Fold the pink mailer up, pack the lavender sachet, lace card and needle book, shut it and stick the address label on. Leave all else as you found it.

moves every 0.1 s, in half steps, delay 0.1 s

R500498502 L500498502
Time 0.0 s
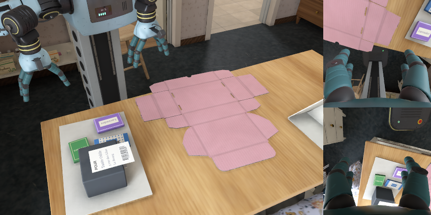C541 R404630425500600500580500560112t519434631i519566631m481566631r481434631e338593458 L486623460500600500420500441112t519566631i519434631m481434631r481566631e536578518

B499503498
B498513493
B497525487
B495538480
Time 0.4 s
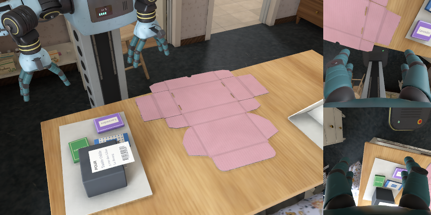C541 R405630429500600501581500558112t519434631i519566631m481566631r481434631e340593463 L488623462500600501418501442112t519566631i519434631m481434631r481566631e539578520

L507500509 B493548475
B492557470
B492562467
B492565465
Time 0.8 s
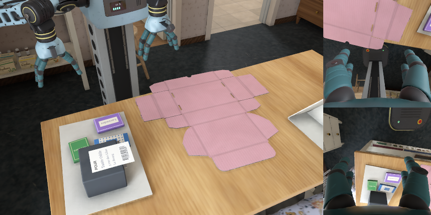C541 R412629445500600500585500553112t519434631i519566631m481566631r481434631e347593479 L496623472500600500415500448112t519566631i519434631m481434631r481566631e549578525

B492566465
R500500502 B493564467
B493558470
B494550474
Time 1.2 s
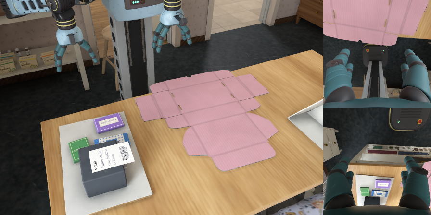C541 R422629466500600500590500544112t519434631i519566631m481566631r481434631e361593507 L509623484500600500410500457112t519566631i519434631m481434631r481566631e566578531

B494540478
B496528484
B498515492
hold
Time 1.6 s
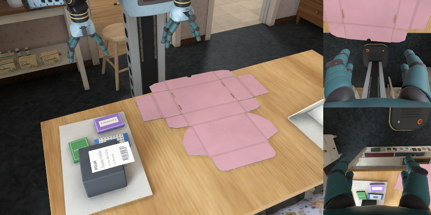C541 R429629477499600500592501539112t519434631i519566631m481566631r481434631e372593525 L517623491500600500407500462112t519566631i519434631m481434631r481566631e578578535

hold
hold
hold
hold
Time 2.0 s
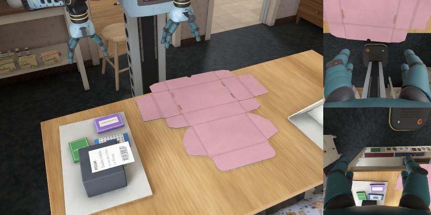C541 R428630476500600500592500539112t519434631i519566631m481566631r481434631e372593524 L516623490500600500407500462112t519566631i519434631m481434631r481566631e578578535

hold
hold
hold
hold
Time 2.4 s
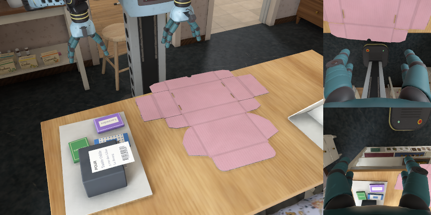C541 R428630477500600500592500539112t519434631i519566631m481566631r481434631e372593524 L517623490500600500407500462112t519566631i519434631m481434631r481566631e578578535

hold
Rt500506500i500494500m500494500r500506500 L492494499501494514500t500494500i500506500m500506500r500494500
Rt500512500i500488500m500488500r500512500 L479488496505486528500t500488500i500512500m500512500r500488500
Rt500511500i500489500m500489500r500511500 L463478490511478549500t500488500i500512500m500512500r500488500
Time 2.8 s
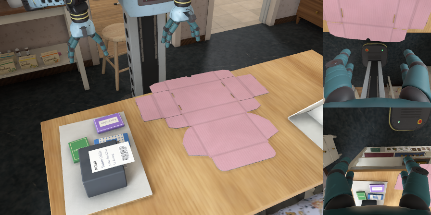C541 R428630477500600500592500539104t519441632i519560632m481560632r481440632e372593524 L515622490493600501409494459104t519560631i519439631m481439631r481561631e579579535

Rt500511500i500489500m500489500r500511500 L452472487515470565500t500489500i500511500m500511500r500489500
Rt500510500i500489500m500489500r500511500 L446462479516460581500t500490500i500511500m500511500r500489500
Rt500504501i500494501m500494501r500506501 L445454471519452591500i500512501m500512501r500488501
Rt500515500i500477500m500477500r500523500 L456442458520446595500t500497500i500503500m500503500r500497500
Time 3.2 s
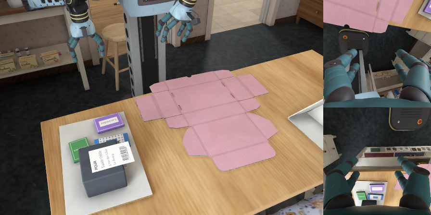C541 R428630477500600500592500539080t519452632i519549632m481549632r481451632e372593524 L506617487458591505425468442080t519548631i519451632m481451632r481549631e582585536

Rt500501500i500498500m500498500r500502500 L469434447522444594500t500494500i500509500m500509500r500491500
Rt500514498i500479497m500479497r500521497 L485424435523438592500t500481498i500527496m500527496r500473496
Rt500496499i500507499m500507499r500493499 L501420428525436592500t500494500i500508500m500508500r500492500
L522420417527432588500t500506500i500492500m500492500r500508500
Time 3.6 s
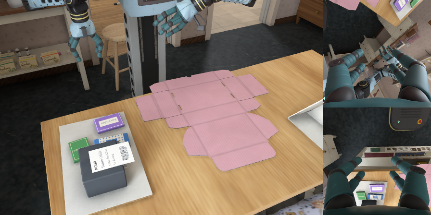C541 R428630477500600500592500539055t519463631i519534632m481534632r481466632e372593524 L499605477417555492474449418049t519535631i519469631m481469631r481531631e587597540

Rt500492500 L542424413529430586500i500484500m500484500
L565432407532428583500t500507500
L585440405534428581500
L601452403536428577500i500498500m500498500
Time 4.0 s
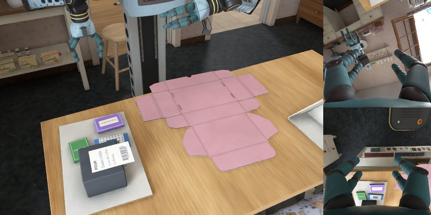C541 R428630477500600500592500539073t519455631i519544631m481544631r481456631e372593525 L508590458410510457539472412073t519545631i519456631m481456631r481544632e591608547

L609460407536428575500
L616478414537428571500
L623496425539430568500
L630512437541434564500
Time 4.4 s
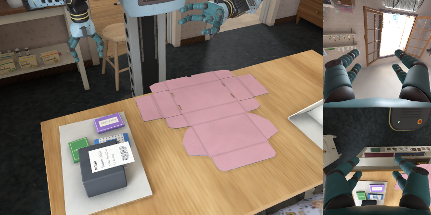C541 R428630477500600500592500539074t519455631i519545631m481545631r481455631e372593525 L528585441436492423575516436074t519545631i519455631m481455631r481545632e596604551

Re500498498 L641524444540436562500e529348513
L650534449544434560500e509360507
L652544455548432557500e492386501
L646560471552432557500e484402498
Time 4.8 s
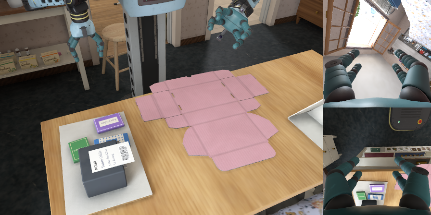C541 R428630477500600500592500539074t519455631i519545631m481545631r481455631e372593525 L552590431472497404578557475074t519545631i519455631m481455631r481545632e600582553

L638576488554434555500e478412496
L629586503556434555500
L626592513558436554500e471438489
L615596525560436556500e477462488
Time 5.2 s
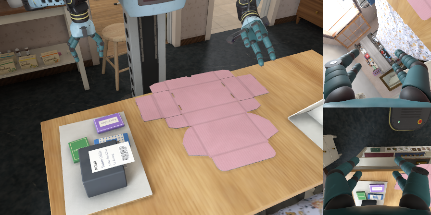C541 R429630477500600500592500539074t519455631i519545631m481545631r481455631e372593525 L573603429502521402559579518074t519545631i519455631m481455631r481545632e598572553

L606600538564438558500e489496487
L588606555568440559500e499518490
L570610571572444561500e501530488
L552604577570450557500
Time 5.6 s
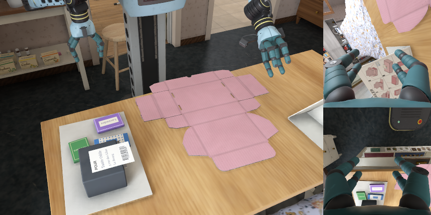C541 R429630477500600500592500539074t519455631i519545631m481545631r481455631e372593525 L594624437522564426509574567074t519545631i519455631m481455631r481545632e596570551

L539590572563456550500
L528570557548466539500
L520550542535476529500
L511528525520486516500
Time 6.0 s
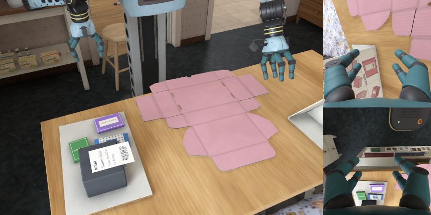C541 R429630477500600500592500539074t519455631i519545631m481545631r481455631e372593525 L599638448515588455476547585074t519545631i519455631m481455631r481545632e595576549

L505512514511494507500
hold
hold
hold
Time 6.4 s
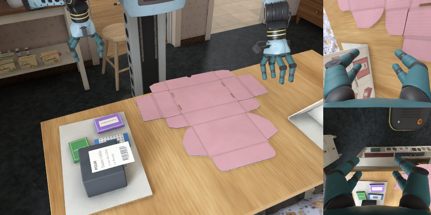C541 R428630477500600500592500539074t519455631i519545631m481545631r481455631e372593525 L600640450513591460472542586074t519545631i519455631m481455631r481545632e595577548

hold
hold
R500498504 L500498504
L501496506
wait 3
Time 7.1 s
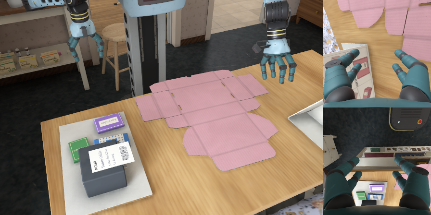C541 R428629477500600500592500539074t519455631i519545631m481545631r481455631e372593525 L600640450513591460472542586074t519545631i519455631m481455631r481545632e595577548

hold
R500500504500502500500
R499502508502510498500
R499506512506522495500
R498512516509534491500e497518512
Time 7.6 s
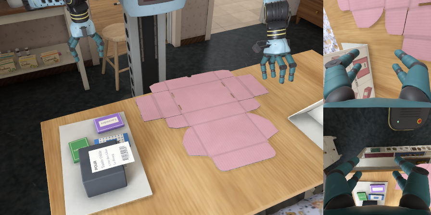C541 R428630478501600501594499534074t519455631i519545631m481545631r481455631e372594525 L600640450513591460472542586074t519545631i519455631m481455631r481545632e595577548

R500518522513546489500e498530516
R503522530519558486500e498540520
R510526535524568483500e500544522
R518530540532578483500e504552522
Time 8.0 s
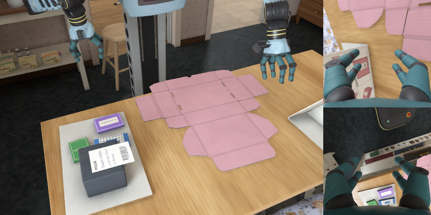C541 R429634482510599510599489501074t519455631i519545631m481545631r481455631e371600529 L600640450513591460472542586074t519545631i519455631m481455631r481545632e595577548

R528530543538584482500e508564523
R543530548548588481500e516576522
R563530548554590480500e528586515
R584526534558584480500e540590498
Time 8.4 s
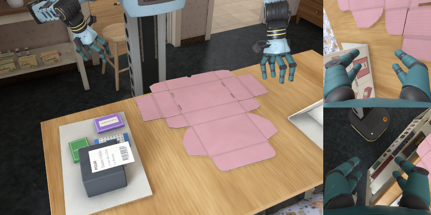C541 R436639490531592524584486447074t519455631i519545631m481545631r481455631e374613533 L600640450513591460472542586074t519545631i519455631m481455631r481545632e595577548

R600520512553570483500e552588475
R614512493547556485500e564578453
R622504478535542488500e570564435
R623500462521528492500e572542420
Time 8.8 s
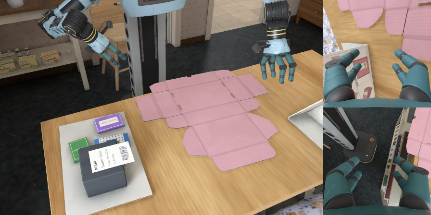C541 R453642491548581534559499419074t519455631i519545631m481545631r481455631e380624530 L600640450513591460472542586074t519545631i519455631m481455631r481545632e595577548

R617498446504518498500
R612494436492512503500e567498407
R604492431485510510500e563478407
R595490428479510512500e559462410
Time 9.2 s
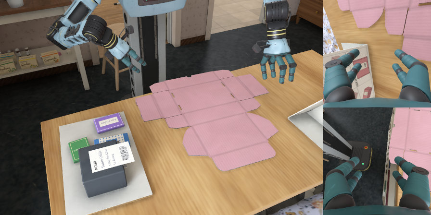C541 R476642480551580532550503413074t519455631i519545631m481545631r481455631e396628510 L600640450513591460472542586074t519545631i519455631m481455631r481545632e595577548

R585490425473510515500e554448416
R575488422468512517500e549438423
R560484420464514522500e545430429
R546480417462516522500e540426440
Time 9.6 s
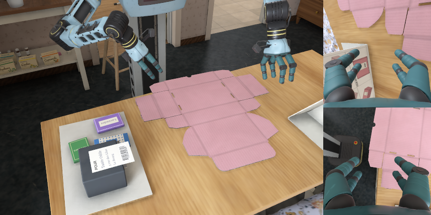C541 R488641468544588518546496411074t519455631i519545631m481545631r481455631e403621499 L600640450513591460472542586074t519545631i519455631m481455631r481545632e595577548

R534476414462516522500e535420448
R521472411460518520500e528420459
R509466411460518520500e525416465
R497462414462518518500e521422474
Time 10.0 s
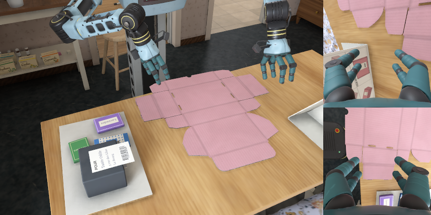C541 R494637450530595492538480409074t519455631i519545631m481545631r481455631e411604487 L600640450513591460472542586074t519545631i519455631m481455631r481545632e595577548

R490458419463518516500e512428483
R484458425465516514500e509438489
R481460434469514513500e511442491
R480462444475512511500e506452495
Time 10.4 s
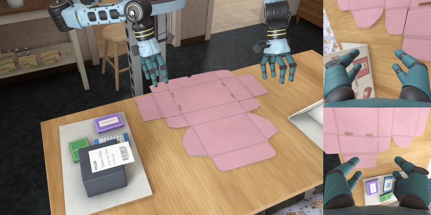C541 R492630436519594471531466411074t519455631i519545631m481545631r481455631e413592485 L600640450513591460472542586074t519545631i519455631m481455631r481545632e595577548

R481468456479512508500e506466495
R487476469484508506500e506476499
R492484483
hold
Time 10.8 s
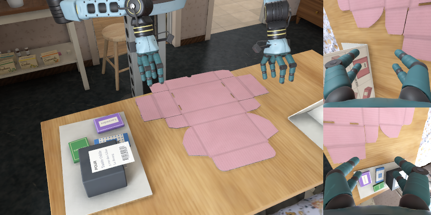C541 R490626430514591461528459413074t519455631i519545631m481545631r481455631e414588484 L600640450513591460472542586074t519545631i519455631m481455631r481545632e595577548

R498496500
hold
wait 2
R503518490 L500522498
R506540477498500500500 L499548492
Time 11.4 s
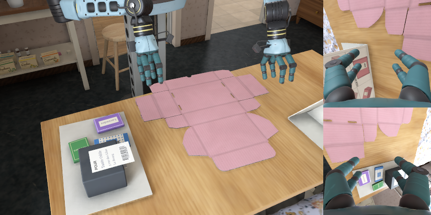C541 R489625429513591460528458414074t519455631i519545631m481545631r481455631e414587484 L600640450513591460472542586074t519545631i519455631m481455631r481545632e595577548

R510568461 L499570488
R513586450 L499572488
R514596444 L497564492
R515598446 L498552498498498500500e486524485
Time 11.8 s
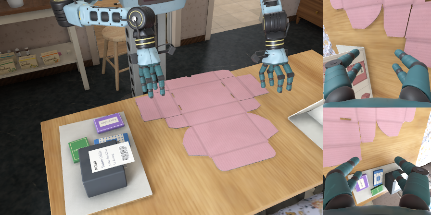C541 R491635423513591460528458414074t519455631i519545631m481545631r481455631e417591483 L600650448513591460472542586074t519545631i519455631m481455631r481545632e593582545

R512586455 L498544502
R509574467 L498536504
R504556479 L500524504500500500500
R503546490e516512500
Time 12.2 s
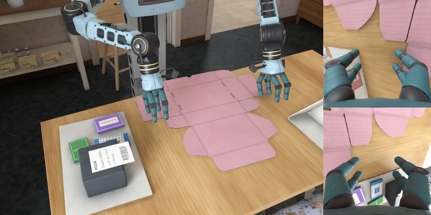C541 R494652414513591460528458414074t519455631i519545631m481545631r481455631e426598482 L600660448513591460471543586074t519545631i519455631m481455631r481545632e592587543

R500540498e510514501
R500534500e510512501
R498524502498502500500
hold
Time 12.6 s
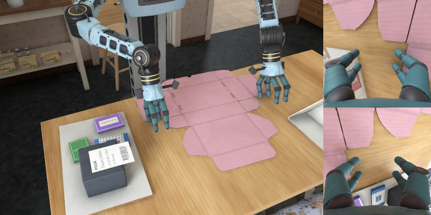C541 R494659413513591460528458414074t519455631i519545631m481545631r481455631e427600482 L600660448513591460472542586074t519545631i519455631m481455631r481545632e591587543

hold
hold
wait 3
L496498502
hold
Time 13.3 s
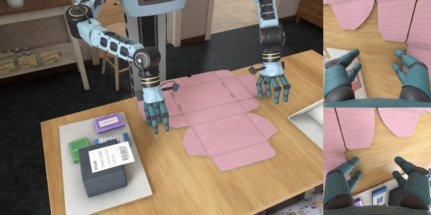C541 R494660413513590459528457414074t519455631i519545631m481545631r481455631e427600482 L600660448513591460472542586074t519545631i519455631m481455631r481545632e591587543

hold
hold
L498500504
R497500508 L497502508
R495502515 L495504515
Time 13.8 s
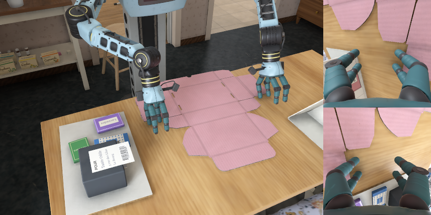C541 R494660413513590459528457414074t519455631i519545631m481545631r481455631e427600482 L600660448513591460472542586074t519545631i519455631m481455631r481545632e591587543

R494502519 L496506519
R494500519 L494506523r500502499
R492502525500498500500 L491506533500498500500t500502500r500504499
R491502531500494500500 L487504548500496500500t500504500
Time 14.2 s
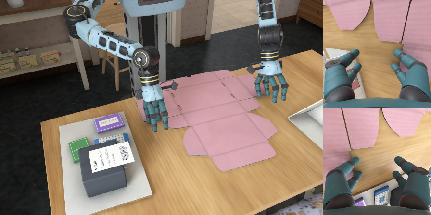C541 R493661416513590459528457414074t519455631i519545631m481545631r481456631e424600483 L599661450513591460471542586071t519542631i519455631m481455631r481542631e594585546

R490502539500492500500 L482504564500494500500r500505500
R488502543502492500500 L479504572500492500500t500506500r500505500
R488502545502492500500r500497499 L478504577500492500500r500505500
R490502543500492500500 L478504577500492500500t500506499r500505500
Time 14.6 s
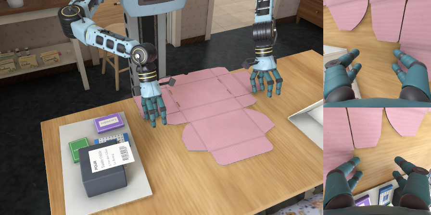C541 R491661421514590459531457415073t519456631i519545631m481545631r481457631e419600484 L596661459515590460469543585071t519542631i519455631m481455631r481543631e599582552

R490502541500492500500t500498500 L479506570502492502500t500506499r500505500
R491502535r500497500 L482506560502494502500t500506499
R494502523 L488506539r500505500
Rt500497500 L494506521500498500500
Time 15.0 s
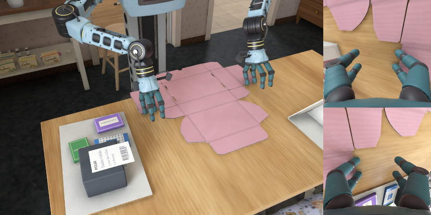C541 R490661428516590460535457417073t519456631i519545631m481545631r481455631e414600486 L593661471516590461465543583074t519545631i519455631m481455631r481544631e604579560

R498502504 Lt500504500
Lr500506499
Rr500497500
R500500502t500499500r500499500 L500502502500498502500t500495501i500506500m500506500r500497500
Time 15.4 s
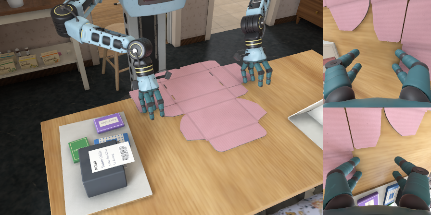C541 R489661429516590460535457417073t519456631i519545631m481545631r481455631e413600486 L592661473516591461464542583074t519545631i519455631m481455631r481545631e605579561

R502482504500498500500t500507500i500490500m500490500r500511500 L500488502503492510500t500488500i500512500m500512500r500488500
R507466511502498502500t500514499i500479498m500479498r500522498 L502472500506484521500t500488500i500512500m500512500r500487500
R524462534506498503500t500519498i500472496m500472496r500529496 L502456498508474535500t500488500i500512500m500512500r500488500
R544476562515500507500t500495500i500507500m500507500r500493500 L500450498511468545500t500499500i500502500m500502500r500499500
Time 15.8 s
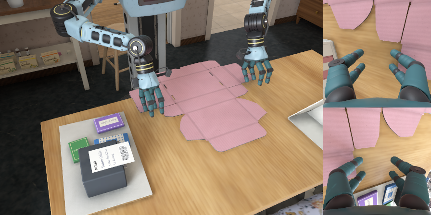C541 R490658430516591461536458416050t519466631i519532631m481532631r481469630e413600486 L592658473511593464456537582053t519534631i519465631m481465631r481534631e605579562

R553490571517500506500 L500462500510470543500t500486497i500521495m500521495r500480495
R537498549 Lt500495500i500505500m500505500r500495500
R516500522t500495500r500491500 L500494500t500498500r500498500
Lt500502502r500503502
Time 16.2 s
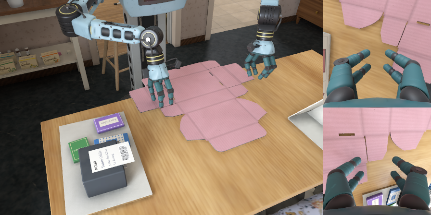C541 R498656440513594469537466414067t519458631i519541631m481541631r481460631e418599484 L592653473495595470438521575031t519525630i519477630m481477630r481523630e606579563

Lt500501501i500498501m500498501
R505500512502500500500 L498498502500498502500
R528502539508500503500 L498496502503492512500
R553504569515500507500 L500492500504484522500
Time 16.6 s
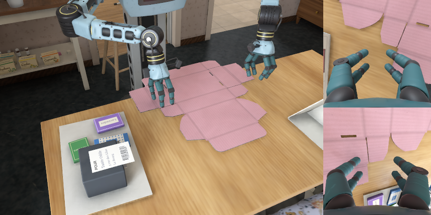C541 R498656441513594469537467413070t519457631i519543631m481543631r481457631e419599484 L592652473495595470437520575037t519527632i519474631m481474631r481526631e606579563

R567506590519498510500 L500490500507480529500
R574506597521498510500 L500490500507478531500
R577506605525498510500 L498490500507480531500
R579508607525500510500e593508501 L498490500507478531500
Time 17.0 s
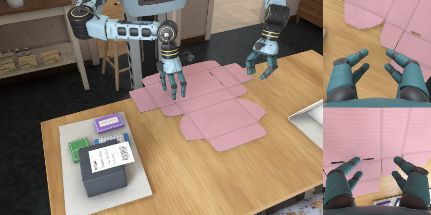C541 R510657456508598480539479410070t519457631i519543631m481543631r481457631e429601482 L591651473482595473426505567037t519527632i519474631m481474631r481526631e606581562

R577508605525500510500e595506505 L500492500508474539500
R572508595523498510500 L500492500511468547500
R556512579519498508500 L500494500513464551500
R540516556515498505500 L500494500513464553500
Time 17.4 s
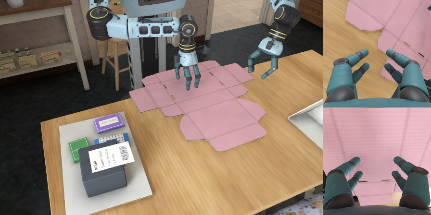C541 R524659474502600495540495409070t519457631i519543631m481543631r481457631e444602483 L591650472463589474418482554037t519527632i519474631m481474631r481526631e606585562

R522526534 L498498498513464553500
R510532517504500500500 L498500498513464553500
R503536508 L498504498513462553500
R498532504498500498500 L498508500513462553500
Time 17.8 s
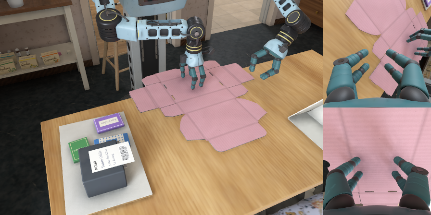C541 R528664480500600500540500409070t519457631i519543631m481543631r481457631e452606485 L591649472440574470420447529036t519527632i519474631m481474631r481526631e605592561

R498520502489500495500 L496512502513462553500
R496516504483500492500 L496516502513464553500e495558509
R496514504477500490500 L498520498513464553500e493564509
R496514502475500488500r500499501 L500522498513464553500e491568513
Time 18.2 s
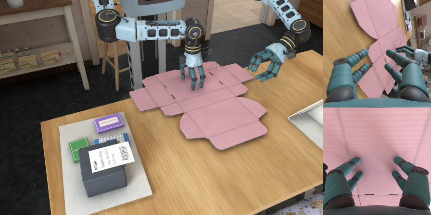C541 R528664481504600492540491409070t518457631i519543631m481543631r481458630e450606485 L590651472427556461437422507036t519527632i519474631m481474631r481526631e605601563

R496516502475500488500 L498522498513464553500e490566521
R496516502477500490500 L494522497513464553500e488566525
R498516500485500493500 L485522489513466549500e486560522
L474520481510470543500e482556518
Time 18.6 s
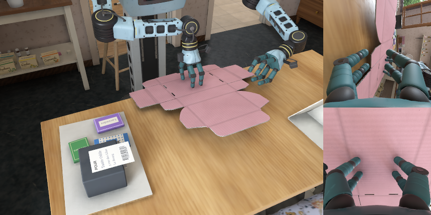C541 R528664481509597479539477411070t518457631i519543631m481543631r481458631e447605484 L589654471422535448465407489036t519527632i519474631m481474631r481526631e603613566

R500518496 L459512470e478546504
Rm500499500r500498501 L446506461501490512500e477540490
L439502454e472532481
R500518496500500498500t500499501i500499500 L437500452
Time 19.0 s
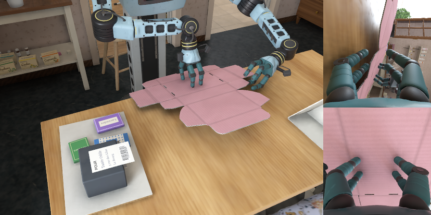C541 R528664481509597479539477411070t518457631i519543631m481543631r481458631e447605484 L581656465423528442478404484036t519527632i519474631m481474631r481526631e599620566

R499520494504500502500 L437500454
R499520494511500505500 L442500460492502497500
R499520494515500507500r500498501 L453502475473504487500
R499520494517500506500 L465502489455508476500
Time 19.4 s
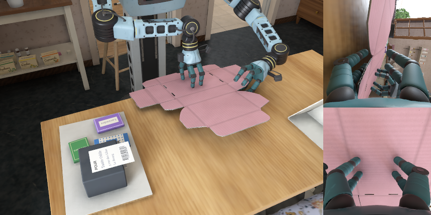C541 R528664481507598483540482410070t518457631i519543631m481543631r481457631e448605484 L572656458423527442476404487036t519527632i519474631m481472632r481526631e595622562

R500520496517500506500 L475500507441512470500m500503499
R500520496517500508500 L480496516436514464500
R500520498517500508500i500501500 L480492522436518462500i500502499m500503499
R500520498517500506500m500500501 L479488526437522458500i500504499m500503499
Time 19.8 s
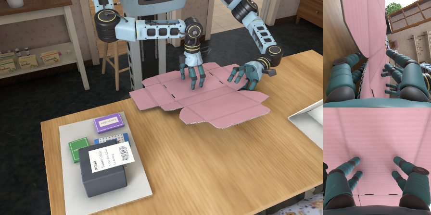C541 R528664480503600493540493409070t518456632i519542631m481542631r481457632e450606485 L568656459423521439459411521040t519527632i519470632m481472632r481526631e594626565

R498520498513500505500 L477486532439524456500i500506499m500504499
Rt500501499m500501501 L476486537441524452500i500509499e513504531
Rr500499500 L474494541441522452500i500510498e514504535
Ri500502501 L474500541443522449500i500511498m500505499
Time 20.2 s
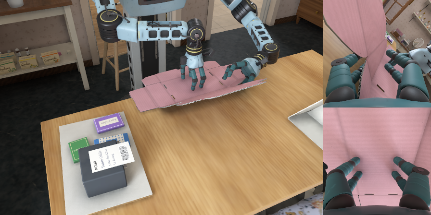C541 R528665480500600499540499409069t518457631i519542631m481542631r481456631e452606485 L564654466421521442442444560041t519527632i519469632m481473631r481526631e596629572

L474508539443520449500i500511498
L475514535444520447500i500511498
Rm500502501 L477518526447518449500i500511498
Rr500499501 L480518520451516453500
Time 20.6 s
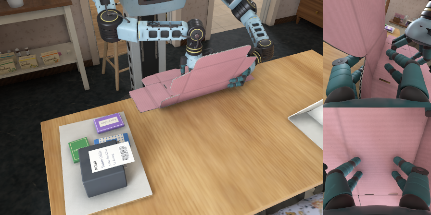C541 R528665480500600499540500409069t518457631i519542631m481542631r481457631e452606485 L560656471422526443439488578038t519527632i519473631m481476631r481526631e597630578

Rt500499501 L481516514460514462500
L487514511471510471500i500509498
L491516507484506483500m500499500
Ri500502500 L494518505
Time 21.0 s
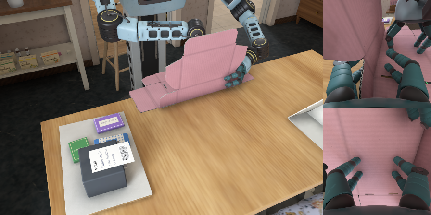C541 R528665480500600500540500409069t518457631i519543631m481543631r481457631e452606485 L558658473424529442444515581036t519527632i519475631m481477630r481526631e596632581

Rr500499500 L496520502m500498500
L498518502
L498514502m500498501
Ri500502500
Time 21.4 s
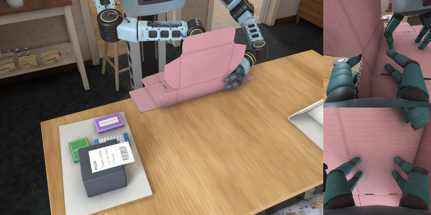C541 R528665480500600500540500409070t518457631i519544631m481543631r481457631e452606485 L558660473423529442445516582035t519527632i519475631m481475631r481525631e595633580

Ri500501500m500502500 Lr500501500
Ri500499500 Li500507499
Rt501498500
L498510502i500506499
L498516502
L498520502
Rt500498500i500498500 L498524502
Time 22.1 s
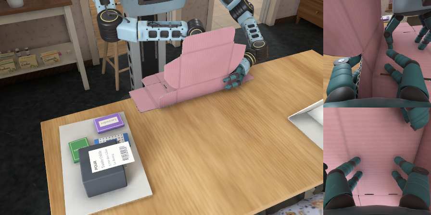C541 R528665480500600500540500409071t519457631i519544631m481543631r481457631e452606485 L558661473423528442445516582035t519527632i519475631m481474631r481525631e595633580

Rm500502501 L500524500r500503501
L500524500i500505499
Rt500497500
hold
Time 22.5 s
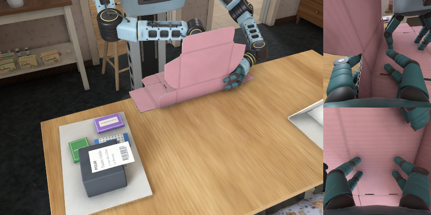C541 R528665480500600500540500409069t519458631i519543631m481544631r481458631e452606485 L558661473423528442444515582035t519527632i519475631m481474631r481524630e595633580

Rm500501500 Lr500504502
Ri500501500r500497500 Lr500505502
R498510498t500494500i500502500m500503500r500495500 L500524500i500504499
R498492498i500503500m500504500r500494500 L500528500
R489472495501502494500t500494500 Lr500506502
R470460483504504481500t500499500m500502500e434484483
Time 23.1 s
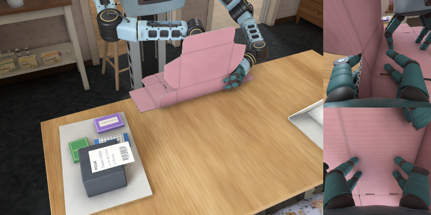C541 R528664481500600500540500409076t519453631i519545631m481546631r481454631e452606485 L558661473423527443444515582036t519527632i519475631m481474631r481525631e595633580

R442464468509510467500t500502500m500499500r500501500 Lr500506502
R413478453515514448500t500503500
R392492443520518436500 Li500504499r500507502
R379500438521520430500m500499500
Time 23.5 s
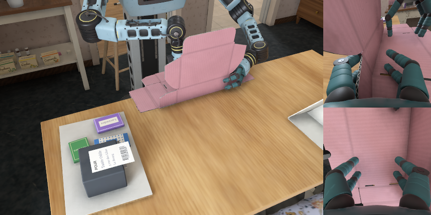C541 R515658474528596506533496406075t519454631i519545631m481546631r481454631e425607484 L558661473423527443445514582036t519527632i519474631m481474631r481525631e595633580

R375502436521520428500r500501500
R375502436521520428500 Lr500508502
R377504434521520428500 Li500504499
R385504431519522430500
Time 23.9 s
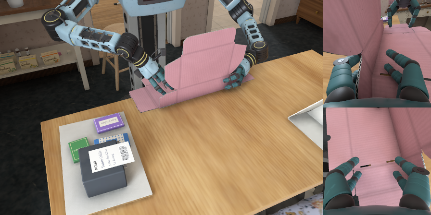C541 R497658466562578511522497402075t519455631i519545631m481546631r481454631e400609494 L558661473423527443445514582036t519527632i519474631m481474631r481525631e595633580

R404506425516522436500 Lr500509502
R449508415509518451500e492522519
R497510414505512467500
R539510426502508480500
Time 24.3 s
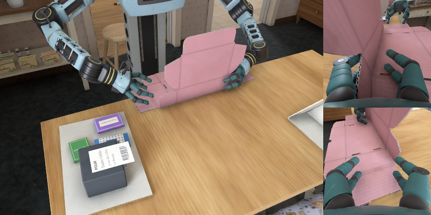C541 R483658453586550509510500401075t519455631i519545631m481546631r481455631e388610505 L558661473423528443444515582036t519527632i519474631m481474631r481525631e595633580

R559510452503506488500 Lr500510502
R569510487501504492500
R566506517499504494500 Lr500510502
R549504543499502494500
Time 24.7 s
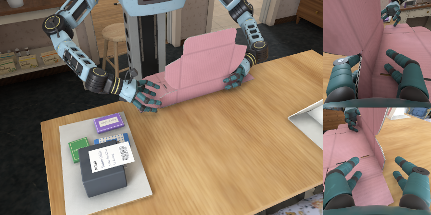C541 R494659447590543507507500400075t519455631i519545631m481546631r481455631e398618500 L558661473423528443444514582036t519527632i519474631m481474631r481525631e595633579

R526504560499502494500
R507504568501500492500 Lr500511503
R501504570501500492500
R509502569i500499500m500499500
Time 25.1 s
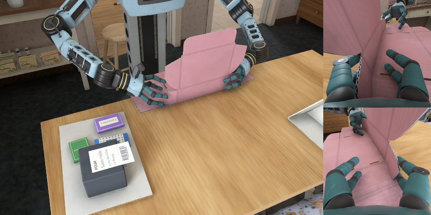C541 R497659458592539506506500400076t519455631i519547631m481546631r481455631e393618505 L558661473423528443445514582036t519527632i519474631m481474631r481525631e595633579

R527502566502500496500e481494514
R546504556502502496500e498502502 Lr500512502
R558504540501504494500i500496500e514512495
R562502520501504494500
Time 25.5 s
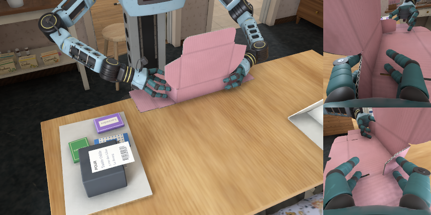C541 R503660469593536504504500400077t519455631i519547631m481545631r481455631e392618506 L558661473423528443445515582036t519527632i519474631m481474631r481525631e595633579

R560502502i500495500 Lr500513502
R557502488
R549500483i500497501 Lr500513502
hold
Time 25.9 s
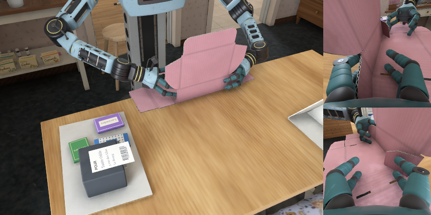C541 R512660469594534503504500400072t519455631i519543631m481545631r481455631e396621504 L558661473423528443445514582037t519527632i519474631m481474631r481525631e595633579

R506502495i500500501 Lr500513502
R477502508i500501500 Lr500513502
R449502515i500502500
R421502518i500503500
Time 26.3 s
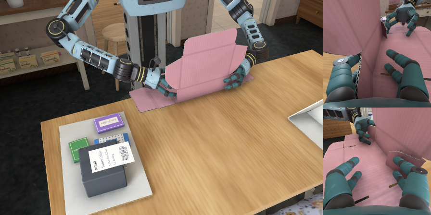C541 R512660469594534503503500400071t519455631i519542632m481545631r481455631e398621503 L558661473423528443445514582037t519527632i519474631m481474631r481525631e595633579

R418502528500500498500i500504500 Lr500514502
R456502567499500494500
R505500606501502492500i500501500
R540500635501502490500
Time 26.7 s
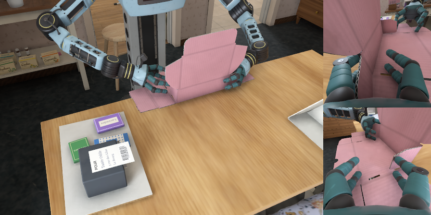C541 R501660477595532502503499400075t519455631i519545632m481545631r481455631e388617510 L558661473423528443445514582037t519527632i519474631m481474631r481525631e595633579

R553498643501502490500 L498530502i500505498
R555498647501500490500
R555496647501500490500
R555496647501500490500e531530489 Lr500515502
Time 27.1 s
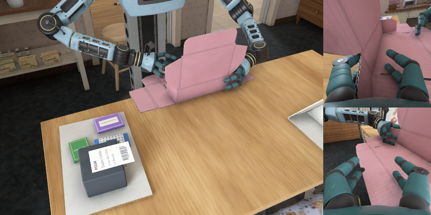C541 R511659505597526501501499400075t519455631i519545632m481545631r481455631e387620514 L558661473423528443445515582037t519527632i519473631m481474631r481525631e595633579

R557500643501502490500e541546490
R554510633501502492500e552562501
R552526613502504496500e557570510 Li500506499
R548554578502504504500
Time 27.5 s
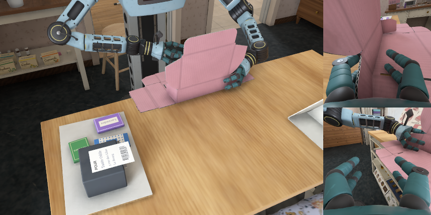C541 R520659527598521499499499400075t519455631i519545632m481545631r481455631e393627513 L558661473423527443444514582037t519527632i519473631m481474631r481525631e595633579

R544580542501506510500 Lr500516502
R544590514501508514500
R541582492502508516500 Li500506499
R541552464502506516500
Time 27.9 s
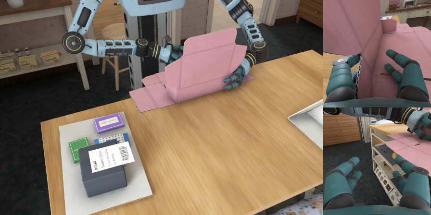C541 R529674534596526494494500400075t519455631i519545632m481545631r481455631e405640516 L558661473423527443444515582037t519527632i519474631m481474631r481525631e595633579

R537516444502502516500
R527476445501500512500
R520446456501500508500 Li500506499r500517502
R516428462i500501499
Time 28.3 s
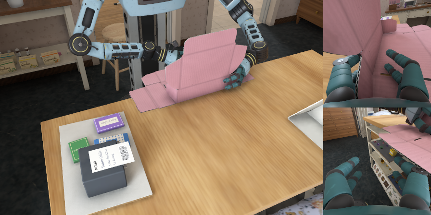C541 R534673526594533493492500400073t519455631i519544632m481545631r481455631e412636507 L558661473423527443444515582036t519527632i519474631m481474631r481525631e595633579

R516420462i500502499
R520422458e523434433
R523426449e531420429
R526434439i500504499e535412430
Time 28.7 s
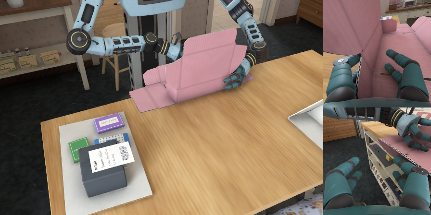C541 R537660520594534493492500400070t519455631i519540631m481545631r481455631e416626496 L558661473423527442444515582036t519527632i519474631m481474631r481526631e595633579

R529450433i500507499e534414440
R529472431i500509500e530432457
R530496435i500509500e525456473
R524514443m500507500e521478486
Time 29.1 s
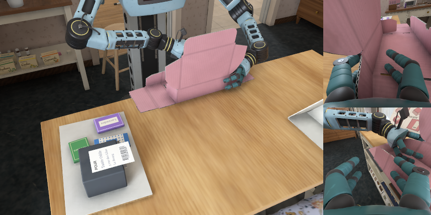C541 R541654510594534493493500400075t519455631i519545631m481537631r481455631e420616489 L558661473423527442444515582036t519527632i519474631m481474631r481526631e595633579

R520524456i500499500m500512500e517490492
R513520471m500516500e512498497
Rm500519500e506500499 Lr500518503
Rm500523500
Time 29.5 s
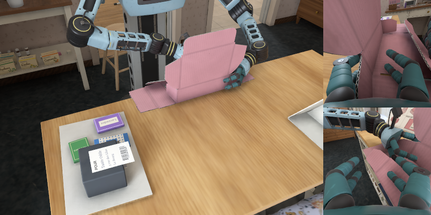C541 R543655505594534493493499400076t519455631i519546631m481531630r481455631e423612487 L558661473423527442444515582036t519527632i519474631m481474631r481525631e595633579

R501508492m500527500
R489500507502500498500m500529499e486500501 Lr500519502
R466492524501500494500m500532498e465502508 L498532500r500520502
R438488538501498488500m500531497
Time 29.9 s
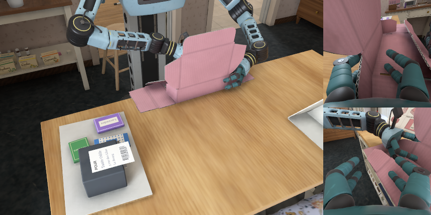C541 R541655507594533493493499400075t519455631i519546631m481542631r481455631e421612487 L558661473423527442444515582036t519527632i519474631m481474631r481525631e595633579

R414490545500494484500m500525496
R394500545502490480500m500514496 L496530502i500505499r500519501
R389510535502488480500m500506498 L496528502i500504499
R401516518501488486500m500499500 Lr500520501
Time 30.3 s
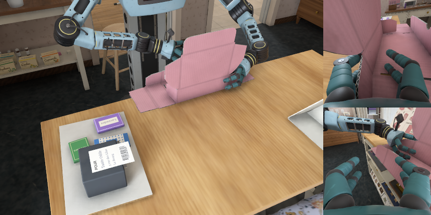C541 R527653514597524496496500400075t519455631i519546631m481563628r481455631e408615493 L558661473423527443444514582036t519527632i519475631m481474631r481526631e595633579

R420516502499490494500m500492502
R433514493500490500500i500499500m500484503
R437514488500492502500m500485502
R422514480498490502500m500489501
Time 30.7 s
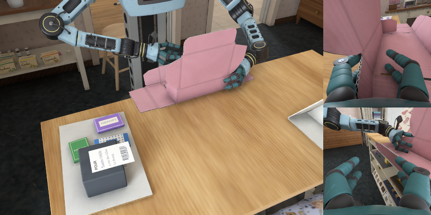C541 R512655515598520501501500400075t519455631i519546631m481554630r481455631e389617508 L558661473423527442444515582036t519527632i519475631m481474631r481526631e595633579

R406512469500488502500
R406512469500486502500
R423510476502488504500m500498500
R452508487 Li500503500
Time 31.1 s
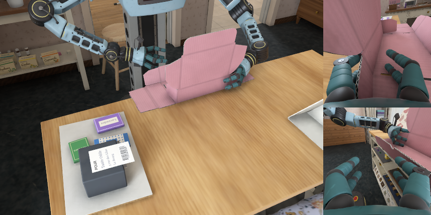C541 R495657510597522508508499400074t519455631i519545631m481546631r481455631e381600510 L558661473423527442444515582036t519527632i519475631m481474631r481526631e595633579

R479504492
hold
Li500504499
hold
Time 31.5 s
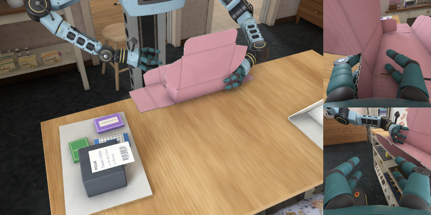C541 R492658509597522509510500400074t519455631i519545631m481545631r481455631e380598511 L558661473423527442444515582037t519527632i519474632m481474631r481526631e595633580

hold
hold
R502502498
R502504496
hold
R502502496 Li500504499
Li500504498
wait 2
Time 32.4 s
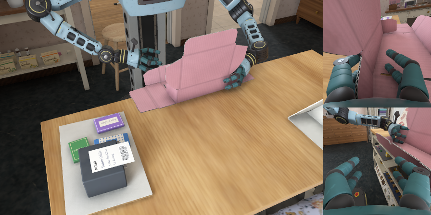C541 R493658509597522509510500400074t519455631i519545631m481545631r481455631e380599511 L558661473423527442444515582037t519527632i519474631m481474631r481526631e595633580

R482502484500498504500
R460506466499498510500
R438508446499498514500
R431510435498500518500
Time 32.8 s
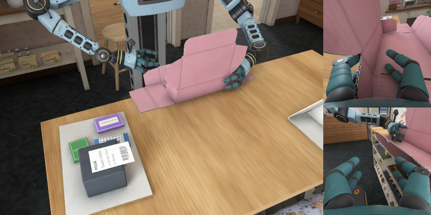C541 R487659504596527510510500401074t519455631i519545631m481545631r481455631e377596514 L558661473423527442444515582037t519527632i519474631m481474631r481526631e595633579

R451508429500500516500
R478506426499500512500
R511504427501498506500
R533502430500496502500 Li500505500
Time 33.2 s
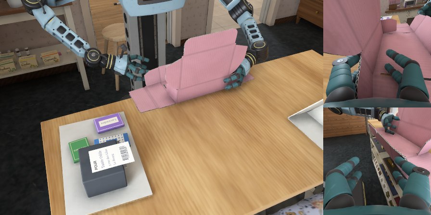C541 R480660494594534510511500401073t519455631i519544631m481545631r481455631e376594516 L558661473423528442444515582037t519527632i519473631m481474631r481526631e595633579

R553502444500492500500
R565500465500488500500i500503500 Lr500520502
R572500493500488502500 Li500505499
R572500517498490502500 Li500505499
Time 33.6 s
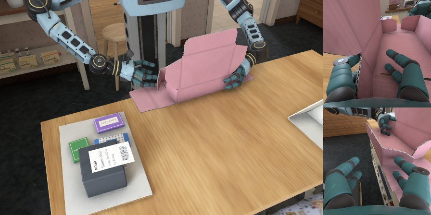C541 R489660485593534516517500401073t519455631i519544631m481545631r481455631e383595506 L558661473423527442444515582037t519527632i519474631m481474631r481526631e595633580

R564500536498492500500i500503501
R549502547 Li500505499
R531502551
R515500549i500499500
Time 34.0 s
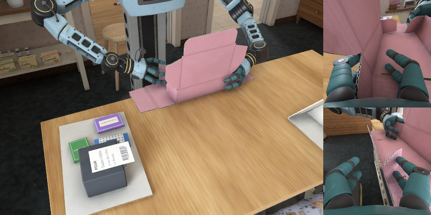C541 R500660492592534519521499402077t519455631i519547631m481546631r481455631e389598500 L558661473423527442444515582036t519527632i519474631m481474631r481526631e595633580

R505500534i500498500
R501500514
R496502484m500497501
R488502461m500496501
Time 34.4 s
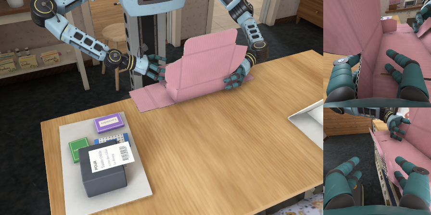C541 R500660496592534519521499402075t519455631i519546631m481547631r481455631e389598501 L558661473423527442444515582036t519527632i519474631m481474631r481526631e595633580

R470502443m500496501
R456502438m500496501
R449502449m500498500 Lr500519502
R452502467m500501500
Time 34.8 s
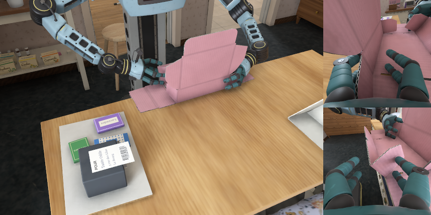C541 R494660487592534520521499402075t519455631i519546631m481544632r481455631e388597501 L558661473423527442444515582036t519527632i519474631m481474631r481526631e595633580

R468500483
hold
hold
R502502498
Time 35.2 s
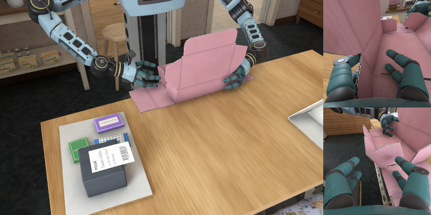C541 R489660484592534520521500402075t519455631i519546631m481545632r481455631e385596503 L558661473423527442444515582036t519527632i519474631m481474631r481526631e595633580

Li500505498
hold
L496526504493500491500
L495526507487500489500
L495526509480500486500i500505499
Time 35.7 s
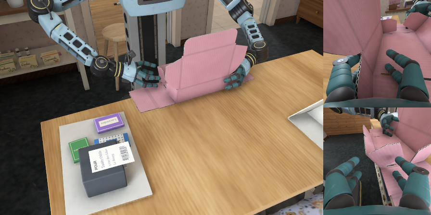C541 R489660484592534520521500402075t519455631i519546631m481545632r481455631e385596503 L558661473423527442444515582036t519527632i519474631m481474631r481526631e595633580

L495528509480500486500
L497528506485500487500
L496530504
hold
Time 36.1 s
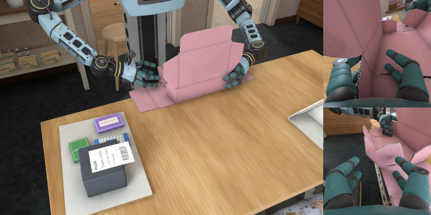C541 R489660485592534520521499402075t519455631i519546631m481545632r481455631e385596503 L558660474424525439445527579037t519527632i519474631m481474631r481526631e594635582

hold
R478500502502510500500
R450498507502520500500 Li500507499
R419496512502532498500
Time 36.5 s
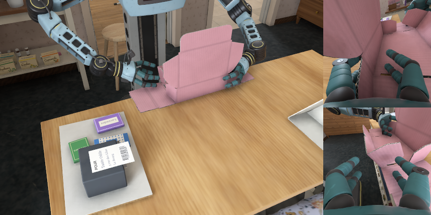C541 R485660485593534515516500401075t519455631i519546631m481545632r481455631e382595507 L558660474424524439445527579037t519527632i519473631m481474631r481526631e594635582

R403500516502536496500
R407520513502534496500 L498530502
R424546508502526496500 Li500508499r500520502
R452572501502516498500
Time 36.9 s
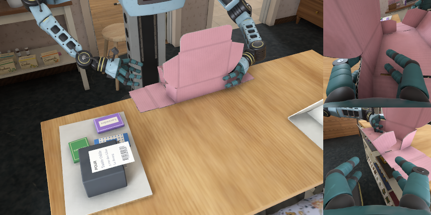C541 R471661487595532498497500400075t519455631i519546631m481545632r481455631e374593520 L558660474424524439445528579038t519527632i519473631m481474631r481525631e594635582

R473586495 L498528500
R492584483 L498530500i500509498r500521502
R505570471
R515542454
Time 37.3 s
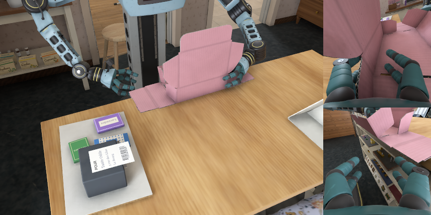C541 R466675486595530493493501400075t519455631i519546631m481545632r481455631e376596516 L558660474425524439445528579037t519527632i519473631m481474631r481526631e594635582

R523516445498500502500
R523482451496500504500
R519456466493498507500
R512434479485492510500 Li500509498r500521501
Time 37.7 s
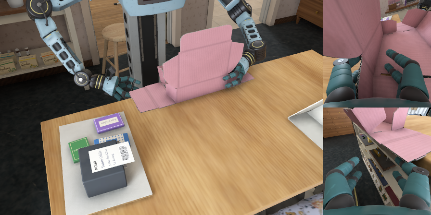C541 R469676478595532494493499400075t519455631i519546631m481545632r481455631e381599509 L558660474424524439445527579037t519527632i519473631m481474631r481526631e594635582

R509426485477482512500
R511426487465470516500i500499499 Li500510497
R513430485456460519500
R518434482450450519500
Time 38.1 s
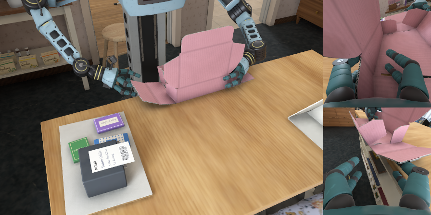C541 R471664476592538499506484401074t519455631i519545631m481545632r481455631e377594514 L558660474424525439445527579038t519527632i519472631m481474631r481526631e594635582

R524440479449444517500 Li500512497
R532446479451440517500i500501500 Li500512497
R540452482453438515500
R553460487455438513500i500502500
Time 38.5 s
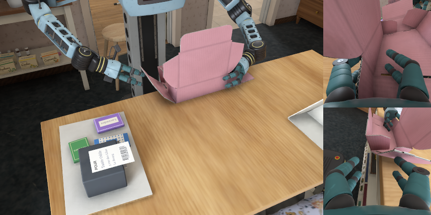C541 R475653473584552518544456422073t519455631i519544631m481545632r481455631e380591510 L558660474424525439445528579037t519527632i519474631m481474631r481526631e594635582

R562466494461440510500
R565476510471452507500 Lr500520502
R563486526481466506500
R555496543490482503500i500502501
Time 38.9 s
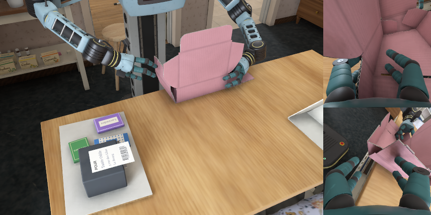C541 R485648474573561531567445449074t519455631i519545631m481545632r481455631e388589500 L558660474424525439445527579037t519527632i519474631m481474631r481526631e594635582

R547502552496492502500
R545506550496498504500
R546510540497500508500 Li500511498
R549512525495500511500i500499500e535480472 Le494508501
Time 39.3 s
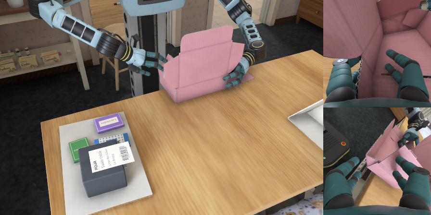C541 R493648482571564531569446453076t519455631i519547631m481545631r481455631e391588498 L558660474424525439445527579037t519527632i519474631m481474631r481526631e594635582

R547512511495498513500e547474465
R544510494495498513500i500499500
R536506476495498515500i500499500m500499500
R530504463495500513500 Lr500519502
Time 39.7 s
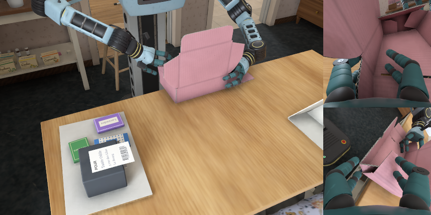C541 R500649483566569529573449455076t519454631i519546631m481546631r481455631e398584492 L558660474425525439445528579037t519527632i519473631m481474631r481526631e594634582

R528502459495500515500
R527504465492500523500t500501500
R526508475487498531500
R521514488478492536500m500498501 Li500512497
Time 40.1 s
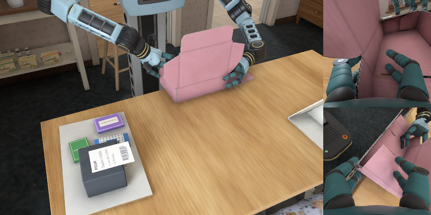C541 R504649477559576527578454457076t519454631i519546631m481546631r481455631e404581489 L558660474425525439445528579037t519527632i519473631m481474631r481526631e594634582

R512520499472484537500e577434484
R500524504463468530500
R492528501460452524500t499502500m500497500
R492530485460442520500
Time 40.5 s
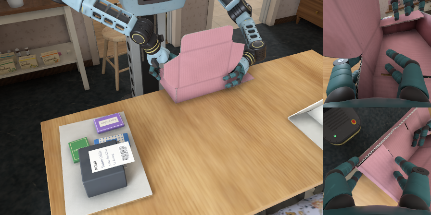C541 R504653478538591516591465480075t519454631i519546631m481547631r481455631e417570486 L558660474424524439445527579037t519527632i519474631m481474631r481526631e594635582

R498532464464440520500
R505532447468444521500m500495501
R506532443470448523500
R506530441473456527500t501499500
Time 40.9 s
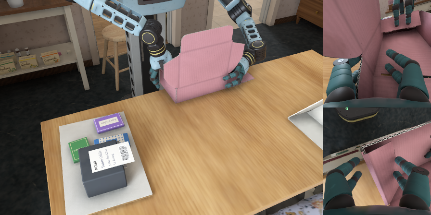C541 R504658470523597507595476520074t518456631i519546631m481546631r481455631e426570484 L558660474424524439445527579037t519527632i519474631m481474631r481526631e594635582

R503528445477464528500m500496500
R495524452479474530500
R484520463483484530500m500495500e542508498 Lr500518503
R477512474488492521500e516508498
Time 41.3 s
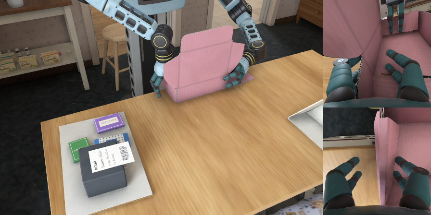C541 R503663462505600497592496540075t519455631i519546631m481545631r481455631e437571483 L558660474424524439445527579037t519527632i519474631m481474631r481527631e594635582

R474502481493498513500e492512497 L496528502
R472494483m500497500e478500500 L496528502r500518502
R470490485i500499500e476498500
R473490487e474498501
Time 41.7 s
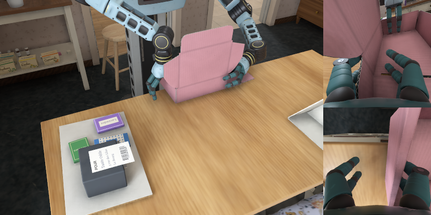C541 R499662459500600495591503541075t519455631i519546631m481545631r481455631e435572483 L558660474424525439445527579037t519527632i519474631m481474631r481526632e594635582

R475490486500500502500e474502501 Li500512496
R481492490e480504500 Lr500518501
R485496491i500493500m500490501
R491506495498502502500i500489500m500487501 Li500512496m500500499r500517501
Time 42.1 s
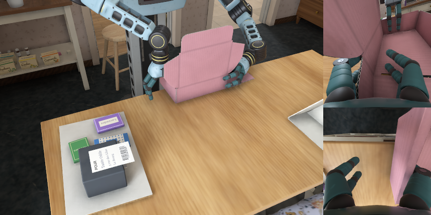C541 R496661458498600494591504541083t519455631i519554630m481553630r481455631e432572483 L558660474424524439445527579036t519527632i519474631m481474631r481527632e594635582

R494516497498502504500i500487501m500484501e504512498
R494522499i500485501m500482501e506518495
R494526497i500484501m500481501 Li500512497
R496522496i500483501m500481501
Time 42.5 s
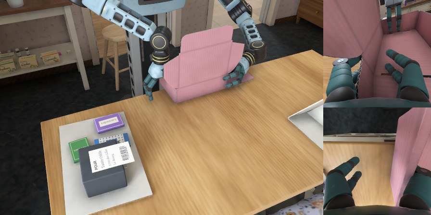C541 R496663458497600494591505541080t519455631i519551630m481551630r481455631e433574482 L558660474424524439445527579036t519527632i519474631m481474630r481527632e594635582

R498518498i500483501m500480501 Lm500500501
R502514502i500483501m500480501 Lr500516501
R508508503i500484501m500481500
R513502505i500485501m500482500
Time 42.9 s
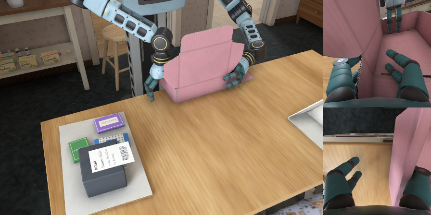C541 R498664459498600494591505541073t519455631i519544631m481544631r481455631e434575482 L558660474424524439445527579037t519527632i519474631m481474631r481527631e594635582

R515498505
R510498503i500491500m500488500
Ri500494500m500491500
R500500500i500498500m500495500
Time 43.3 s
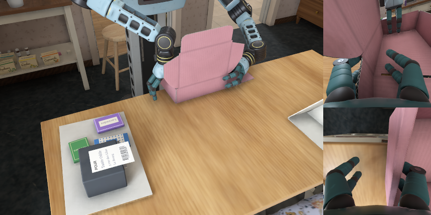C541 R500663460496600494591506540066t519455631i519537632m481537632r481455631e436575482 L558660474424524439445527579036t519527632i519474631m481474631r481527631e594635582

Ri500500499m500497499
Ri500502500m500499499
R498498498i500503500m500500499
R496490498500500498500i500504500m500501500 Lr500515502
R494484499500500496500i500505500m500502500 Lr500515501
R487484495i500505500m500502500 Lm500500499
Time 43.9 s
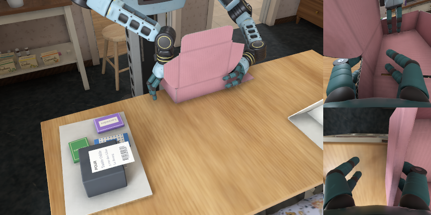C541 R499662460497600493591506540069t519455631i519540631m481540631r481455631e435574482 L558660474424524439445527579036t519527632i519474631m481474631r481527631e594635582

R481488492m500502500
R477494488502500498500m500501500
R477498488m500499500 Lr500514502
R481506492500500500500
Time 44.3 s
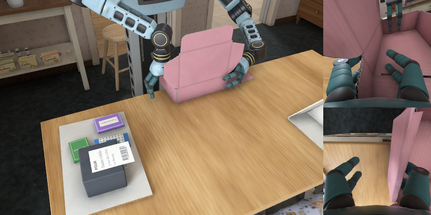C541 R497660459499600494591504541078t519455631i519549631m481549631r481455631e431573482 L558660474424524439445527579036t519527632i519474631m481474630r481527631e594635582

R487512493498500504500i500494500m500492500 Lm500500501
R491518495i500491500m500489501
R494522497498500504500i500488500m500487501
R496524496i500487501m500485501
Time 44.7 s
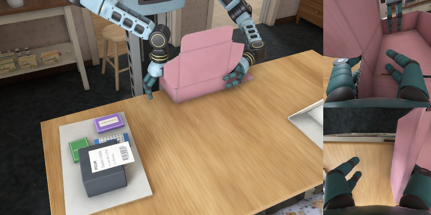C541 R496661458498600493591505541082t519455631i519553630m481553630r481455631e431573482 L558660474424524439445527579036t519527632i519474631m481474631r481527631e594635582

R494524497i500485501m500484501 Lr500513502
Ri500485501m500483501
R491518495i500484501m500483501
Ri500484501m500482501
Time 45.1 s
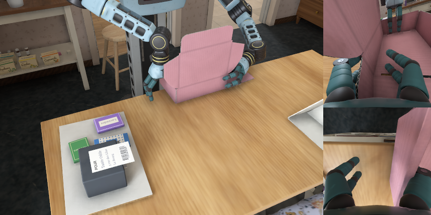C541 R496663459498600493591505541079t519455631i519550630m481550630r481455631e432574482 L558660474424524439445527579037t519527632i519474631m481474631r481526631e594635582

Ri500483502m500482501
Ri500483502m500482501
Ri500483502m500481501
R491514495i500482501
R496512496m500481501 Lm500500499
R498512498m500481500
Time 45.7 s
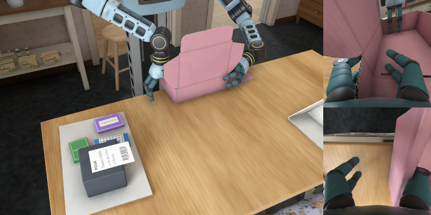C541 R497663459499600493591504541077t519455631i519548631m481547631r481455631e432575482 L558660474424524439445527579037t519527632i519474631m481474631r481526631e594635582

R500510500i500483500
R502510500i500484500m500483500
R504508502
R504506502 Lr500513501
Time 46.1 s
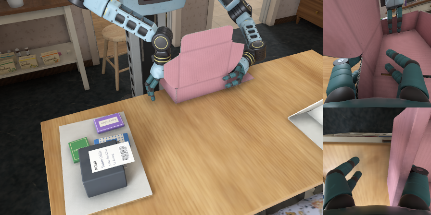C541 R498664459498600493591505541070t519455631i519541631m481541631r481455631e434575482 L558660474424524439445527579037t519527632i519474631m481474630r481526631e594635582

R506506501i500490500m500489500 Li500513496
R506504501i500493500m500492500
R508504501i500496500m500494500 Lm500500501
R510502503i500499500m500497499 Lr500512502
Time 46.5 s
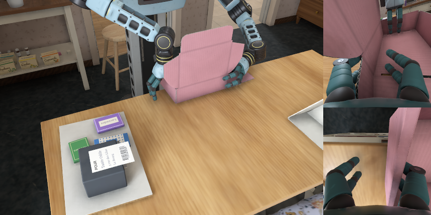C541 R500664460497600493591505541065t519455631i519536632m481536632r481455631e436575482 L558660474424524439445527579036t519527632i519474631m481474630r481527631e594635582

R510502503i500501500m500500499
R508502503i500504500m500503500
Ri500506500m500505500
Ri500507500m500505500
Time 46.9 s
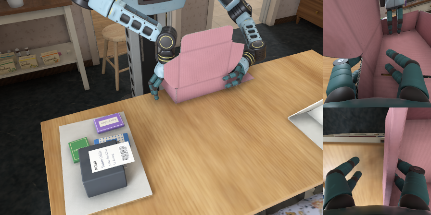C541 R501664461497600493591506541066t519455631i519537632m481537631r481455631e437575482 L558660474424524439445527579036t519527632i519474631m481474631r481527631e594635582

Ri500506499m500505499
Ri500506499m500505499
Rm500504500
Ri500502500m500503500
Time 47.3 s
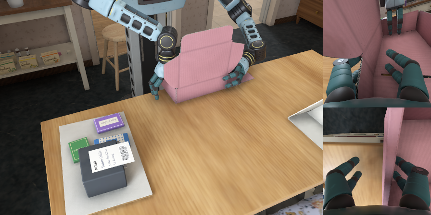C541 R501664461497600493591506541072t519455631i519543631m481543631r481455631e437575482 L558660474424524439445527579036t519527632i519474631m481474631r481527631e594635582

Rm500502500 Li500512497r500511503
hold
Ri500499500 Lr500511502
Rm500499500
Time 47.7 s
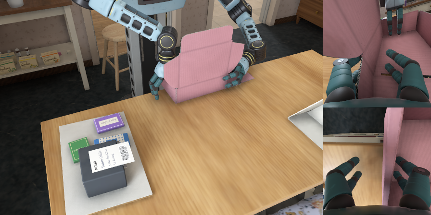C541 R501664461497600492591506541075t519455631i519546631m481546631r481455631e437575482 L558660474424524439445527579037t519527632i519474631m481474631r481526631e594635582

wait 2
R489498495502500498500
R481492492504500496500i500498500
R475488488505500491500
R477488486505500491500i500498501 Li500513497
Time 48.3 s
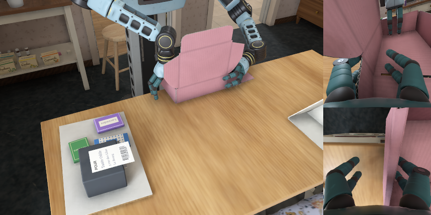C541 R500663460499600494591504541075t519455631i519546631m481546631r481455631e433575482 L558660474424524439445527579037t519527632i519474631m481474631r481526631e594635582

R477490488505500491500m500499501
R479492488503500492500i500497501m500498501
R485502491503500494500
R491514495i500494500m500495500 Li500513496
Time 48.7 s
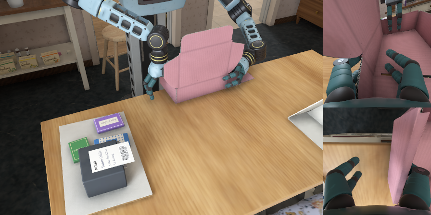C541 R496661459504600496591498541078t519455631i519549631m481549631r481455631e429575482 L558660474424524439445527579037t519527632i519474631m481474631r481526631e594635582

R494520497i500492500m500492500 Lr500511501
R496524496i500490500m500491500
R496526496i500490500m500490501
R496528496i500489501m500490501
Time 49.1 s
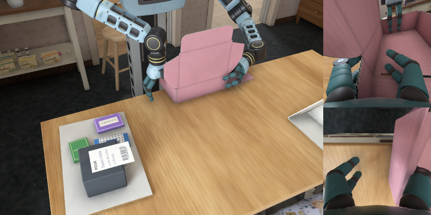C541 R496663459506600497591496541078t519455631i519549630m481549630r481455631e428576482 L558660474424524439445527579037t519527632i519474631m481474631r481526631e594635582

Ri500489501m500489501 L498530502m500500499
Ri500489501 Li500514496
Ri500488501m500489501
hold
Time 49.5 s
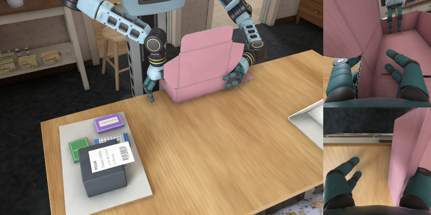C541 R497664459507600497591495541076t519455631i519547630m481547631r481455631e428577482 L557660474424524439445527579037t519527632i519473631m481474630r481526631e594635582

Ri500488502m500489501
R489522493m500489501
R491524493i500488502m500489501
R491528493499500506500m500489501 Li500515496m500499501
R493530495i500488502m500489501
R493532495497500508500i500488501m500489501
R493532495
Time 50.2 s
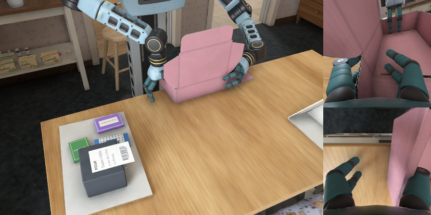C541 R497664459506600497591495541075t519455631i519546631m481545631r481455631e428577482 L557660474425524439445527579037t519527632i519473631m481473631r481526631e594635582

R495530494i500489501
R493528495 Lm500501500
Li500516496
Ri500492501m500494500
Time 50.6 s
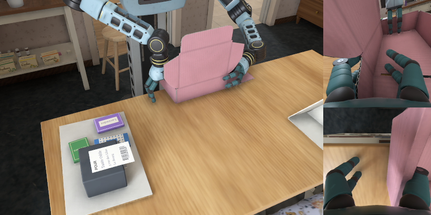C541 R498665460505600496591497541071t519455631i519542631m481542632r481455631e430577482 L557660474424524439445527579037t519527632i519473631m481473631r481526631e594635582

Ri500493501m500495500
Ri500494501
R491522493m500496500
R494514497i500495501m500497500
R496502500499500506500e512490501 Lr500512502
R498492502499500508500i500496501m500497500e514482503
R501482506501500510500m500498500
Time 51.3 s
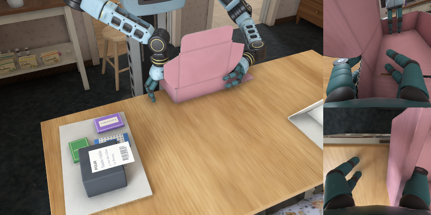C541 R498664460503600496591499541071t519455631i519542632m481542631r481455631e431577482 L558660474424524439445527579037t519527632i519474631m481474631r481526631e594635582

R498476516509500507500i500497501
R494472525519500506500i500498500m500499500
R489476533527498505500i500499500 L498528504
R485478536533498507500i500500499m500501500
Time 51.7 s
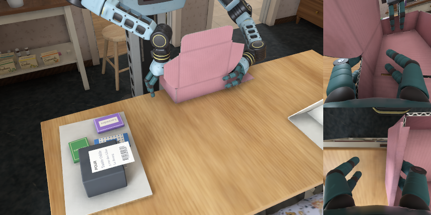C541 R497660464498600505591500541071t519455631i519542632m481542631r481455631e431574482 L558660474424524439445527579036t519527632i519474631m481474631r481526631e594635582

R485478536535498507500
R485476532537500506500i500501500m500501500
R488470525535498505500
R488468519533498505500i500501500 Lr500511502
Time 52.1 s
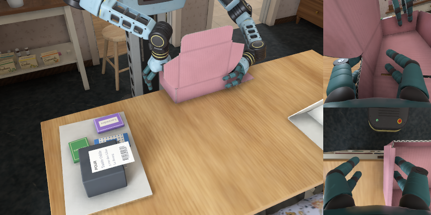C541 R495656470495597523591495541072t519455631i519543632m481545631r481455631e431575482 L558660474424524439445527579036t519527632i519474631m481474631r481526631e594635582

R490470519526498503500i500501499m500499500 Li500515496
R488478523520500502500m500499500 Li500515496
R487488529i500501499 Li500515496
R485496534506500501500i500501500 Li500515495r500510502
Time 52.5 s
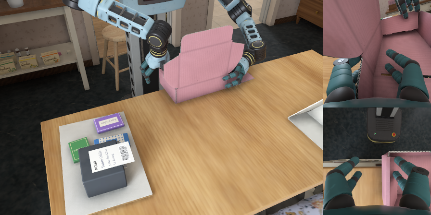C541 R493650474494593537591490540073t519455631i519544631m481545631r481455631e430576482 L558660474424524439445527579036t519527632i519474631m481474631r481527631e594635582

R485500534
R485502532
R490502521
hold
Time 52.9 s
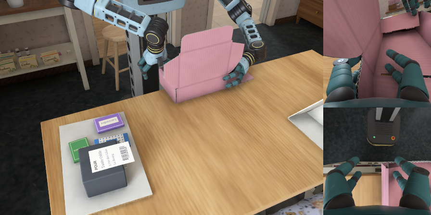C541 R490650480494592538591490540074t519455631i519545631m481545631r481455631e426575483 L558660474424524439445527579036t519527632i519474631m481474631r481526631e594635582

hold
hold
R500512502488500499500
R500522502476500496500m500498500
R502530502465502493500
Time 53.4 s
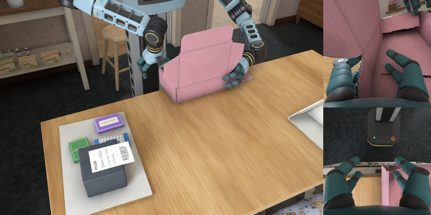C541 R490651481494594535591491541074t519455631i519545631m481546631r481455631e424574483 L558660474424524439445527579036t519527632i519474631m481474631r481526631e594635582

R502534498463502492500
R505536493463502492500
R505536489465502493500m500493501
R501532486471502495500m500491501
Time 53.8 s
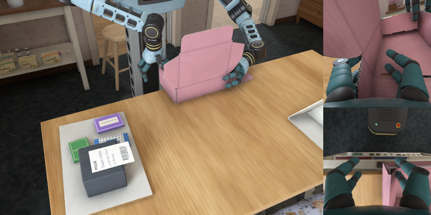C541 R491656480499599514591495542074t519455631i519545631m481551630r481455631e422572484 L558660474424524439445527579037t519527632i519474631m481474631r481526631e594635582

R492528481479502496500m500489501 L498528502
R484522478490502497500m500487502 L498530502
R477518476496504496500m500484502e481498506 L498532502
R482522480500504500500m500480502e490504501
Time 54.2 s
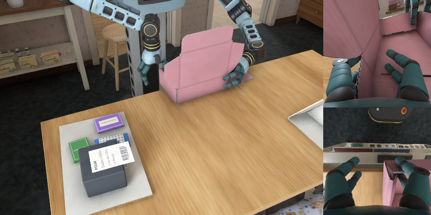C541 R490659479505600502590495543075t519455631i519546631m481556629r481455631e418572485 L557660474425524439445527579037t519527632i519473631m481474631r481526631e594635582

R486528483m500476503e502506498
R493534489i500498500m500471503 Li500517496
R493536489m500467503 Lr500511501
R493536489m500463503
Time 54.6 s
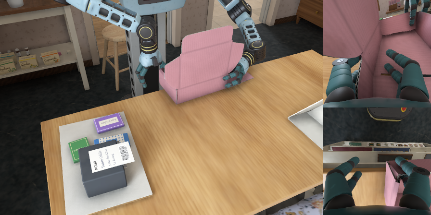C541 R489660478507600502590493543075t519455631i519546631m481561628r481455631e417572485 L557660474425524439445527579037t519527632i519473631m481474631r481525631e594635582

R491536489m500459502
R491534489m500456501 Li500518495r500512501
Rm500453501
Rm500450500
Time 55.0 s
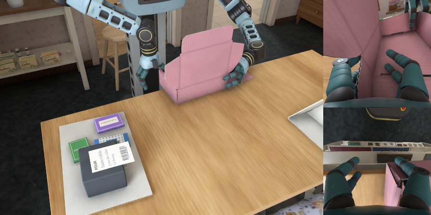C541 R489663478509600502590491543074t519455631i519545631m481562628r481455631e417574485 L557660474425524439445527579037t519527632i519473631m481474631r481525631e593635582

R489524489m500447498
Ri500498501m500444497
R489522489m500443496 Li500519495
R493514491501504512500m500443495 Lr500513501
R499506494501502512500
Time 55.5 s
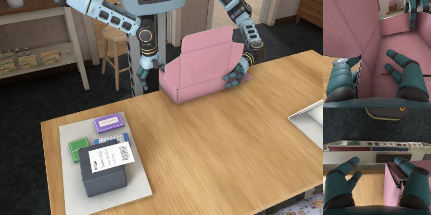C541 R490663478510600502590490543073t519455631i519544632m481559629r481455631e417574485 L557660474425523439444527579037t519527632i519473631m481474631r481526631e593635582

R506498495
R508490497501502512500i500501500
R508482497501502510500i500502499
R508478499503502506500i500503499
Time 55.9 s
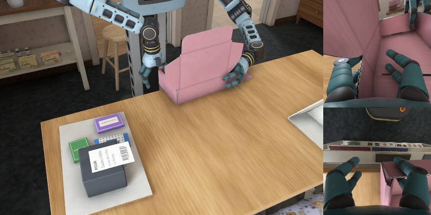C541 R492661478507600502589493544071t519455631i519542632m481545632r481455631e420573484 L557660474425523439444527579035t519527632i519475631m481474631r481527631e594635582

R506476497 L500530504
R505480493i500502500m500467491 Li500516495r500510501
R503488488i500502500m500473492
R502494484m500479494 Li500515495r500509501
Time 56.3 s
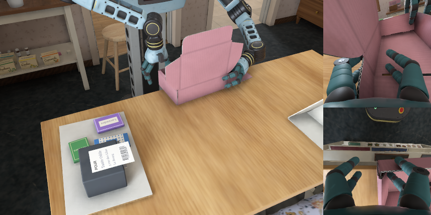C541 R494657479506600503589494544074t519455631i519545631m481528631r481455631e422571484 L557660474425523439444527579034t519527632i519476631m481474631r481528631e593635582

R500500484500502500500m500484495
Rm500488497 L501530506i500514496
R499500492m500491498 Lr500508501
Rm500495499 Li500514496
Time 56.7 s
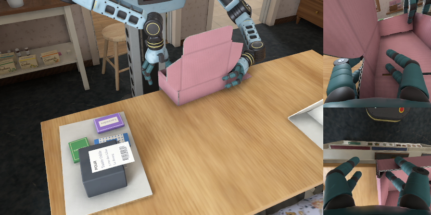C541 R494656478506600503589493545074t519455631i519545631m481527630r481455631e422571484 L557660474425523438444527578035t519527632i519476630m481474631r481528631e593635582

Rm500498499 Li500513497
Rt500497500i500505499m500504500r500497500
R497500492t500496500i500507499m500508501r500496500 Lr500507502
R495498492502500500500m500510501 Li500513497
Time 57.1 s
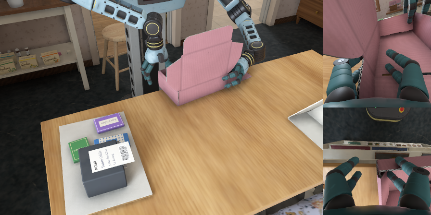C541 R494656477506600502589493544079t519453631i519548631m481533631r481453631e422571484 L557660474425523438444527579035t519527632i519475631m481474631r481527631e593635582

R493498493502496500500i500505500m500511501
R493496493m500511501 Li500513497r500507501
R493498493500496502500i500501500m500510500
R493498493500496502500m500508500 Li500513497
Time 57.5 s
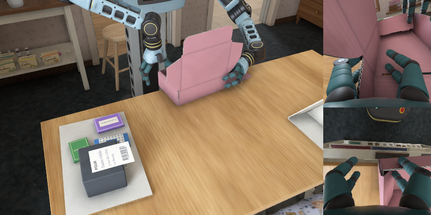C541 R493655476506600503589493546085t519451631i519553631m481544632r481451631e420571485 L557660474425523439444527579035t519527632i519475631m481474631r481527632e594635582

R493498493500494502500i500498500m500506499 Li500512497
R493498495
Ri500497500 Lr500507500
Ri500497501
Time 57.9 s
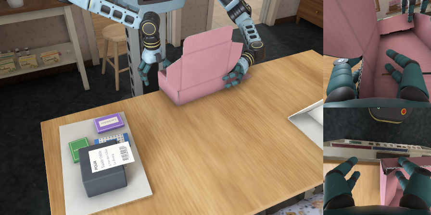C541 R491655476506600503587493548084t519451631i519552631m481552631r481451631e419571485 L557660474424523439444527579036t519527632i519475631m481474631r481527632e594635582

Rm500499500
R502500498m500498500 Lr500506501
Rm500497500
Ri500499500m500496500
R502502498 Li500511498
Ri500499500m500496501
hold
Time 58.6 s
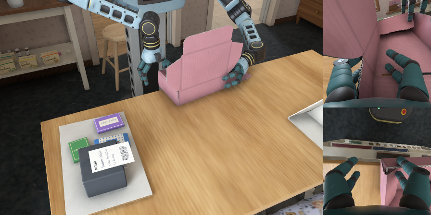C541 R491655475506600503587494549082t519451631i519549631m481551631r481451631e419571485 L557660474425523439444527579036t519527632i519475631m481474631r481527631e593635582

R502502498500500500500m500496501
R504502496
R505502493m500496500
R505502491m500496500 Lr500506501
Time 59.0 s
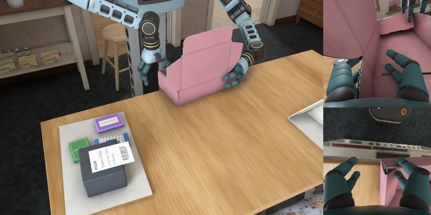C541 R491655475506600503587493549082t519451631i519549631m481550631r481451631e419571485 L557660474424523439445527579036t519527632i519474631m481474631r481526631e593635582

R505502491500500500500m500496500
R507502491 Li500511497
R507502491
R507502491
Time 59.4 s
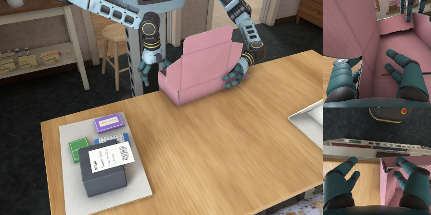C541 R492655474506600503587493549082t519451631i519549631m481549631r481451631e419571485 L557660474424523439445527579036t519527632i519474631m481474631r481526631e593635582

R507500491
Ri500500499m500498501
R504502496
hold
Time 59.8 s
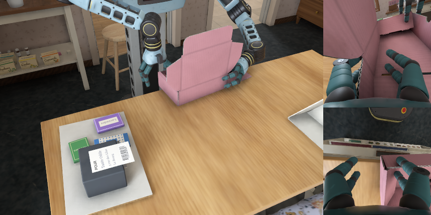C541 R493655473506600503587493549081t519451631i519548631m481548631r481451631e420571485 L557660474424523439445527579036t519527632i519474631m481474631r481526631e594635582

Ri500501500
Rm500499500
hold
R502506498i500501500
R502512498
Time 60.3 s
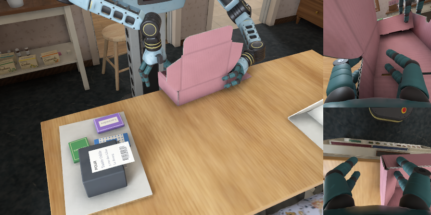C541 R493655473506600503587493549081t519451631i519549631m481548631r481451631e420571485 L557660474424523439445527579036t519527632i519474631m481474631r481526631e594635582

R502516498498502502500
R502516498m500499500
R502516496498502504500
R500516496i500500501m500499500
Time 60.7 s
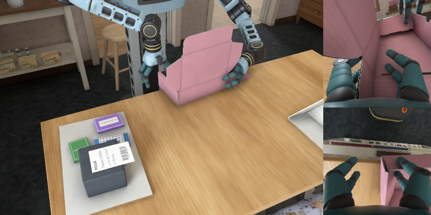C541 R492657473506600502587494549082t519451631i519549631m481549631r481451631e421572484 L557660474424523439445527579036t519527632i519474631m481474631r481526631e594635582

R498518496500500504500m500499500
R498518496
R495516494
R495514494498502502500i500499500
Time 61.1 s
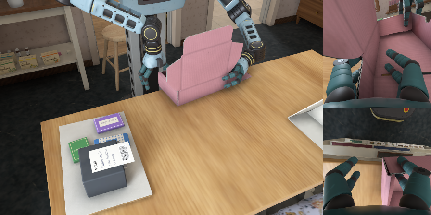C541 R492659473504600502587495549083t519451631i519550631m481550631r481451631e422573484 L557660474424523439445527579036t519527632i519474631m481474631r481526631e594635582

R493512493
R491512493i500498500
R489510491m500497501
R489506491502500500500m500496501
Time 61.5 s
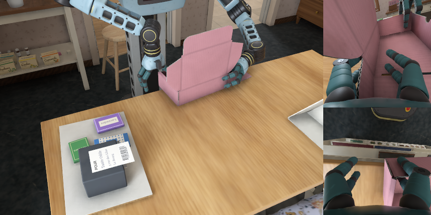C541 R490661472504600502587496548083t519451631i519550631m481551631r481451631e421574484 L557660474424523439445527579036t519527632i519474631m481474631r481526631e593635582

R489504491i500498500
R489500491m500495501
R489500493502500500500i500498500m500494501
R493500495m500493501
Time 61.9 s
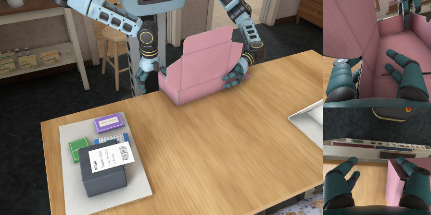C541 R488661471504600502587495549082t519451631i519549631m481552631r481451631e418574484 L557660474424523439445527579036t519527632i519474631m481474631r481526631e594635582

R498500496 Li500512497
Rm500492501
Rm500491501
hold
Rm500490501
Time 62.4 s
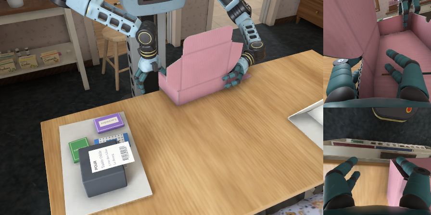C541 R488661471504600503587495549081t519451631i519548631m481552631r481451631e418574484 L557660474424523439445527579036t519527632i519474631m481474631r481526631e593635582

R500506498
R500514498m500489500e502500500
R500520498e502500500
R500522498i500501500m500489501
R500522496500502500500
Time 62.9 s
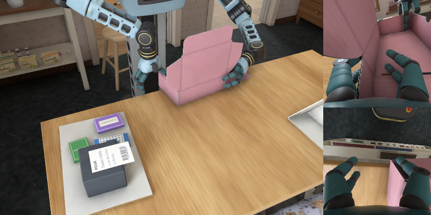C541 R488663471505600503587494549081t519451631i519548631m481550630r481451631e419574484 L557660474424523439445527579036t519527632i519474631m481474631r481526631e594635582

R500522496
R498522496m500489502
hold
hold
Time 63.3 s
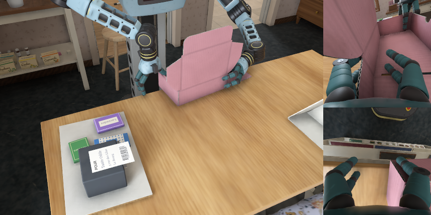C541 R488664471507600502587493549081t519451631i519549631m481550630r481451631e418575484 L557660474425523439445527579037t519527632i519473631m481474631r481526631e593636582

Rm500489502 Lr500507501
L504532504
Ri500501500
Rm500488503
hold
R491514493501502508500 Li500513497r500508501
R489512491499502512500
R487510489497502514500i500501500
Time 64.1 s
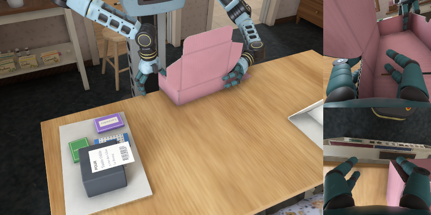C541 R488664471506600501587494549082t519451631i519549631m481550631r481451631e419574484 L557660474424523439444527579037t519527632i519473631m481474631r481525631e593636582

R485512489497502514500m500487503e512508495
R487518489m500486502e504516496
R487524491m500484502e498520496 Li500514497
Re500516498
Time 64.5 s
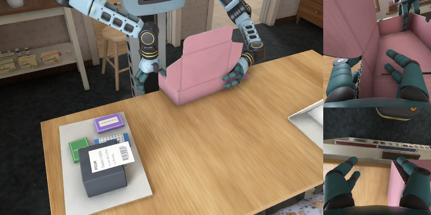C541 R488663470501600499587500549083t519451631i519550631m481552631r481451631e420575484 L557660474424523439444527579037t519527632i519473631m481474631r481525631e593635582

Ri500499500m500482503 Lr500509501
R489524493
Rm500481503
Ri500499500m500480503
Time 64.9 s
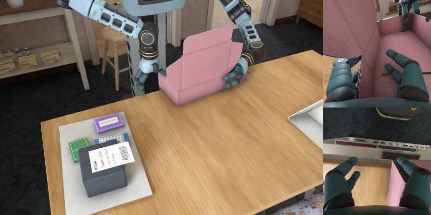C541 R488663470501600499587500549083t519451631i519550631m481553630r481451631e420576484 L557660474424523439444527579037t519527632i519473631m481474631r481525631e593636582

Rm500479503
R491522493i500499500
R493520495m500478503
R496518496501502506500i500499500 Li500515497
R498516498m500478502 Lr500510501
R500512498m500479502 Li500515496
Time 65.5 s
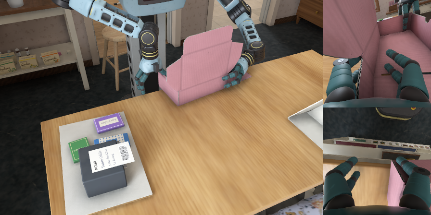C541 R488663471501600498587500549081t519451631i519548631m481550631r481451631e420575484 L557660474424523439444527579037t519527632i519473631m481474631r481526631e593636582

R502508500503502506500
R504506500
R506502501
R506498501i500501500m500484500 L502530504
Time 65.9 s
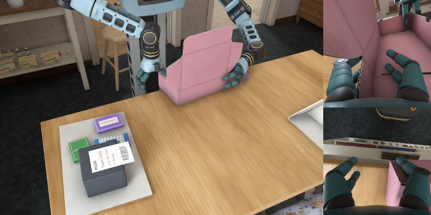C541 R489663471500600499587501549081t519451631i519548631m481544633r481451631e422575484 L557660474424523439444527579036t519527632i519474631m481474631r481526631e594636582

R508496503m500486500
R506496501m500489499
Rm500491499
Ri500501500m500494499
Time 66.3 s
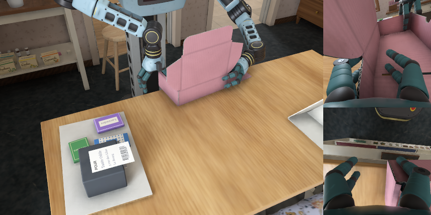C541 R490662472499600499587501549081t519451631i519549631m481540633r481451631e423575483 L557660474424523439445527579036t519527632i519474631m481474631r481526631e594636582

Rm500496499
Rm500498499
Rt500496500i500504500m500503500r500496500
Ri500505500m500505500 Li500513496
Ri500505500m500506500r500497500
Rm500505500
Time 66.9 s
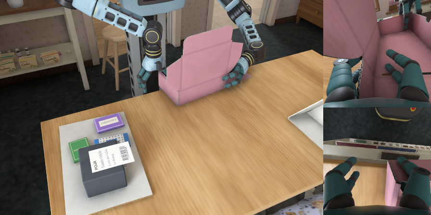C541 R490662472499600499587502549088t519448631i519552631m481546632r481448631e423575483 L557660474424523439445527579036t519527632i519474631m481474631r481526631e594635582

Rm500504499
Rm500503499 Lr500508501
Rm500502499
Rm500501500 Li500513497
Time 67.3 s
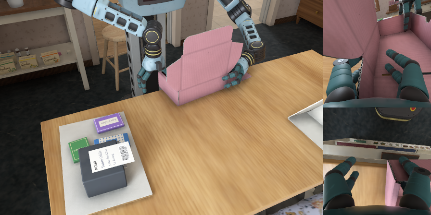C541 R490662472499600499587501549090t519447631i519554631m481552631r481448631e423575483 L557660474424524439445527579036t519527632i519474631m481474631r481526631e594635582

hold
Ri500500499
hold
hold
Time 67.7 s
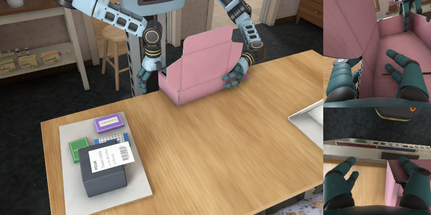C541 R490662472499600499587501549090t519447631i519554631m481554631r481448631e423575483 L557660474424524439445527579036t519527632i519474631m481474631r481526631e594635582

Ri500499500
Rm500498500
R504502500
hold
R504502498m500498501
Rm500498501
hold
Rm500497500
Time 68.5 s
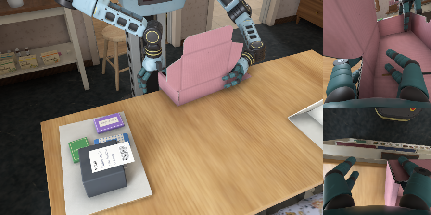C541 R490662472499600499587501549089t519447631i519553631m481553631r481448631e423575483 L557660474424524439445527579036t519527632i519474631m481474631r481526631e594636582

R502502498
R498504496504502496500 Lr500508502
R491508493505502491500 Li500512498
R489512491505502491500
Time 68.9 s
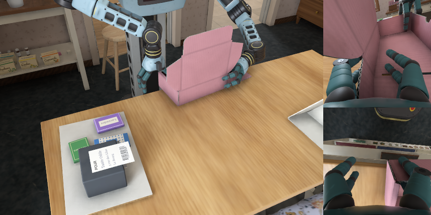C541 R490662472500600500587500549090t519447631i519553631m481553631r481448631e422575483 L557660474424523439445527579036t519527632i519474631m481474631r481526631e594636582

R489512493505500493500i500499501m500498501
R493514495 Li500513497
R495514494m500497501
hold
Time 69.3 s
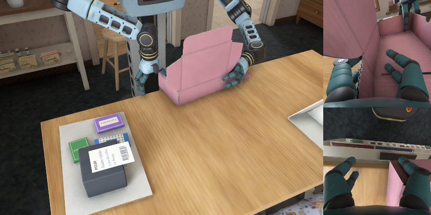C541 R488664471505600502587495549089t519447631i519553631m481555631r481448631e419577484 L557660474424523439445527579037t519527632i519474631m481474631r481526631e594636582

Rm500494501 Lr500509501
R498510496i500499500
Rm500492502
Rm500492502
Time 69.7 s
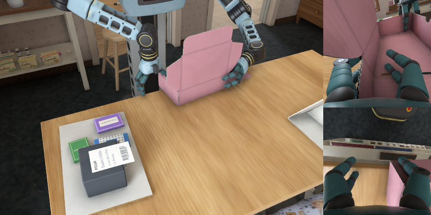C541 R488664471505600502587495549089t519447631i519552632m481555630r481448631e418577484 L557660474424523439445527579037t519527632i519474631m481474631r481526631e594636582

Rm500491502
R496508496500502504500 Li500513496
R496508496499502506500i500500499m500491502 Lr500509500
R495506494497502510500m500490502
R495506494497502510500
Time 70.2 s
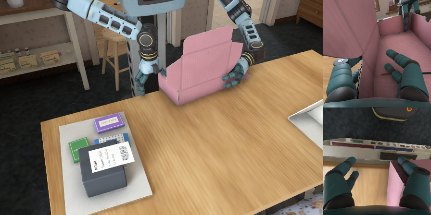C541 R488664471504600501587496549088t519447631i519552631m481555630r481448631e419576484 L557660474424523439445527579037t519527632i519474631m481474631r481526631e594636582

R493506495497502510500m500490503 Lr500509501
R493506495497502508500m500490503
R493506495499500508500i500501500m500489502
R493508495499502508500m500489502
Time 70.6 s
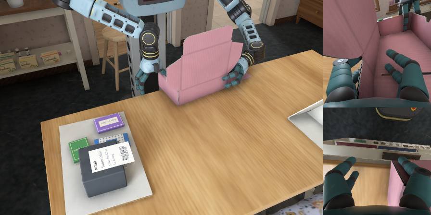C541 R488663471499600498587501549089t519447631i519552631m481554631r481448631e421575484 L557660474425523439444527579036t519527632i519474631m481474631r481526631e594636582

Rm500489502
R493508495499502506500i500500501
hold
Rm500489502
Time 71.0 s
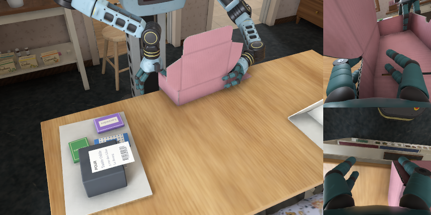C541 R488663471497600497587504549090t519447631i519553631m481553631r481448631e422575483 L557660474425523439444527579036t519527632i519474631m481474631r481526631e594636582

hold
hold
R493508495500502504500i500499500 Li500513497
R491508493499502508500
R491506493497502508500
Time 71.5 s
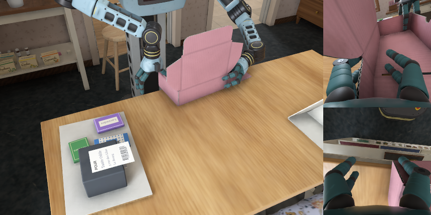C541 R487663471496600497587505549090t519447631i519553631m481553631r481448631e422575483 L557660474425523439444527579036t519527632i519474631m481474631r481526631e594636582

R489506491497502510500 Lr500509502
R489508491497502508500
R489508491497502508500m500488502
R489510491499502508500m500486503
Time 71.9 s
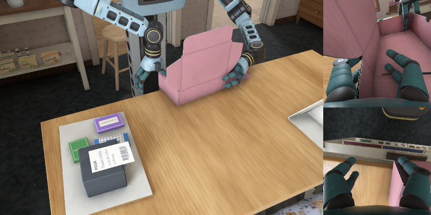C541 R487662470491599494587510549089t519447631i519553631m481555631r481448631e424574483 L557660474424523439444527579036t519527632i519474631m481474631r481526631e594636582

R489512491m500485503
R489514491501502506500
Rm500483503
Rm500482503
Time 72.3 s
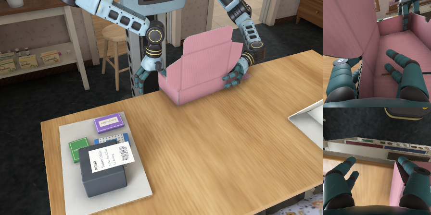C541 R487662470489599493586513549089t519447631i519553631m481557630r481448631e425573483 L557660474424523439445527579037t519527632i519474631m481474631r481526631e594636582

R489516493500504504500m500481503
Ri500499499 Lr500510501
Rm500480502
Rm500479502
Rm500478502
hold
R491516493m500477503 Li500514497
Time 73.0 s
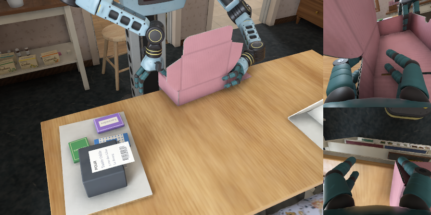C541 R487662470489599493586513549088t519447631i519552630m481556630r481448631e425574483 L557660474424523439445527579037t519527632i519474631m481474631r481526631e594636582

R491518495i500501501m500476503 Lr500510501
R493522495 Lr500510500
Rm500475503
R491524493m500475502 Li500514496
R491524493
R489526493
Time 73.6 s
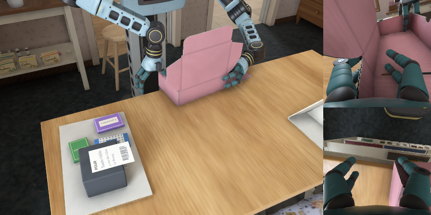C541 R487663470490599493586512549089t519447631i519552631m481553631r481448631e426574483 L557660474425523439444527578036t519527632i519474631m481474631r481526631e593636582

hold
Rm500477502
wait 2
R487516491502502504500
R489512491504502502500
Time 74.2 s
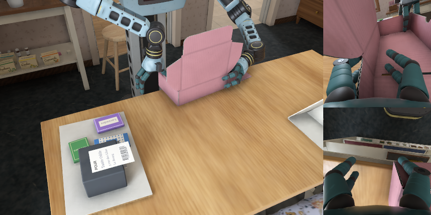C541 R487663470490599493586512549089t519447631i519552631m481552631r481448631e425574483 L557660474425523438444527578036t519527632i519474631m481474631r481526631e593636582

R489506493506504499500 Lr500510501
R489502493506504497500i500501499
R489500493508504495500m500478502
R491502493507502493500
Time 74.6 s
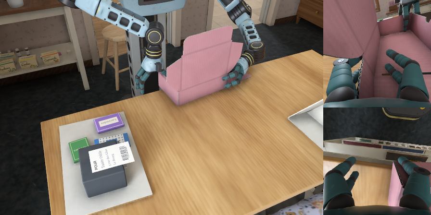C541 R487663470492600495587509549089t519447631i519553631m481551631r481448631e424575483 L557660474424523439444527579036t519527632i519475631m481474631r481527631e594636582

R489506493505502493500m500479502 Lr500509501
R485512491m500480502
R483516492504502496500i500499500m500481501 L505528506
R481520490m500482501
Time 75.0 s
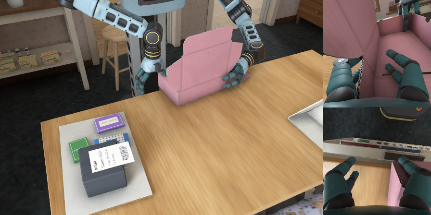C541 R488663470495600497587506549090t519447631i519553631m481550632r481448631e423575483 L557660474424523439444527579036t519527632i519475631m481474631r481527631e593636582

R479524490 Li500512497r500508501
R477526488504504498500m500483502
R477528488m500484502 Li500511497
R477528488 Lr500507501
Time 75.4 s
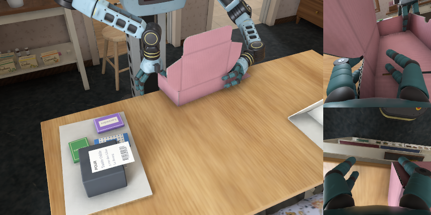C541 R487664470497600497587504550089t519447631i519553630m481551631r481448631e421576483 L557660474424523439444527579035t519527632i519476631m481474631r481528631e593636582

R479528490
Rm500483503 L506530501i500510498r500506501
Li500509498
Lr500505500
Rm500483503
Li500509498
R483522492504502504500m500484504 Li500508497r500505500
R485514491502500504500
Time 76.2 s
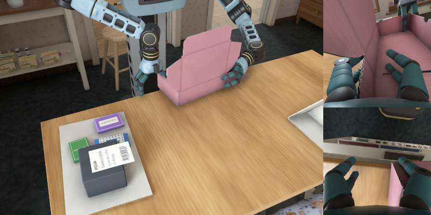C541 R487664470497600497587504549089t519447631i519553630m481552631r481448631e421576484 L557660474424523439444527579035t519527632i519476631m481474631r481527631e593636582

R487508493502500504500 Lr500504500
R491504493502500504500 Li500507498
R493498495502500504500
R495494494500500504500 Lr500503500
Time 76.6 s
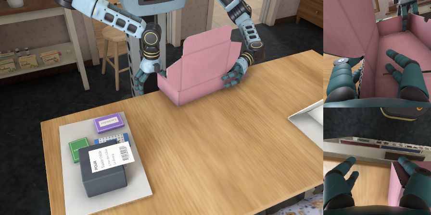C541 R487663470495600496586506550089t519447631i519553630m481551632r481448631e422576483 L556660474424523439445527579035t519527632i519476631m481474631r481528631e594636582

R496494498498510502500
R494494505498520500500m500486501 Li500506499
R493496509498528500500m500487501 Lr500502501
R493498511498528500500m500487500 Li500505499
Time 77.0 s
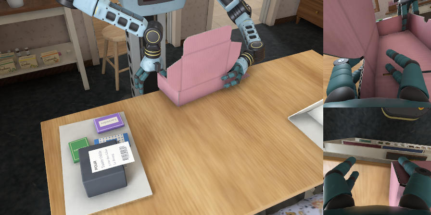C541 R487662470492600495588509547089t519447631i519553630m481550633r481448631e423574483 L556660474424523439445527579035t519527632i519476631m481474631r481528631e594636582

R493502509496526502500m500487500
R493504507496522502500m500487500 Lr500502501
R492510503m500487500 Li500505499r500501501
R492514499m500486500
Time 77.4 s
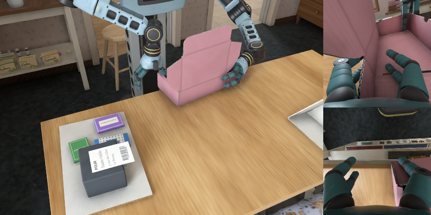C541 R486662472491599494594511533089t519447631i519553630m481553632r481448631e423574483 L556660474424523439445527579035t519527632i519475631m481474631r481527631e594636582

R489516495 Li500504499
R489518493
R489520493502502500500m500484501 Lr500501500
R489520493
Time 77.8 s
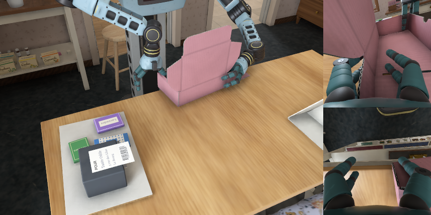C541 R486663472492599494595510531089t519447631i519553630m481555630r481448631e423574484 L556660474424523439445527579036t519527632i519474631m481474631r481527632e594636582

R489520493m500483502
Rm500482502
Rm500481503
hold
Rm500481503 Lr500501500
Rm500480503 Li500505500
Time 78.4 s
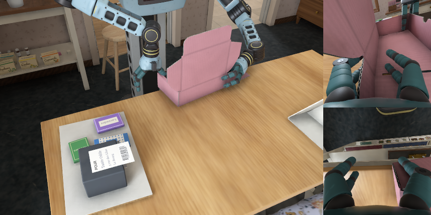C541 R486663472493600494595508531089t519447631i519553630m481555630r481448631e422575484 L556660474424523439445527579036t519527632i519474631m481474631r481526631e593636582

R489520493504502502500m500480504
R491524491506502499500m500479504
R491528493508502497500m500479504
R491530493510504495500 Li500505499
R491532493511504493500m500480503e492514499
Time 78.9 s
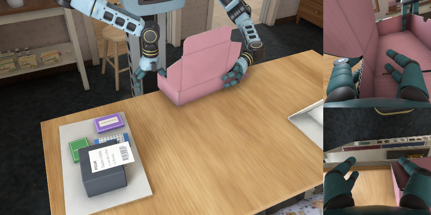C541 R486664472497600495595505532089t519447631i519553630m481553631r481448631e421575484 L556660474424523439445527579037t519527632i519474632m481474631r481526631e593636582

R491534495513504493500
R491536495515504490500 L508530499
R494538497517504488500 L508532497i500506498r500502499
R496538498519504486500m500484503 Lr500502499
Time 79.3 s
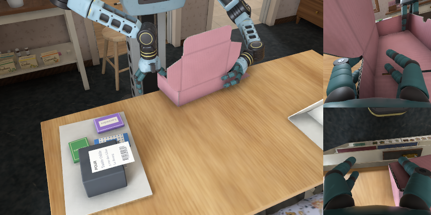C541 R488665473506600500594494532089t519447631i519553630m481549631r481448631e417577484 L556660475424523439445527579037t519527632i519473632m481474631r481525631e593635582

R496538498519504486500
R496538498519504486500m500486504
R498540498518504484500
R498538498518502484500m500486503
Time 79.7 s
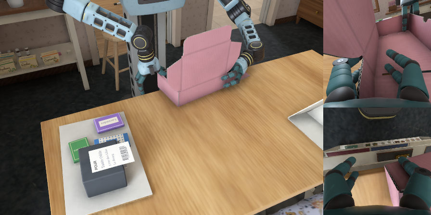C541 R489666474518598507593481532089t519447631i519553631m481551632r481447631e413580485 L556660474424523439445527579037t519527632i519474631m481474631r481526631e593635582

R498538498519502486500m500485503
R494536497515504490500m500485503 Li500507499
Rm500486503 L510532499r500502501
R489534495510504501500
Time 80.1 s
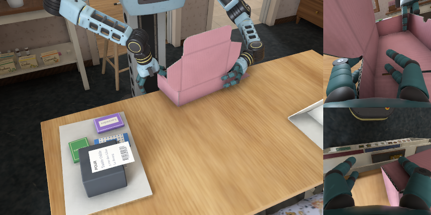C541 R491666475526596511591472531089t519447631i519553631m481551632r481447631e410582486 L556660474424523439445527579037t519527632i519474631m481474631r481526630e593635582

hold
Rm500486503
R489532493509504505500 Lr500503501
R485526491503504512500
R483518490500504520500 Lr500503500
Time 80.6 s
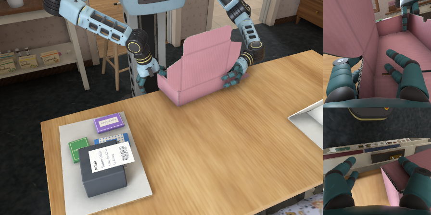C541 R490666475525596511591473531089t519447631i519553631m481552632r481447631e410582486 L556660475424523439445527579037t519527632i519473631m481474631r481525631e593635582

R481510488495504527500
R481504488491504531500m500487502r500501500 Lr500504500
R483500488489502529500 Li500508498
R485496489491502527500
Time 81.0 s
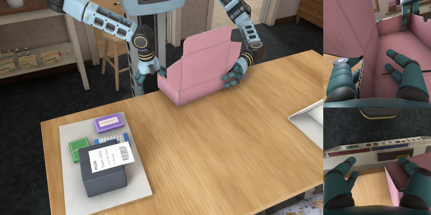C541 R488665474511599504594488531089t519447631i519552631m481550632r481448631e414579485 L556660474424523439445527579036t519527632i519474631m481474631r481526631e593635582

R489492491492502525500m500490502r500499500 L508530499
R491490491492504523500m500492502
R491490493492504519500m500493501
R493494493491502515500m500494501 Li500506499
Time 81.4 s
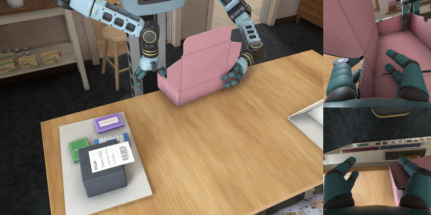C541 R486662473495600497595506531089t519447631i519553631m481550632r481447631e421575484 L556660474424523439445527579035t519527632i519475631m481474631r481527631e593635582

R491502491495502511500e516486500
R489510491m500492501e508492501 Lr500502501
R487516489e498500500
R485520489500502502500m500489501e494510499
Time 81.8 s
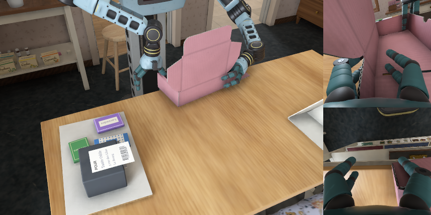C541 R485662472491599494594511531089t519447631i519553631m481555631r481447631e423573484 L556660474424523439445527579036t519527632i519475631m481474631r481526631e593635582

R485524489m500487501e494510499 Li500506499
R483528490
R483530490m500485502 Li500506499
R485532489m500483503
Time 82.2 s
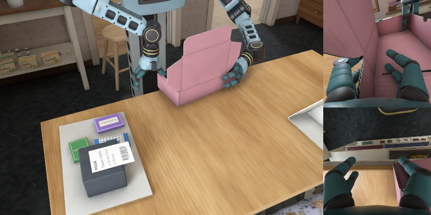C541 R485663472492599493594510532089t519447631i519553631m481557629r481447631e422573484 L556660474424523439445527579036t519527632i519474631m481474631r481526631e593635582

R485532491504504504500m500482504 L508530499
Rm500481504
Rm500480505
Rm500479505 L508532499r500503500
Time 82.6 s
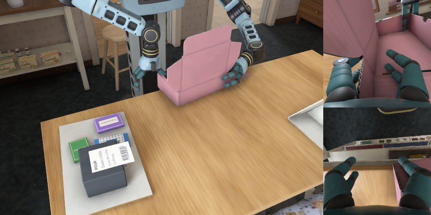C541 R485663472493600493594509532089t519447631i519553631m481558629r481447631e422574484 L556660474424523439445527579037t519527632i519474631m481474631r481526631e593636582

Rm500478505
Rm500477505
R483528490503504510500m500476505
R483526488501504512500m500475505 Li500507498
R481526488501504512500m500475505
R481526488501504512500m500474504e510516495
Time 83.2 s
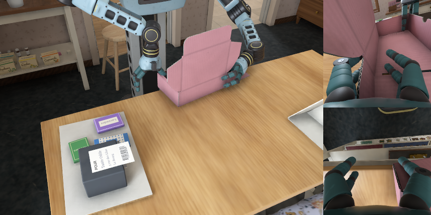C541 R485663472492599492594510532089t519447631i519553631m481556630r481447631e423573484 L556660475424523439445527579037t519527632i519473631m481474631r481525631e593636582

R481526488501504512500m500473504e506520495 Lr500504500
R481526488501504512500m500472504e508522495
Rm500471504e506520495
R481528488503506510500m500470504 Lr500504500
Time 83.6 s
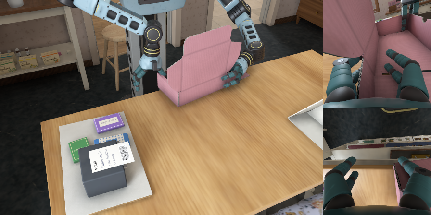C541 R485663472489599490594514533089t519447631i519553631m481557630r481447631e423575483 L556660475424523439445527579037t519527632i519474631m481474631r481525631e593636582

Rm500469504
Rm500468503
Rm500467503 Lr500504500
R483528490m500466503
R485524491505506506500m500465503
R489518493506506501500m500464502 Lr500505500
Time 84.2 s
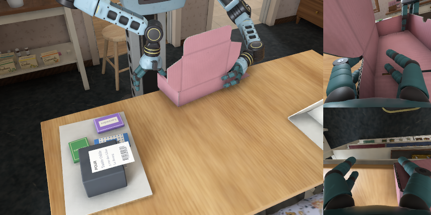C541 R485663472489599490594514532089t519447631i519553631m481557630r481447631e423575483 L556660474424523439445527579037t519527632i519474631m481474631r481526631e593636582

R491514495508504499500m500464502 Li500508498
R496508498510504497500m500464501
R498504500510504495500m500464501
R498500500509504493500m500466500 L508530501
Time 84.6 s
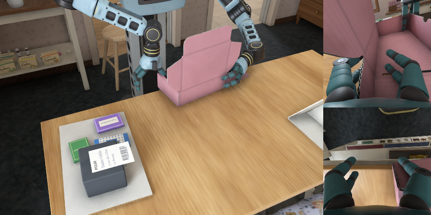C541 R486663472492599493594510533089t519447631i519553631m481552632r481447631e421576483 L556660474424523439445527579036t519527632i519475631m481474631r481526630e593635582

R498500500509504491500 Li500506499
R498502500509504491500 L508528501r500503501
Rm500471498
R496502498m500474498
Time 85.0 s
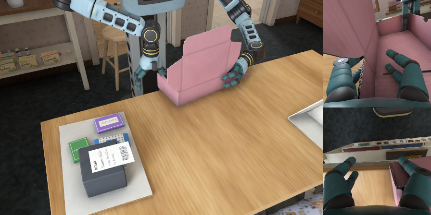C541 R487662473497600498595503532089t519447631i519553631m481547633r481447631e419577484 L556660474424523439445527579035t519527632i519475631m481474631r481527631e593635582

Rm500476498 Li500505499
Rm500478498 Lr500502501
Rm500479498 Li500504499
Rm500480498 Li500504500
Rm500482498
Rt500497500i500504500m500486499r500497500 Li500504500r500501501
R494500497m500488500
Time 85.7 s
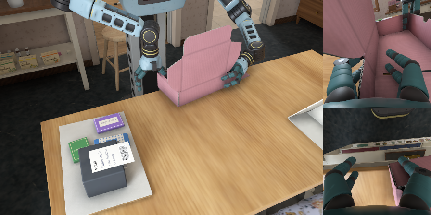C541 R487663473498600499595502532090t519447631i519553631m481547632r481446631e419577484 L556660474424523439445527579035t519527632i519475631m481474631r481527631e593635582

R495500494498502502500m500489500
R495500494m500490501 L506528501i500503499
Rm500491501
Rm500492501
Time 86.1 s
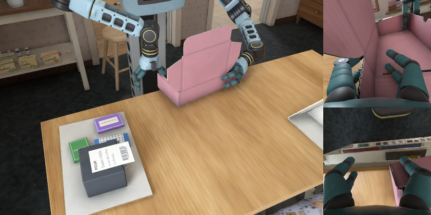C541 R486662473497600498595504531095t519445631i519556631m481550632r481444631e419577484 L556660474424524439445527579036t519527632i519474631m481474631r481526631e593635583

Rm500493501
Rm500494501
Rm500495501
Rm500495501
Rm500496501
Rm500497500 L508530499501500494500i500504499
Rm500498500 L508530499504500496500
Rm500498500 L508530499506500495500r500502500
Rm500498500 L508528499506500495500
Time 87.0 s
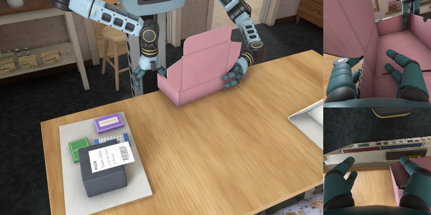C541 R486662473497600498595504531095t519445631i519556631m481553632r481444631e419577484 L556660474424523440445525579036t519527632i519474631m481474631r481526631e593635582

Rm500499501 L508528499
hold
hold
R504502500502500500500m500498501
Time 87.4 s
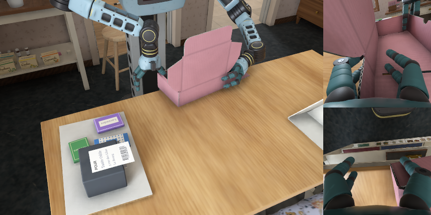C541 R486662473497600498595504531095t519445631i519556631m481555631r481444631e419577484 L556660474424524440445523580036t519527632i519475631m481474631r481526631e593635582

R508502499502500498500
R510502501504500496500 Li500502500
R510502501504500496500m500497500
R508502501i500500501
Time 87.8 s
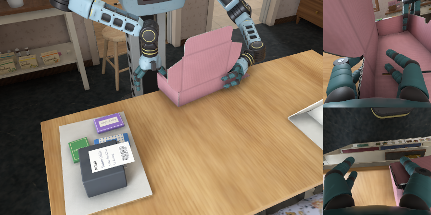C541 R487662474499600499595502531095t519445631i519556631m481555632r481444631e418577484 L556660474424524440445523580036t519527632i519474631m481474631r481526631e593635582

hold
hold
Rm500499500
R504502498 Lr500502501
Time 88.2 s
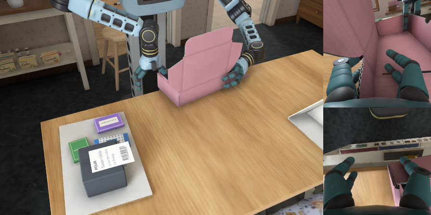C541 R487662474500600500595500532096t519445631i519556631m481555631r481444631e418577484 L556660474424524440445523580036t519527632i519474631m481474631r481526631e593635582

hold
Rm500499500
hold
R499504494496500504500
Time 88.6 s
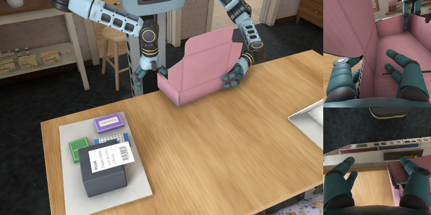C541 R487662474500600500595500532096t519445631i519556632m481556631r481444631e419577484 L556660474424524440445523580036t519527632i519474631m481474631r481526631e593635582

R493504491493500511500i500500499
R491502489490500517500
R489500489490500519500
R491502489491502515500
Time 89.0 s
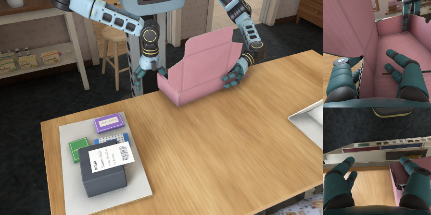C541 R486662473495600497595506532095t519445631i519556631m481557631r481444631e420577483 L556660474424524440445523580036t519527632i519474631m481474631r481526631e593635582

R491510489495502511500m500497501
R491516489497502506500 Li500502499
R489520489m500494502
R487524489500502504500m500492503 L508528499i500503499
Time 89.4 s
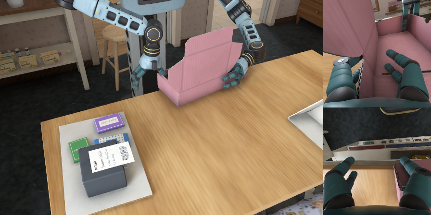C541 R484662472488599491594514532096t519445631i519556631m481561629r481444631e422576483 L557660474424524440444523580037t519527632i519473631m481474631r481526631e593635582

R485526489501502506500i500500501m500490504 L508530499r500503501
R485528489m500488504 Lr500503500
R485530489m500486504 Lr500504500
R485532489m500484505
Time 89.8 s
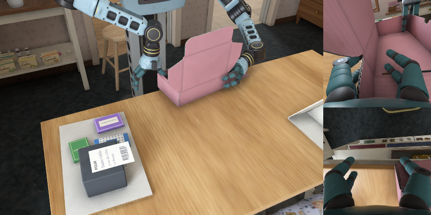C541 R484663472488599490594515532096t519445631i519556631m481563629r481444631e422576483 L557660474424523440444524580037t519527632i519473631m481474631r481525632e593635581

Rm500483506 Li500504499
Rm500482506
Rm500480506
Rm500479506
Rm500478506 Lr500505500
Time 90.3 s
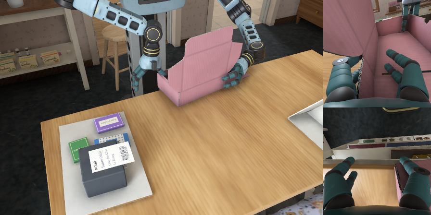C541 R484663472489599489594514532096t519445631i519556632m481562629r481444631e422576483 L556660474424523440444524580037t519527632i519473631m481474631r481525631e593635581

R483528490503504510500m500477506 Li500505499
R481528488501504512500m500476506
R481526488501504514500m500475506
R481526488501504514500m500474506
R481526488501506514500m500472506
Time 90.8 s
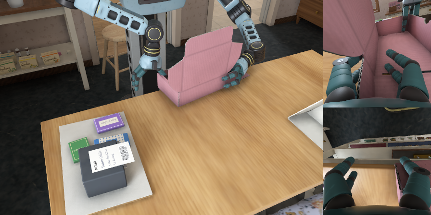C541 R484662471487598488593516532096t519445631i519556632m481562629r481444631e423576483 L556660474424523440444523580037t519527632i519474631m481474631r481526631e593635581

R481526488501506514500m500471506
R481526488501506514500m500469506
R481526488501504512500m500468506
Rm500466506
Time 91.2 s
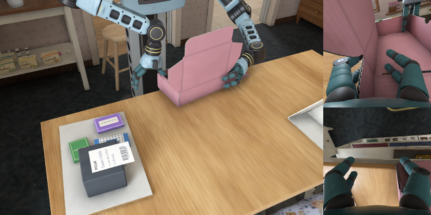C541 R484662471484598486593520532096t519445631i519556632m481563629r481444631e424575483 L556660474424523440444523580037t519527632i519474631m481474631r481526631e593635581

R481528488m500465505
R481528488503506510500m500463505 Lr500505501
Rm500462505
Rm500461504
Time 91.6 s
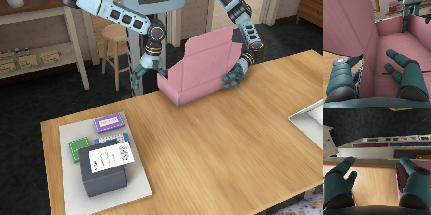C541 R484662471483598486592520532096t519445631i519556632m481563630r481444631e425575483 L557660474424523440444523580037t519527632i519474631m481474631r481526631e593635581

Rm500460504 Li500505500
R483524490505506506500m500459504
R487520491508506501500m500458503
R491516493510506497500m500457503 Li500505499r500505500
R495510494511506493500m500459502 Lr500505500
R498506496511506491500m500460501
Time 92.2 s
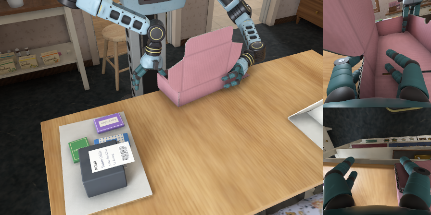C541 R485662472486598488593518533096t519445631i519556632m481558631r481444631e424575483 L557660474424523440444523580036t519527632i519475632m481474631r481526631e593635581

R498500498513504491500m500462500 Li500504499
R498498498509504493500i500500499
R496498496508504495500m500467499 Li500503499
R491502495m500469498
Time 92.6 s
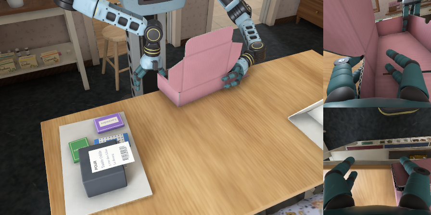C541 R486662472491599494594510533095t519445631i519556631m481550633r481444631e421577483 L557660474424523440444523580035t519527632i519475631m481474631r481527631e593635582

R489508495500504500500m500471498 L506528503i500502499
R487512493498502504500m500472498 Lr500503501
R483516492497502506500m500473498
R483518490497502508500m500474499
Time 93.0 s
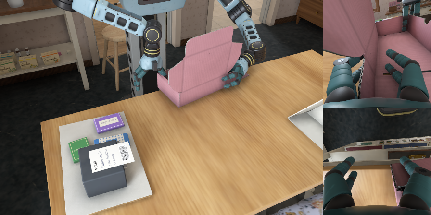C541 R486662472491599494594510532095t519445631i519556631m481551632r481444631e421577483 L557660474424523440444523580036t519527632i519475631m481474631r481527631e593635582

R481520490497504508500m500474499 Li500502500
R481522490m500473500
R483522490499504508500m500473501
hold
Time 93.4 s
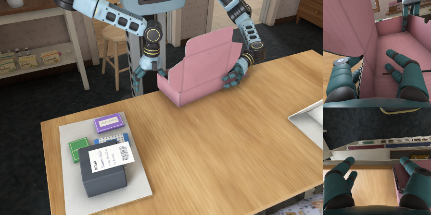C541 R485663472490599492594512532095t519445631i519556631m481555630r481444631e422577483 L556660474424523440444523580036t519527632i519474631m481474631r481526631e593635582

R485522491m500472502 L508530499
Re506498499
Rm500472503
hold
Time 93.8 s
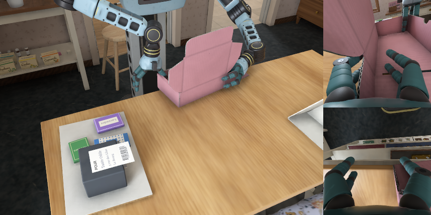C541 R485663472489599491594513532095t519445631i519556631m481555630r481444631e422576483 L556660474424523440444523580037t519527632i519474631m481474631r481526631e593636581

Lr500504500
Li500503499
R485524489504502504500
R487528489506502501500m500472503
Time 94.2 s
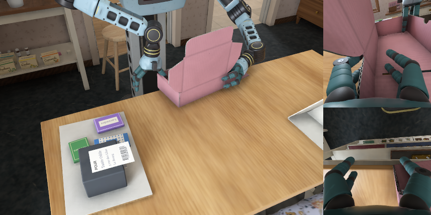C541 R485663472489599491594513532095t519445631i519556631m481555631r481444631e423576483 L556660474424523440444523580036t519527632i519474631m481474631r481526631e593636581

R489530491508502497500
R489532491511502493500m500473503
R491536495515504486500m500475503
R492538497518508484500m500477503
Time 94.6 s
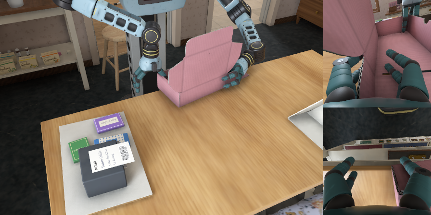C541 R486664472496600494594506534095t519445631i519556631m481551632r481444631e420577484 L556660474424523440444523580037t519527632i519474631m481474631r481526631e593636581

R494538499520510482500m500479503
R494538499522510480500m500483503
R496538498522508480500m500485503
R496538498522506480500m500488503
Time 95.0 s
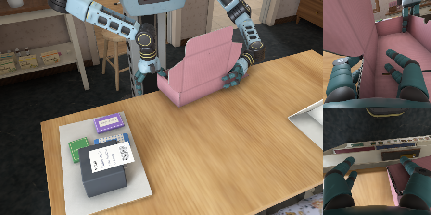C541 R488665474510599502594490532095t519445631i519556631m481548632r481444631e414581485 L556660474424523440444523580037t519527632i519474631m481474631r481526631e593636581

R494536497519506486500m500489503
R489534495m500489503 Li500504500
Rm500490503
Rm500490502 Lr500505501
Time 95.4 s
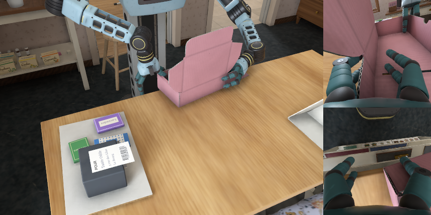C541 R489666474517598507593482531095t519445631i519556631m481551633r481444631e412582485 L556660474424523440444524580037t519527632i519474631m481474631r481526631e593636581

Rm500490502
Rm500490502 Lr500505500
R489524495
R494514497m500489503 Li500504499
R498506498m500489503
R502496500 L508530501
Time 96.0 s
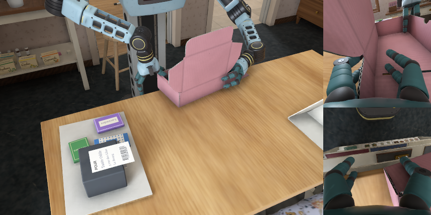C541 R489666475516598507594482530095t519445631i519556631m481554632r481444631e412582485 L556660474424523440444523580036t519527632i519474631m481474631r481526631e593636581

R504484502506500501500m500491502 L508530501
R508472503502498502500m500494501 Li500503499
R514462503500496502500m500498500 Lr500504501
R517458504498496504500m500506498
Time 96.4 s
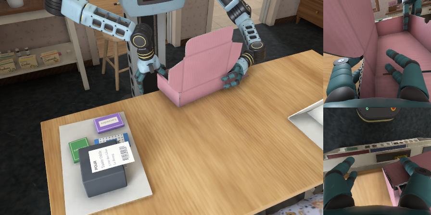C541 R489661475515599509594483531095t519445631i519556631m481546634r481444631e412580485 L556660474424524440444523580036t519527632i519475631m481474631r481526630e593635582

R514470501m500509498
R510486501500498502500m500509498 Lr500504502
Li500502500
hold
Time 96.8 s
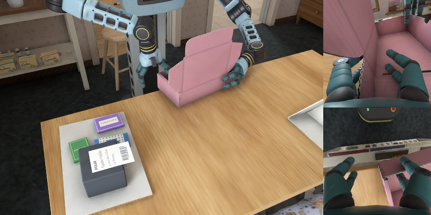C541 R491657476513599508593485532095t519445631i519556631m481554632r481444631e413579485 L556660474424524440444523580036t519527632i519474631m481474631r481526631e593635582

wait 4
R506504495
hold
hold
R504502498 Lr500505501
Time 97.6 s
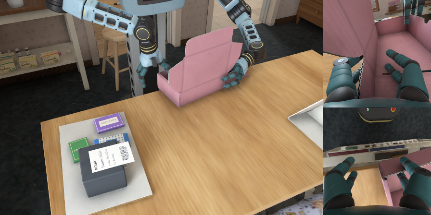C541 R491657476513599508593485532095t519445631i519556631m481556631r481444631e414579485 L556660474424524440445523580036t519527632i519474631m481474631r481526631e593635582

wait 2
R505480493498496504500t500510500i500494501m500491500r500509500
R507458489495494507500m500489500r500511500
R513430485491488511500t500505500i500494500r500505500e518456502 Li500503499
R522420482491486515500t500503500i500496500m500496500r500505500e536454498
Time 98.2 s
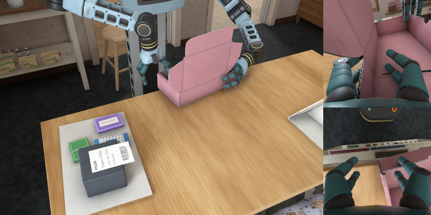C541 R491651474510599506593488536082t519453631i519551631m481547631r481452631e415576485 L556660474424524440445523580036t519527632i519474631m481474631r481526631e593635582

R552434479491484515500i500496500e565462491
R582462480493482511500t500501500i500499500r500501500e593478487
R605488481495482509500t500506500i500490500m500490500r500509500
R613502483497484506500t500501500i500497500m500499500r500501500
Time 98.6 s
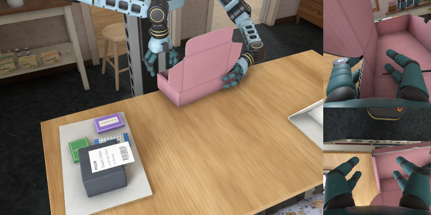C541 R502642471503600502589497546075t519455631i519547631m481544632r481455631e429570483 L556660474424524440445523580036t519527632i519474631m481474631r481526631e593635582

R611514483496486504500
R603530486496486502500
R573556489 Li500503500
R539580492
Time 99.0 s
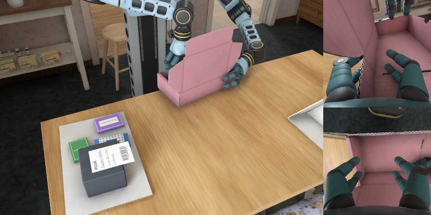C541 R520646469499600501585500553073t519456631i519545631m481544631r481456631e448574483 L556660474423524440445523580036t519527632i519474631m481474631r481526631e593635582

R514592495
R504590498
R502574498
R502556498
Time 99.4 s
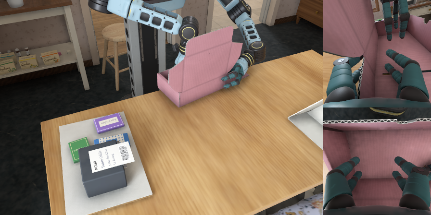C541 R521660468500600500585500553073t519456631i519545631m481544631r481456631e451581483 L556660474424524440444523580036t519527632i519474631m481474631r481526631e593635582

R502542498 L508528501
R502536498 L508526501
R502524500500502500500 L508526499501504492500
R500518500500506500500m500501500 L508526495501508492500
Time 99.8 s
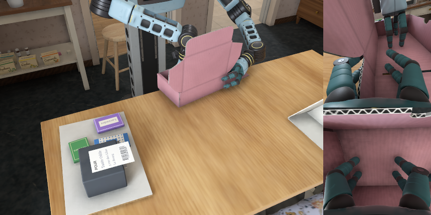C541 R521665468500600500585500553073t519455631i519545631m481544631r481455631e451584483 L556660474424524440445523580036t519527632i519474631m481474631r481526631e593635582

R498518502500512502500 L507526491501512492500i500502499
R496518504500516502500m500502500 L505526487499514492500i500502499
R495518507502518502500 L504528483499516494500r500504500
R495518509502518502500 L504528481499518494500
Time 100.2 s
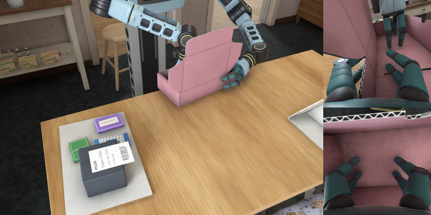C541 R521665469500600499589500546073t519454631i519544631m481545631r481455631e451583483 L557660473419524447451523584035t519527632i519476631m481474631r481529631e592634576

R495518509502518502500i500502500 L502528482499516494500i500499500
R497518508500516502500 L500528482499514492500r500500501
R497518506502512502500i500503500 L501530486499510492500i500498501r500498501
Ri500504501 L499528488499508492500r500496501
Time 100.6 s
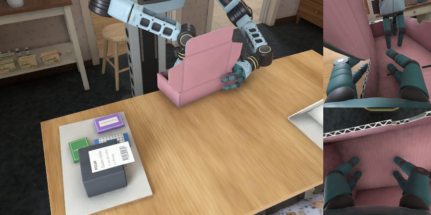C541 R520665471500600499593500538072t519454631i519543631m481546631r481455631e450583482 L556660471414524455460522589035t519527632i519475631m481474631r481532631e591633569

R498522500502500502500i500505501 L499522490r500494501
R500526498502496502500m500499500 L501516490495500492500r500493501
Ri500505501 L501508492495496494500r500492501
Ri500506501 L499502492r500490501
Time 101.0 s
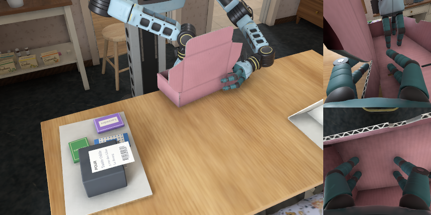C541 R520665471500600500593500538073t519454631i519543631m481546631r481454631e450583483 L556660471414526456461522590037t519527632i519474631m481474631r481532632e591632568

R498526498t499502501 L499496494r500490500
Ri500507501m500499501 L500490496498498496500r500492499
R498526498498498500500 L502490498498498498500r500499499
Rm500498501 Lr500503500
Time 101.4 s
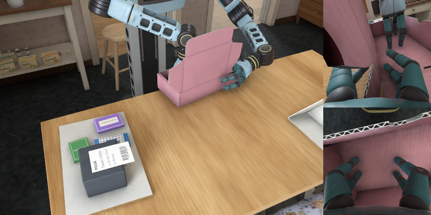C541 R520665471500600501593500538073t519455631i519543631m481546631r481455631e450583482 L556658470415526454460524588037t519527632i519474631m481474631r481522631e591632570

Ri500508500 Lr500504500
Rm500497500 L500502498
Rr500501501
Ri500509500 L502502500502498500500t500504500i500496500m500496500r500505500
Rt499502500 L513504511508488501500
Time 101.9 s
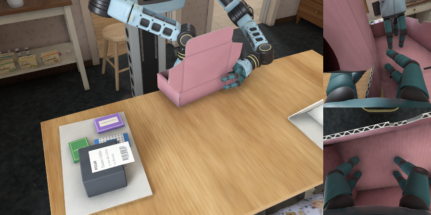C541 R520665471500600500592500538073t519454631i519543631m481546631r481455631e450583482 L556658470415526454460525588037t519527632i519474631m481474631r481526632e592632570

Ri500510500m500497500 L526506523516476500500
L542508540526460501500
Ri500510500m500497500 L551508551532450503500e551468607
L550508559535448505500m500499500
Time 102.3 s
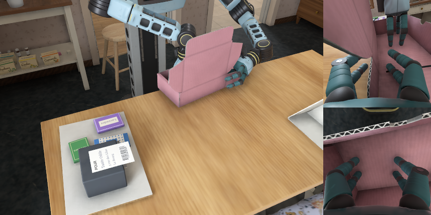C541 R520665471500600500592500538072t518455631i519543631m481545631r481455631e450582482 L562659475424532443445515582044t519530631i519470631m481470631r481530632e598631584

Ri500511500 L536506563533456505500
L504506560522476504500
Rm500499500 L473504553510498503500
Ri500512499 L445504538504510502500
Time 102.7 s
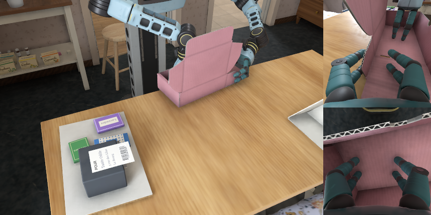C541 R520665471500600500592500538072t518455631i519543631m481544631r481455631e450582482 L567660484438541433427502569044t519530631i519470631m481469631r481530632e604623596

L434504519500512500500
Rm500500501 L427502495500504500500
L431502473500494500500
R498526498i500509500m500501501 L441504458502484500500i500504499
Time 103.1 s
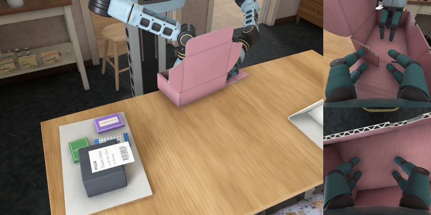C541 R520665471500600499592500538080t518454631i519551631m481543631r481454631e450582482 L556660489435541436430501571048t519530631i519467632m481469631r481530632e604623597

Rt499503501i500496501 L455502448500476500500i500504499
Rt500503501i500497501m500500501 L467502447500472500500
Rt500507500i500488501m500493500r500509500 L475500452500474500500i500501500e498502464
Rt500512500i500482501m500485500r500517500 L485500467500482500500e500502476
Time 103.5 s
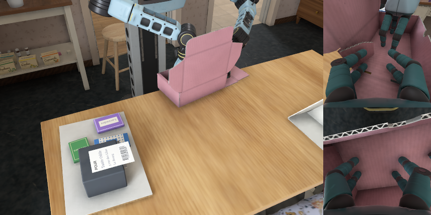C541 R520665471500600499592500538083t518454631i519553631m481543631r481454631e450582483 L548660481445542428420500561043t519530631i519472630m481469631r481530632e603625590

Rt500517499i500475500m500478498r500524498 L495500486500494500500
Rt500513500i500479500m500482499r500521499 L511502513500510500500i500498501
Rt500505500i500484500m500492500r500512500 L528502535502524500500
Rt500498501i500487500m500505501r500503501 L551500549502532500500i500497501
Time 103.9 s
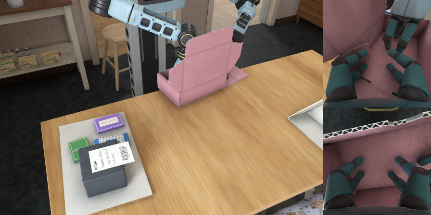C541 R520665470500600500592500539065t519464630i519546631m481527630r481464631e450582483 L547661480446542427420500559042t519530631i519472631m481469631r481530632e605622590

Rt500496500i500491500m500510501r500499500 L568498557500534502500
Rt500495500i500493500m500511501r500497500 L585494562496530504500i500497500
Ri500496500m500512501r500497500 L595492567494522505500i500498500
Rt500495501i500497501m500512501r500496501 L604490570495516507500i500499500e510466555
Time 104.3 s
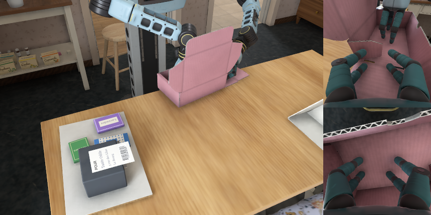C541 R521665471500600499592500539065t519463630i519544631m481529630r481463630e450583483 L558660489435542437430500572045t519530631i519470631m481469631r481530632e606620597

Rt500494501i500498501m500513501 L596490575495510507500i500501500e512458555
Ri500499501r500495501 L549492586495502507500
L495496593494494505500
Rm500508501 L464498582496490502500e507424566
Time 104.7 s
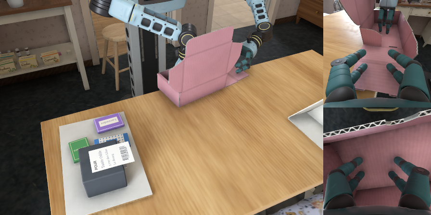C541 R521665471500600500592500539065t519462631i519543631m481536630r481462631e450583483 L573659504430537439434500575045t519530631i519469631m481469631r481530632e608610611

Rr500495501 L460500560498492502500
Rt500494501i500500501 L464502542500494502500
L467502535500494502500
L469502535500494500500
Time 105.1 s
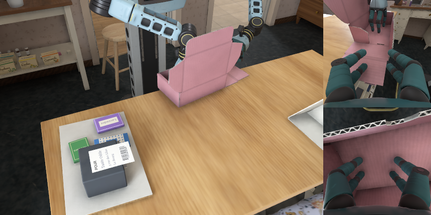C541 R521665471500600499592500539065t519462631i519543631m481537631r481462631e450582483 L567658515433535434430501571045t519530631i519469631m481469631r481530632e609599617

Ri500501500m500506500 L458502546500492500500e475504555
L444502566500488502500e445530596
Rr500494500 L435502569500482500500e428538608
L430504541500478500500e441536576
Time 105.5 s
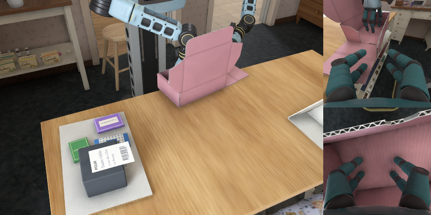C541 R521665471500600500592500539065t519462631i519543631m481538631r481462631e450582483 L561659522436535431427500568045t519530631i519469631m481469631r481530632e605600625

L425506497500478500500e472536525
L428508463500478502500e506538475
L448508445500482500500e527532445
L482506438502488500500
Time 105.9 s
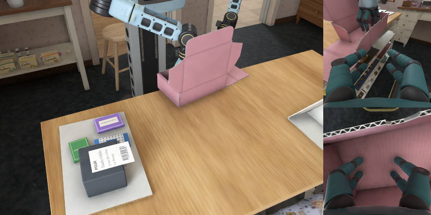C541 R521665471500600500592500538065t518463631i519544631m481539630r481457631e451583483 L547660524447534422417500556045t519530631i519470631m481469631r481530632e600608630

L507504431502498500500
L513504426502506500500
L501502428502516500500i500499500
L479502434502528500500e522520417
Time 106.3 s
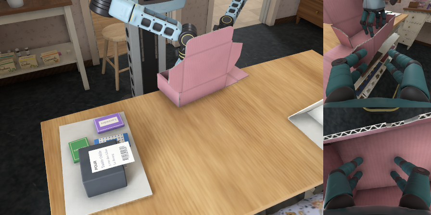C541 R521665471500600500592500538065t518463631i519544631m481539630r481457631e451583483 L546660513448534422417500555043t519530631i519471631m481469631r481530632e606611616

L461502448502534498500
L446504463502532498500i500497500
L441502476502522498500
L444500488502512500500
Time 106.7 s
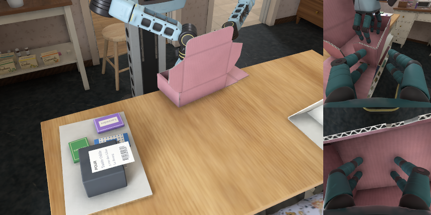C541 R521665471500600500592500539065t519463631i519544631m481539630r481457631e450583483 L539660504435534432428500569046t519530631i519469631m481469631r481530632e607616604

L455500492
L472500497i500502501
L496500498i500502500
L524500502
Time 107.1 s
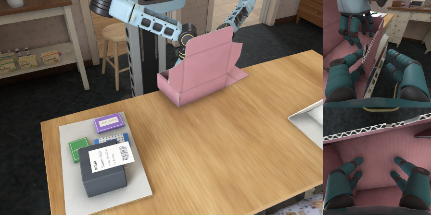C541 R521665471500600500592500539065t519463631i519544631m481539630r481457631e451583483 L532660503433535435430500572046t519530631i519468631m481468631r481530632e608616600

L551502509
L573500523
L576498541500496500500i500502500
L570494553498488500500
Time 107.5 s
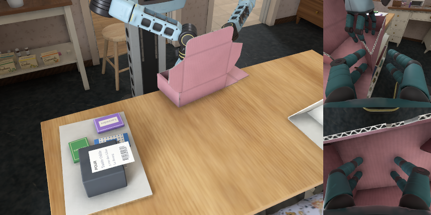C541 R521665471500600500592500539065t519463631i519544631m481539630r481457631e451583483 L542660506433535435430500572046t519530631i519469631m481469631r481530632e607613609

L556492559498482500500i500501500
L544494554498480500500
L531496545498484502500
L519498528498488500500
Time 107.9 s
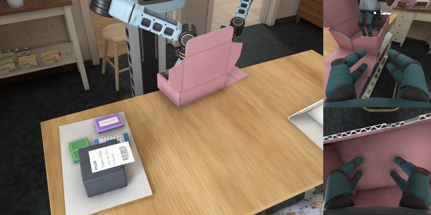C541 R521665471500600500592500539065t518463631i519544631m481539630r481457631e451583483 L552659516439534428424500564045t519530631i519470631m481469631r481530632e607603620

hold
hold
L500500498
hold
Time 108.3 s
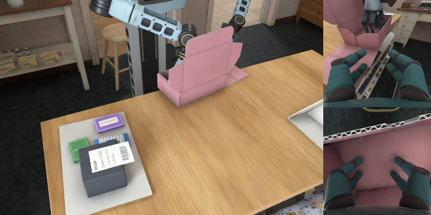C541 R521665471500600500592500539065t518463631i519544631m481539630r481457631e451583483 L554658519442533426421501562045t519530631i519470631m481469631r481530632e606602623

hold
hold
Le491514509
Le484524518
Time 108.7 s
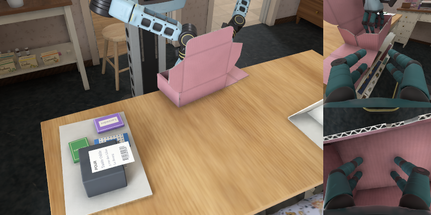C541 R521665471500600500592500539065t519463631i519544631m481539630r481457631e451583483 L554658519442533426421501561045t519530631i519470631m481469631r481530632e606603623

Le477534526
Le474536525
Le469544527
Le463548528
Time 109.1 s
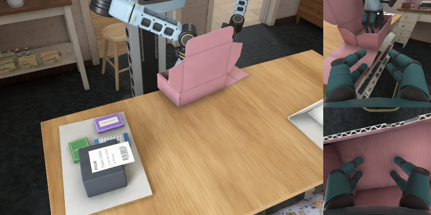C541 R521665471500600500592500539065t518463631i519544631m481539630r481457631e451583483 L554658519442533426421501562045t519530631i519470631m481469631r481530632e602607626

Le453558531
Le443564530
Le431572529
Le420578524
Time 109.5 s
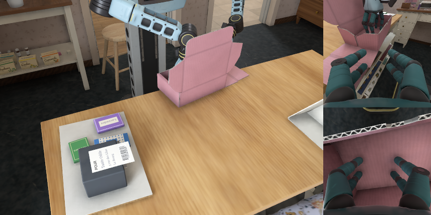C541 R521665471500600500592500539065t518463631i519544631m481539630r481457631e451583483 L554658519442533426421500562045t519530631i519470631m481469631r481530632e592620633

L498502502500498500500t500505500i500495500m500495500r500506500e410576521
L496502522500492502500t500515500i500485500m500486500r500515500e407546539
L495506547498484502500
L494524565498480502500
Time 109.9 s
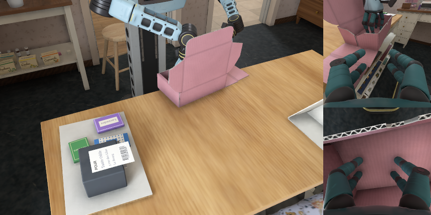C541 R521665471500600500592500539065t519463631i519544631m481539630r481457631e451583483 L554658520443533425420500560055t519536632i519465631m481464632r481535632e580629637

L497544567498478502500r500504499
L503570548
L507586525
L514588501
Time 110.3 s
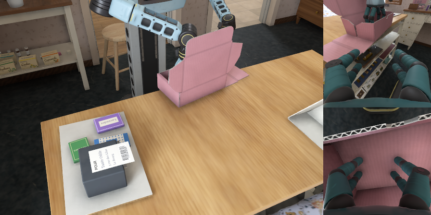C541 R521665471500600500592500538065t518463631i519544631m481539630r481457631e451583483 L554665531452531418414500550074t518545632i519455631m481456631r481545631e563627647

L520574484
L529546465
L531516451
L528482455502500496500
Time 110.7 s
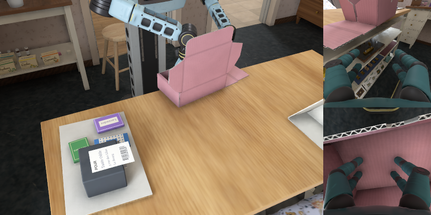C541 R521665471500600500592500538065t518463631i519544631m481539630r481456631e451583483 L557678530452530418414500550074t518545632i519455631m481455631r481545631e561634642

L519454466501502492500
L510434479500508482500
L505426485497516472500
L502424484494530460500
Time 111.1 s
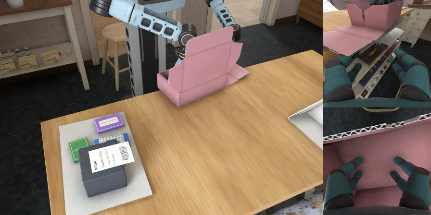C541 R521665471500600500592500538065t518463631i519544631m481539630r481456631e451583483 L562670523452534419415505553074t518545632i519455631m481455631r481545631e571632639

L504428479489542451500e586466473
L503432474487552447500
L503438468487558447500
L496444460485560449500
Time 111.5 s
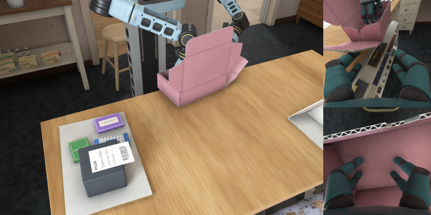C541 R521665471500600500592500538065t518463631i519544631m481539630r481456631e451583483 L562659521445543428432528568073t518545632i519456631m481455631r481545631e583628635

L489450455485562451500
L481458448485562455500
L470466445488558461500
L456476446489544473500i500498500
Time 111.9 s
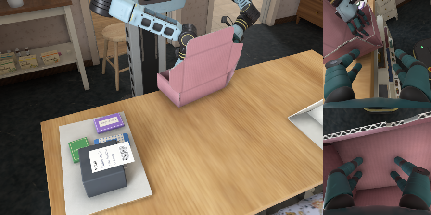C541 R521665471500600500592500538065t518463631i519544631m481539630r481456631e450583483 L560650513435557449479551583073t518545632i519456631m481455631r481545631e601623614

L445482451492530483500
L438490460497516492500
L436494466501508494500
L440502468503502494500
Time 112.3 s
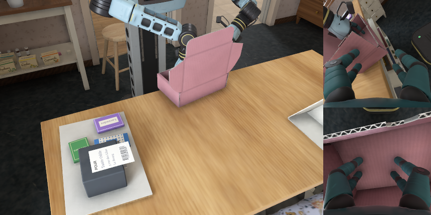C541 R521665471500600500592500539065t519463631i519544631m481539630r481456631e451583483 L552647506433562458499555583074t518545632i519455631m481455631r481545631e601626603

L446506465505500491500
L462510462509500487500
L475510456510500483500i500500499m500499500
L490512457516500476500i500501500
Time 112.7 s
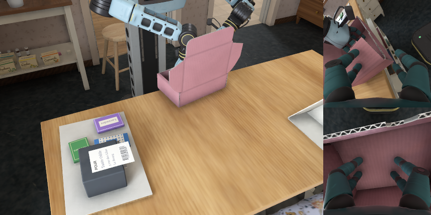C541 R521665471500600500592500539065t518462631i519544631m481539630r481456631e451583483 L543648501436566460502553585075t518545632i519454631m481455631r481545631e599630593

L496512462519500470500
L495514472522504462500
L492516485519512454500
L492520499509528451500
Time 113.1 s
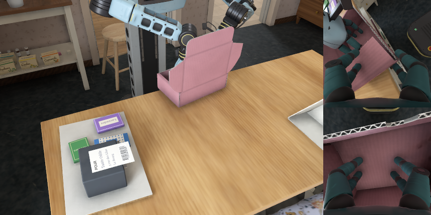C541 R521665471500600500592500539065t518462631i519544631m481539630r481456631e451583483 L542650495448579468511543590074t518545631i519455631m481454631r481545631e597630579

L497524506499544452500
L510528501493556454500e502472464
L523530488496562456500t500499499m500502500
L535530472498560458500i500502500r500498500
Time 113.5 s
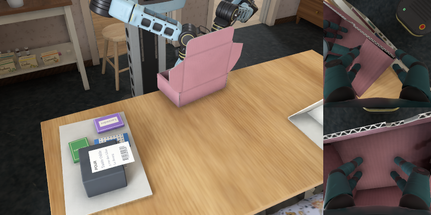C541 R521665471500600500592500539065t518462631i519544631m481539630r481456631e451582483 L543655495470593479547533582075t519546631i519455631m481453631r481545631e597625568

L539528464502556462500t500499500i500499500r500500501
L543528464506546463500i500499500r500501500
L543528468511538465500i500499500r500501500
L542526478515526464500m500504501
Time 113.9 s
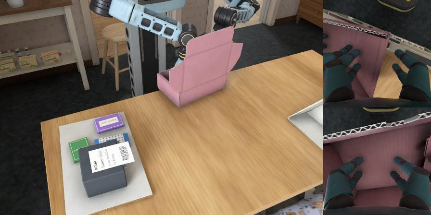C541 R521665471500600500592500539065t518462631i519544631m481539630r481456631e451582483 L549659490484598487575521563074t519545631i519455631m481453631r481545631e595622562

L537522490515518468500i500501500
L532512503512508477500m500504501
L529500511507504485500i500502500m500504500
L527492513i500503500
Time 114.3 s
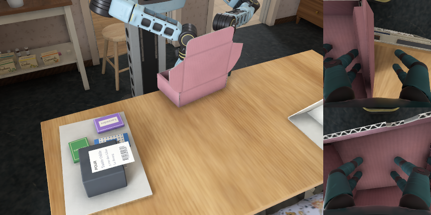C541 R521665471500600500592500539065t519463631i519544631m481539630r481456631e451582483 L557663488502600496585500553076t519545631i519452631m481453631r481545631e593619556

L528490515
L530488517502498498500i500508501m500509501
L530490517i500513501m500513501
L525492514i500517502m500517502
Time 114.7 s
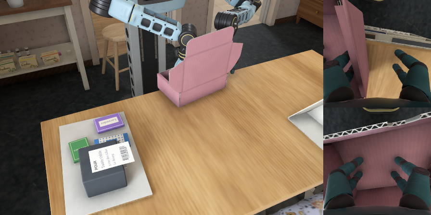C541 R521665471500600500592500539065t519464631i519545631m481540630r481457631e451582483 L560662490505600496585498552085t519545631i519444630m481445630r481545631e595618558

L519498510502498498500i500521502m500521502
L511506505504498498500i500523502m500523501
L506516501504498496500i500524501m500524501
L504524500i500522500m500521500
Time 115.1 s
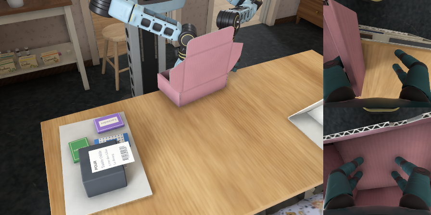C541 R521665471500600500592500539066t518464631i519545631m481541630r481457631e451582483 L562661492506600498585496553080t519545631i519449630m481449631r481545631e596617559

L504526502i500522500m500521500
L504524502i500521500m500521500
L502516500i500521500
L498510498i500521500m500520499
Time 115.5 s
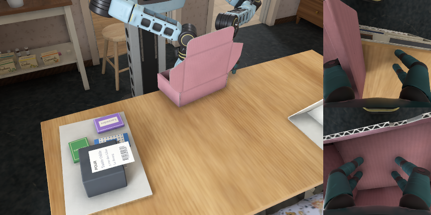C541 R521665471500600500592500539066t518464631i519545631m481542630r481457631e451582483 L561663491506600498585496553075t519545631i519453630m481454631r481545631e595618558

L493504495
L489500491
L487498491m500514500
L491496493502500498500i500511500m500510500
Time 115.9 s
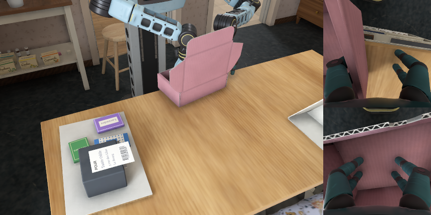C541 R521665471500600500592500539066t518463631i519545631m481541630r481457631e451582483 L559663490507600498585495553066t519545631i519462631m481463631r481545631e593618556

L496498496i500507500m500506500
Li500504500m500502500
Li500501500m500500501
Li500499500m500498500
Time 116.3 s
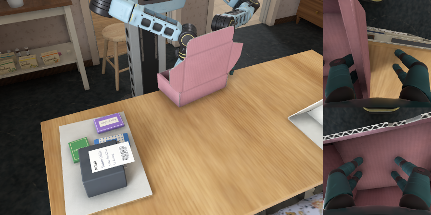C541 R521665471500600500592500539066t518463631i519545631m481541630r481456631e451582483 L559663489508600499585494553063t519545631i519465632m481465631r481545631e592618555

Li500498500m500496500
L498492500498498502500i500496500m500495500
L492472505496498504500i500495499m500493500
L489444511495496507500i500495499m500493500
L485414514i500494499e518466496
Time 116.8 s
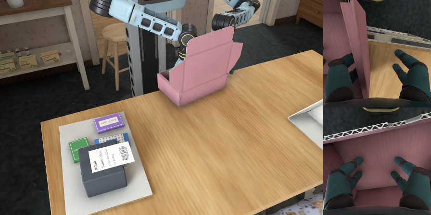C541 R521665471500600500592500539066t518463631i519544631m481540630r481456631e451582483 L559662490507600498584495553067t519545631i519461632m481460632r481545631e593618555

L500400516495498511500e529460507
L530408521486500525500i500497500
L567430527478502544500
L598456534470502559500
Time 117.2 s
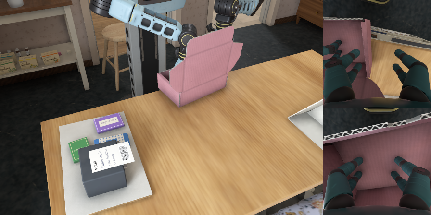C541 R521665471500600500592500539066t519463631i519545631m481541630r481456631e451583483 L560644493496600491584508554073t519545631i519456631m481456632r481545631e601612563

L613472529466502566500
L620482514464502566500
L615490486466502560500
L601498450471500547500
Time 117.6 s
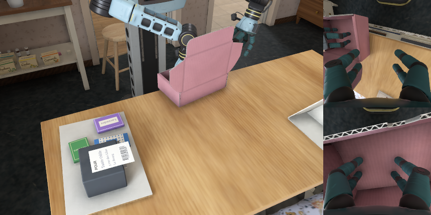C541 R521665471500600500592500539066t518463631i519544631m481540630r481456631e450583483 L576639497463590476576544548073t519545631i519455631m481455632r481545631e609612582

L577506422479498532500
L547508409484498522500
L513508414489498515500
L473506428
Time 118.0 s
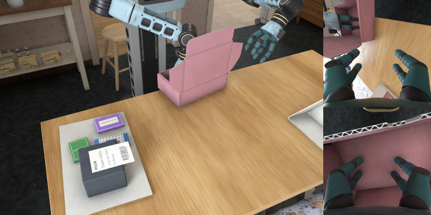C541 R521665471500600500592500539066t519463631i519544631m481540630r481456631e450583483 L591639486443573464562568540073t519545631i519455631m481455632r481545631e607614579

L443504453
L433500491
L434500523
L438500540e513504549
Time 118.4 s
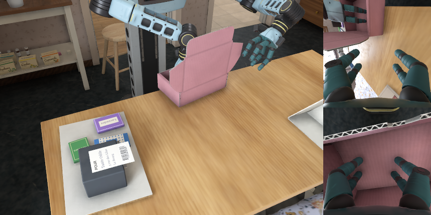C541 R521665471500600500592500539066t519463631i519544631m481540630r481456631e451582483 L584640478440570462559571539073t519545631i519455631m481455632r481545631e603617572

L436500543
L434500541
L429502537500502500500
L425502536498500498500i500496500
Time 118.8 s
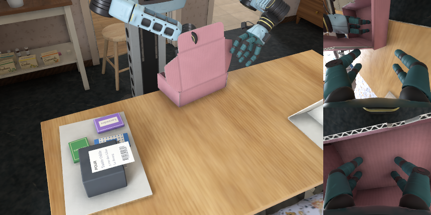C541 R521665471500600500592500539066t519462631i519544631m481540630r481456631e450582483 L573639485441571461559571539071t519545631i519458631m481455632r481545631e606617580

L424500526494496497500
L428500505491490495500i500495500
L436500480489488495500
L449502457491490495500i500498500
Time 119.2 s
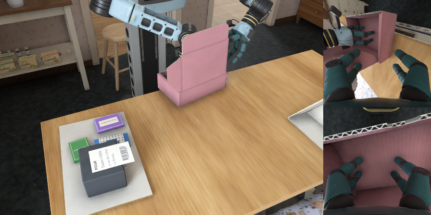C541 R521665471500600500592500539066t518462631i519544631m481540630r481456631e451583483 L561639490444570457559571539073t519545631i519456631m481458632r481545631e606618586

L466500441493494495500i500501500m500495499
L489500435496496496500m500494499
L506500437m500494499
L514502442m500494500
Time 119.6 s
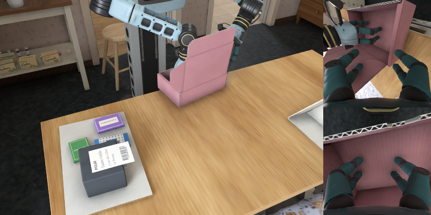C541 R521665471500600500592500539066t518462631i519544631m481540630r481456631e451583483 L555639481448570451559571538074t519545631i519454631m481458631r481545631e603621579

L515500454
L511500471m500495500
hold
Lm500497500
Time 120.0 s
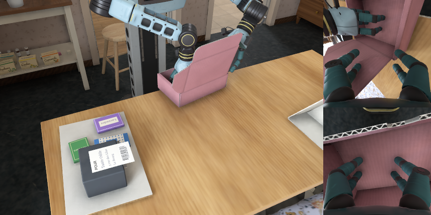C541 R521665471500600500592500539066t518462631i519544631m481540630r481456631e451582483 L557639473448570451559571538074t519545631i519455631m481454631r481545631e601621572

Lm500498500
Lm500499500
hold
hold
Lm500500499
Lm500501500
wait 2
L494500505m500502500
L488498517504500498500
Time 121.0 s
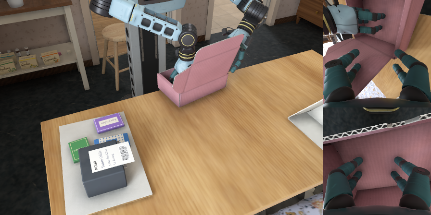C541 R521665471500600500592500539066t518462631i519544631m481540630r481456631e451583483 L557639473448569450559571538074t519545631i519455631m481453631r481545631e601621572

L480496536506500497500
L473494553508502495500m500502500
L468494564510504495500m500502500
L465492570510504495500m500502501
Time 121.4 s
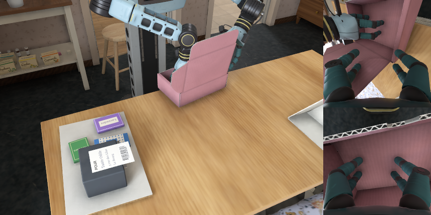C541 R521665471500600500592500539066t518462631i519544631m481540630r481456631e451583483 L554638480450572452561569539074t519545631i519455631m481455631r481545631e603620577

L466492566510504495500
L469494555508504495500
L478496540m500499500
L486498522
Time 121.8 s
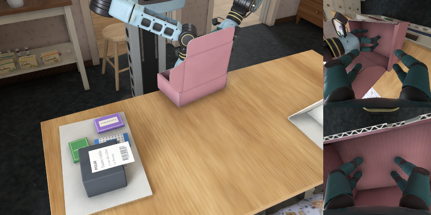C541 R521665471500600500592500539066t518462631i519544631m481540630r481456631e451583483 L549637491451575456564565541074t519545631i519455631m481456632r481545631e605619582

L493500509502502500500
hold
hold
hold
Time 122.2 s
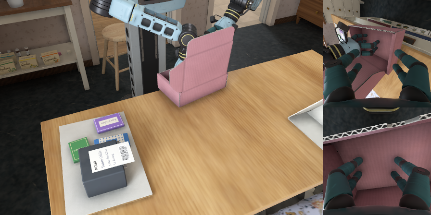C541 R521665471500600500592500539066t518462631i519544631m481540630r481456631e451583483 L548637494451576457564565541074t519545631i519455631m481455631r481545631e606618583

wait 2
L497502494
hold
L497502494
hold
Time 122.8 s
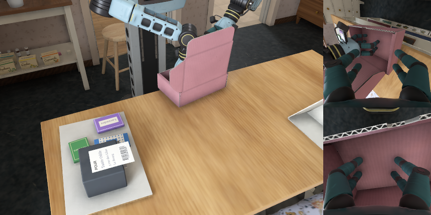C541 R521665471500600500592500539066t518462631i519544631m481540630r481456631e451582483 L548637493451576457564565541074t519545631i519455631m481455631r481545631e605619582

hold
R492502499m500504501
R492474499t500493501m500505501
R494436499t500492500i500502500m500506500r500498500
R494400501500498498500t500495499m500504500r500497500 L494498501502500498500
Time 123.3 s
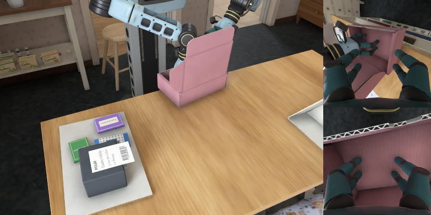C541 R520664470499600500592500539071t518458631i519544631m481543631r481456631e450582483 L548638492451576458564565541074t519545631i519455631m481455631r481545631e605619582

R481392488503498492500i500503500m500503500 L486498499509500489500
R461404468506496483500t500499500 L477500490518502478500
R433434438509494471500 L461504476531502465500
R413460418512492463500 L448506467540502454500
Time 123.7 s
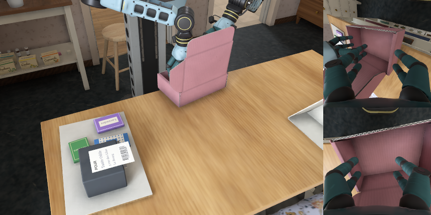C541 R518647468504600501592496540078t518453631i519547631m481547631r481453631e442574482 L547638492455580461568559544074t519545631i519455631m481455631r481545631e604619577

R400480408514492456500 L440506464547504445500
R398486408514492456500e385536514 L438508464548504441500e410434340
R398486408513490454500 L450524465543504447500e411434370
R402486407512492455500 L466546465532502457500e424440407
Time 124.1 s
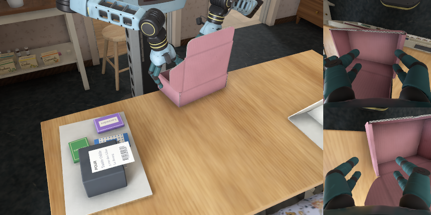C541 R500641451531594511584468543078t518453631i519547631m481547631r481453631e416580484 L537640485485598490582518554074t519545631i519455631m481455631r481545631e588609545

R416488404512492455500 L489568469517500474500e451468449
R438490400510496455500 L505582471e474496479
R482498397506502459500 L516588476
R522504399502508464500 L518586480
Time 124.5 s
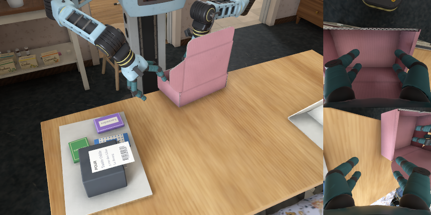C541 R487639436552583518572445544078t518453631i519547631m481547631r481453631e411586486 L534650480501600501584499554074t519545631i519455631m481455631r481545631e582605539

R556508416501510470500 L513572487
R570508441500512476500 L507556493
R577506486498508484500 L502544500
R573502525499504494500 L500534502
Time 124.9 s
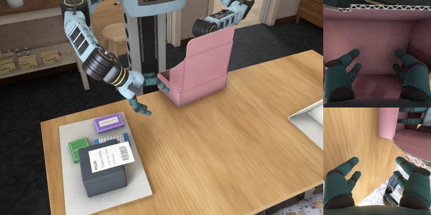C541 R495640419570569517560430538078t518453631i519547631m481547631r481453631e429593481 L537664477500600501584499554074t519545631i519455631m481455631r481545631e580610539

R546500556504496502500 L500524504
R517500567509490507500
R497502571513486509500
R489500573513484509500 Lm500499500
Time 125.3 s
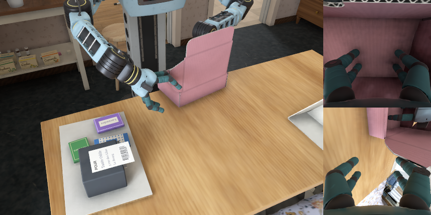C541 R502640426570569519560429538078t518453631i519547631m481547631r481453631e426593482 L536665477500600500584500554074t519545631i519455631m481456631r481545631e580611540

R490500577513484509500 L502522504502500500500
R492500577513484509500
R498500581i500502500 L502522504t500500501
R502500580506492503500 Lm500498501r500499501
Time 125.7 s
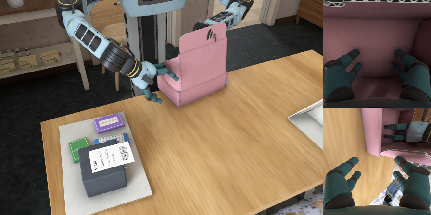C541 R500640441564571531560429537075t518453631i519545631m481547631r481453631e417592484 L536665477500600500584500554074t519545631i519455631m481456631r481546631e580611539

R519500572500498500500i500504500 Li500499501
R538500558496504496500
R558500536491506495500i500502500e500492500 Lm500497501r500498500
R570500513491508495500m500506500
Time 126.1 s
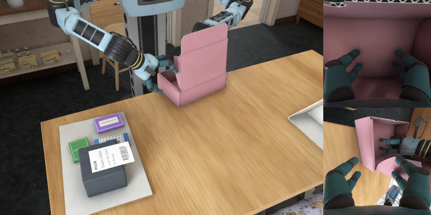C541 R502640451564570531560429538078t518453631i519547631m481542631r481453631e411591485 L536665477500600500584500554074t519546631i519456631m481456631r481546631e580611539

R565500487494508497500m500507500 Lm500496501
R556502472496506496500m500507500
R547500465496506496500m500507500
R539500464
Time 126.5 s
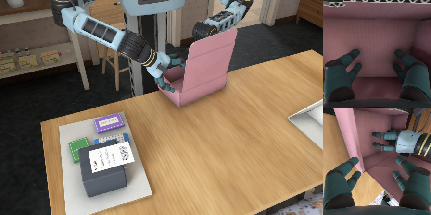C541 R513640451567570526559429538078t518453631i519548631m481546631r481453631e416591484 L536665477500600500584500554074t518545631i519455631m481456631r481545631e580610539

R526500475
R515500486498502500500 Lm500496500
Lr500501500
Rm500502499 Lt500500499
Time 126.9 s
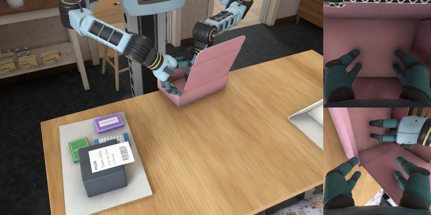C541 R517640447568569524559429538078t518453631i519548631m481549631r481453631e422591482 L536665477500600500584500554074t518545631i519455631m481456631r481545631e580610539

hold
Rm500501499 Li500499500
hold
Rm500501500 Lt500501501m500496500
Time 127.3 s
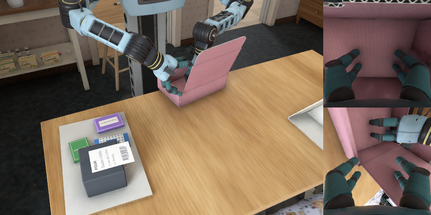C541 R518640447568570523559429539078t518453631i519548631m481549631r481453631e422591482 L536665477500600499584500554074t518545630i519455631m481455631r481545631e580610540

Rm500500501
Rm500499500 Li500499501
Rm500499500
R500500502 Lm500495500
R489500513500500504500m500498500
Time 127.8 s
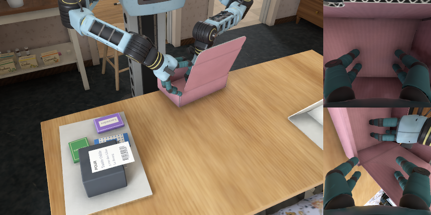C541 R518640447568570523559429539079t518453631i519548631m481549631r481453631e422591482 L536665477500600500584500554074t518545631i519455631m481455631r481545631e580610539

R477496526501498506500m500498501
R462494542501496508500
R453492551501496510500m500497501
R449492557503494512500 Lm500495500
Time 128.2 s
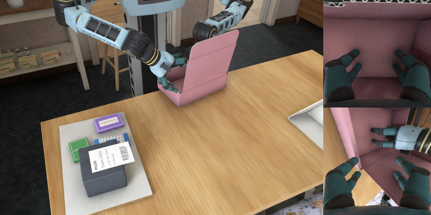C541 R512639453565572524561432540078t518453631i519548631m481548631r481453631e415589484 L536665477500600500584500554074t518545631i519455631m481455631r481545631e580610539

R450492559503494512500m500498500
R457494551503494512500
R464494542503494510500 Lm500495500r500501501
R478496524m500501500 Lt501501501
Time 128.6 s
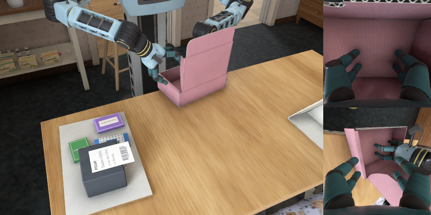C541 R504638462560576526564435541078t518453631i519548631m481546631r481453631e407587487 L536665477500600500584500554074t518545631i519455631m481455631r481545631e580610539

hold
Lt501501500
Li500498500m500501500r500501500
R502500502 Lm500503500
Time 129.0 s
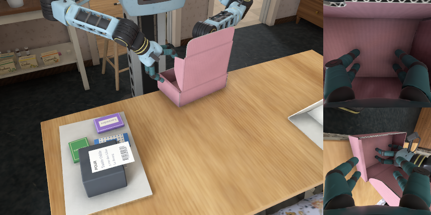C541 R503637463559576527565436541078t518453631i519548631m481546632r481453631e406586488 L536665477500600500584500554074t519546631i519456631m481451631r481545631e580610539

hold
Rt500498500i500502500m500503499r500498500 Lt500502500i500496500m500502500r500503500
R490490499498500502500t500493500i500506500m500508499r500493500 L502512504500500500500i500495500m500502500
R472476499496500504500i500506500m500507500 L504496502498500498500t500502500m500503500
R447454497495500507500 L503486492487500491500i500494501r500503500
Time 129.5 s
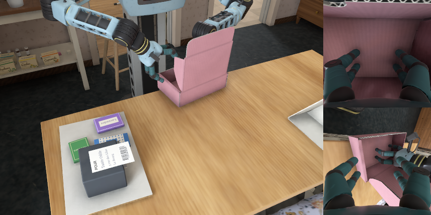C541 R502637463558577527565436541086t518449631i519551631m481551631r481449631e404586488 L536665477500600500584500554074t519546631i519456631m481452631r481546631e580610539

R427436497493500507500 L504482479472500483500i500494501
R433416495493504493500 L501482472461502476500i500499500m500500501r500499500
R459404490495510470500 L503488468459502474500t500499500i500502500m500499500r500499500
R500398484498518442500 L509494467466502477500
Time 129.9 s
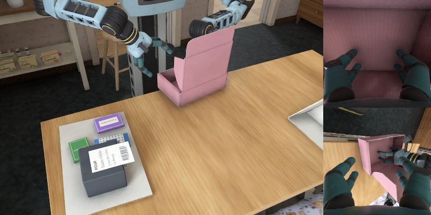C541 R492627462557578524566439543091t518446631i519553631m481554631r481447631e397583493 L537663473509599487584500554082t519548631i519450631m481454631r481548631e581609540

R536398476500524422500 L513498467478500486500i500502500
R546400461501536409500 L520500460489502493500
R539400444503546409500 L523500451496506498500
R514408424506560417500 L526500439498510500500
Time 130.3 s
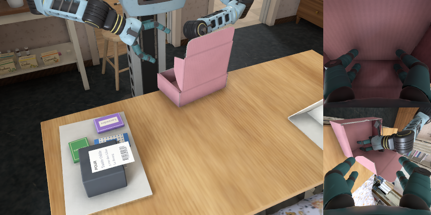C541 R496609458586549513542417536091t518446631i519554631m481554631r481446631e389586499 L539662466518594473584499553078t519547631i519452631m481453631r481547631e580608539

R491418410509572427500 L527500429498512500500
R464442399514582440500 L530500421498514500500
R443466391519590454500 L532498418498514500500
R423498395527592473500 L530496421498514500500
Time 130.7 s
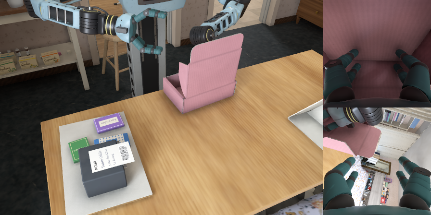C541 R495592440596504471510403520091t518446631i519554631m481554631r481446631e383591506 L544662452516594471588499547078t519547631i519453631m481453631r481547631e572606534

R412524402537590488500 L529494427498514500500
R404548421544584502500e487490515 L514486462498512500500
R402570442549578511500 L495474509e517490504
R402590468557568522500 L481454546e552492517
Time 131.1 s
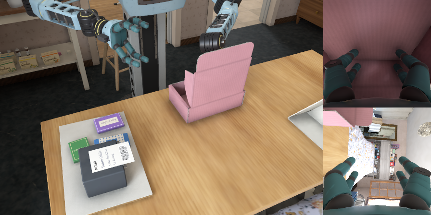C541 R481595423573505432506400498091t518446631i519554631m481554631r481446631e381590509 L548661441514595470592499540078t519547631i519453631m481453631r481547631e565604530

R404600490563558530500 L474436563496500498500e563482524
R411606515570546535500 L475416569496498500500
R417608536572536539500 L477402573494494501500
R423604558576526541500 L494400581491480507500
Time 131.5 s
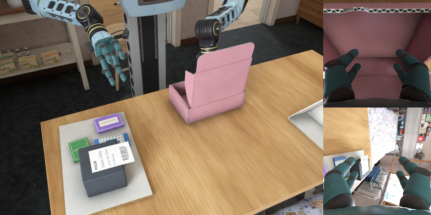C541 R461614420538546420514412455092t518446631i519554631m481554631r481446631e379589510 L544649451514593467592500540078t519547631i519453631m481453631r481547631e578600535

R427598574579516542500 L517406591485462516500
R433584591582506540500 L542420594482446524500
R440572607584496540500 L556434595481436530500
R447558612584490534500 L563442590479430532500
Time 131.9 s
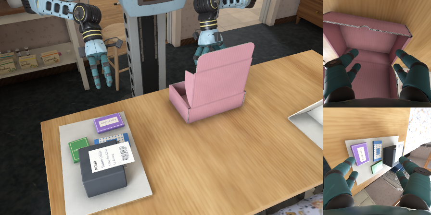C541 R448632433517584448526446420092t518446631i519554631m481554631r481446631e379588510 L547633466514591461580513559078t519547631i519453631m481453631r481547631e592599545

R455548607577486530500 L565446590479428532500
R463536590565488524500 L565448588479426532500e563498582
R473526571550490519500 L565448588479428532500
R485516546533494513500 L565446590479428532500
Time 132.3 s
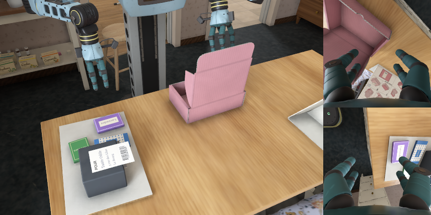C541 R440640452504599489538488408092t518446631i519554631m481554631r481446631e381589508 L558623481514588454544536582078t519547631i519453631m481453631r481547631e603599559

R492508523 L565446590479428532500
L563448588479428532500
L563450584479430530500
L554458573481440526500
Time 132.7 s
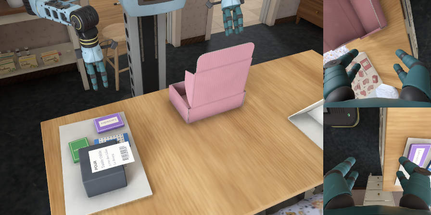C541 R439642456500600500540500408092t518446631i519554631m481554631r481446631e382589507 L568615494517585449504551586078t519547631i519453631m481453631r481547631e609598571

L542466558486452522500
L526480538491470513500
R500500502 L512490519
hold
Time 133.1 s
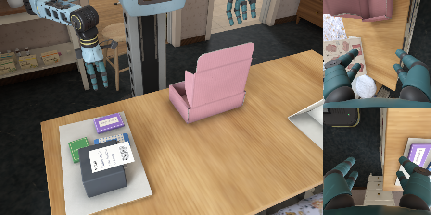C541 R439642456500600500540500408092t518446631i519554631m481554631r481446631e382589507 L576609504521582447471557577078t519547631i519453631m481453631r481547631e613595583

hold
hold
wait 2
L500498504
R496496504 L503498506
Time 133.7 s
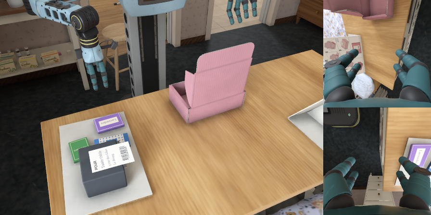C541 R439642456500600500540500408092t518446631i519554631m481554631r481446631e382589507 L576608505522582447469557576078t519547631i519453631m481453631r481547631e613595584

R497496506
R497496506 L503498506
hold
hold
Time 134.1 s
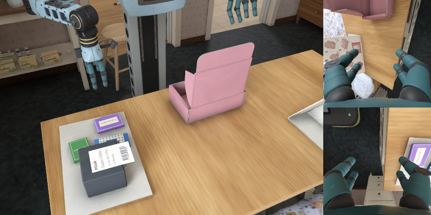C541 R438641456500600500540500408092t518446631i519554631m481554631r481446631e381589508 L577608506522582447469557576078t519547631i519453631m481453631r481547631e613595585

hold
B503500500
B511499501
B524498502
B536496502
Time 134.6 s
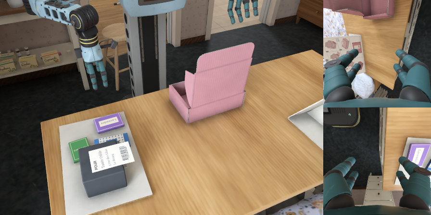C541 R439641453500600499540499408092t518446631i519554631m481554631r481446631e383589503 L578608503522582447469558576078t519547631i519453631m481453631r481547631e614595580

B546496502
B551495503
B553495504
B549496503
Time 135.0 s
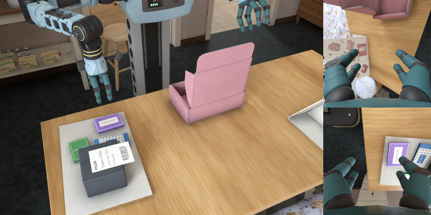C541 R447642432500600500541500409092t518446631i519554631m481554631r481446631e389589482 L585608482523582448468557576078t519547631i519453631m481453631r481547631e620595562

B542497502
B531497502
B518498502
hold
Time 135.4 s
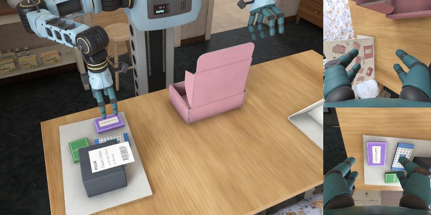C541 R452642418500600500541500409092t518446631i519554631m481554631r481446631e394589469 L590608470523582448468557576078t519547631i519453631m481453631r481547631e624595550

hold
hold
hold
hold
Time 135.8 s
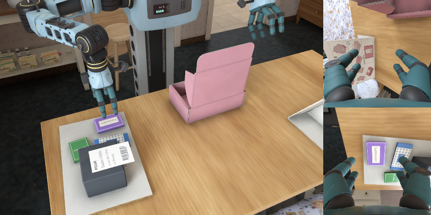C541 R452641419500600500541500409092t518446631i519554631m481554631r481446631e394589469 L589608471523582447468558575078t519547631i519453631m481453631r481547631e624595550

hold
hold
hold
R500518504t500503501i500496501m500497501r500504501
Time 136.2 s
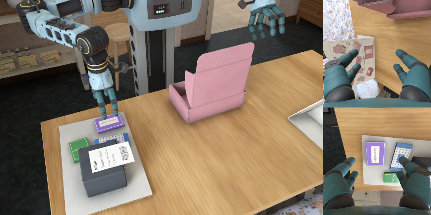C541 R452641419500600500541500409092t518446631i519554631m481554631r481446631e394589469 L590608470523582448468557575078t519547631i519453631m481453631r481547631e624595550

R500542504500502500500t500510501i500485501m500486501r500516501
R499568506500504500500t500504501i500494501m500494501r500507501
R497580508t500511500i500483500m500483500r500518500
R497576508t500496499i500507499m500506499r500493499
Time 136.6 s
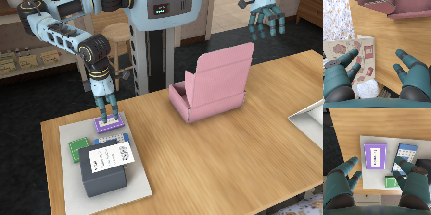C541 R452651419500600500540500408073t518454632i519543632m481544633r481458632e394591469 L590608470523582448468557576078t519547631i519453631m481453631r481547631e624595550

R499562506498502500500
R498548504i500511499
R500538502
R500524502
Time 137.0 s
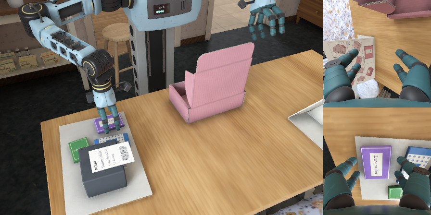C541 R452661420500600500539500408085t518449631i519550631m481550632r481450631e394592469 L590608470523582448468557575078t519547631i519453631m481453631r481547631e624595550

hold
hold
hold
Rt500505500i500496500m500496500r500505500
hold
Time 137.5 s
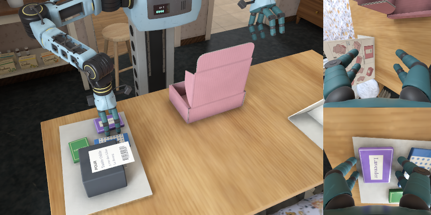C541 R452663420500600500539500408086t518449631i519551631m481551631r481449631e395593469 L590608470523582448468557575078t519547631i519453631m481453631r481547631e624595550

Rt500505500i500496500r500505500
Rt500505500i500496500m500496500r500505500
Rt500505500i500496500m500496500r500505500
Rt500505500i500496500m500496500r500505500
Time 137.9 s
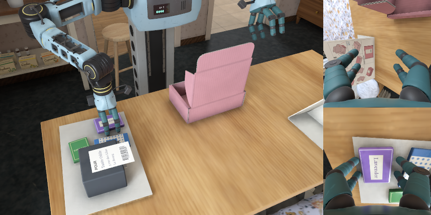C541 R452663420500600500539500408075t518456631i519547631m481547631r481455631e395593469 L590608470523582448468557575078t519547631i519453631m481453631r481547631e624595550

Rt500505500i500496500m500496500r500505500
Rt500505500i500495500m500496500r500505500
Rt500501500i500500499m500496500r500505500
Rt500502500i500496500
Rt500508499i500488499m500488499r500511499
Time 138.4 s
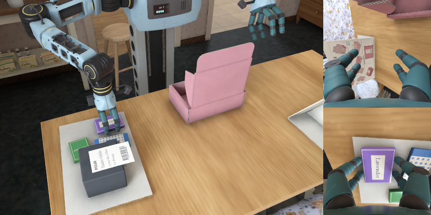C541 R452663420500600500539500408067t518460631i519544631m481543631r481460631e395593469 L590608470523582448468557575078t519547631i519453631m481453631r481547631e624595550

Rt500513499i500479499m500480499r500519498
Rt500514498i500478498m500478498r500521497
hold
R498496502
R498476502
R500452502500498500500
R509428507500490500500
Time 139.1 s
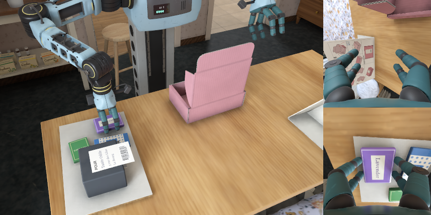C541 R451660420500600499539500408064t518462631i519542631m481542631r481461631e394592469 L590608470523582448468557576078t519547631i519453631m481453631r481547631e624595550

R520416514500476500500
R535424525500454500500
R550440535500432500500
R561458542502418500500
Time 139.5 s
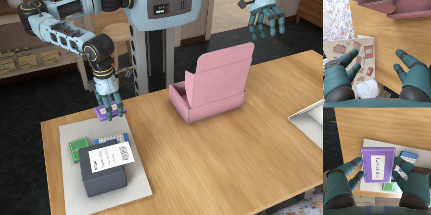C541 R457647423500600499560499420064t518462631i519542631m481542631r481461631e395590468 L590608470523582448468557575078t519547631i519453631m481453631r481547631e624595550

R563470544502414500500
R565478544500412500500e527496469
R565480546500412500500
R567482548500412500500
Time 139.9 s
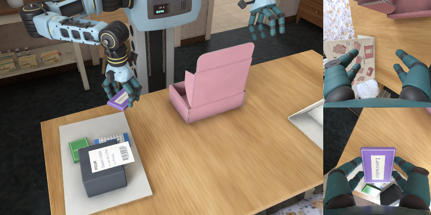C541 R468642430500600499592500462064t518462631i519542631m481542631r481461631e399590464 L590608470523582448468557575078t519547631i519453631m481453631r481547631e624595550

R571482549502412500500
R578482552500414500500
R586484556500418500500
R601488562500428500500
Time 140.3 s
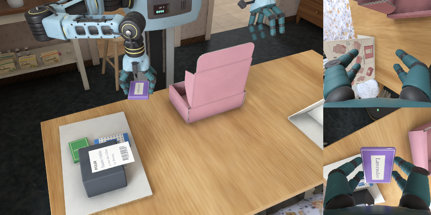C541 R480639438500600500600500507064t518462631i519542631m481542631r481461631e405591458 L590608470523582448468557575078t519547631i519453631m481453631r481547631e624595550

R615492567502442500500e601502442
R627496566502464498500e619500444
R633500561e634502452
R636504551e641506464
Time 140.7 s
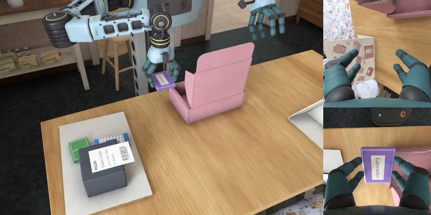C541 R500638449500600500592500539064t518462631i519542631m481542631r481461631e421591448 L590608470523582448468557575078t519547631i519453631m481453631r481547631e624595550

R635506539e636504476
R627518523
R616530510
R592552497
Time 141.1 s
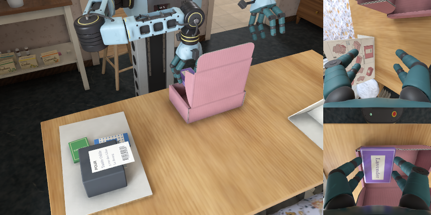C541 R523640454499600501592501540064t518462631i519542631m481542631r481461631e446592443 L590608470523582448468557575078t519547631i519453631m481453631r481547631e624595550

R569572485
R548582477
R536582474
R524568479
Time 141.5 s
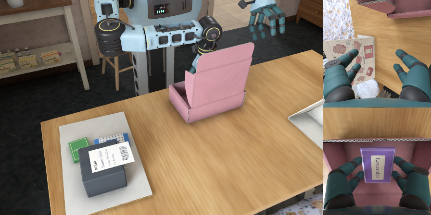C541 R536652452499600501592500540064t518462631i519542631m481542631r481461631e459597444 L590608470523582448468557575078t519547631i519453631m481453631r481547631e624595550

R513556487
R503542494
R498534496
R496522498
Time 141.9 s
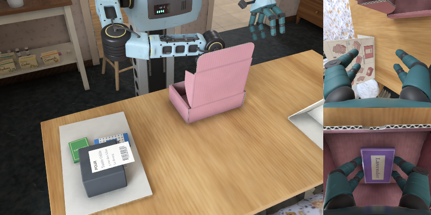C541 R539663450500600501592500540064t518462631i519542631m481542631r481461631e463602446 L590608470523582448468557575078t519547631i519453631m481453631r481547631e624595550

hold
R498502500
hold
hold
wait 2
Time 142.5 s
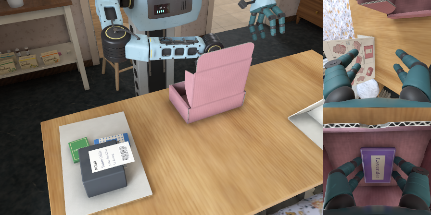C541 R539664450500600500592499540064t518462631i519542631m481542631r481461631e462603446 L590608470523582448468557575078t519547631i519453631m481453631r481547631e624595550

hold
R496500500
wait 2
R498498500
hold
Rt500510499i500484499m500484499r500515498
Rt500503500i500495500m500495500r500505500
Rt500499500i500501500m500501500r500499500
Rt500497500i500503500m500503500r500497500
Rt500495500i500505500m500505500r500495500
Rt500493500m500505500r500494500
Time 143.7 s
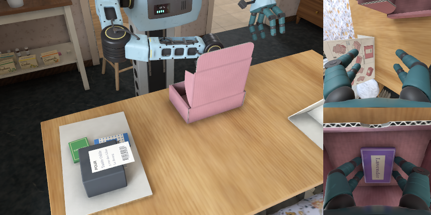C541 R539664450500600500592499540069t518460631i519545631m481544631r481459631e462603446 L590608470523582448468557575078t519547631i519453631m481453631r481547631e624595550

Rt500496500i500501500m500502500r500496500
Ri500499500m500499500
Ri500498500
hold
R498496500
R496484500e504488498
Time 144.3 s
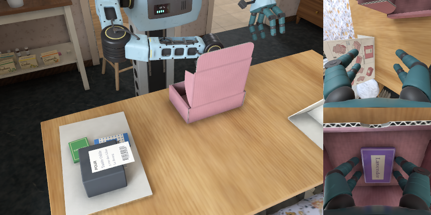C541 R539664450500600500592499540076t518454631i519546631m481547631r481455631e462603446 L590608470523582448468557575078t519547631i519453631m481453631r481547631e624595550

R494468503e500482496
R485448512e491474493
R474432519e477470490
R460418524
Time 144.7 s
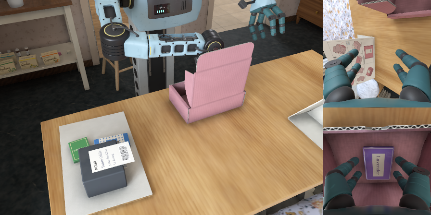C541 R538659450501600500592499540076t518454631i519546631m481546631r481455631e461600445 L590608470523582448468557575078t519547631i519453631m481453631r481547631e624595550

R444412526500500502500
R419424518
R392442507
R368464489
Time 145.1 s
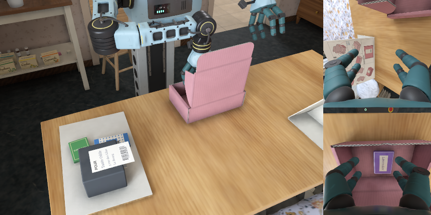C541 R527644454501600500592499539075t518454631i519546631m481546631r481455631e448593443 L590608470523582447468557575078t519547631i519453631m481453631r481547631e624595550

R355480474
R351490461e356492531
R356494446500504502500e360490544
R373498432498522504500e384486546 Le500504496
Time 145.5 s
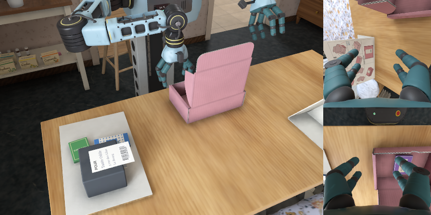C541 R506640451501600500592499539075t518454631i519546631m481546631r481455631e429593446 L590608470523582447468557575078t519547631i519453631m481453631r481547631e624595550

R391502420496546504500
R419506416494566505500
R439508414492580505500
R454510418492586505500
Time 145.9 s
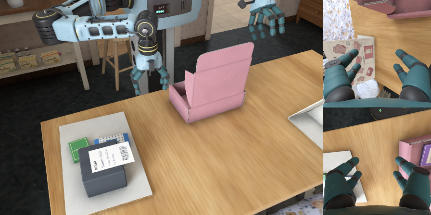C541 R486640438500600498598500518075t518454631i519546631m481546631r481455631e411591453 L590608470523582448468557575078t519547631i519453631m481453631r481547631e624595550

R462510421492588505500
R468512425492588505500
R474512426490588505500
R476514426490590505500
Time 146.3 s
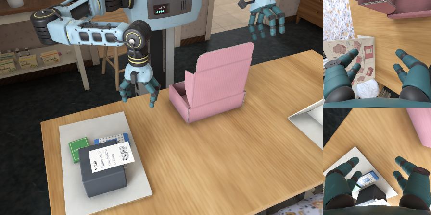C541 R479642424496600496594503467075t518454631i519546631m481546631r481455631e410592454 L590608470523582448468557575078t519547631i519453631m481453631r481547631e624595550

R477512428490588505500e525502485
R477512432490584503500e525496485
R480510438490576503500
R483508449492562503500
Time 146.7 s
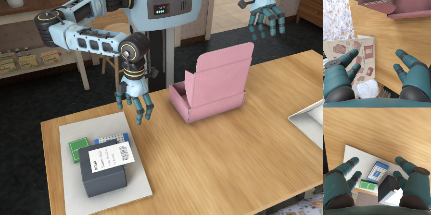C541 R474645409489599495560502420075t518454631i519546631m481546631r481455631e415592451 L590608470523582448468557575078t519547631i519453631m481453631r481547631e624595550

R488506465494544503500
R492504481496526500500
hold
hold
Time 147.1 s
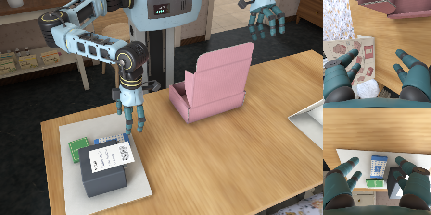C541 R472646403487599496537501407075t518454631i519546631m481546631r481455631e417592450 L590608470523582448468557575078t519547631i519453631m481453631r481547631e624595550

R500498502498500500500
hold
R500502500t500505500i500495500m500496500r500504500
R494520497498498502500
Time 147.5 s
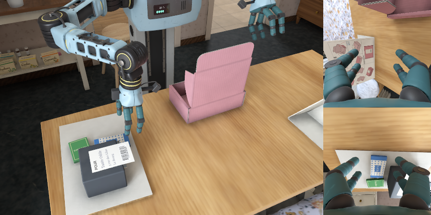C541 R472646403487599495537500407075t518454631i519546631m481546631r481455631e417592450 L590608470523582448468557575078t519547631i519453631m481453631r481547631e624595550

R487542491m500496500r500504500
R483556488498498502500t500503500i500495500m500496500r500505500
R482560486498498502500t500500501i500499500m500498500r500501500
R481552488t500499500
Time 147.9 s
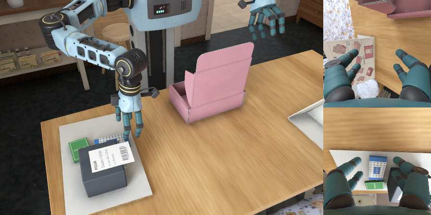C541 R470653401486599494538500407064t518460631i519540631m481542631r481460631e417595451 L590608470523582448468557575078t519547631i519453631m481453631r481547631e624595550

R481540492t500499500
R479530496
R481524496
R486516497
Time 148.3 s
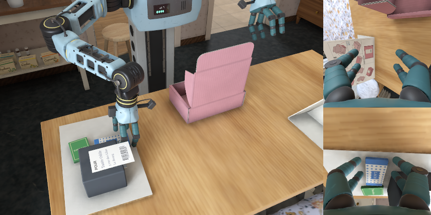C541 R467660399485599494538500408066t518459631i519540631m481541631r481459631e416597451 L590608470523582448468557575078t519547631i519453631m481453631r481547631e624595550

hold
hold
hold
hold
hold
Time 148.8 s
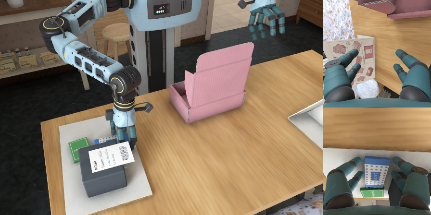C541 R465662399485599494538500408066t518459631i519540631m481541631r481459631e416597452 L590608470523582448468557575078t519547631i519453631m481453631r481547631e624595550

R500498504
R502498504
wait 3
Rt500505500i500495500m500495500r500505500
hold
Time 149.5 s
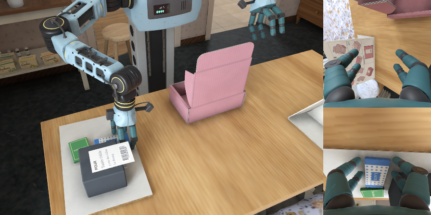C541 R466662399485599494538500408066t518459631i519540631m481541631r481459631e416597452 L590608470523582448468557575078t519547631i519453631m481453631r481547631e624595550

Rt500505500i500495500r500505500
Rt500505500i500495500m500495500r500505500
Rt500505500i500495500m500495500r500505500
Rt500505500i500499500m500495500r500501500
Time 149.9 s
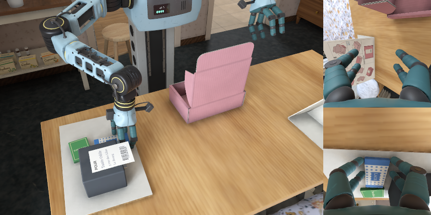C541 R466662399485599494538500408055t518465631i519536631m481536631r481464631e416597452 L590608470523582448468557575078t519547631i519453631m481453631r481547631e624595550

Rt500499500i500501500m500495500r500499500
Rt500499500m500495500
Rm500495500
Rt500501500i500499500m500499500r500501500
Rt500506499i500491499m500492498r500509499
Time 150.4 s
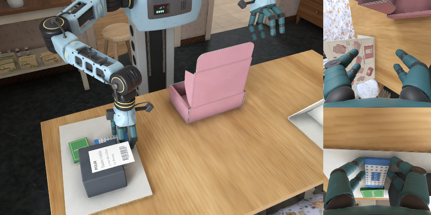C541 R466662399485599494538500408055t518465631i519537631m481530632r481464631e416597452 L590608470523582448468557575078t519547631i519453631m481453631r481547631e624595550

Rm500491498r500510499
Rt500506499i500491499m500491498r500509499
Rt500508499i500488499m500493499r500508499
Rt500509499i500486498m500494499r500507499
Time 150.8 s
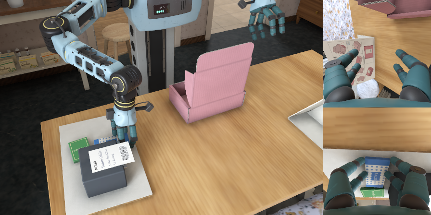C541 R466662399485599494538500408051t519467631i519535631m481524630r481471630e416597452 L590608470523582448468557575078t519547631i519453631m481453631r481547631e624595550

Rt500510498i500485497m500493498
Rt500511498i500483497m500491498r500508499
R502488504t500512498i500482497m500490498r500509499
R509476505t500513498i500481496m500488497r500511498
R517466506i500479496m500487497r500512498
R521466508t500514497i500478495m500485496r500513497
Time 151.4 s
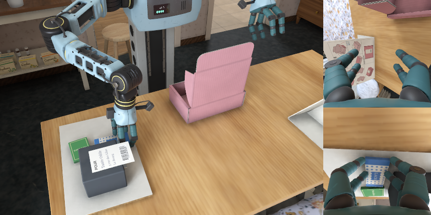C541 R467660399485599493538500408050t518468631i519535631m481524631r481471631e416596451 L590608470523582448468557576078t519547631i519453631m481453631r481547631e624595550

R515476507t500515497i500477495r500514497
R509486505
hold
R500498502
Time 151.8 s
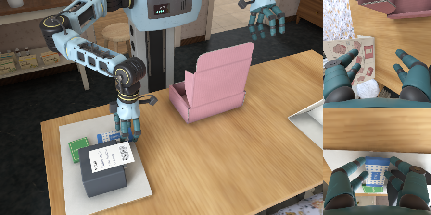C541 R469656400485599494538500408050t518468631i519534631m481524631r481472631e417596451 L590608470523582448468557575078t519547631i519453631m481453631r481547631e624595550

Rt500515497i500478495m500482494r500517495
Rt500510499i500487497m500486496r500514496
Rt500496503i500506504m500506504r500496503
Rt500498504i500504505m500506506r500496505
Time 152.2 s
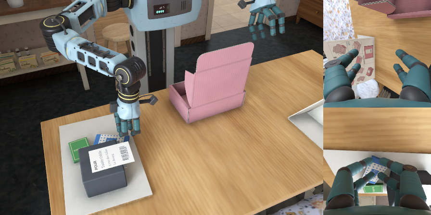C541 R469656400485599494538500408009t519486628i519511626m481506625r481489626e417596451 L590608470523582448468557575078t519547631i519453631m481453631r481547631e624595550

Rt500500502i500503504m500505504r500496504
Rm500499502r500501502
Rt500505500i500496501m500496501r500504501
Rt500505500i500496500r500505500
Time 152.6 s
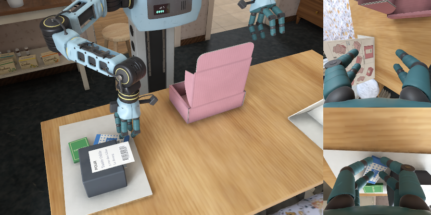C541 R469656400485599494538500408013t518485631i519514631m481511631r481485631e417596451 L590608470523582448468557575078t519547631i519453631m481453631r481547631e624595550

Rt500504500i500495500m500495500r500505500
Rt500505500i500495500m500495500r500506500
Rt500501500i500501500m500501500r500500499
R496498504502504500500t500485500i500515500m500518500r500484500
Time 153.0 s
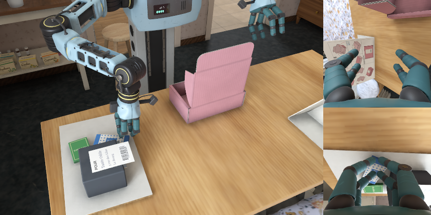C541 R469656400485599494538500408003t518490631i519509631m481506631r481491631e417596451 L590608470523582448468557575078t519547631i519453631m481453631r481547631e624595550

R495498507502506498500t500472500i500528500m500530500r500472500
R491498507502510496500t500464500i500536500m500538499r500464500
R491498507500510496500t500469499i500533499m500534499r500467499
R489496507500512496500t500480499i500522499m500523499r500478499
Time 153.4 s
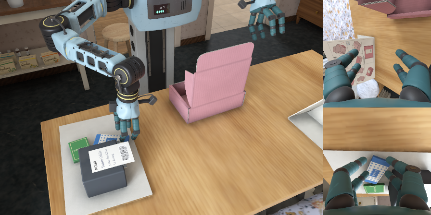C541 R469656401486599495536500407051t518465632i519532632m481532632r481468632e416596451 L590608470523582448468557575078t519547631i519453631m481453631r481547631e624595550

R489496509500510496500
R489498509502510496500t500497500
R489498509502510496500
R489498507502512496500
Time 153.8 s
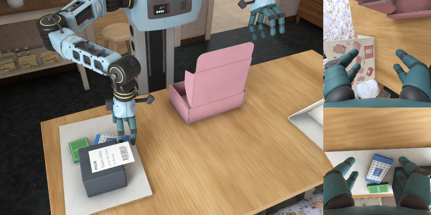C541 R467655402488599496529499404092t518445631i519553631m481554631r481446631e414596453 L590608470523582448468557575078t519547631i519453631m481453631r481547631e624595550

R489498507502512496500
R488498505502512496500
R486498505502512496500
R486500503500512496500
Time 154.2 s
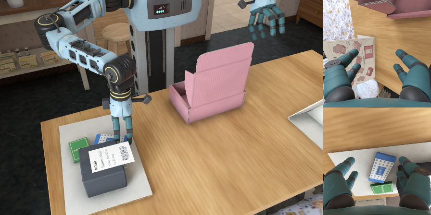C541 R465655403491600497522499403093t518445631i519554631m481554631r481446631e411596454 L590608470523582448468557575078t519547631i519453631m481453631r481547631e624595550

R488500501500510496500
R488500499500510496500
R488500499502510498500
R486500501502510498500
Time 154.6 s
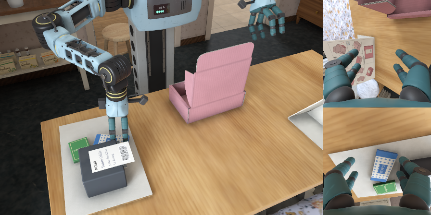C541 R462655403493600498515499401093t518445631i519554631m481554631r481446631e409596455 L590608470523582448468557575078t519547631i519453631m481453631r481547631e624595550

R486500501502510496500
R488500499500510496500
R488502499500512496500
R488502497500510496500
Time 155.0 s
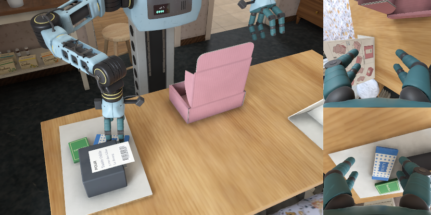C541 R460656403495600499509500400093t518445631i519554631m481554631r481446631e408595456 L590608470523582448468557575078t519547631i519453631m481453631r481547631e624595550

R488502499502510496500
R488500499502510496500
R486500499500510498500
R486500499500510498500
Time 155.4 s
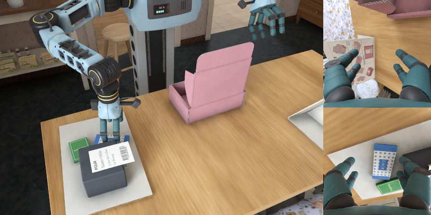C541 R458656402498600500502500400093t518445631i519554631m481554631r481446631e406596458 L590608470523582448468557575078t519547631i519453631m481453631r481547631e624595550

R488500499500510498500
R490500499502510496500
R490500499500510496500
R492506499
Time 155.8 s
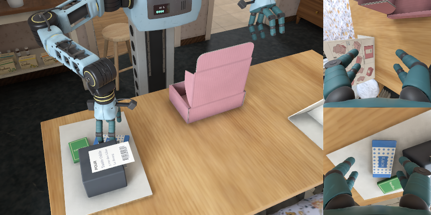C541 R456657402499600501496501400093t518445631i519554631m481554631r481446631e405595458 L590608470523582448468557575078t519547631i519453631m481453631r481547631e624595550

R494514501
R498520502e502496498
R500524502e506502495
R500522502e506502495
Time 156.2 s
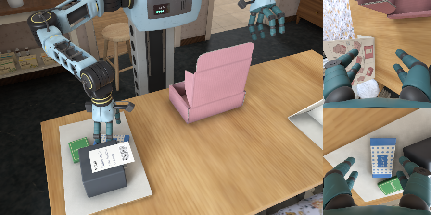C541 R455659402500600500494500400093t518445631i519554631m481554631r481446631e405595459 L590608470523582448468557575078t519547631i519453631m481453631r481547631e624595550

R500522502
R498516502
hold
hold
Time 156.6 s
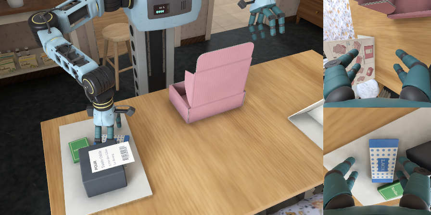C541 R455663402500600500494500400093t518445631i519554631m481554631r481446631e405596458 L590608470523582448468557575078t519547631i519453631m481453631r481547631e624595550

R500500502
hold
Rt500503500i500498500m500498500r500502500
R500500502t500505500i500495500m500496500r500505500
R500502502t500505500m500496500
Rt500505500i500495500m500496500r500505500
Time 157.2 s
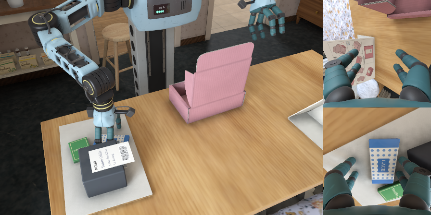C541 R455663402500600500494500400088t518448631i519552631m481553631r481448631e405596458 L590608470523582448468557575078t519547631i519453631m481453631r481547631e624595550

Rt500505500i500495500m500496500r500505500
Rt500505500i500495500m500495500r500505500
Rt500505500i500495500m500495500r500505500
Rt500505500i500495500m500495500r500505500
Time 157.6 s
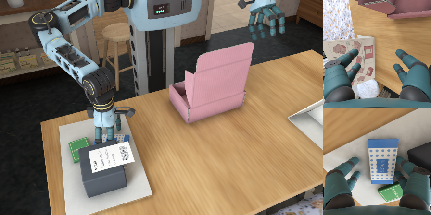C541 R455664402500600500494500400075t518455631i519546631m481548631r481453631e405596458 L590608470523582448468557575078t519547631i519453631m481453631r481547631e624595550

Rt500505500i500495500m500495500r500505500
Rt500505500i500495500m500495500r500506500
Rt500505500i500495500m500495500r500506500
Rt500505500i500495500m500495500r500506500
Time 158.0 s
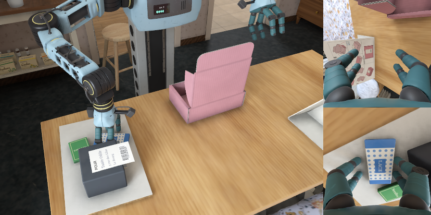C541 R455664402500600500494500400065t518460631i519541631m481544631r481458631e405596458 L590608470523582448468557575078t519547631i519453631m481453631r481547631e624595550

Rt500505500i500495500m500495500r500505500
Rt500505500i500495500m500495500r500505500
Rt500505500i500495500m500495500r500505500
R500484504t500505500i500495500m500495500r500505500
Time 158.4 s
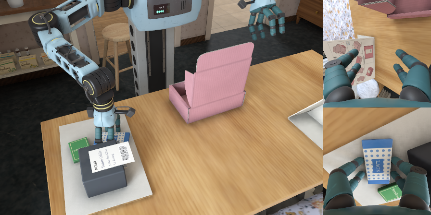C541 R455663402500600500494500400055t518465631i519537631m481539631r481463631e405596458 L590608470523582448468557575078t519547631i519453631m481453631r481547631e624595550

R501462506t500500501i500499500m500495500r500505500
R503434514500492500500t500499500m500499500r500505500
R511416525500480500500t500501500r500501500
R522420538500458500500t500507499i500491499m500491499r500508499
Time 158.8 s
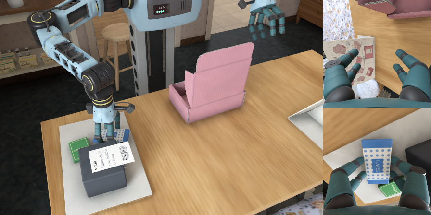C541 R455658402500600500495500400055t518465632i519536631m481537631r481467631e404595459 L590608470523582448468557576078t519547631i519453631m481453631r481547631e624595550

R533436549502436500500t500512497i500483497m500483497r500515497
R542456556502420500500t500515497i500478496m500478496r500521496
R546470560502412500500
R548478559500408500500
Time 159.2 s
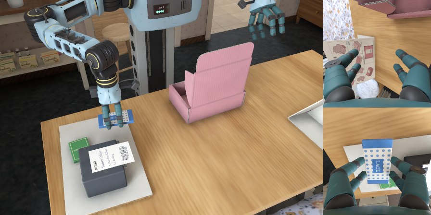C541 R461646411500600500534500406051t519468631i519535631m481535631r481469631e403592460 L590608470523582448468557575078t519547631i519453631m481453631r481547631e624595550

R548482559500408500500
R548484559500408500500t500513498e509492491
R546484560502408500500
R546484560502408500500
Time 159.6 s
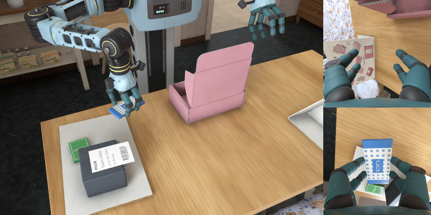C541 R470643421500600499579500439051t519468631i519535631m481535631r481469631e404591459 L590608470523582448468557575078t519547631i519453631m481453631r481547631e624595550

R548484561502410500500
R555484563500410500500
R559484564500410500500
R569484567500414500500
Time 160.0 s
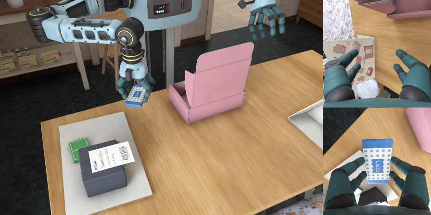C541 R479640431500600500599500490051t519468631i519535631m481535631r481469631e408591456 L590608470523582448468557575078t519547631i519453631m481453631r481547631e624595550

R579486570500420500500
R602492570502438500500e586500453
R621496568502460500500e609500449
R636500557e634498452
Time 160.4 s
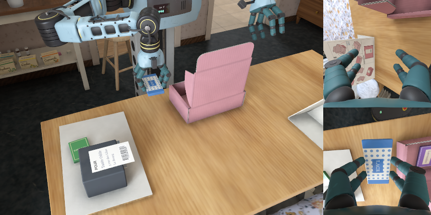C541 R494638443499600500594501535050t519468631i519535631m481535631r481469631e422592448 L590608470523582448468557575078t519547631i519453631m481453631r481547631e624595550

R641502542500494498500
R639504526
R638508516
R621526508
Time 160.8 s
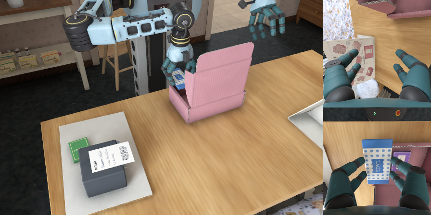C541 R516638449499600500592501540050t519468631i519535631m481535631r481469631e441592443 L590608470523582448468557575078t519547631i519453631m481453631r481547631e624595550

R600548500
R572572495
R549584491
R529578491
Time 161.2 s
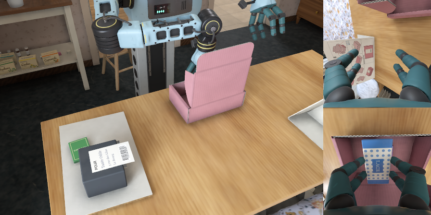C541 R535646450499600501592501540050t519468631i519535631m481535631r481469631e459595444 L590608470523582448468557575078t519547631i519453631m481453631r481547631e624595550

R513564493
R504548496
R500540498
R498528498
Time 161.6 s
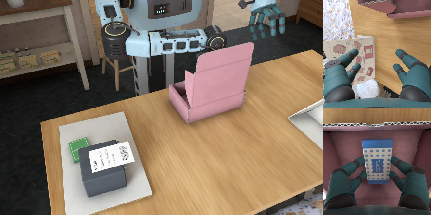C541 R539658449500600500592500540050t519468631i519535631m481535631r481469631e463600446 L590608470523582448468557575078t519547631i519453631m481453631r481547631e624595550

hold
hold
hold
hold
hold
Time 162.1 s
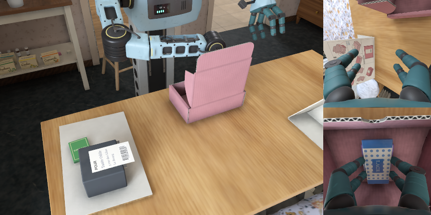C541 R539661448500600500592500539050t519468631i519535631m481535631r481469631e463602446 L590608470523582448468557575078t519547631i519453631m481453631r481547631e624595550

hold
R496500500
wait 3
Rt500508499i500486498m500486498r500513497
Rt500502500i500497500m500497500r500503500
Rt500499500i500502500m500502500r500498500
Rt500497500i500503500m500503500r500496500
Rt500493500i500506500m500506500r500492500
Rt500483500i500515500m500515500r500484500
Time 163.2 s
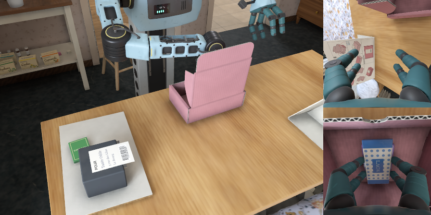C541 R539661448500600500592500539055t518466631i519537631m481538631r481467631e463602446 L590608470523582448468557575078t519547631i519453631m481453631r481547631e624595550

Rt500487500i500510500m500510500r500487500
Rt500493500m500505500
hold
hold
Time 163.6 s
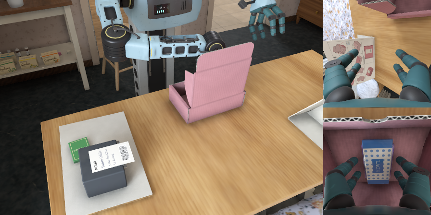C541 R539661448500600500592500539080t518452631i519548631m481548631r481453631e463602446 L590608470523582448468557575078t519547631i519453631m481453631r481547631e624595550

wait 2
R498494500e502490498
R496480502
R491462507
R478440518
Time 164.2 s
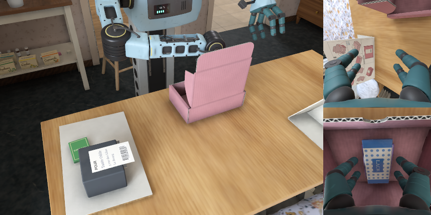C541 R539661448500600500592500539080t518452631i519548631m481548631r481452631e463601446 L590608470523582448468557575078t519547631i519453631m481453631r481547631e624595550

R460428526
R441420532
R418424528
R389442513502500502500
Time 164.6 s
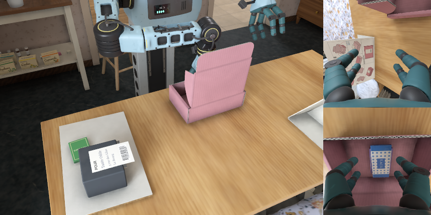C541 R534649452501600500592499539080t518452631i519548631m481548631r481452631e457597444 L590608470523582447468557575078t519547631i519453631m481453631r481547631e624595550

R363464494
R347480473e349484515
R343488458
R345492441
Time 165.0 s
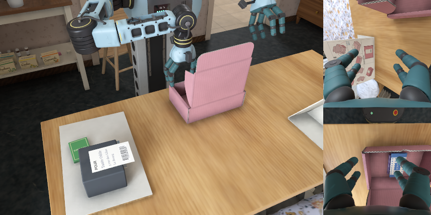C541 R509641451501600500592499539080t518452631i519548631m481548631r481452631e429593446 L590608470523582447468557575078t519547631i519453631m481453631r481547631e624596550

R352494428
R361498414500498504500
R368500403
R373502394
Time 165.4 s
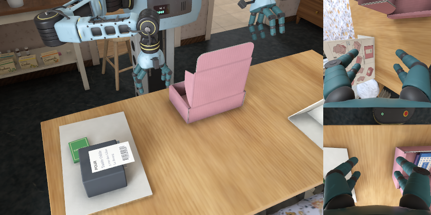C541 R484640439501600501592499540080t518452631i519548631m481548631r481452631e407592456 L590608470523582447468557575078t519547631i519453631m481453631r481547631e624596550

R378504388498498502500e446488544
R380504385
R382506383
R382506383498498502500
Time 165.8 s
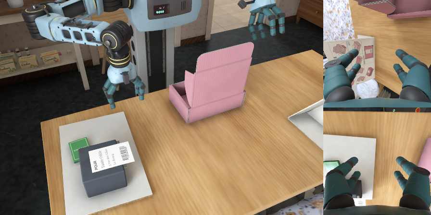C541 R463641419501600501591499541080t518452631i519548631m481548631r481452631e399590463 L590608470523582448468557575078t519547631i519453631m481453631r481547631e624595550

R384506385
R388504391
R400504404
R422504423496498502500
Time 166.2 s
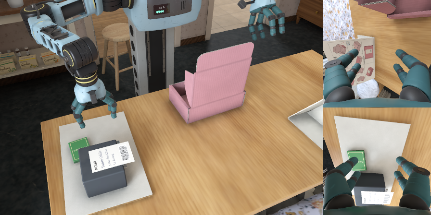C541 R445642402501600502591499542080t518452631i519548631m481548631r481452631e400590463 L590608470523582448468557575078t519547631i519453631m481453631r481547631e624595550

R444502447
R469500471
hold
hold
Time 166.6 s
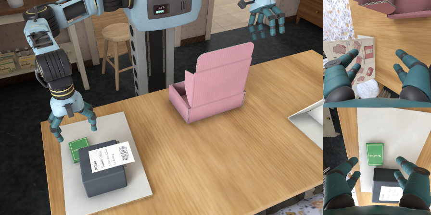C541 R434642390500600501590499543080t518452631i519548631m481548631r481452631e403591460 L590608470523582448468557575078t519547631i519453631m481453631r481547631e624595550

hold
R500500502
hold
hold
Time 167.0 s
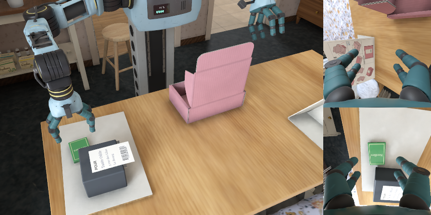C541 R433642390500600500590500543080t518452631i519548631m481548631r481452631e403591460 L590608470523582448468557575078t519547631i519453631m481453631r481547631e624595550

R502498502
hold
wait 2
R500518504
R500540504
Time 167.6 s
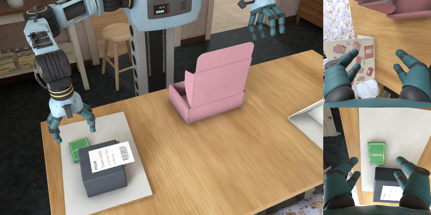C541 R434642390500600500590500543080t518452631i519548631m481548631r481452631e403591460 L590608470523582448468557575078t519547631i519453631m481453631r481547631e624595550

R501566506
R501578506e500514502
R500572504498500498500e500512502
R500560504e504508496
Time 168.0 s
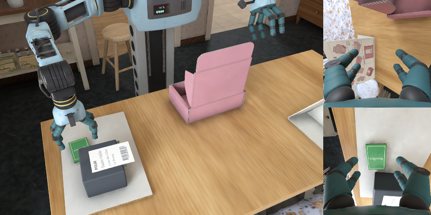C541 R434652391499600501590500543080t518452631i519548631m481548631r481452631e403593460 L590608470523582448468557575078t519547631i519453631m481453631r481547631e624595550

R500546504e502510500
R500538504
R500524502500500500500
hold
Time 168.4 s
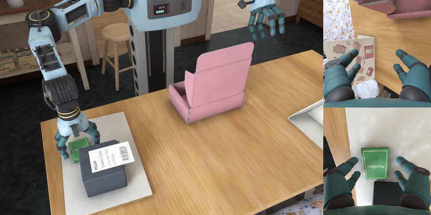C541 R434662391500600500590500543080t518452631i519548631m481548631r481452631e403595460 L590608470523582448468557575078t519547631i519453631m481453631r481547631e624595550

hold
hold
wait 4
Rt500504500i500495500m500495500r500505500
hold
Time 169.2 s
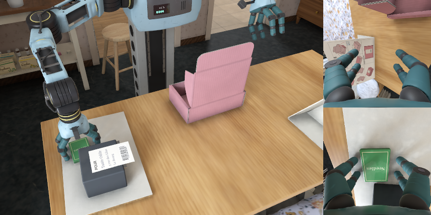C541 R434663391500600500590500543079t519452631i519547631m481547631r481453631e403595460 L590608470523582448468557575078t519547631i519453631m481453631r481547631e624595550

Rt500504500i500495500
R500498502t500505500i500495500m500495500r500505500
Rt500505500i500495500m500495500r500505500
Rt500505500i500495500m500495500r500505500
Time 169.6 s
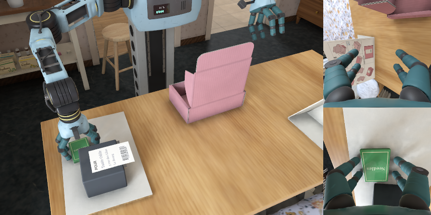C541 R434663391500600500590500543067t519458631i519541631m481542631r481459631e403595460 L590608470523582448468557575078t519547631i519453631m481453631r481547631e624595550

Rt500505500i500495500m500495500r500505500
Rt500505500i500495500m500495500r500505500
Rt500505500i500495500m500495500r500505500
Rt500505500i500495500m500495500r500505500
Rt500503500
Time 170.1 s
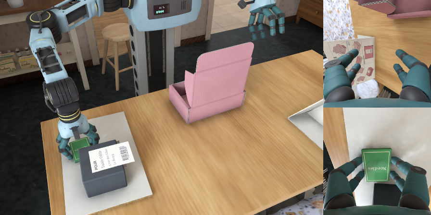C541 R434663391500600500590500543057t519463631i519536631m481537631r481463631e403595460 L590608470523582448468557575078t519547631i519453631m481453631r481547631e624595550

R500498504t500508499i500488498m500488498r500512498
Rt500513498i500480496m500480496r500520496
Rt500514498i500479496m500479496r500521496
R500498502
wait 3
R500484502
R500462502
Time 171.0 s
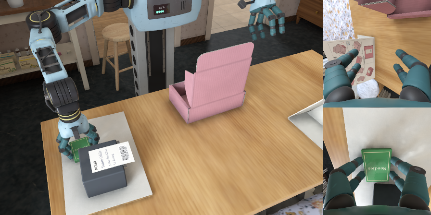C541 R434663391500600500590500543055t519464631i519535631m481535631r481465631e403595460 L590608470523582448468557576078t519547631i519453631m481453631r481547631e624595550

R505434508
R516416517
R536416539
R563432566
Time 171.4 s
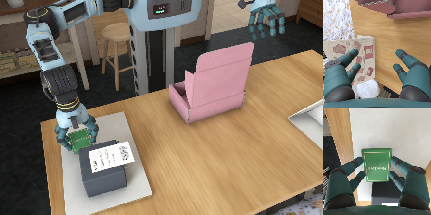C541 R435652392500600500590500543055t519464631i519535631m481535631r481465631e402593461 L590608470523582448468557576078t519547631i519453631m481453631r481547631e624595550

R590450591502502500500
R605466608
R612474615502502500500
R612478617502502500500e507494491
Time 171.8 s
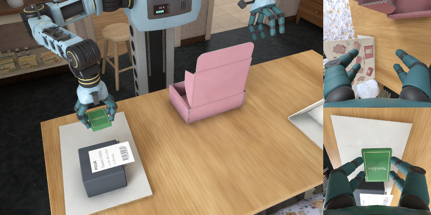C541 R453643410500600499591501542055t519464631i519535631m481535631r481465631e398591464 L590608470523582448468557576078t519547631i519453631m481453631r481547631e624595550

R614478617
R614478617
R616480617504502498500
R620482615
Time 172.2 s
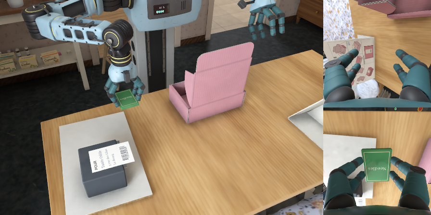C541 R473640430499600499591501541055t519464631i519535631m481535631r481465631e403591460 L590608470523582448468557576078t519547631i519453631m481453631r481547631e624595550

R625488608e583504441
R631494599502502500500e608502435
R637500587 Le500500500
R642502572
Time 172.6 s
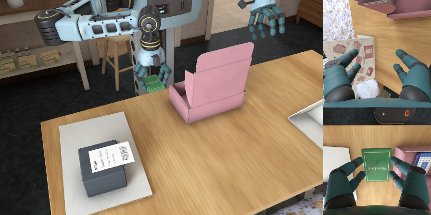C541 R496638446499600499592501539055t519464631i519535631m481535631r481465631e420591449 L590608470523582448468557575078t519547631i519453631m481453631r481547631e624596549

R645504558
R643506544
R638514528
R624530514
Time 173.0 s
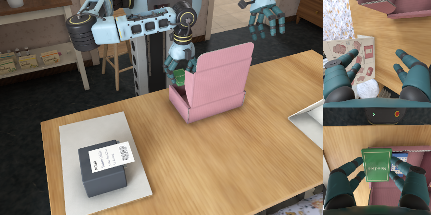C541 R518639454499600500592501539055t519464631i519535631m481535631r481465631e440591443 L590608470523582448468557575078t519547631i519453631m481453631r481547631e624595550

R602550498
R579566484
R554570478
R532562481
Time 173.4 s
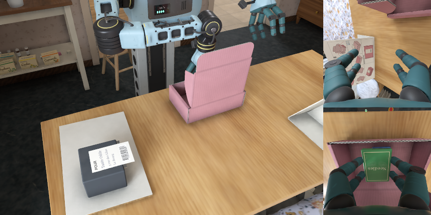C541 R535648453498600500592501539055t519464631i519535631m481535631r481465631e459595444 L590608470523582448468557575078t519547631i519453631m481453631r481547631e624595550

R515550488
R506542495
R500530500
R498516502
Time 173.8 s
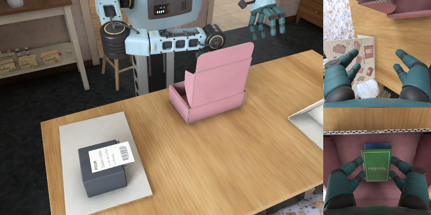C541 R538657451499600500592501539055t519464631i519535631m481535631r481465631e462599445 L590608470523582448468557575078t519547631i519453631m481453631r481547631e624595550

R498506502
hold
hold
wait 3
R496500498
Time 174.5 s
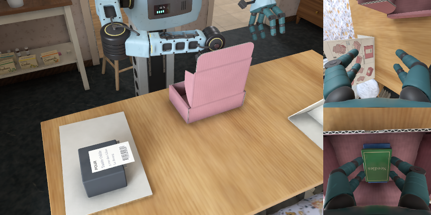C541 R539658451500600500592500539055t519464631i519535631m481535631r481465631e462600445 L590608470523582448468557575078t519547631i519453631m481453631r481547631e624595550

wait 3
R498498502
hold
Rt500510499i500484498m500484498r500515498 Lt500494500i500505500m500506500r500494500
Rt500503500i500495500m500495500r500505500 Lt500488500i500511500m500512500r500488500
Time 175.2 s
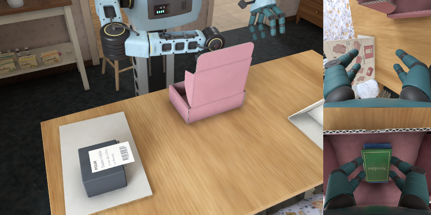C541 R538659450500600500592500539055t519464631i519535631m481535631r481465631e462600445 L590608470523582448468557575078t519547631i519453631m481453631r481547631e624595550

Rt500499500i500501500m500501500r500499500 Lt500488500i500511500m500512500r500488500
Rt500497500i500503500m500503500r500497500 Lt500488500i500511500m500512500r500488500
Rt500495500i500505500m500505500r500495500 Lt500488500i500512500m500512500r500488500
Rt500491500i500509500m500509500r500491500 Lt500490500i500512500m500512500r500488500
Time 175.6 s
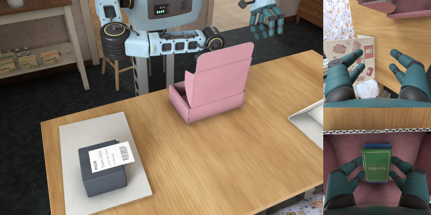C541 R538658450500600500592500539060t519462631i519538631m481538631r481462631e462600445 L590608470523582448468557575050t519532631i519465631m481467631r481534631e624595550

Rt500494500i500507500m500507500r500493500 Lt500495500i500507500m500505500r500495500
Rm500504500 Lt500497500i500506500m500505500r500495500
Lt500496499i500505499m500505499r500495499
Lt500490497i500514496m500514496r500486496
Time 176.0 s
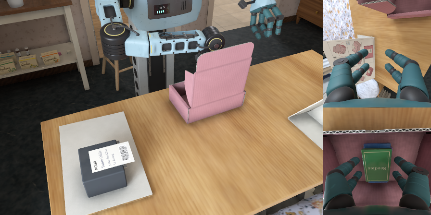C541 R538658450500600500592500539073t519455631i519545631m481545631r481455631e462600445 L590608470523582448468557575033t519524631i519475631m481475631r481525631e624595550

Lt499500500i500501500m500501500r500499500
Lt500503501
R498496500
R496482500
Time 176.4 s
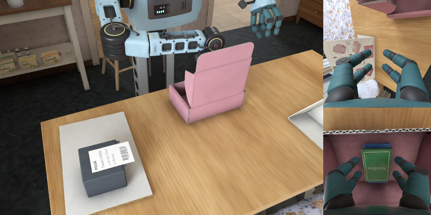C541 R538658450500600500592500539074t519455631i519545631m481545631r481455631e462600445 L590608470523582448468557575026t518521631i519479631m481480630r481520630e624595550

R492466505 Li500499500
R479446514
R462432522 L494496499
R434426525502498500500 L483482490502500500500
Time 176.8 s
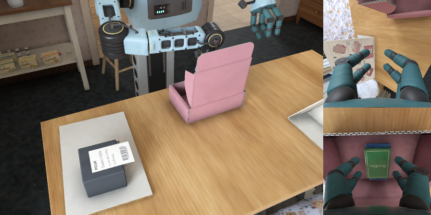C541 R537654451500600500592500539074t519455631i519545631m481545631r481455631e461598445 L590608470523582448468557575030t519523631i519477631m481477631r481523631e624595550

R409432517e416470488 L467464475504500502500
R384452502 L448444459506500503500e480466403
R368474485502500498500 L432432447506500503500
R362488464507500489500 L424426439508500503500
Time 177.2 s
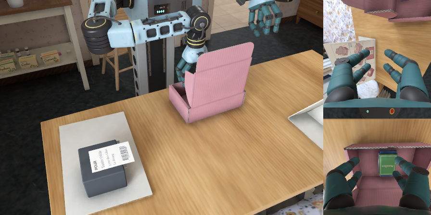C541 R524642454501600500592499540074t519455631i519545631m481545631r481455631e448594443 L586603467522583449467555577030t519523631i519477631m481477631r481523631e623594540

R364492443512500481500 L417430438508500503500e453396410
R377494418517500468500 L409444433508500503500e447376429
R395496398520500458500 L404458429508500503500e438374442
R428500381523500453500 L400476426509500505500e421404434
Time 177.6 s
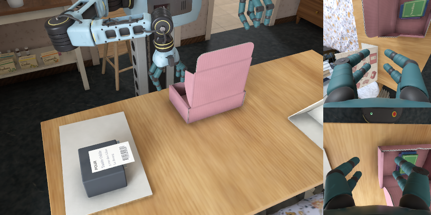C541 R501640445512599506591487540074t519455631i519545631m481545631r481455631e419594450 L572592455520587455466550580030t519523631i519477631m481477631r481523631e614578522

R462506365525498453500 L397488420509500507500e410434427
R502510359526496455500 L395498418509500507500e402460423
R532516362526496459500 L397504420509500507500
R558522378524496459500 L406512429509502507500
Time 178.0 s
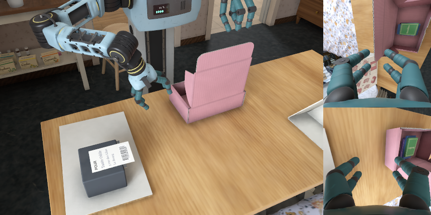C541 R493641420542588523580452536074t519455631i519545631m481545631r481455631e412597454 L551589440518591462464542583030t519523631i519477631m481477631r481523631e594563506

R577528402524498459500 L424520441507502505500
R595534444522498458500 L452536459
R603538486518500458500 L477550474
R594536511515502464500e566540495 L494558484
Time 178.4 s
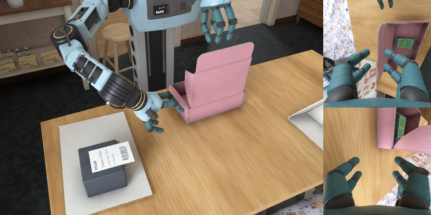C541 R506646404561570537564428528074t519455631i519545631m481545631r481455631e431606447 L538593430516593466463537585030t519523631i519477631m481477631r481523631e582565499

R574528519509502473500 L503554492498500502500
R546516515 L504536496
R523506512501500494500
hold
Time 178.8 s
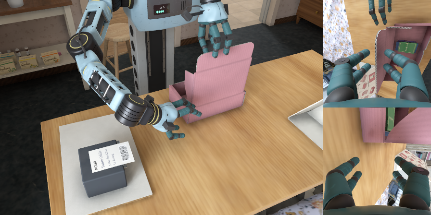C541 R518650406571557541553418523074t519455631i519545631m481545631r481455631e437609447 L538601428515593466463537585030t519523631i519477631m481477631r481523631e584568498

hold
hold
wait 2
R502498504
R505498506 L502498504
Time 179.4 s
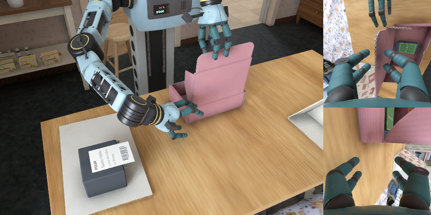C541 R519650406571557541552418523074t519455631i519545631m481545631r481455631e437610447 L538602428515593466463537585030t519523631i519477631m481477631r481523631e584568498

hold
hold
hold
hold
R511500511t500512500i500489500m500489500r500512500 Lt500495500i500505500m500505500r500495500
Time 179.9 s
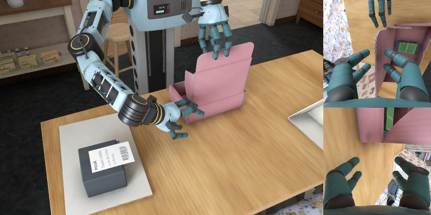C541 R519650406571557541552418523074t519455631i519545631m481545631r481455631e437610447 L538602428515593466463537585030t519523631i519477631m481477631r481523631e584568498

R522502518
R528504523t500512500i500489500m500489500r500512500 Lt500495500i500505500r500495500
R530504523t500512500i500488500m500488500r500512500 Lt500495500i500505500m500505500r500495500
R531504525500498500500t500512500i500488500m500488500r500512500 Lt500495500i500505500m500505500r500495500
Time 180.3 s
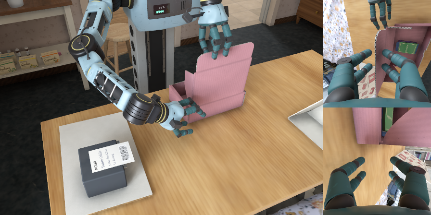C541 R523651409571557541553418523050t519468631i519534631m481534631r481467631e437610447 L538602428515593466463537585019t519517631i519482631m481482631r481518631e584568498

R531504525t500505500i500489500m500489500r500511500 Lt500495500i500505500r500495500
R531506525t500505500i500494500m500494500r500506500 Lt500495500i500505500m500505500r500495500
R530506523t500503499i500496499m500496499r500504499 L500500504498500500500t500495500i500505500m500505500r500495500
R528508523t500510497i500487496m500487496r500513496 L496502517487500495500t500495500i500505500m500505500r500495500
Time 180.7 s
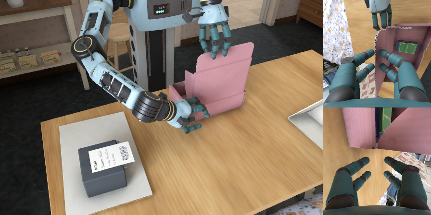C541 R529652413571557541552418523028t519478631i519523631m481523631r481478631e439612448 L538602428515593466463538585006t519511631i519488631m481488631r481512631e584568498

R524510522t500501500i500498500m500498500r500501500 L489504531477498490500t500495500i500505500m500505500r500495500
R520514520t500498501 L485506548466498485500t500499500i500503500m500505500r500495500e528488519
R516516517 L481510552460498482500t500496499i500506498m500506498r500495498
R511520513500500500500 L481520552454498481500t500489494i500518491m500518491r500484492
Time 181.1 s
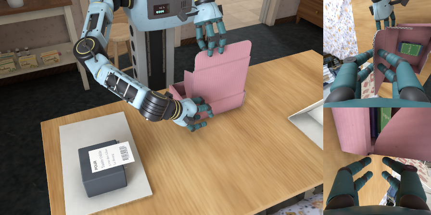C541 R532654416571557541552418523023t519480631i519519631m481519631r481481631e440613448 L536602432521585452465552578002t519508632i519490632m481490632r481508632e587568500

R507520513 L483526548451498477500t500482490i500528483m500528483r500475484
R502516516i500501500m500501500e500504500 L486536542449498477500t500481488i500531479m500531479r500473482
R500508518e490500501 L487544533447500475500t500483490i500531479r500475484
R497504512 L492552521445500475500t500485492i500532479m500532479r500477486
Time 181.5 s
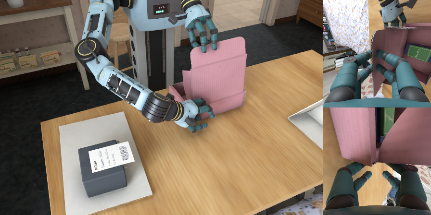C541 R533657419571557541552418524026t519479631i519521631m481521631r481479631e440615449 L533606441533560427475580554000t519502628i519490632m481490632r481502628e588565501

R499502506 L499560510445500473500t500486492i500531480m500531480r500477485
L504568496445500473500r500479486e446522467
L509568489447500473500e438528466
L510562483447500475500e434536466
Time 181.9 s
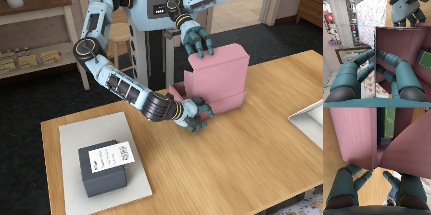C541 R533658419571557542552418523026t518479631i519521631m481521631r481479631e440615449 L533615441540525412489597523000t519503628i519490631m481490631r481503629e579568496

L512556481449500477500t499484491i500530481m500530481r500476483e433546469
L512548479456500480500
L512538481466500483500t500482489i500529482m500529482r500474481
L509526489481500490500
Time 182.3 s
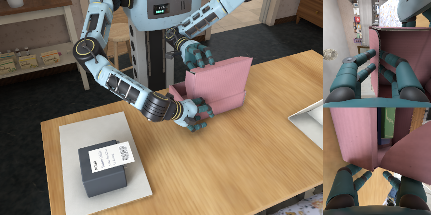C541 R533658419571557541552418523026t518479631i519521631m481521631r481479631e439615449 L534621438541496409501600496000t519505630i519491631m481490631r481505630e571573492

hold
hold
Li500529483m500529483r500473480
hold
Rt501499500 L502500502500500500500
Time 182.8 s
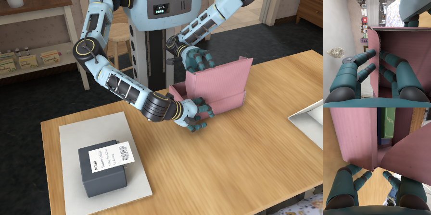C541 R533658419571557542552418523026t518479631i519521631m481521631r481479631e440615449 L535623437541488409504599489000t519505630i519490631m481490631r481504630e568577491

Ri500499499
hold
Lt500481488i500528484m500528484r500472480
L502500502500500500500
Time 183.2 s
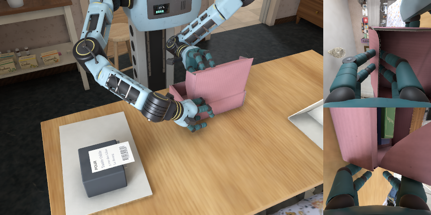C541 R533658419571557542552418523026t519479631i519520631m481521631r481479631e439615449 L535622437540487409504599488000t519505630i519490631m481490631r481504630e568577491

hold
L502500502
Rt500500501i500501501
Li500526485m500526485r500473480
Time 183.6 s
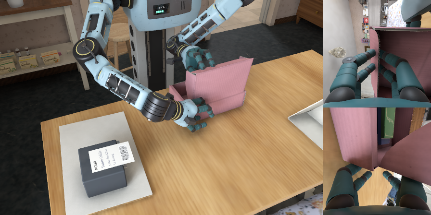C541 R533658419571557542552418523026t519479631i519520630m481521631r481479631e439615449 L535622437540486409505599487000t519504629i519490631m481490631r481504630e568576491

Rt499500500 Lt500491495i500513494m500513494r500486492
Lt500501500i500499500m500499500r500501500
Lt500503500i500498500m500498500r500503500
Lt500504500i500497500m500497500r500505500
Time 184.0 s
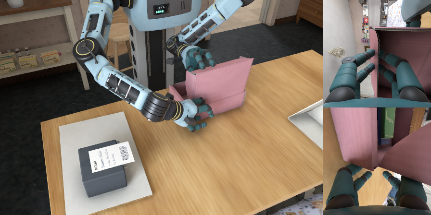C541 R533658419571557542552418523026t518479631i519521631m481521631r481479631e439615449 L535622437540487409504599487002t519506630i519487631m481487631r481506630e568576491

Lt500513501i500490500m500490500r500514501
Lt500524501i500476499m500476499r500525501
Lt500533501i500462497m500462497r500534501
Lt500526501i500463495m500463495
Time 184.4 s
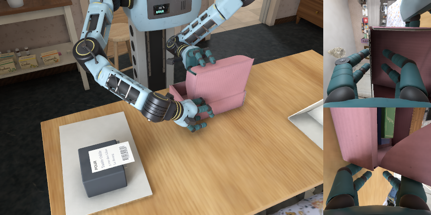C541 R533658419571557542552418523026t518479631i519521631m481521631r481479631e439615449 L535622437540487409504599488049t519530631i519465631m481464631r481528631e568577491

Lt500515500i500475496m500478496r500517500
Li500497500m500498500
Li500509502m500508502
Li500511503m500510503
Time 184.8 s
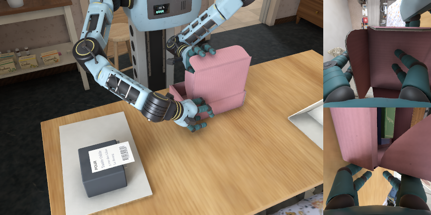C541 R533658419571557542552418523026t518479631i519521631m481521631r481479631e439615449 L535622437540487409504599488082t519545631i519447629m481447629r481544631e568576491

L495496513506500501500i500509502m500509502
L490494525515498505500i500506501m500507502
L484486540519498508500i500505501m500505501e507478505
L483478546519498508500i500501500m500501500e501462508
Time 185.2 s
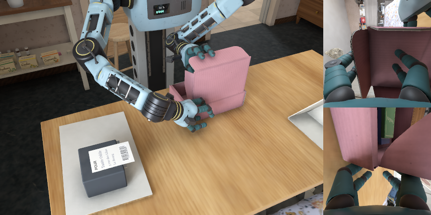C541 R533658419571557542552418523026t518479631i519521631m481521631r481479631e439615449 L533621440541494409502600495073t519545631i519456631m481456632r481545631e569575492

L481470550519500510500m500498500e497456510
L481466548521500510500m500499500e505460512
L484456540529500513500i500499500e522450520
L491442527540498518500e538430534
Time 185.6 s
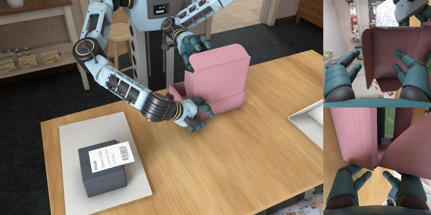C541 R533658419571557542552418523026t518479631i519521631m481521631r481479631e439614449 L530617447541507409497600506073t519545631i519456631m481455632r481545631e569569493

L499426510553498525500e558414554
L504414498563498530500e577428563
L510414481572500535500e584462556
L518420462574500537500
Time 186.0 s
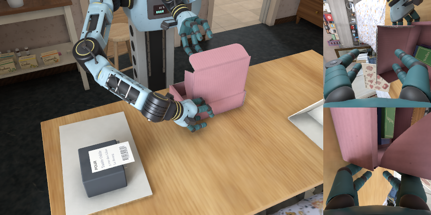C541 R533658419571557542552418523026t518479631i519521631m481521631r481479631e439615449 L530606449539541418483591538074t519545631i519455631m481455632r481545631e578556501

L526436443574502537500
L533456430572502537500
L535482428566502534500
L533510432557500528500
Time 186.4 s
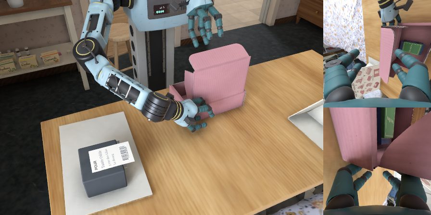C541 R533658419571557542552418523026t518479631i519521631m481521631r481479631e439615449 L534596439525581446467559573074t519545631i519455631m481455632r481545631e587557505

L528528443547500523500
L523534453538500518500
L517526468525500512500
L511514485
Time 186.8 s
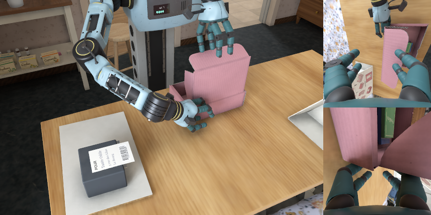C541 R533658419571557542552418523026t518479631i519521631m481521631r481479631e439615449 L538601429512596473460530587074t519545631i519455631m481455632r481545631e584564500

L504504498502500502500
hold
L500500504
hold
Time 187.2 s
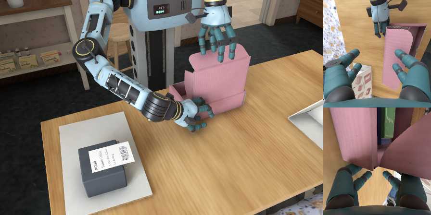C541 R533658419571557542552418523026t518479631i519521631m481521631r481479631e439615449 L539602428511596476460526588074t519545631i519455631m481455632r481545631e582565498

hold
L492516521502500502500t500493500i500507500m500506500r500494500
L484532540506500503500t500488500i500512500m500510500r500489500e517508504
L481542550511500505500t500488500m500511500r500489500
L483542548510500503500t500488500i500512500m500511500r500489500
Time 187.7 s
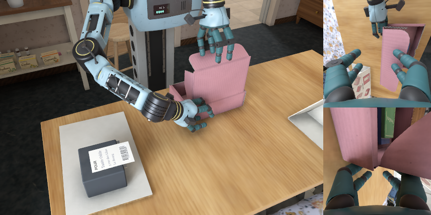C541 R533658419571557542552418523026t518479631i519521631m481521631r481479631e439614449 L537606432510597478460524588058t519536631i519462631m481461632r481538631e584566499

L484544544t500488500i500512500m500512500r500488500
L484546542t500488500i500512500m500513500r500488500
L482550542t500494500i500508500m500512500r500495500
L482552544498500500500t500496500i500506500m500507500r500495500
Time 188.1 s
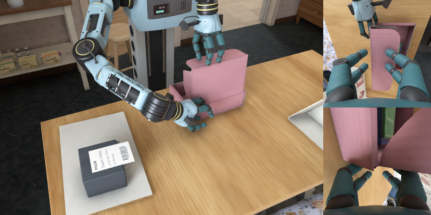C541 R533658419571557542552418523026t518479631i519521631m481521631r481479631e439615449 L534613439509598481460521589029t519521631i519475631m481475632r481524631e587569499

L482556544494500499500t500496499i500506498m500507498r500494498
L482556542487500495500t500493498i500509497m500509496r500491497
L484548540475500488500t500491498i500511497m500512496r500490497
L484542538462500482500t500493498i500507498m500507498r500494499e500488504
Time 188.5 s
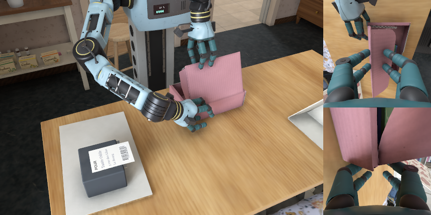C541 R533658419571557542552418523026t518479631i519521631m481521631r481479631e439615449 L531622446511596476460526588023t519519631i519481630m481481630r481519630e590572500

L484540538451500477500r500495499
L485540536449500477500
L487544531458500480500
Rt501500500 L489548527466500485500
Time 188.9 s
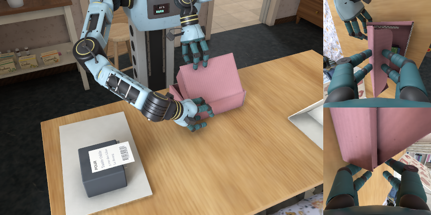C541 R533658419571557542552418523026t518479631i519521631m481521631r481479631e439615449 L528628452521586453465551578018t519517630i519483630m481483630r481517630e589569500

L490552523477500490500
L490552521485500493500
L492548517496500498500i500503500
L493542515506500503500r500496499
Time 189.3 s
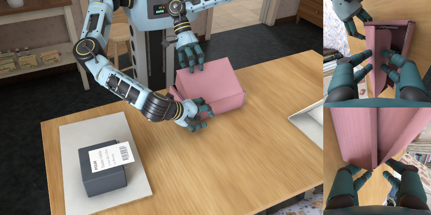C541 R533658419571557542552418524027t519479631i519521631m481521631r481479631e440615449 L526636456527575440469566569018t519517630i519483629m481483630r481517630e584571497

Rt500501500 L495532511523500512500e514516503
L499524506540500518500
L498518504551500523500
L498518504553500525500
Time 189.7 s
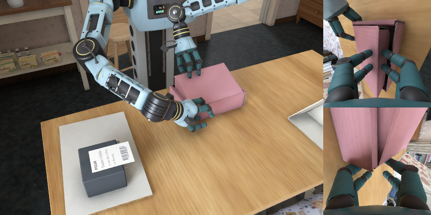C541 R533658419571557542552418524026t519479631i519521631m481521631r481479631e439615449 L525642459523583449466556575018t519517630i519483630m481483630r481517630e584574497

L498520504553498527500r500495498
L499526506553500525500i500504499m500503500
L499526506547500523500t500496499i500505498r500495498
L499524506536500518500i500503499r500498500
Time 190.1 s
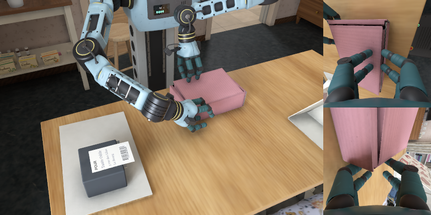C541 R533658419571557542552418523026t519479631i519521631m481521631r481479631e439615449 L524646460510597478460524588016t519515630i519483630m481484630r481515629e589580498

L499514506521500512500t500505502i500496502m500495502r500506503
hold
Lt500506502m500494502
hold
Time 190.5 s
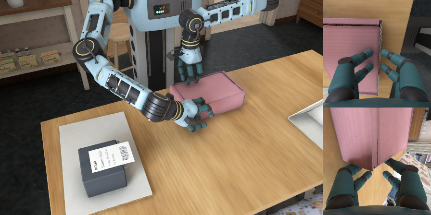C541 R533658419571557542552418523026t519479631i519521631m481521631r481479631e439615449 L524649462502600495459506591018t519518631i519483630m481483630r481518631e591585498

Rt500499500 Lt500501500i500497501m500495501r500501500
Rt500499499 L500500502i500496501
Lm500494502
Li500496501
L502500500
Li500497501
Rt500500501
hold
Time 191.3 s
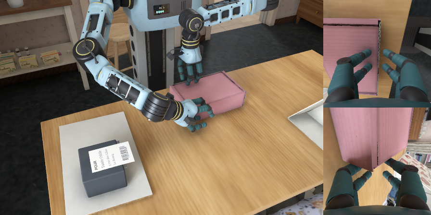C541 R533658419571557542552418523027t519479630i519521631m481521631r481479631e439615449 L524649462502600495459506591023t519519631i519480631m481481631r481519631e591585498

L500502500
Li500499500
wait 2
R496488484t501498500i500502500m500502500r500497500 L500482500t500495500i500505500m500504500r500495500
R491476467 L502460500m500505500
R485462451t500498500r500498500 L512440501496500500500t500495500i500505500m500506500r500495500
R481452448 L525434506492498503500t500499500i500502500m500502500r500499500
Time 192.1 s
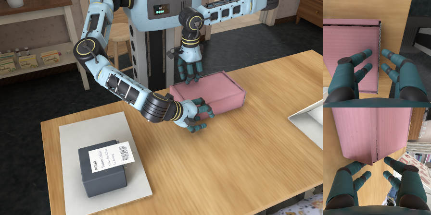C541 R532656415571557542552418523030t519477631i519523631m481522631r481477631e441613448 L524645462502600495459506591015t519515631i519484631m481484631r481515631e591582499

R471436449 L549436509482498506500t500492497i500513495m500513495r500488495
R457422450497500506500 L569440511477498506500t500498500i500503500m500503500r500498500
R435422454492498525500 L586442511471498509500t500493497i500511496m500511495r500489496
R416436460487496548500 L590444511469498509500t500502501i500497501m500498501r500503501e586484592
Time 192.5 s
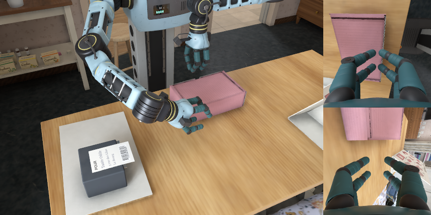C541 R526645406570559541554419524031t519476631i519523631m481523631r481477631e443606445 L533634462499599484457514589004t519510630i519491630m481491630r481509629e603579508

R396456466481492570500 L590446511469498509500i500497502m500496502r500504502
R384474469475492587500 L588448511471498507500m500495502
R374482464471494595500e521422490 L575456510475498507500
R367486459470498598500e522432496 L559466508481498506500
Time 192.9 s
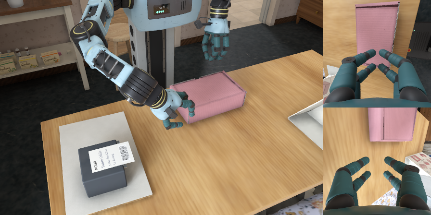C541 R507638399538586535580450534031t519476631i519523631m481523631r481477631e443593443 L548624463493594465455528585007t519512631i519489631m481489631r481511631e617578526

R363488454467500596500e522444498 L535480505488498503500
R362490450467502592500e522460500
R364494447463504590500e516470500
R366496445461504588500
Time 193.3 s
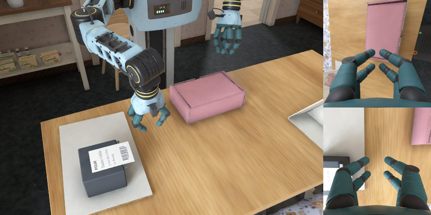C541 R485637392492598520592499538031t519476631i519523631m481523631r481477631e445586443 L554621464491591459454533582007t519512631i519488631m481488631r481512631e619578532

R368498443457506591500
R372498445455508591500
R386498449454508585500
R403496457457506575500
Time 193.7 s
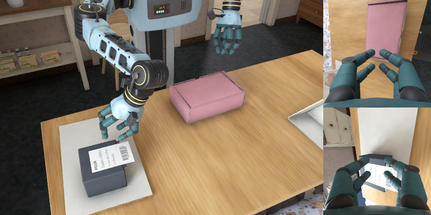C541 R461636381444583500579554528031t519476631i519523631m481523631r481477631e447584443 L554621464492591459454533582007t519512631i519488631m481488631r481512631e619578532

R427496469466504558500
R448496479474502543500
R471498489484500526500
hold
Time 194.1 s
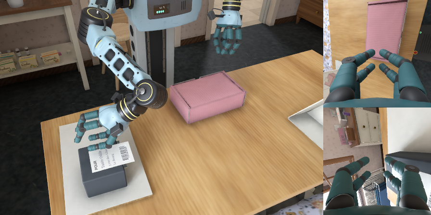C541 R445635374416553488552585509031t519476631i519523631m481523631r481477631e449588443 L554621464492591459454533582007t519512631i519488631m481488631r481512631e619578532

hold
hold
hold
hold
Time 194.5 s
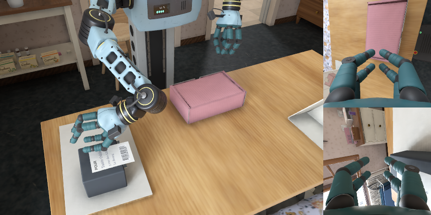C541 R444635374414550486549587508031t519476631i519523631m481523631r481477631e450588443 L554621464492591459454533582007t519512631i519488631m481488631r481512631e619578532

R498500504 L498498502
R496500502
R496500502
L498500502
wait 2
B500503505
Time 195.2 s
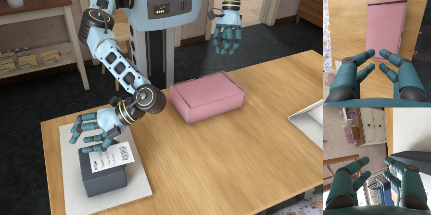C541 R444635374414550486549587508031t519476631i519523631m481523631r481477631e449588443 L554621464492591459454533582007t519512631i519488631m481488631r481512631e619578532

B498511519
B495521538
B494529551
B494530553
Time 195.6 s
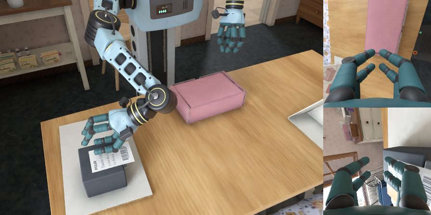C541 R461636373416550480549586512031t519476631i519523631m481523631r481477631e466588443 L564621471495591459448533579007t519512631i519488631m481488631r481512631e627578548

B495525544
B496515527
hold
hold
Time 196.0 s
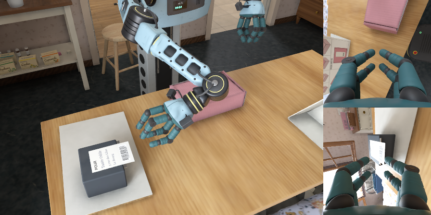C541 R489634377418549471546587516031t519476631i519523631m481523631r481477631e481588445 L581621486499591458440533573007t519512631i519488631m481488631r481512631e632578563

hold
hold
hold
hold
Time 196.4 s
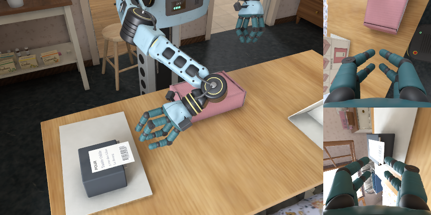C541 R488635376418550471547587517031t519476631i519523631m481523631r481477631e481588445 L580621485499591458440533573007t519512631i519488631m481488631r481512631e632578563

hold
hold
hold
hold
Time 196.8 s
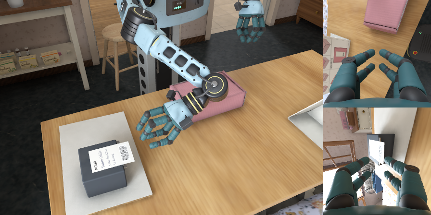C541 R488635376418550471547587517031t519476631i519523631m481523631r481477631e481588445 L580621485499591458440533573007t519512631i519488631m481488631r481512631e632578563

R496518504
R493538507
R487556507500502500500
R481558506
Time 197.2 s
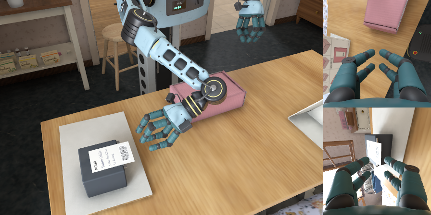C541 R488639377418550471547587517031t519476631i519523631m481523631r481477631e481590446 L580621485499591458440533573007t519512631i519488631m481488631r481512631e632578563

R474544501
R468526497
R463510494
R463504492
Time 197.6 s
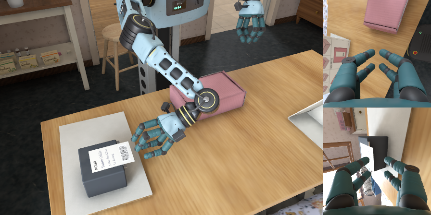C541 R482647376418550472547587516031t519476631i519523631m481523631r481477631e478594445 L580621485499591458440533573007t519512631i519488631m481488631r481512631e632578563

R463502490
R467500491
R477498494
hold
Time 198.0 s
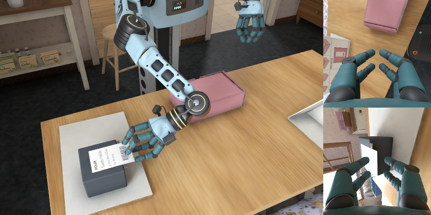C541 R476647374418550472547587516031t519476631i519523631m481523631r481477631e474594445 L580621485499591458440533573007t519512631i519488631m481488631r481512631e632578563

R496498500
R498498502
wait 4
R500496504
hold
hold
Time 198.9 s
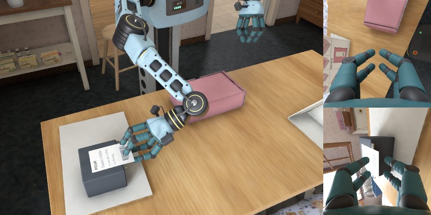C541 R476647374418550472547587516031t519476631i519523631m481523631r481477631e474594445 L580621485499591458440533573007t519512631i519488631m481488631r481512631e632578563

hold
R498498502t500505500i500494500m500494500r500505500
hold
Rt500505500i500494500m500494500r500505500
Rt500505500i500494500m500494500r500505500
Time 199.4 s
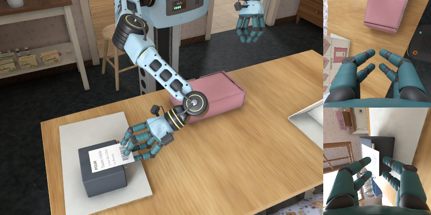C541 R476647374418550472547587516021t519481631i519518631m481518631r481481631e474594445 L580621485499591458440533573007t519512631i519488631m481488631r481512631e632578563

Rt500505500i500494500m500494500r500505500
Rt500505500i500494500m500494500r500505500
Rt500505500i500494500m500494500r500505500
Rt500505500i500494500m500494500r500505500
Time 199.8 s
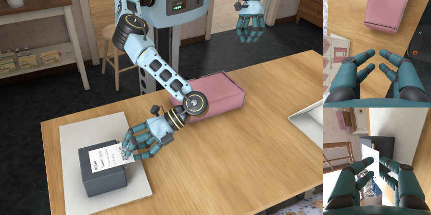C541 R476647374418550472547587516009t519487631i519512631m481512631r481486631e474594445 L580621485499591458440533573007t519512631i519488631m481488631r481512631e632578563

Rt500505500i500494500m500494500r500505500
Rt500505500i500495500m500495500r500505500
Rt500505500r500505500
Rt500503499i500496498m500496498r500503499
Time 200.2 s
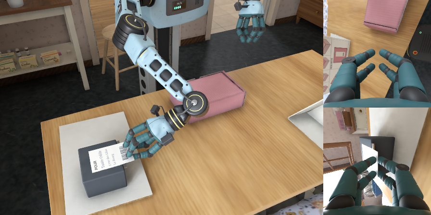C541 R476647374418550472547587516000t519492632i519507632m481507632r481491632e474594445 L580621485499591458440533573007t519512631i519488631m481488631r481512631e632578563

R498496502t500505497i500491495m500491495r500508496
R494486501500500496500t500508495i500486492m500486492r500512493
R490474499501500494500m500486493r500513493
R486464497501500494500t500508496i500488494m500488494r500512494
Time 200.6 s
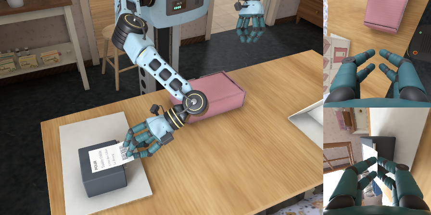C541 R476645374419551472548586516000t519493631i519505630m481505630r481493631e472592444 L580621485499591458440533573007t519512631i519488631m481488631r481512631e632578563

R483460496503500494500i500489495
R481456496501502494500
R479452496501500494500
R477450494501500494500e478470500
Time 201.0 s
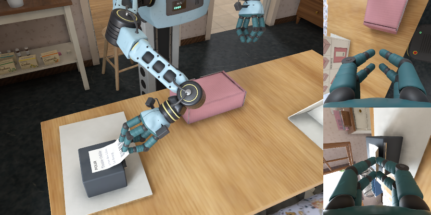C541 R473639373421554473551584517000t519493630i519504630m481504630r481493631e469589444 L580621485499591458440533573007t519512631i519488631m481488631r481512631e632578563

R477446494501500494500e480470500
R481442496e488468501
R486438499e486474503
R492438501e494474503
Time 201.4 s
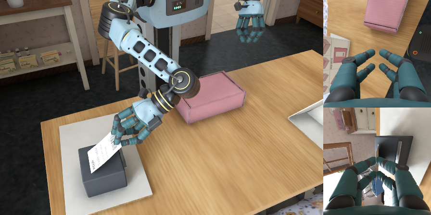C541 R469628372422557473554582518000t519493630i519504630m481504630r481492631e464582444 L580621485499591458440533573007t519512631i519488631m481488631r481512631e632578563

R494442503
R496460502
R498480502500500500500
hold
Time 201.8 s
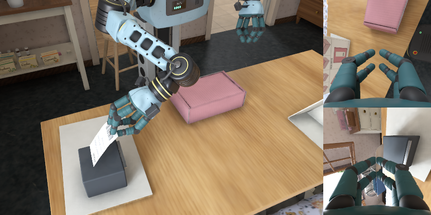C541 R469621372423557473554582518000t519493630i519504630m481504630r481492631e462579445 L580621485499591458440533573007t519512631i519488631m481488631r481512631e632578563

hold
R523500510500486502500 L500496482
R552500519500470502500i500491496r500512494 L502494462
R590500531500450504500 L502492441
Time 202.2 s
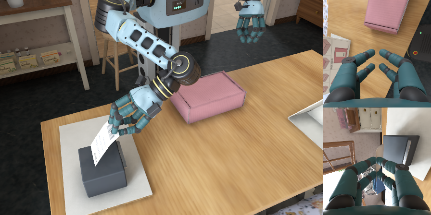C541 R472621372424557468552582522000t519493630i519504630m481504630r481493631e461579445 L580620482499591458440533573007t519512631i519488631m481488631r481512631e632578561

R615502543501436506500 L503492431
R632502553501426506500 L503490425
R639502562498422504500e496486502 L505490425
R640500572498424504500e500480504 L503488425
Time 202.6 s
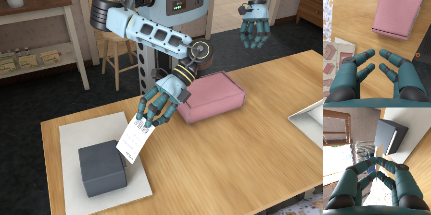C541 R494621380442554439536584541000t519493630i519504630m481504630r481493631e458577446 L580619469499591459440532573007t519512631i519488631m481488631r481512631e628577551

R637498579498426502500 L503488425
R633498585498428502500 L502488423
R630496589496430500500 L504490423
R624496598496432500500 L502490423e465494447
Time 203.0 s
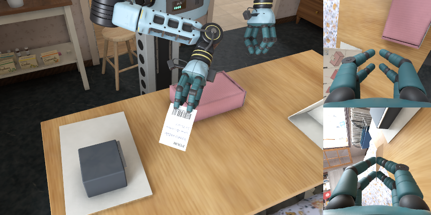C541 R516621391468552421517585550000t519493630i519504630m481504630r481493631e459574446 L581617457499591459440532573007t519512631i519488631m481488631r481512631e624577544

R621494602496432498500 L503490425e463494449
R616490609494434499500 L501490434e463496453
R610488614494436497500 L503492445e470502465
R603488620494436497500 L503494468e479500476
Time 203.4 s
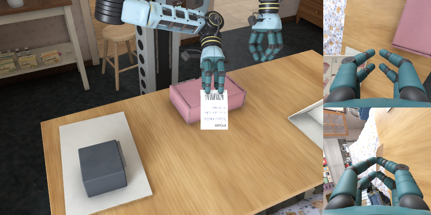C541 R540620411507549413494587548000t519493630i519504630m481504630r481493631e464572446 L581616443499591459440532573007t519512631i519488631m481488631r481512631e617576533

R599488623494438497500
R589486622493440495500e531484505
R578486617493446495500e528486503
R562488596496454496500t500508496m500490495
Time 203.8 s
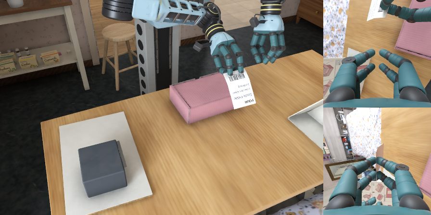C541 R555618429535545418482589541000t519493630i519504630m481504630r481493631e468570446 L582616441499591458440533573007t519512631i519488631m481488631r481512631e615576532

R545492572498466496500
R526494542500480498500
R512498521500490498500
hold
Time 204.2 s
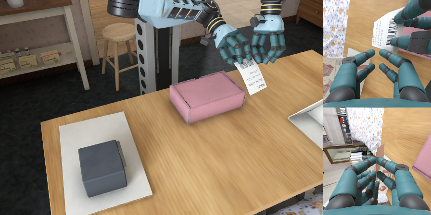C541 R563616440550543425476590536000t519493630i519504630m481504630r481493631e472569447 L582616441499591458440533573007t519512631i519488631m481488631r481512631e616576532

hold
hold
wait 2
B496501495
B484502481
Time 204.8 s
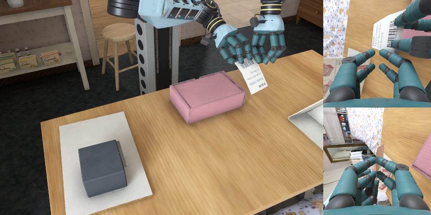C541 R563616441551543425476590536000t519493630i519504630m481504630r481493631e471569448 L582616441499591458440533573007t519512631i519488631m481488631r481512631e615576532

B468505464
B456507451
R491492511 L491492511 B453507448
Rr500513493 B459506455
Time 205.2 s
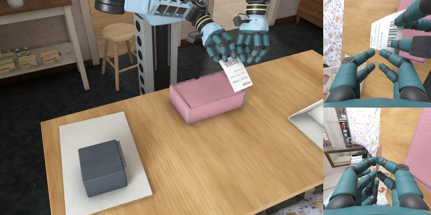C541 R544616449542543420480590538000t519493630i519504630m481504630r481493631e451569468 L562615446495591458448533579007t519512631i519488631m481488631r481512631e605576534

B473504470
hold
hold
hold
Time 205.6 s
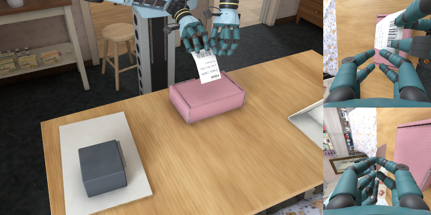C541 R531616455537542417483591539000t519493630i519505630m481504630r481493630e443569477 L549615452492591459454534582007t519512631i519488631m481488631r481512631e599576534

hold
hold
hold
hold
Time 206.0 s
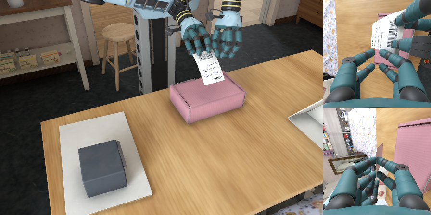C541 R532616454537543417483590539000t519493630i519505630m481504630r481493630e443569477 L550615451492591459454533582007t519512631i519488631m481488631r481512631e600576535

hold
hold
hold
hold
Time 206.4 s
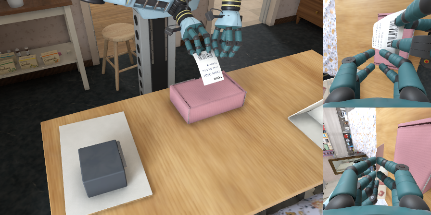C541 R532616454537543417483590540000t519493630i519505630m481504630r481493630e443569477 L550616451492591459454533582007t519512631i519488631m481488631r481512631e600576534

hold
R498520502502500502500
R498542502
R496560502504500502500
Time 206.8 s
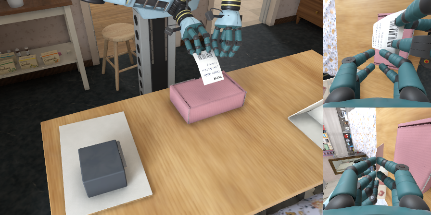C541 R532618454536544418483590540000t519493630i519505630m481504630r481493630e444570476 L550616451492591459454533582007t519512631i519488631m481488631r481512631e600576534

R496566504 L498502500
R494562505500500500500 L491514489497508494500
R495554507496500498500 L483532474497516486500
R495546509494500499500 L473554452494526477500
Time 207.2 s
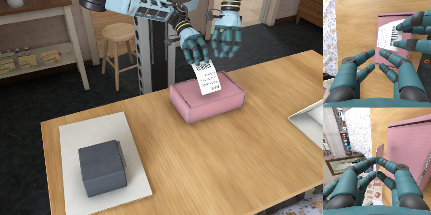C541 R532628455536545418482589541000t519493630i519505630m481504630r481493630e445575475 L550616450492591459455534583007t519512631i519488631m481488631r481512631e600576534

R495542511 L464570439493534471500
R495534511502498502500 L459578434491538467500
R495530511508498503500 L460580440491536467500
R495526511515500505500 L468574459491528475500
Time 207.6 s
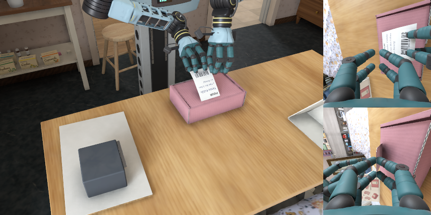C541 R531636456537543418482590540000t519493630i519505630m481504630r481493630e447580474 L544629439499590456480543588007t519512631i519488631m481488631r481512631e586582525

R497526510515500507500 L478570480494518484500
R497524510517500508500 L488560497495508492500e485520495
R499522510515500509500 L493550507e498518500
R499514508 L497540508e500514500
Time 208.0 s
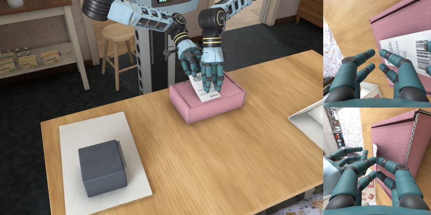C541 R530641457535551421479586547000t519493630i519505630m481504630r481493630e447581474 L540640435503589454493546588007t519512631i519488631m481488631r481512631e581586524

L499534508
L500528504
L498526504
L500522504
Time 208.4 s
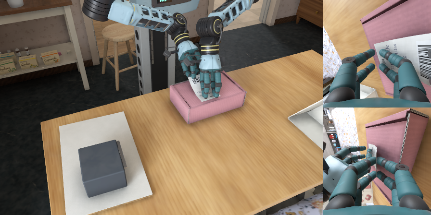C541 R530643458534555424477584550000t519493630i519505630m481505630r481493630e447581474 L539647436504588453494547588006t519510630i519488631m481488631r481510630e581588524

hold
Lt499505503r500506503
Lt499507503r500508503
Lt499508504r500510504
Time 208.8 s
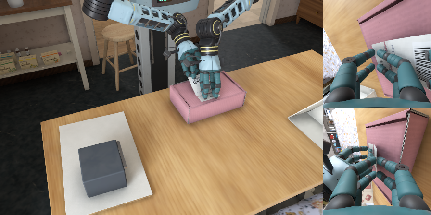C541 R530643458534555424477584550000t519493630i519505630m481505630r481493630e447581474 L539648436503588453494547588002t519507628i519488631m481488631r481506628e582589524

Rt500506497i500493497m500493497r500510495 L502512498t500509504r500511504
Rt500502499i500498499m500498499r500503498 Lt500510505r500512505
Rt500499500i500501500m500501500r500499500 Lt500511505r500513505
Rt500497500i500503500m500503500r500497500 Lt500512505r500514505
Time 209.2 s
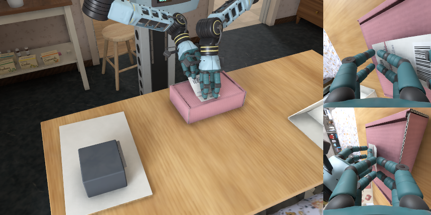C541 R530643458534555424477584550000t519492630i519505630m481505630r481492630e447581474 L539647436503588453494547588003t518508629i519488631m481488631r481507629e582589524

Rt500495500i500505500m500505500r500495500 Lt500513505r500514505
Rr500496500 Lr500515505
Rt500498500r500498500 Lt500514504r500516504
R500500500m500501499 Lt500514504r500516504
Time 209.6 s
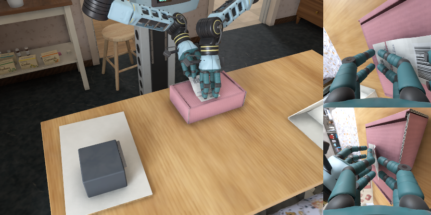C541 R530643458534555424477584550007t519487630i519510631m481510631r481488630e447581474 L539647436503588452494548588004t518509630i519488631m481488631r481508630e582589524

R500500500500498500500 Lt500515504r500517504
R498500502500488500500 Lr500517505
R494500505502476500500 Lt500515504r500518505
R493500507502464500500 Lt500516504
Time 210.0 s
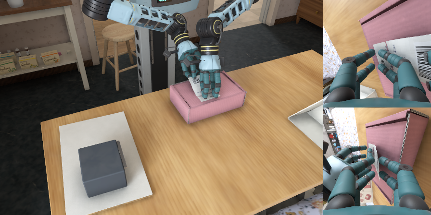C541 R530643458537555425476584549007t519487630i519511631m481512631r481488630e444580474 L539647436503588452494548588005t518510630i519488631m481488631r481509630e582589524

R491498509502456500500m500498499e425482514 Lr500518505
R489498515500456498500e429486517 Lr500519505
R490494519500462498500m500497498 Lt501515504
R488496525500474500500m500497498 Lt501515504
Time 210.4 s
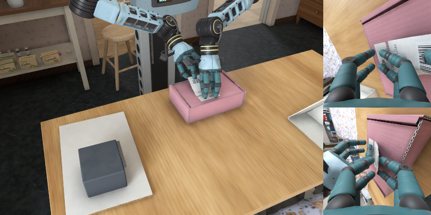C541 R529643459551555434466583543007t519487630i519511631m481512631r481488630e435578476 L539647436503588452494548588007t518512631i519488631m481488631r481511631e582588524

R488494523i500502500m500501499
R492496521502494500500t500499500r500499500
R494496519i500502500m500503501
R495498515502498500500i500502500m500502501 Lr500518505
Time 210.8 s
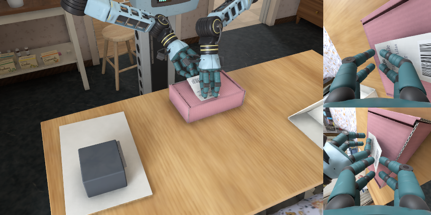C541 R527642463559555440462584539009t519487630i519512631m481511630r481488630e429578478 L539646436503588452494548588008t518512631i519488631m481488631r481512631e581589524

Rt500499501m500502501r500499501
R500500502 Lt501514504
hold
hold
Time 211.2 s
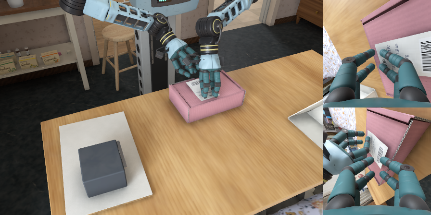C541 R526642465559555441461583540012t519486631i519514631m481513631r481486631e428578478 L539646436504588452494548588008t518513631i519488631m481488631r481512631e581589524

hold
hold
R502502498
R504504496 Lt501513505
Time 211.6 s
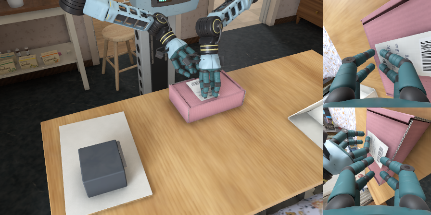C541 R526642465559555441461583540012t519486631i519514631m481514631r481486631e428578478 L539646436504588452494548588008t518513631i519488631m481488631r481512631e581589524

hold
hold
Lt501513504
L502524498502500500500
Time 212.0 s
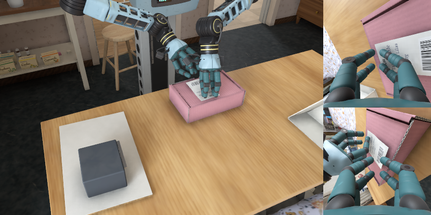C541 R526642465559555441461583540012t519486631i519514631m481514631r481486631e428578478 L539646436503588452494548588008t519512632i519488631m481488631r481512631e582588524

Lt501513503
R494498497502500504500
R476490496509500511500e467490513
R453480495516500518500e440482526 L500522500
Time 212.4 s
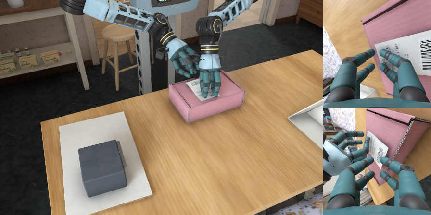C541 R525642465558558442460582541012t519486631i519514631m481514631r481486631e427577479 L539646436503588453494547588008t519512632i519488631m481488631r481512631e581588524

R435470492523500524500e426480540 L494514505r500517504
R422464488527500525500e417478551 L487508513
R413454477529500527500e415480559 L478508524t501513502
R408444467529500527500e423486558 L470508539
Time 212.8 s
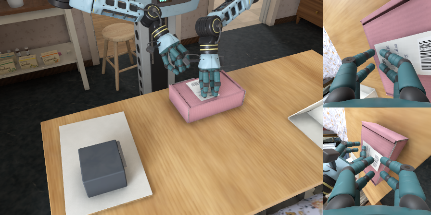C541 R514637463550571450450570550012t519486631i519514631m481514631r481486631e416575485 L538646437503588453494547588009t519513632i519488631m481488631r481513632e582588524

R406440461529500529500 L467510552t500511502
R412442461527500527500 L468510562t500509502r500515503
R426452465523500524500 L469512569t500508502r500513503
R445466473516500518500 L471514571t500507502r500512502
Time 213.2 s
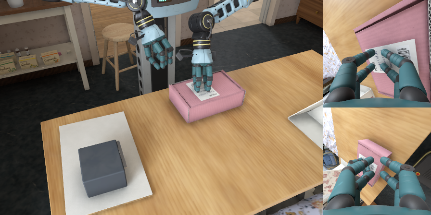C541 R497628457537585463440552561012t519486631i519514631m481514631r481486631e404573494 L533646445503588452494548588012t519516632i519488631m481488631r481515633e584587525

R468480485509500511500 L472514565t500505501r500511502e511492505
L477512555t500504501e504494502
L485510536t500504501r500510502
Lt500504502
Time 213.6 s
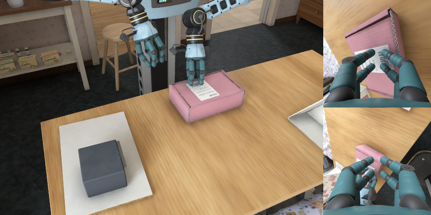C541 R492625454532589468437545563012t519486631i519514631m481514631r481486631e402574496 L528647456504588452494548588011t519516632i519488631m481488631r481514632e587585526

Lt500503501
L501508506r500510502
Lt500503501r500509502
Lt500502501
Lr500509503
R500498504 L500506504
R501498506 Lr500509503
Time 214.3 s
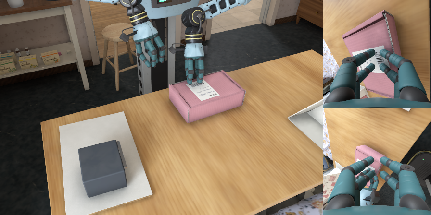C541 R492625454532589468437545563012t519486631i519514631m481514631r481486631e402574496 L528647457503588453494547588009t519513631i519488631m481488631r481513631e588585526

Lt500502501
hold
Lr500509503
Lt500502501r500508503
Lt500504501i500498500m500498501r500511503
L510506501t500505501i500497500m500497500r500512502
L522506496t500506501r500513502
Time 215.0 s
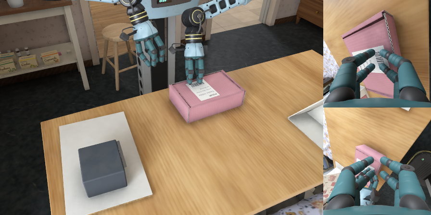C541 R492624455532589468437545563012t519486631i519514631m481514631r481486631e402574497 L528647457503588453494547588009t518513632i519487631m481487631r481513632e588585526

L532506481
L538506460t500505500
L538506442
L537506432r500509502
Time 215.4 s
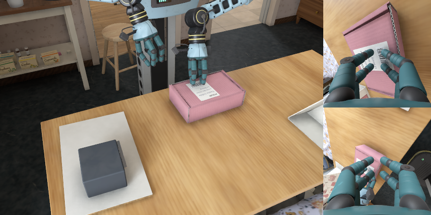C541 R491624455532589468437545563012t519486631i519514631m481514631r481486631e402574496 L532646453503588453494547588015t519517631i519485631m481485631r481517631e588586526

L535506430t500501500
L533506432t500499499i500503498m500503499r500501500
L529490445t500493498i500511496m500510497r500490497
L522466460t500488496i500518492m500518493r500481493e481486492
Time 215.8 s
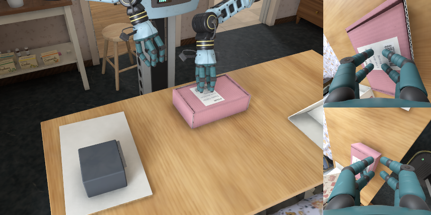C541 R492625455532589468437545563012t519486631i519514631m481514631r481486631e402574496 L538647441503589454494546589013t519517630i519487631m481486630r481516630e584588524

L520440484496496504500t500485494i500521489m500521489r500477489
L525424512499492508500t500504502i500490503m500491503r500506503
R501498506500500500500 L545424544500486516500
L563428566502480524500r500508503
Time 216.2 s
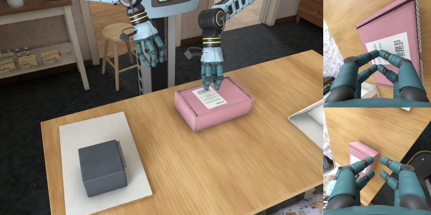C541 R492625454532589468437545563012t519486631i519514631m481514631r481486631e402573496 L541639438503589454491546588000t519509629i519496627m481494628r481507628e585584525

L577436583503476528500e605478568
L581438590505474532500e605484580
L580438592505472532500e597486589
L577440591507472531500
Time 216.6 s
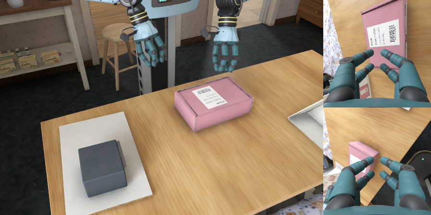C541 R492625454532589469437545563012t519486631i519514631m481514631r481486631e402573497 L554625452494589454470542586014t519515631i519485631m481485631r481515631e607579540

L568448580507476527500
L555460563506482521500
L534474541503490514500
hold
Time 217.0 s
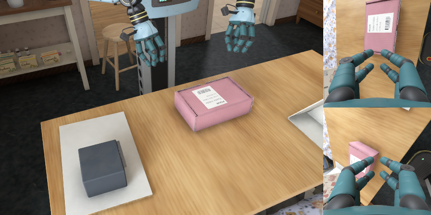C541 R492624455532589468437545563012t519486631i519514631m481514631r481486631e402573497 L566617465486588455453534581014t519515631i519485631m481485631r481515631e617579552

hold
hold
L500500502
hold
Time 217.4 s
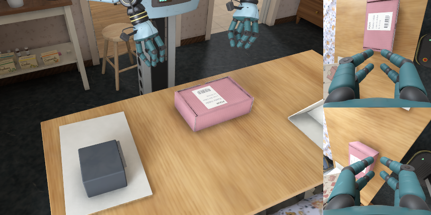C541 R492624455532590469437545564012t519486631i519514631m481514631r481486631e402573497 L567616466485588455451533581014t519515631i519485631m481485631r481515631e618579553

hold
hold
L502500504
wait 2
L500498502
hold
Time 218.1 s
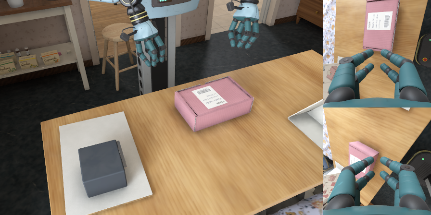C541 R492624455532590468437545563012t519486631i519514631m481514631r481486631e402573497 L567616466485588455451533581014t519515631i519485631m481485631r481515631e618579553

hold
Rt500492500i500508500m500508500r500492500 L511494513500498498500t500509500i500492500m500492500r500509500
Rt500481500i500519500m500519500r500481500 L524488524500498496500t500518500i500482500m500482500r500518500
L540480538497496492500
Ri500512500 L551474549497496490500
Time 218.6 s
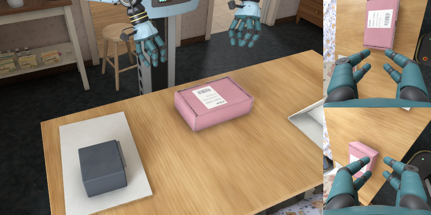C541 R492625454532590469437545564042t519470632i519528631m481528631r481473632e402573497 L570614469487588455451534580042t519530631i519472631m481472631r481529631e620579557

L558472552497496488500
L558472552497498488500e522492558
L547476544497498490500e517492551
L536482535499498492500e512492539
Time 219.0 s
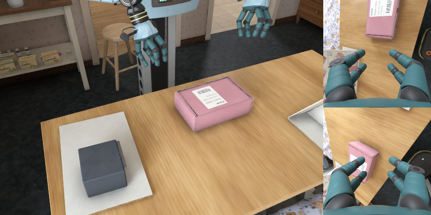C541 R492624455532590469437545563050t519467631i519533631m481533631r481468631e402573497 L580610478494588452452540578050t519533631i519467631m481467631r481533631e624578567

L520490520
L509494509
hold
hold
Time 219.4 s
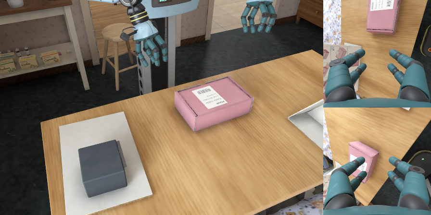C541 R492624455532590468437545563050t519467631i519533631m481533631r481467631e402573496 L583608480496588452452540578050t519533631i519467631m481467631r481533631e625577570

hold
hold
hold
L500500502
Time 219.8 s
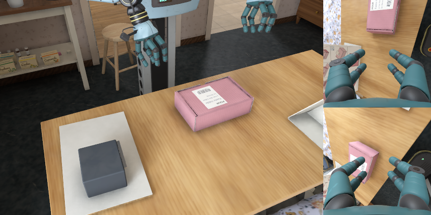C541 R492624455531590468437545563050t519467631i519533631m481533631r481467631e402573496 L583608480496588452452540578050t519533631i519467631m481467631r481533631e625577569

R498498502
hold
hold
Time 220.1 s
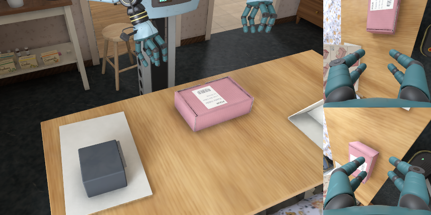C541 R492624455531590468437545563050t519467631i519533631m481533631r481467631e402573497 L583608480496588452452540578050t519533631i519467631m481467631r481533631e625577569

hold
hold
hold
hold
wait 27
done
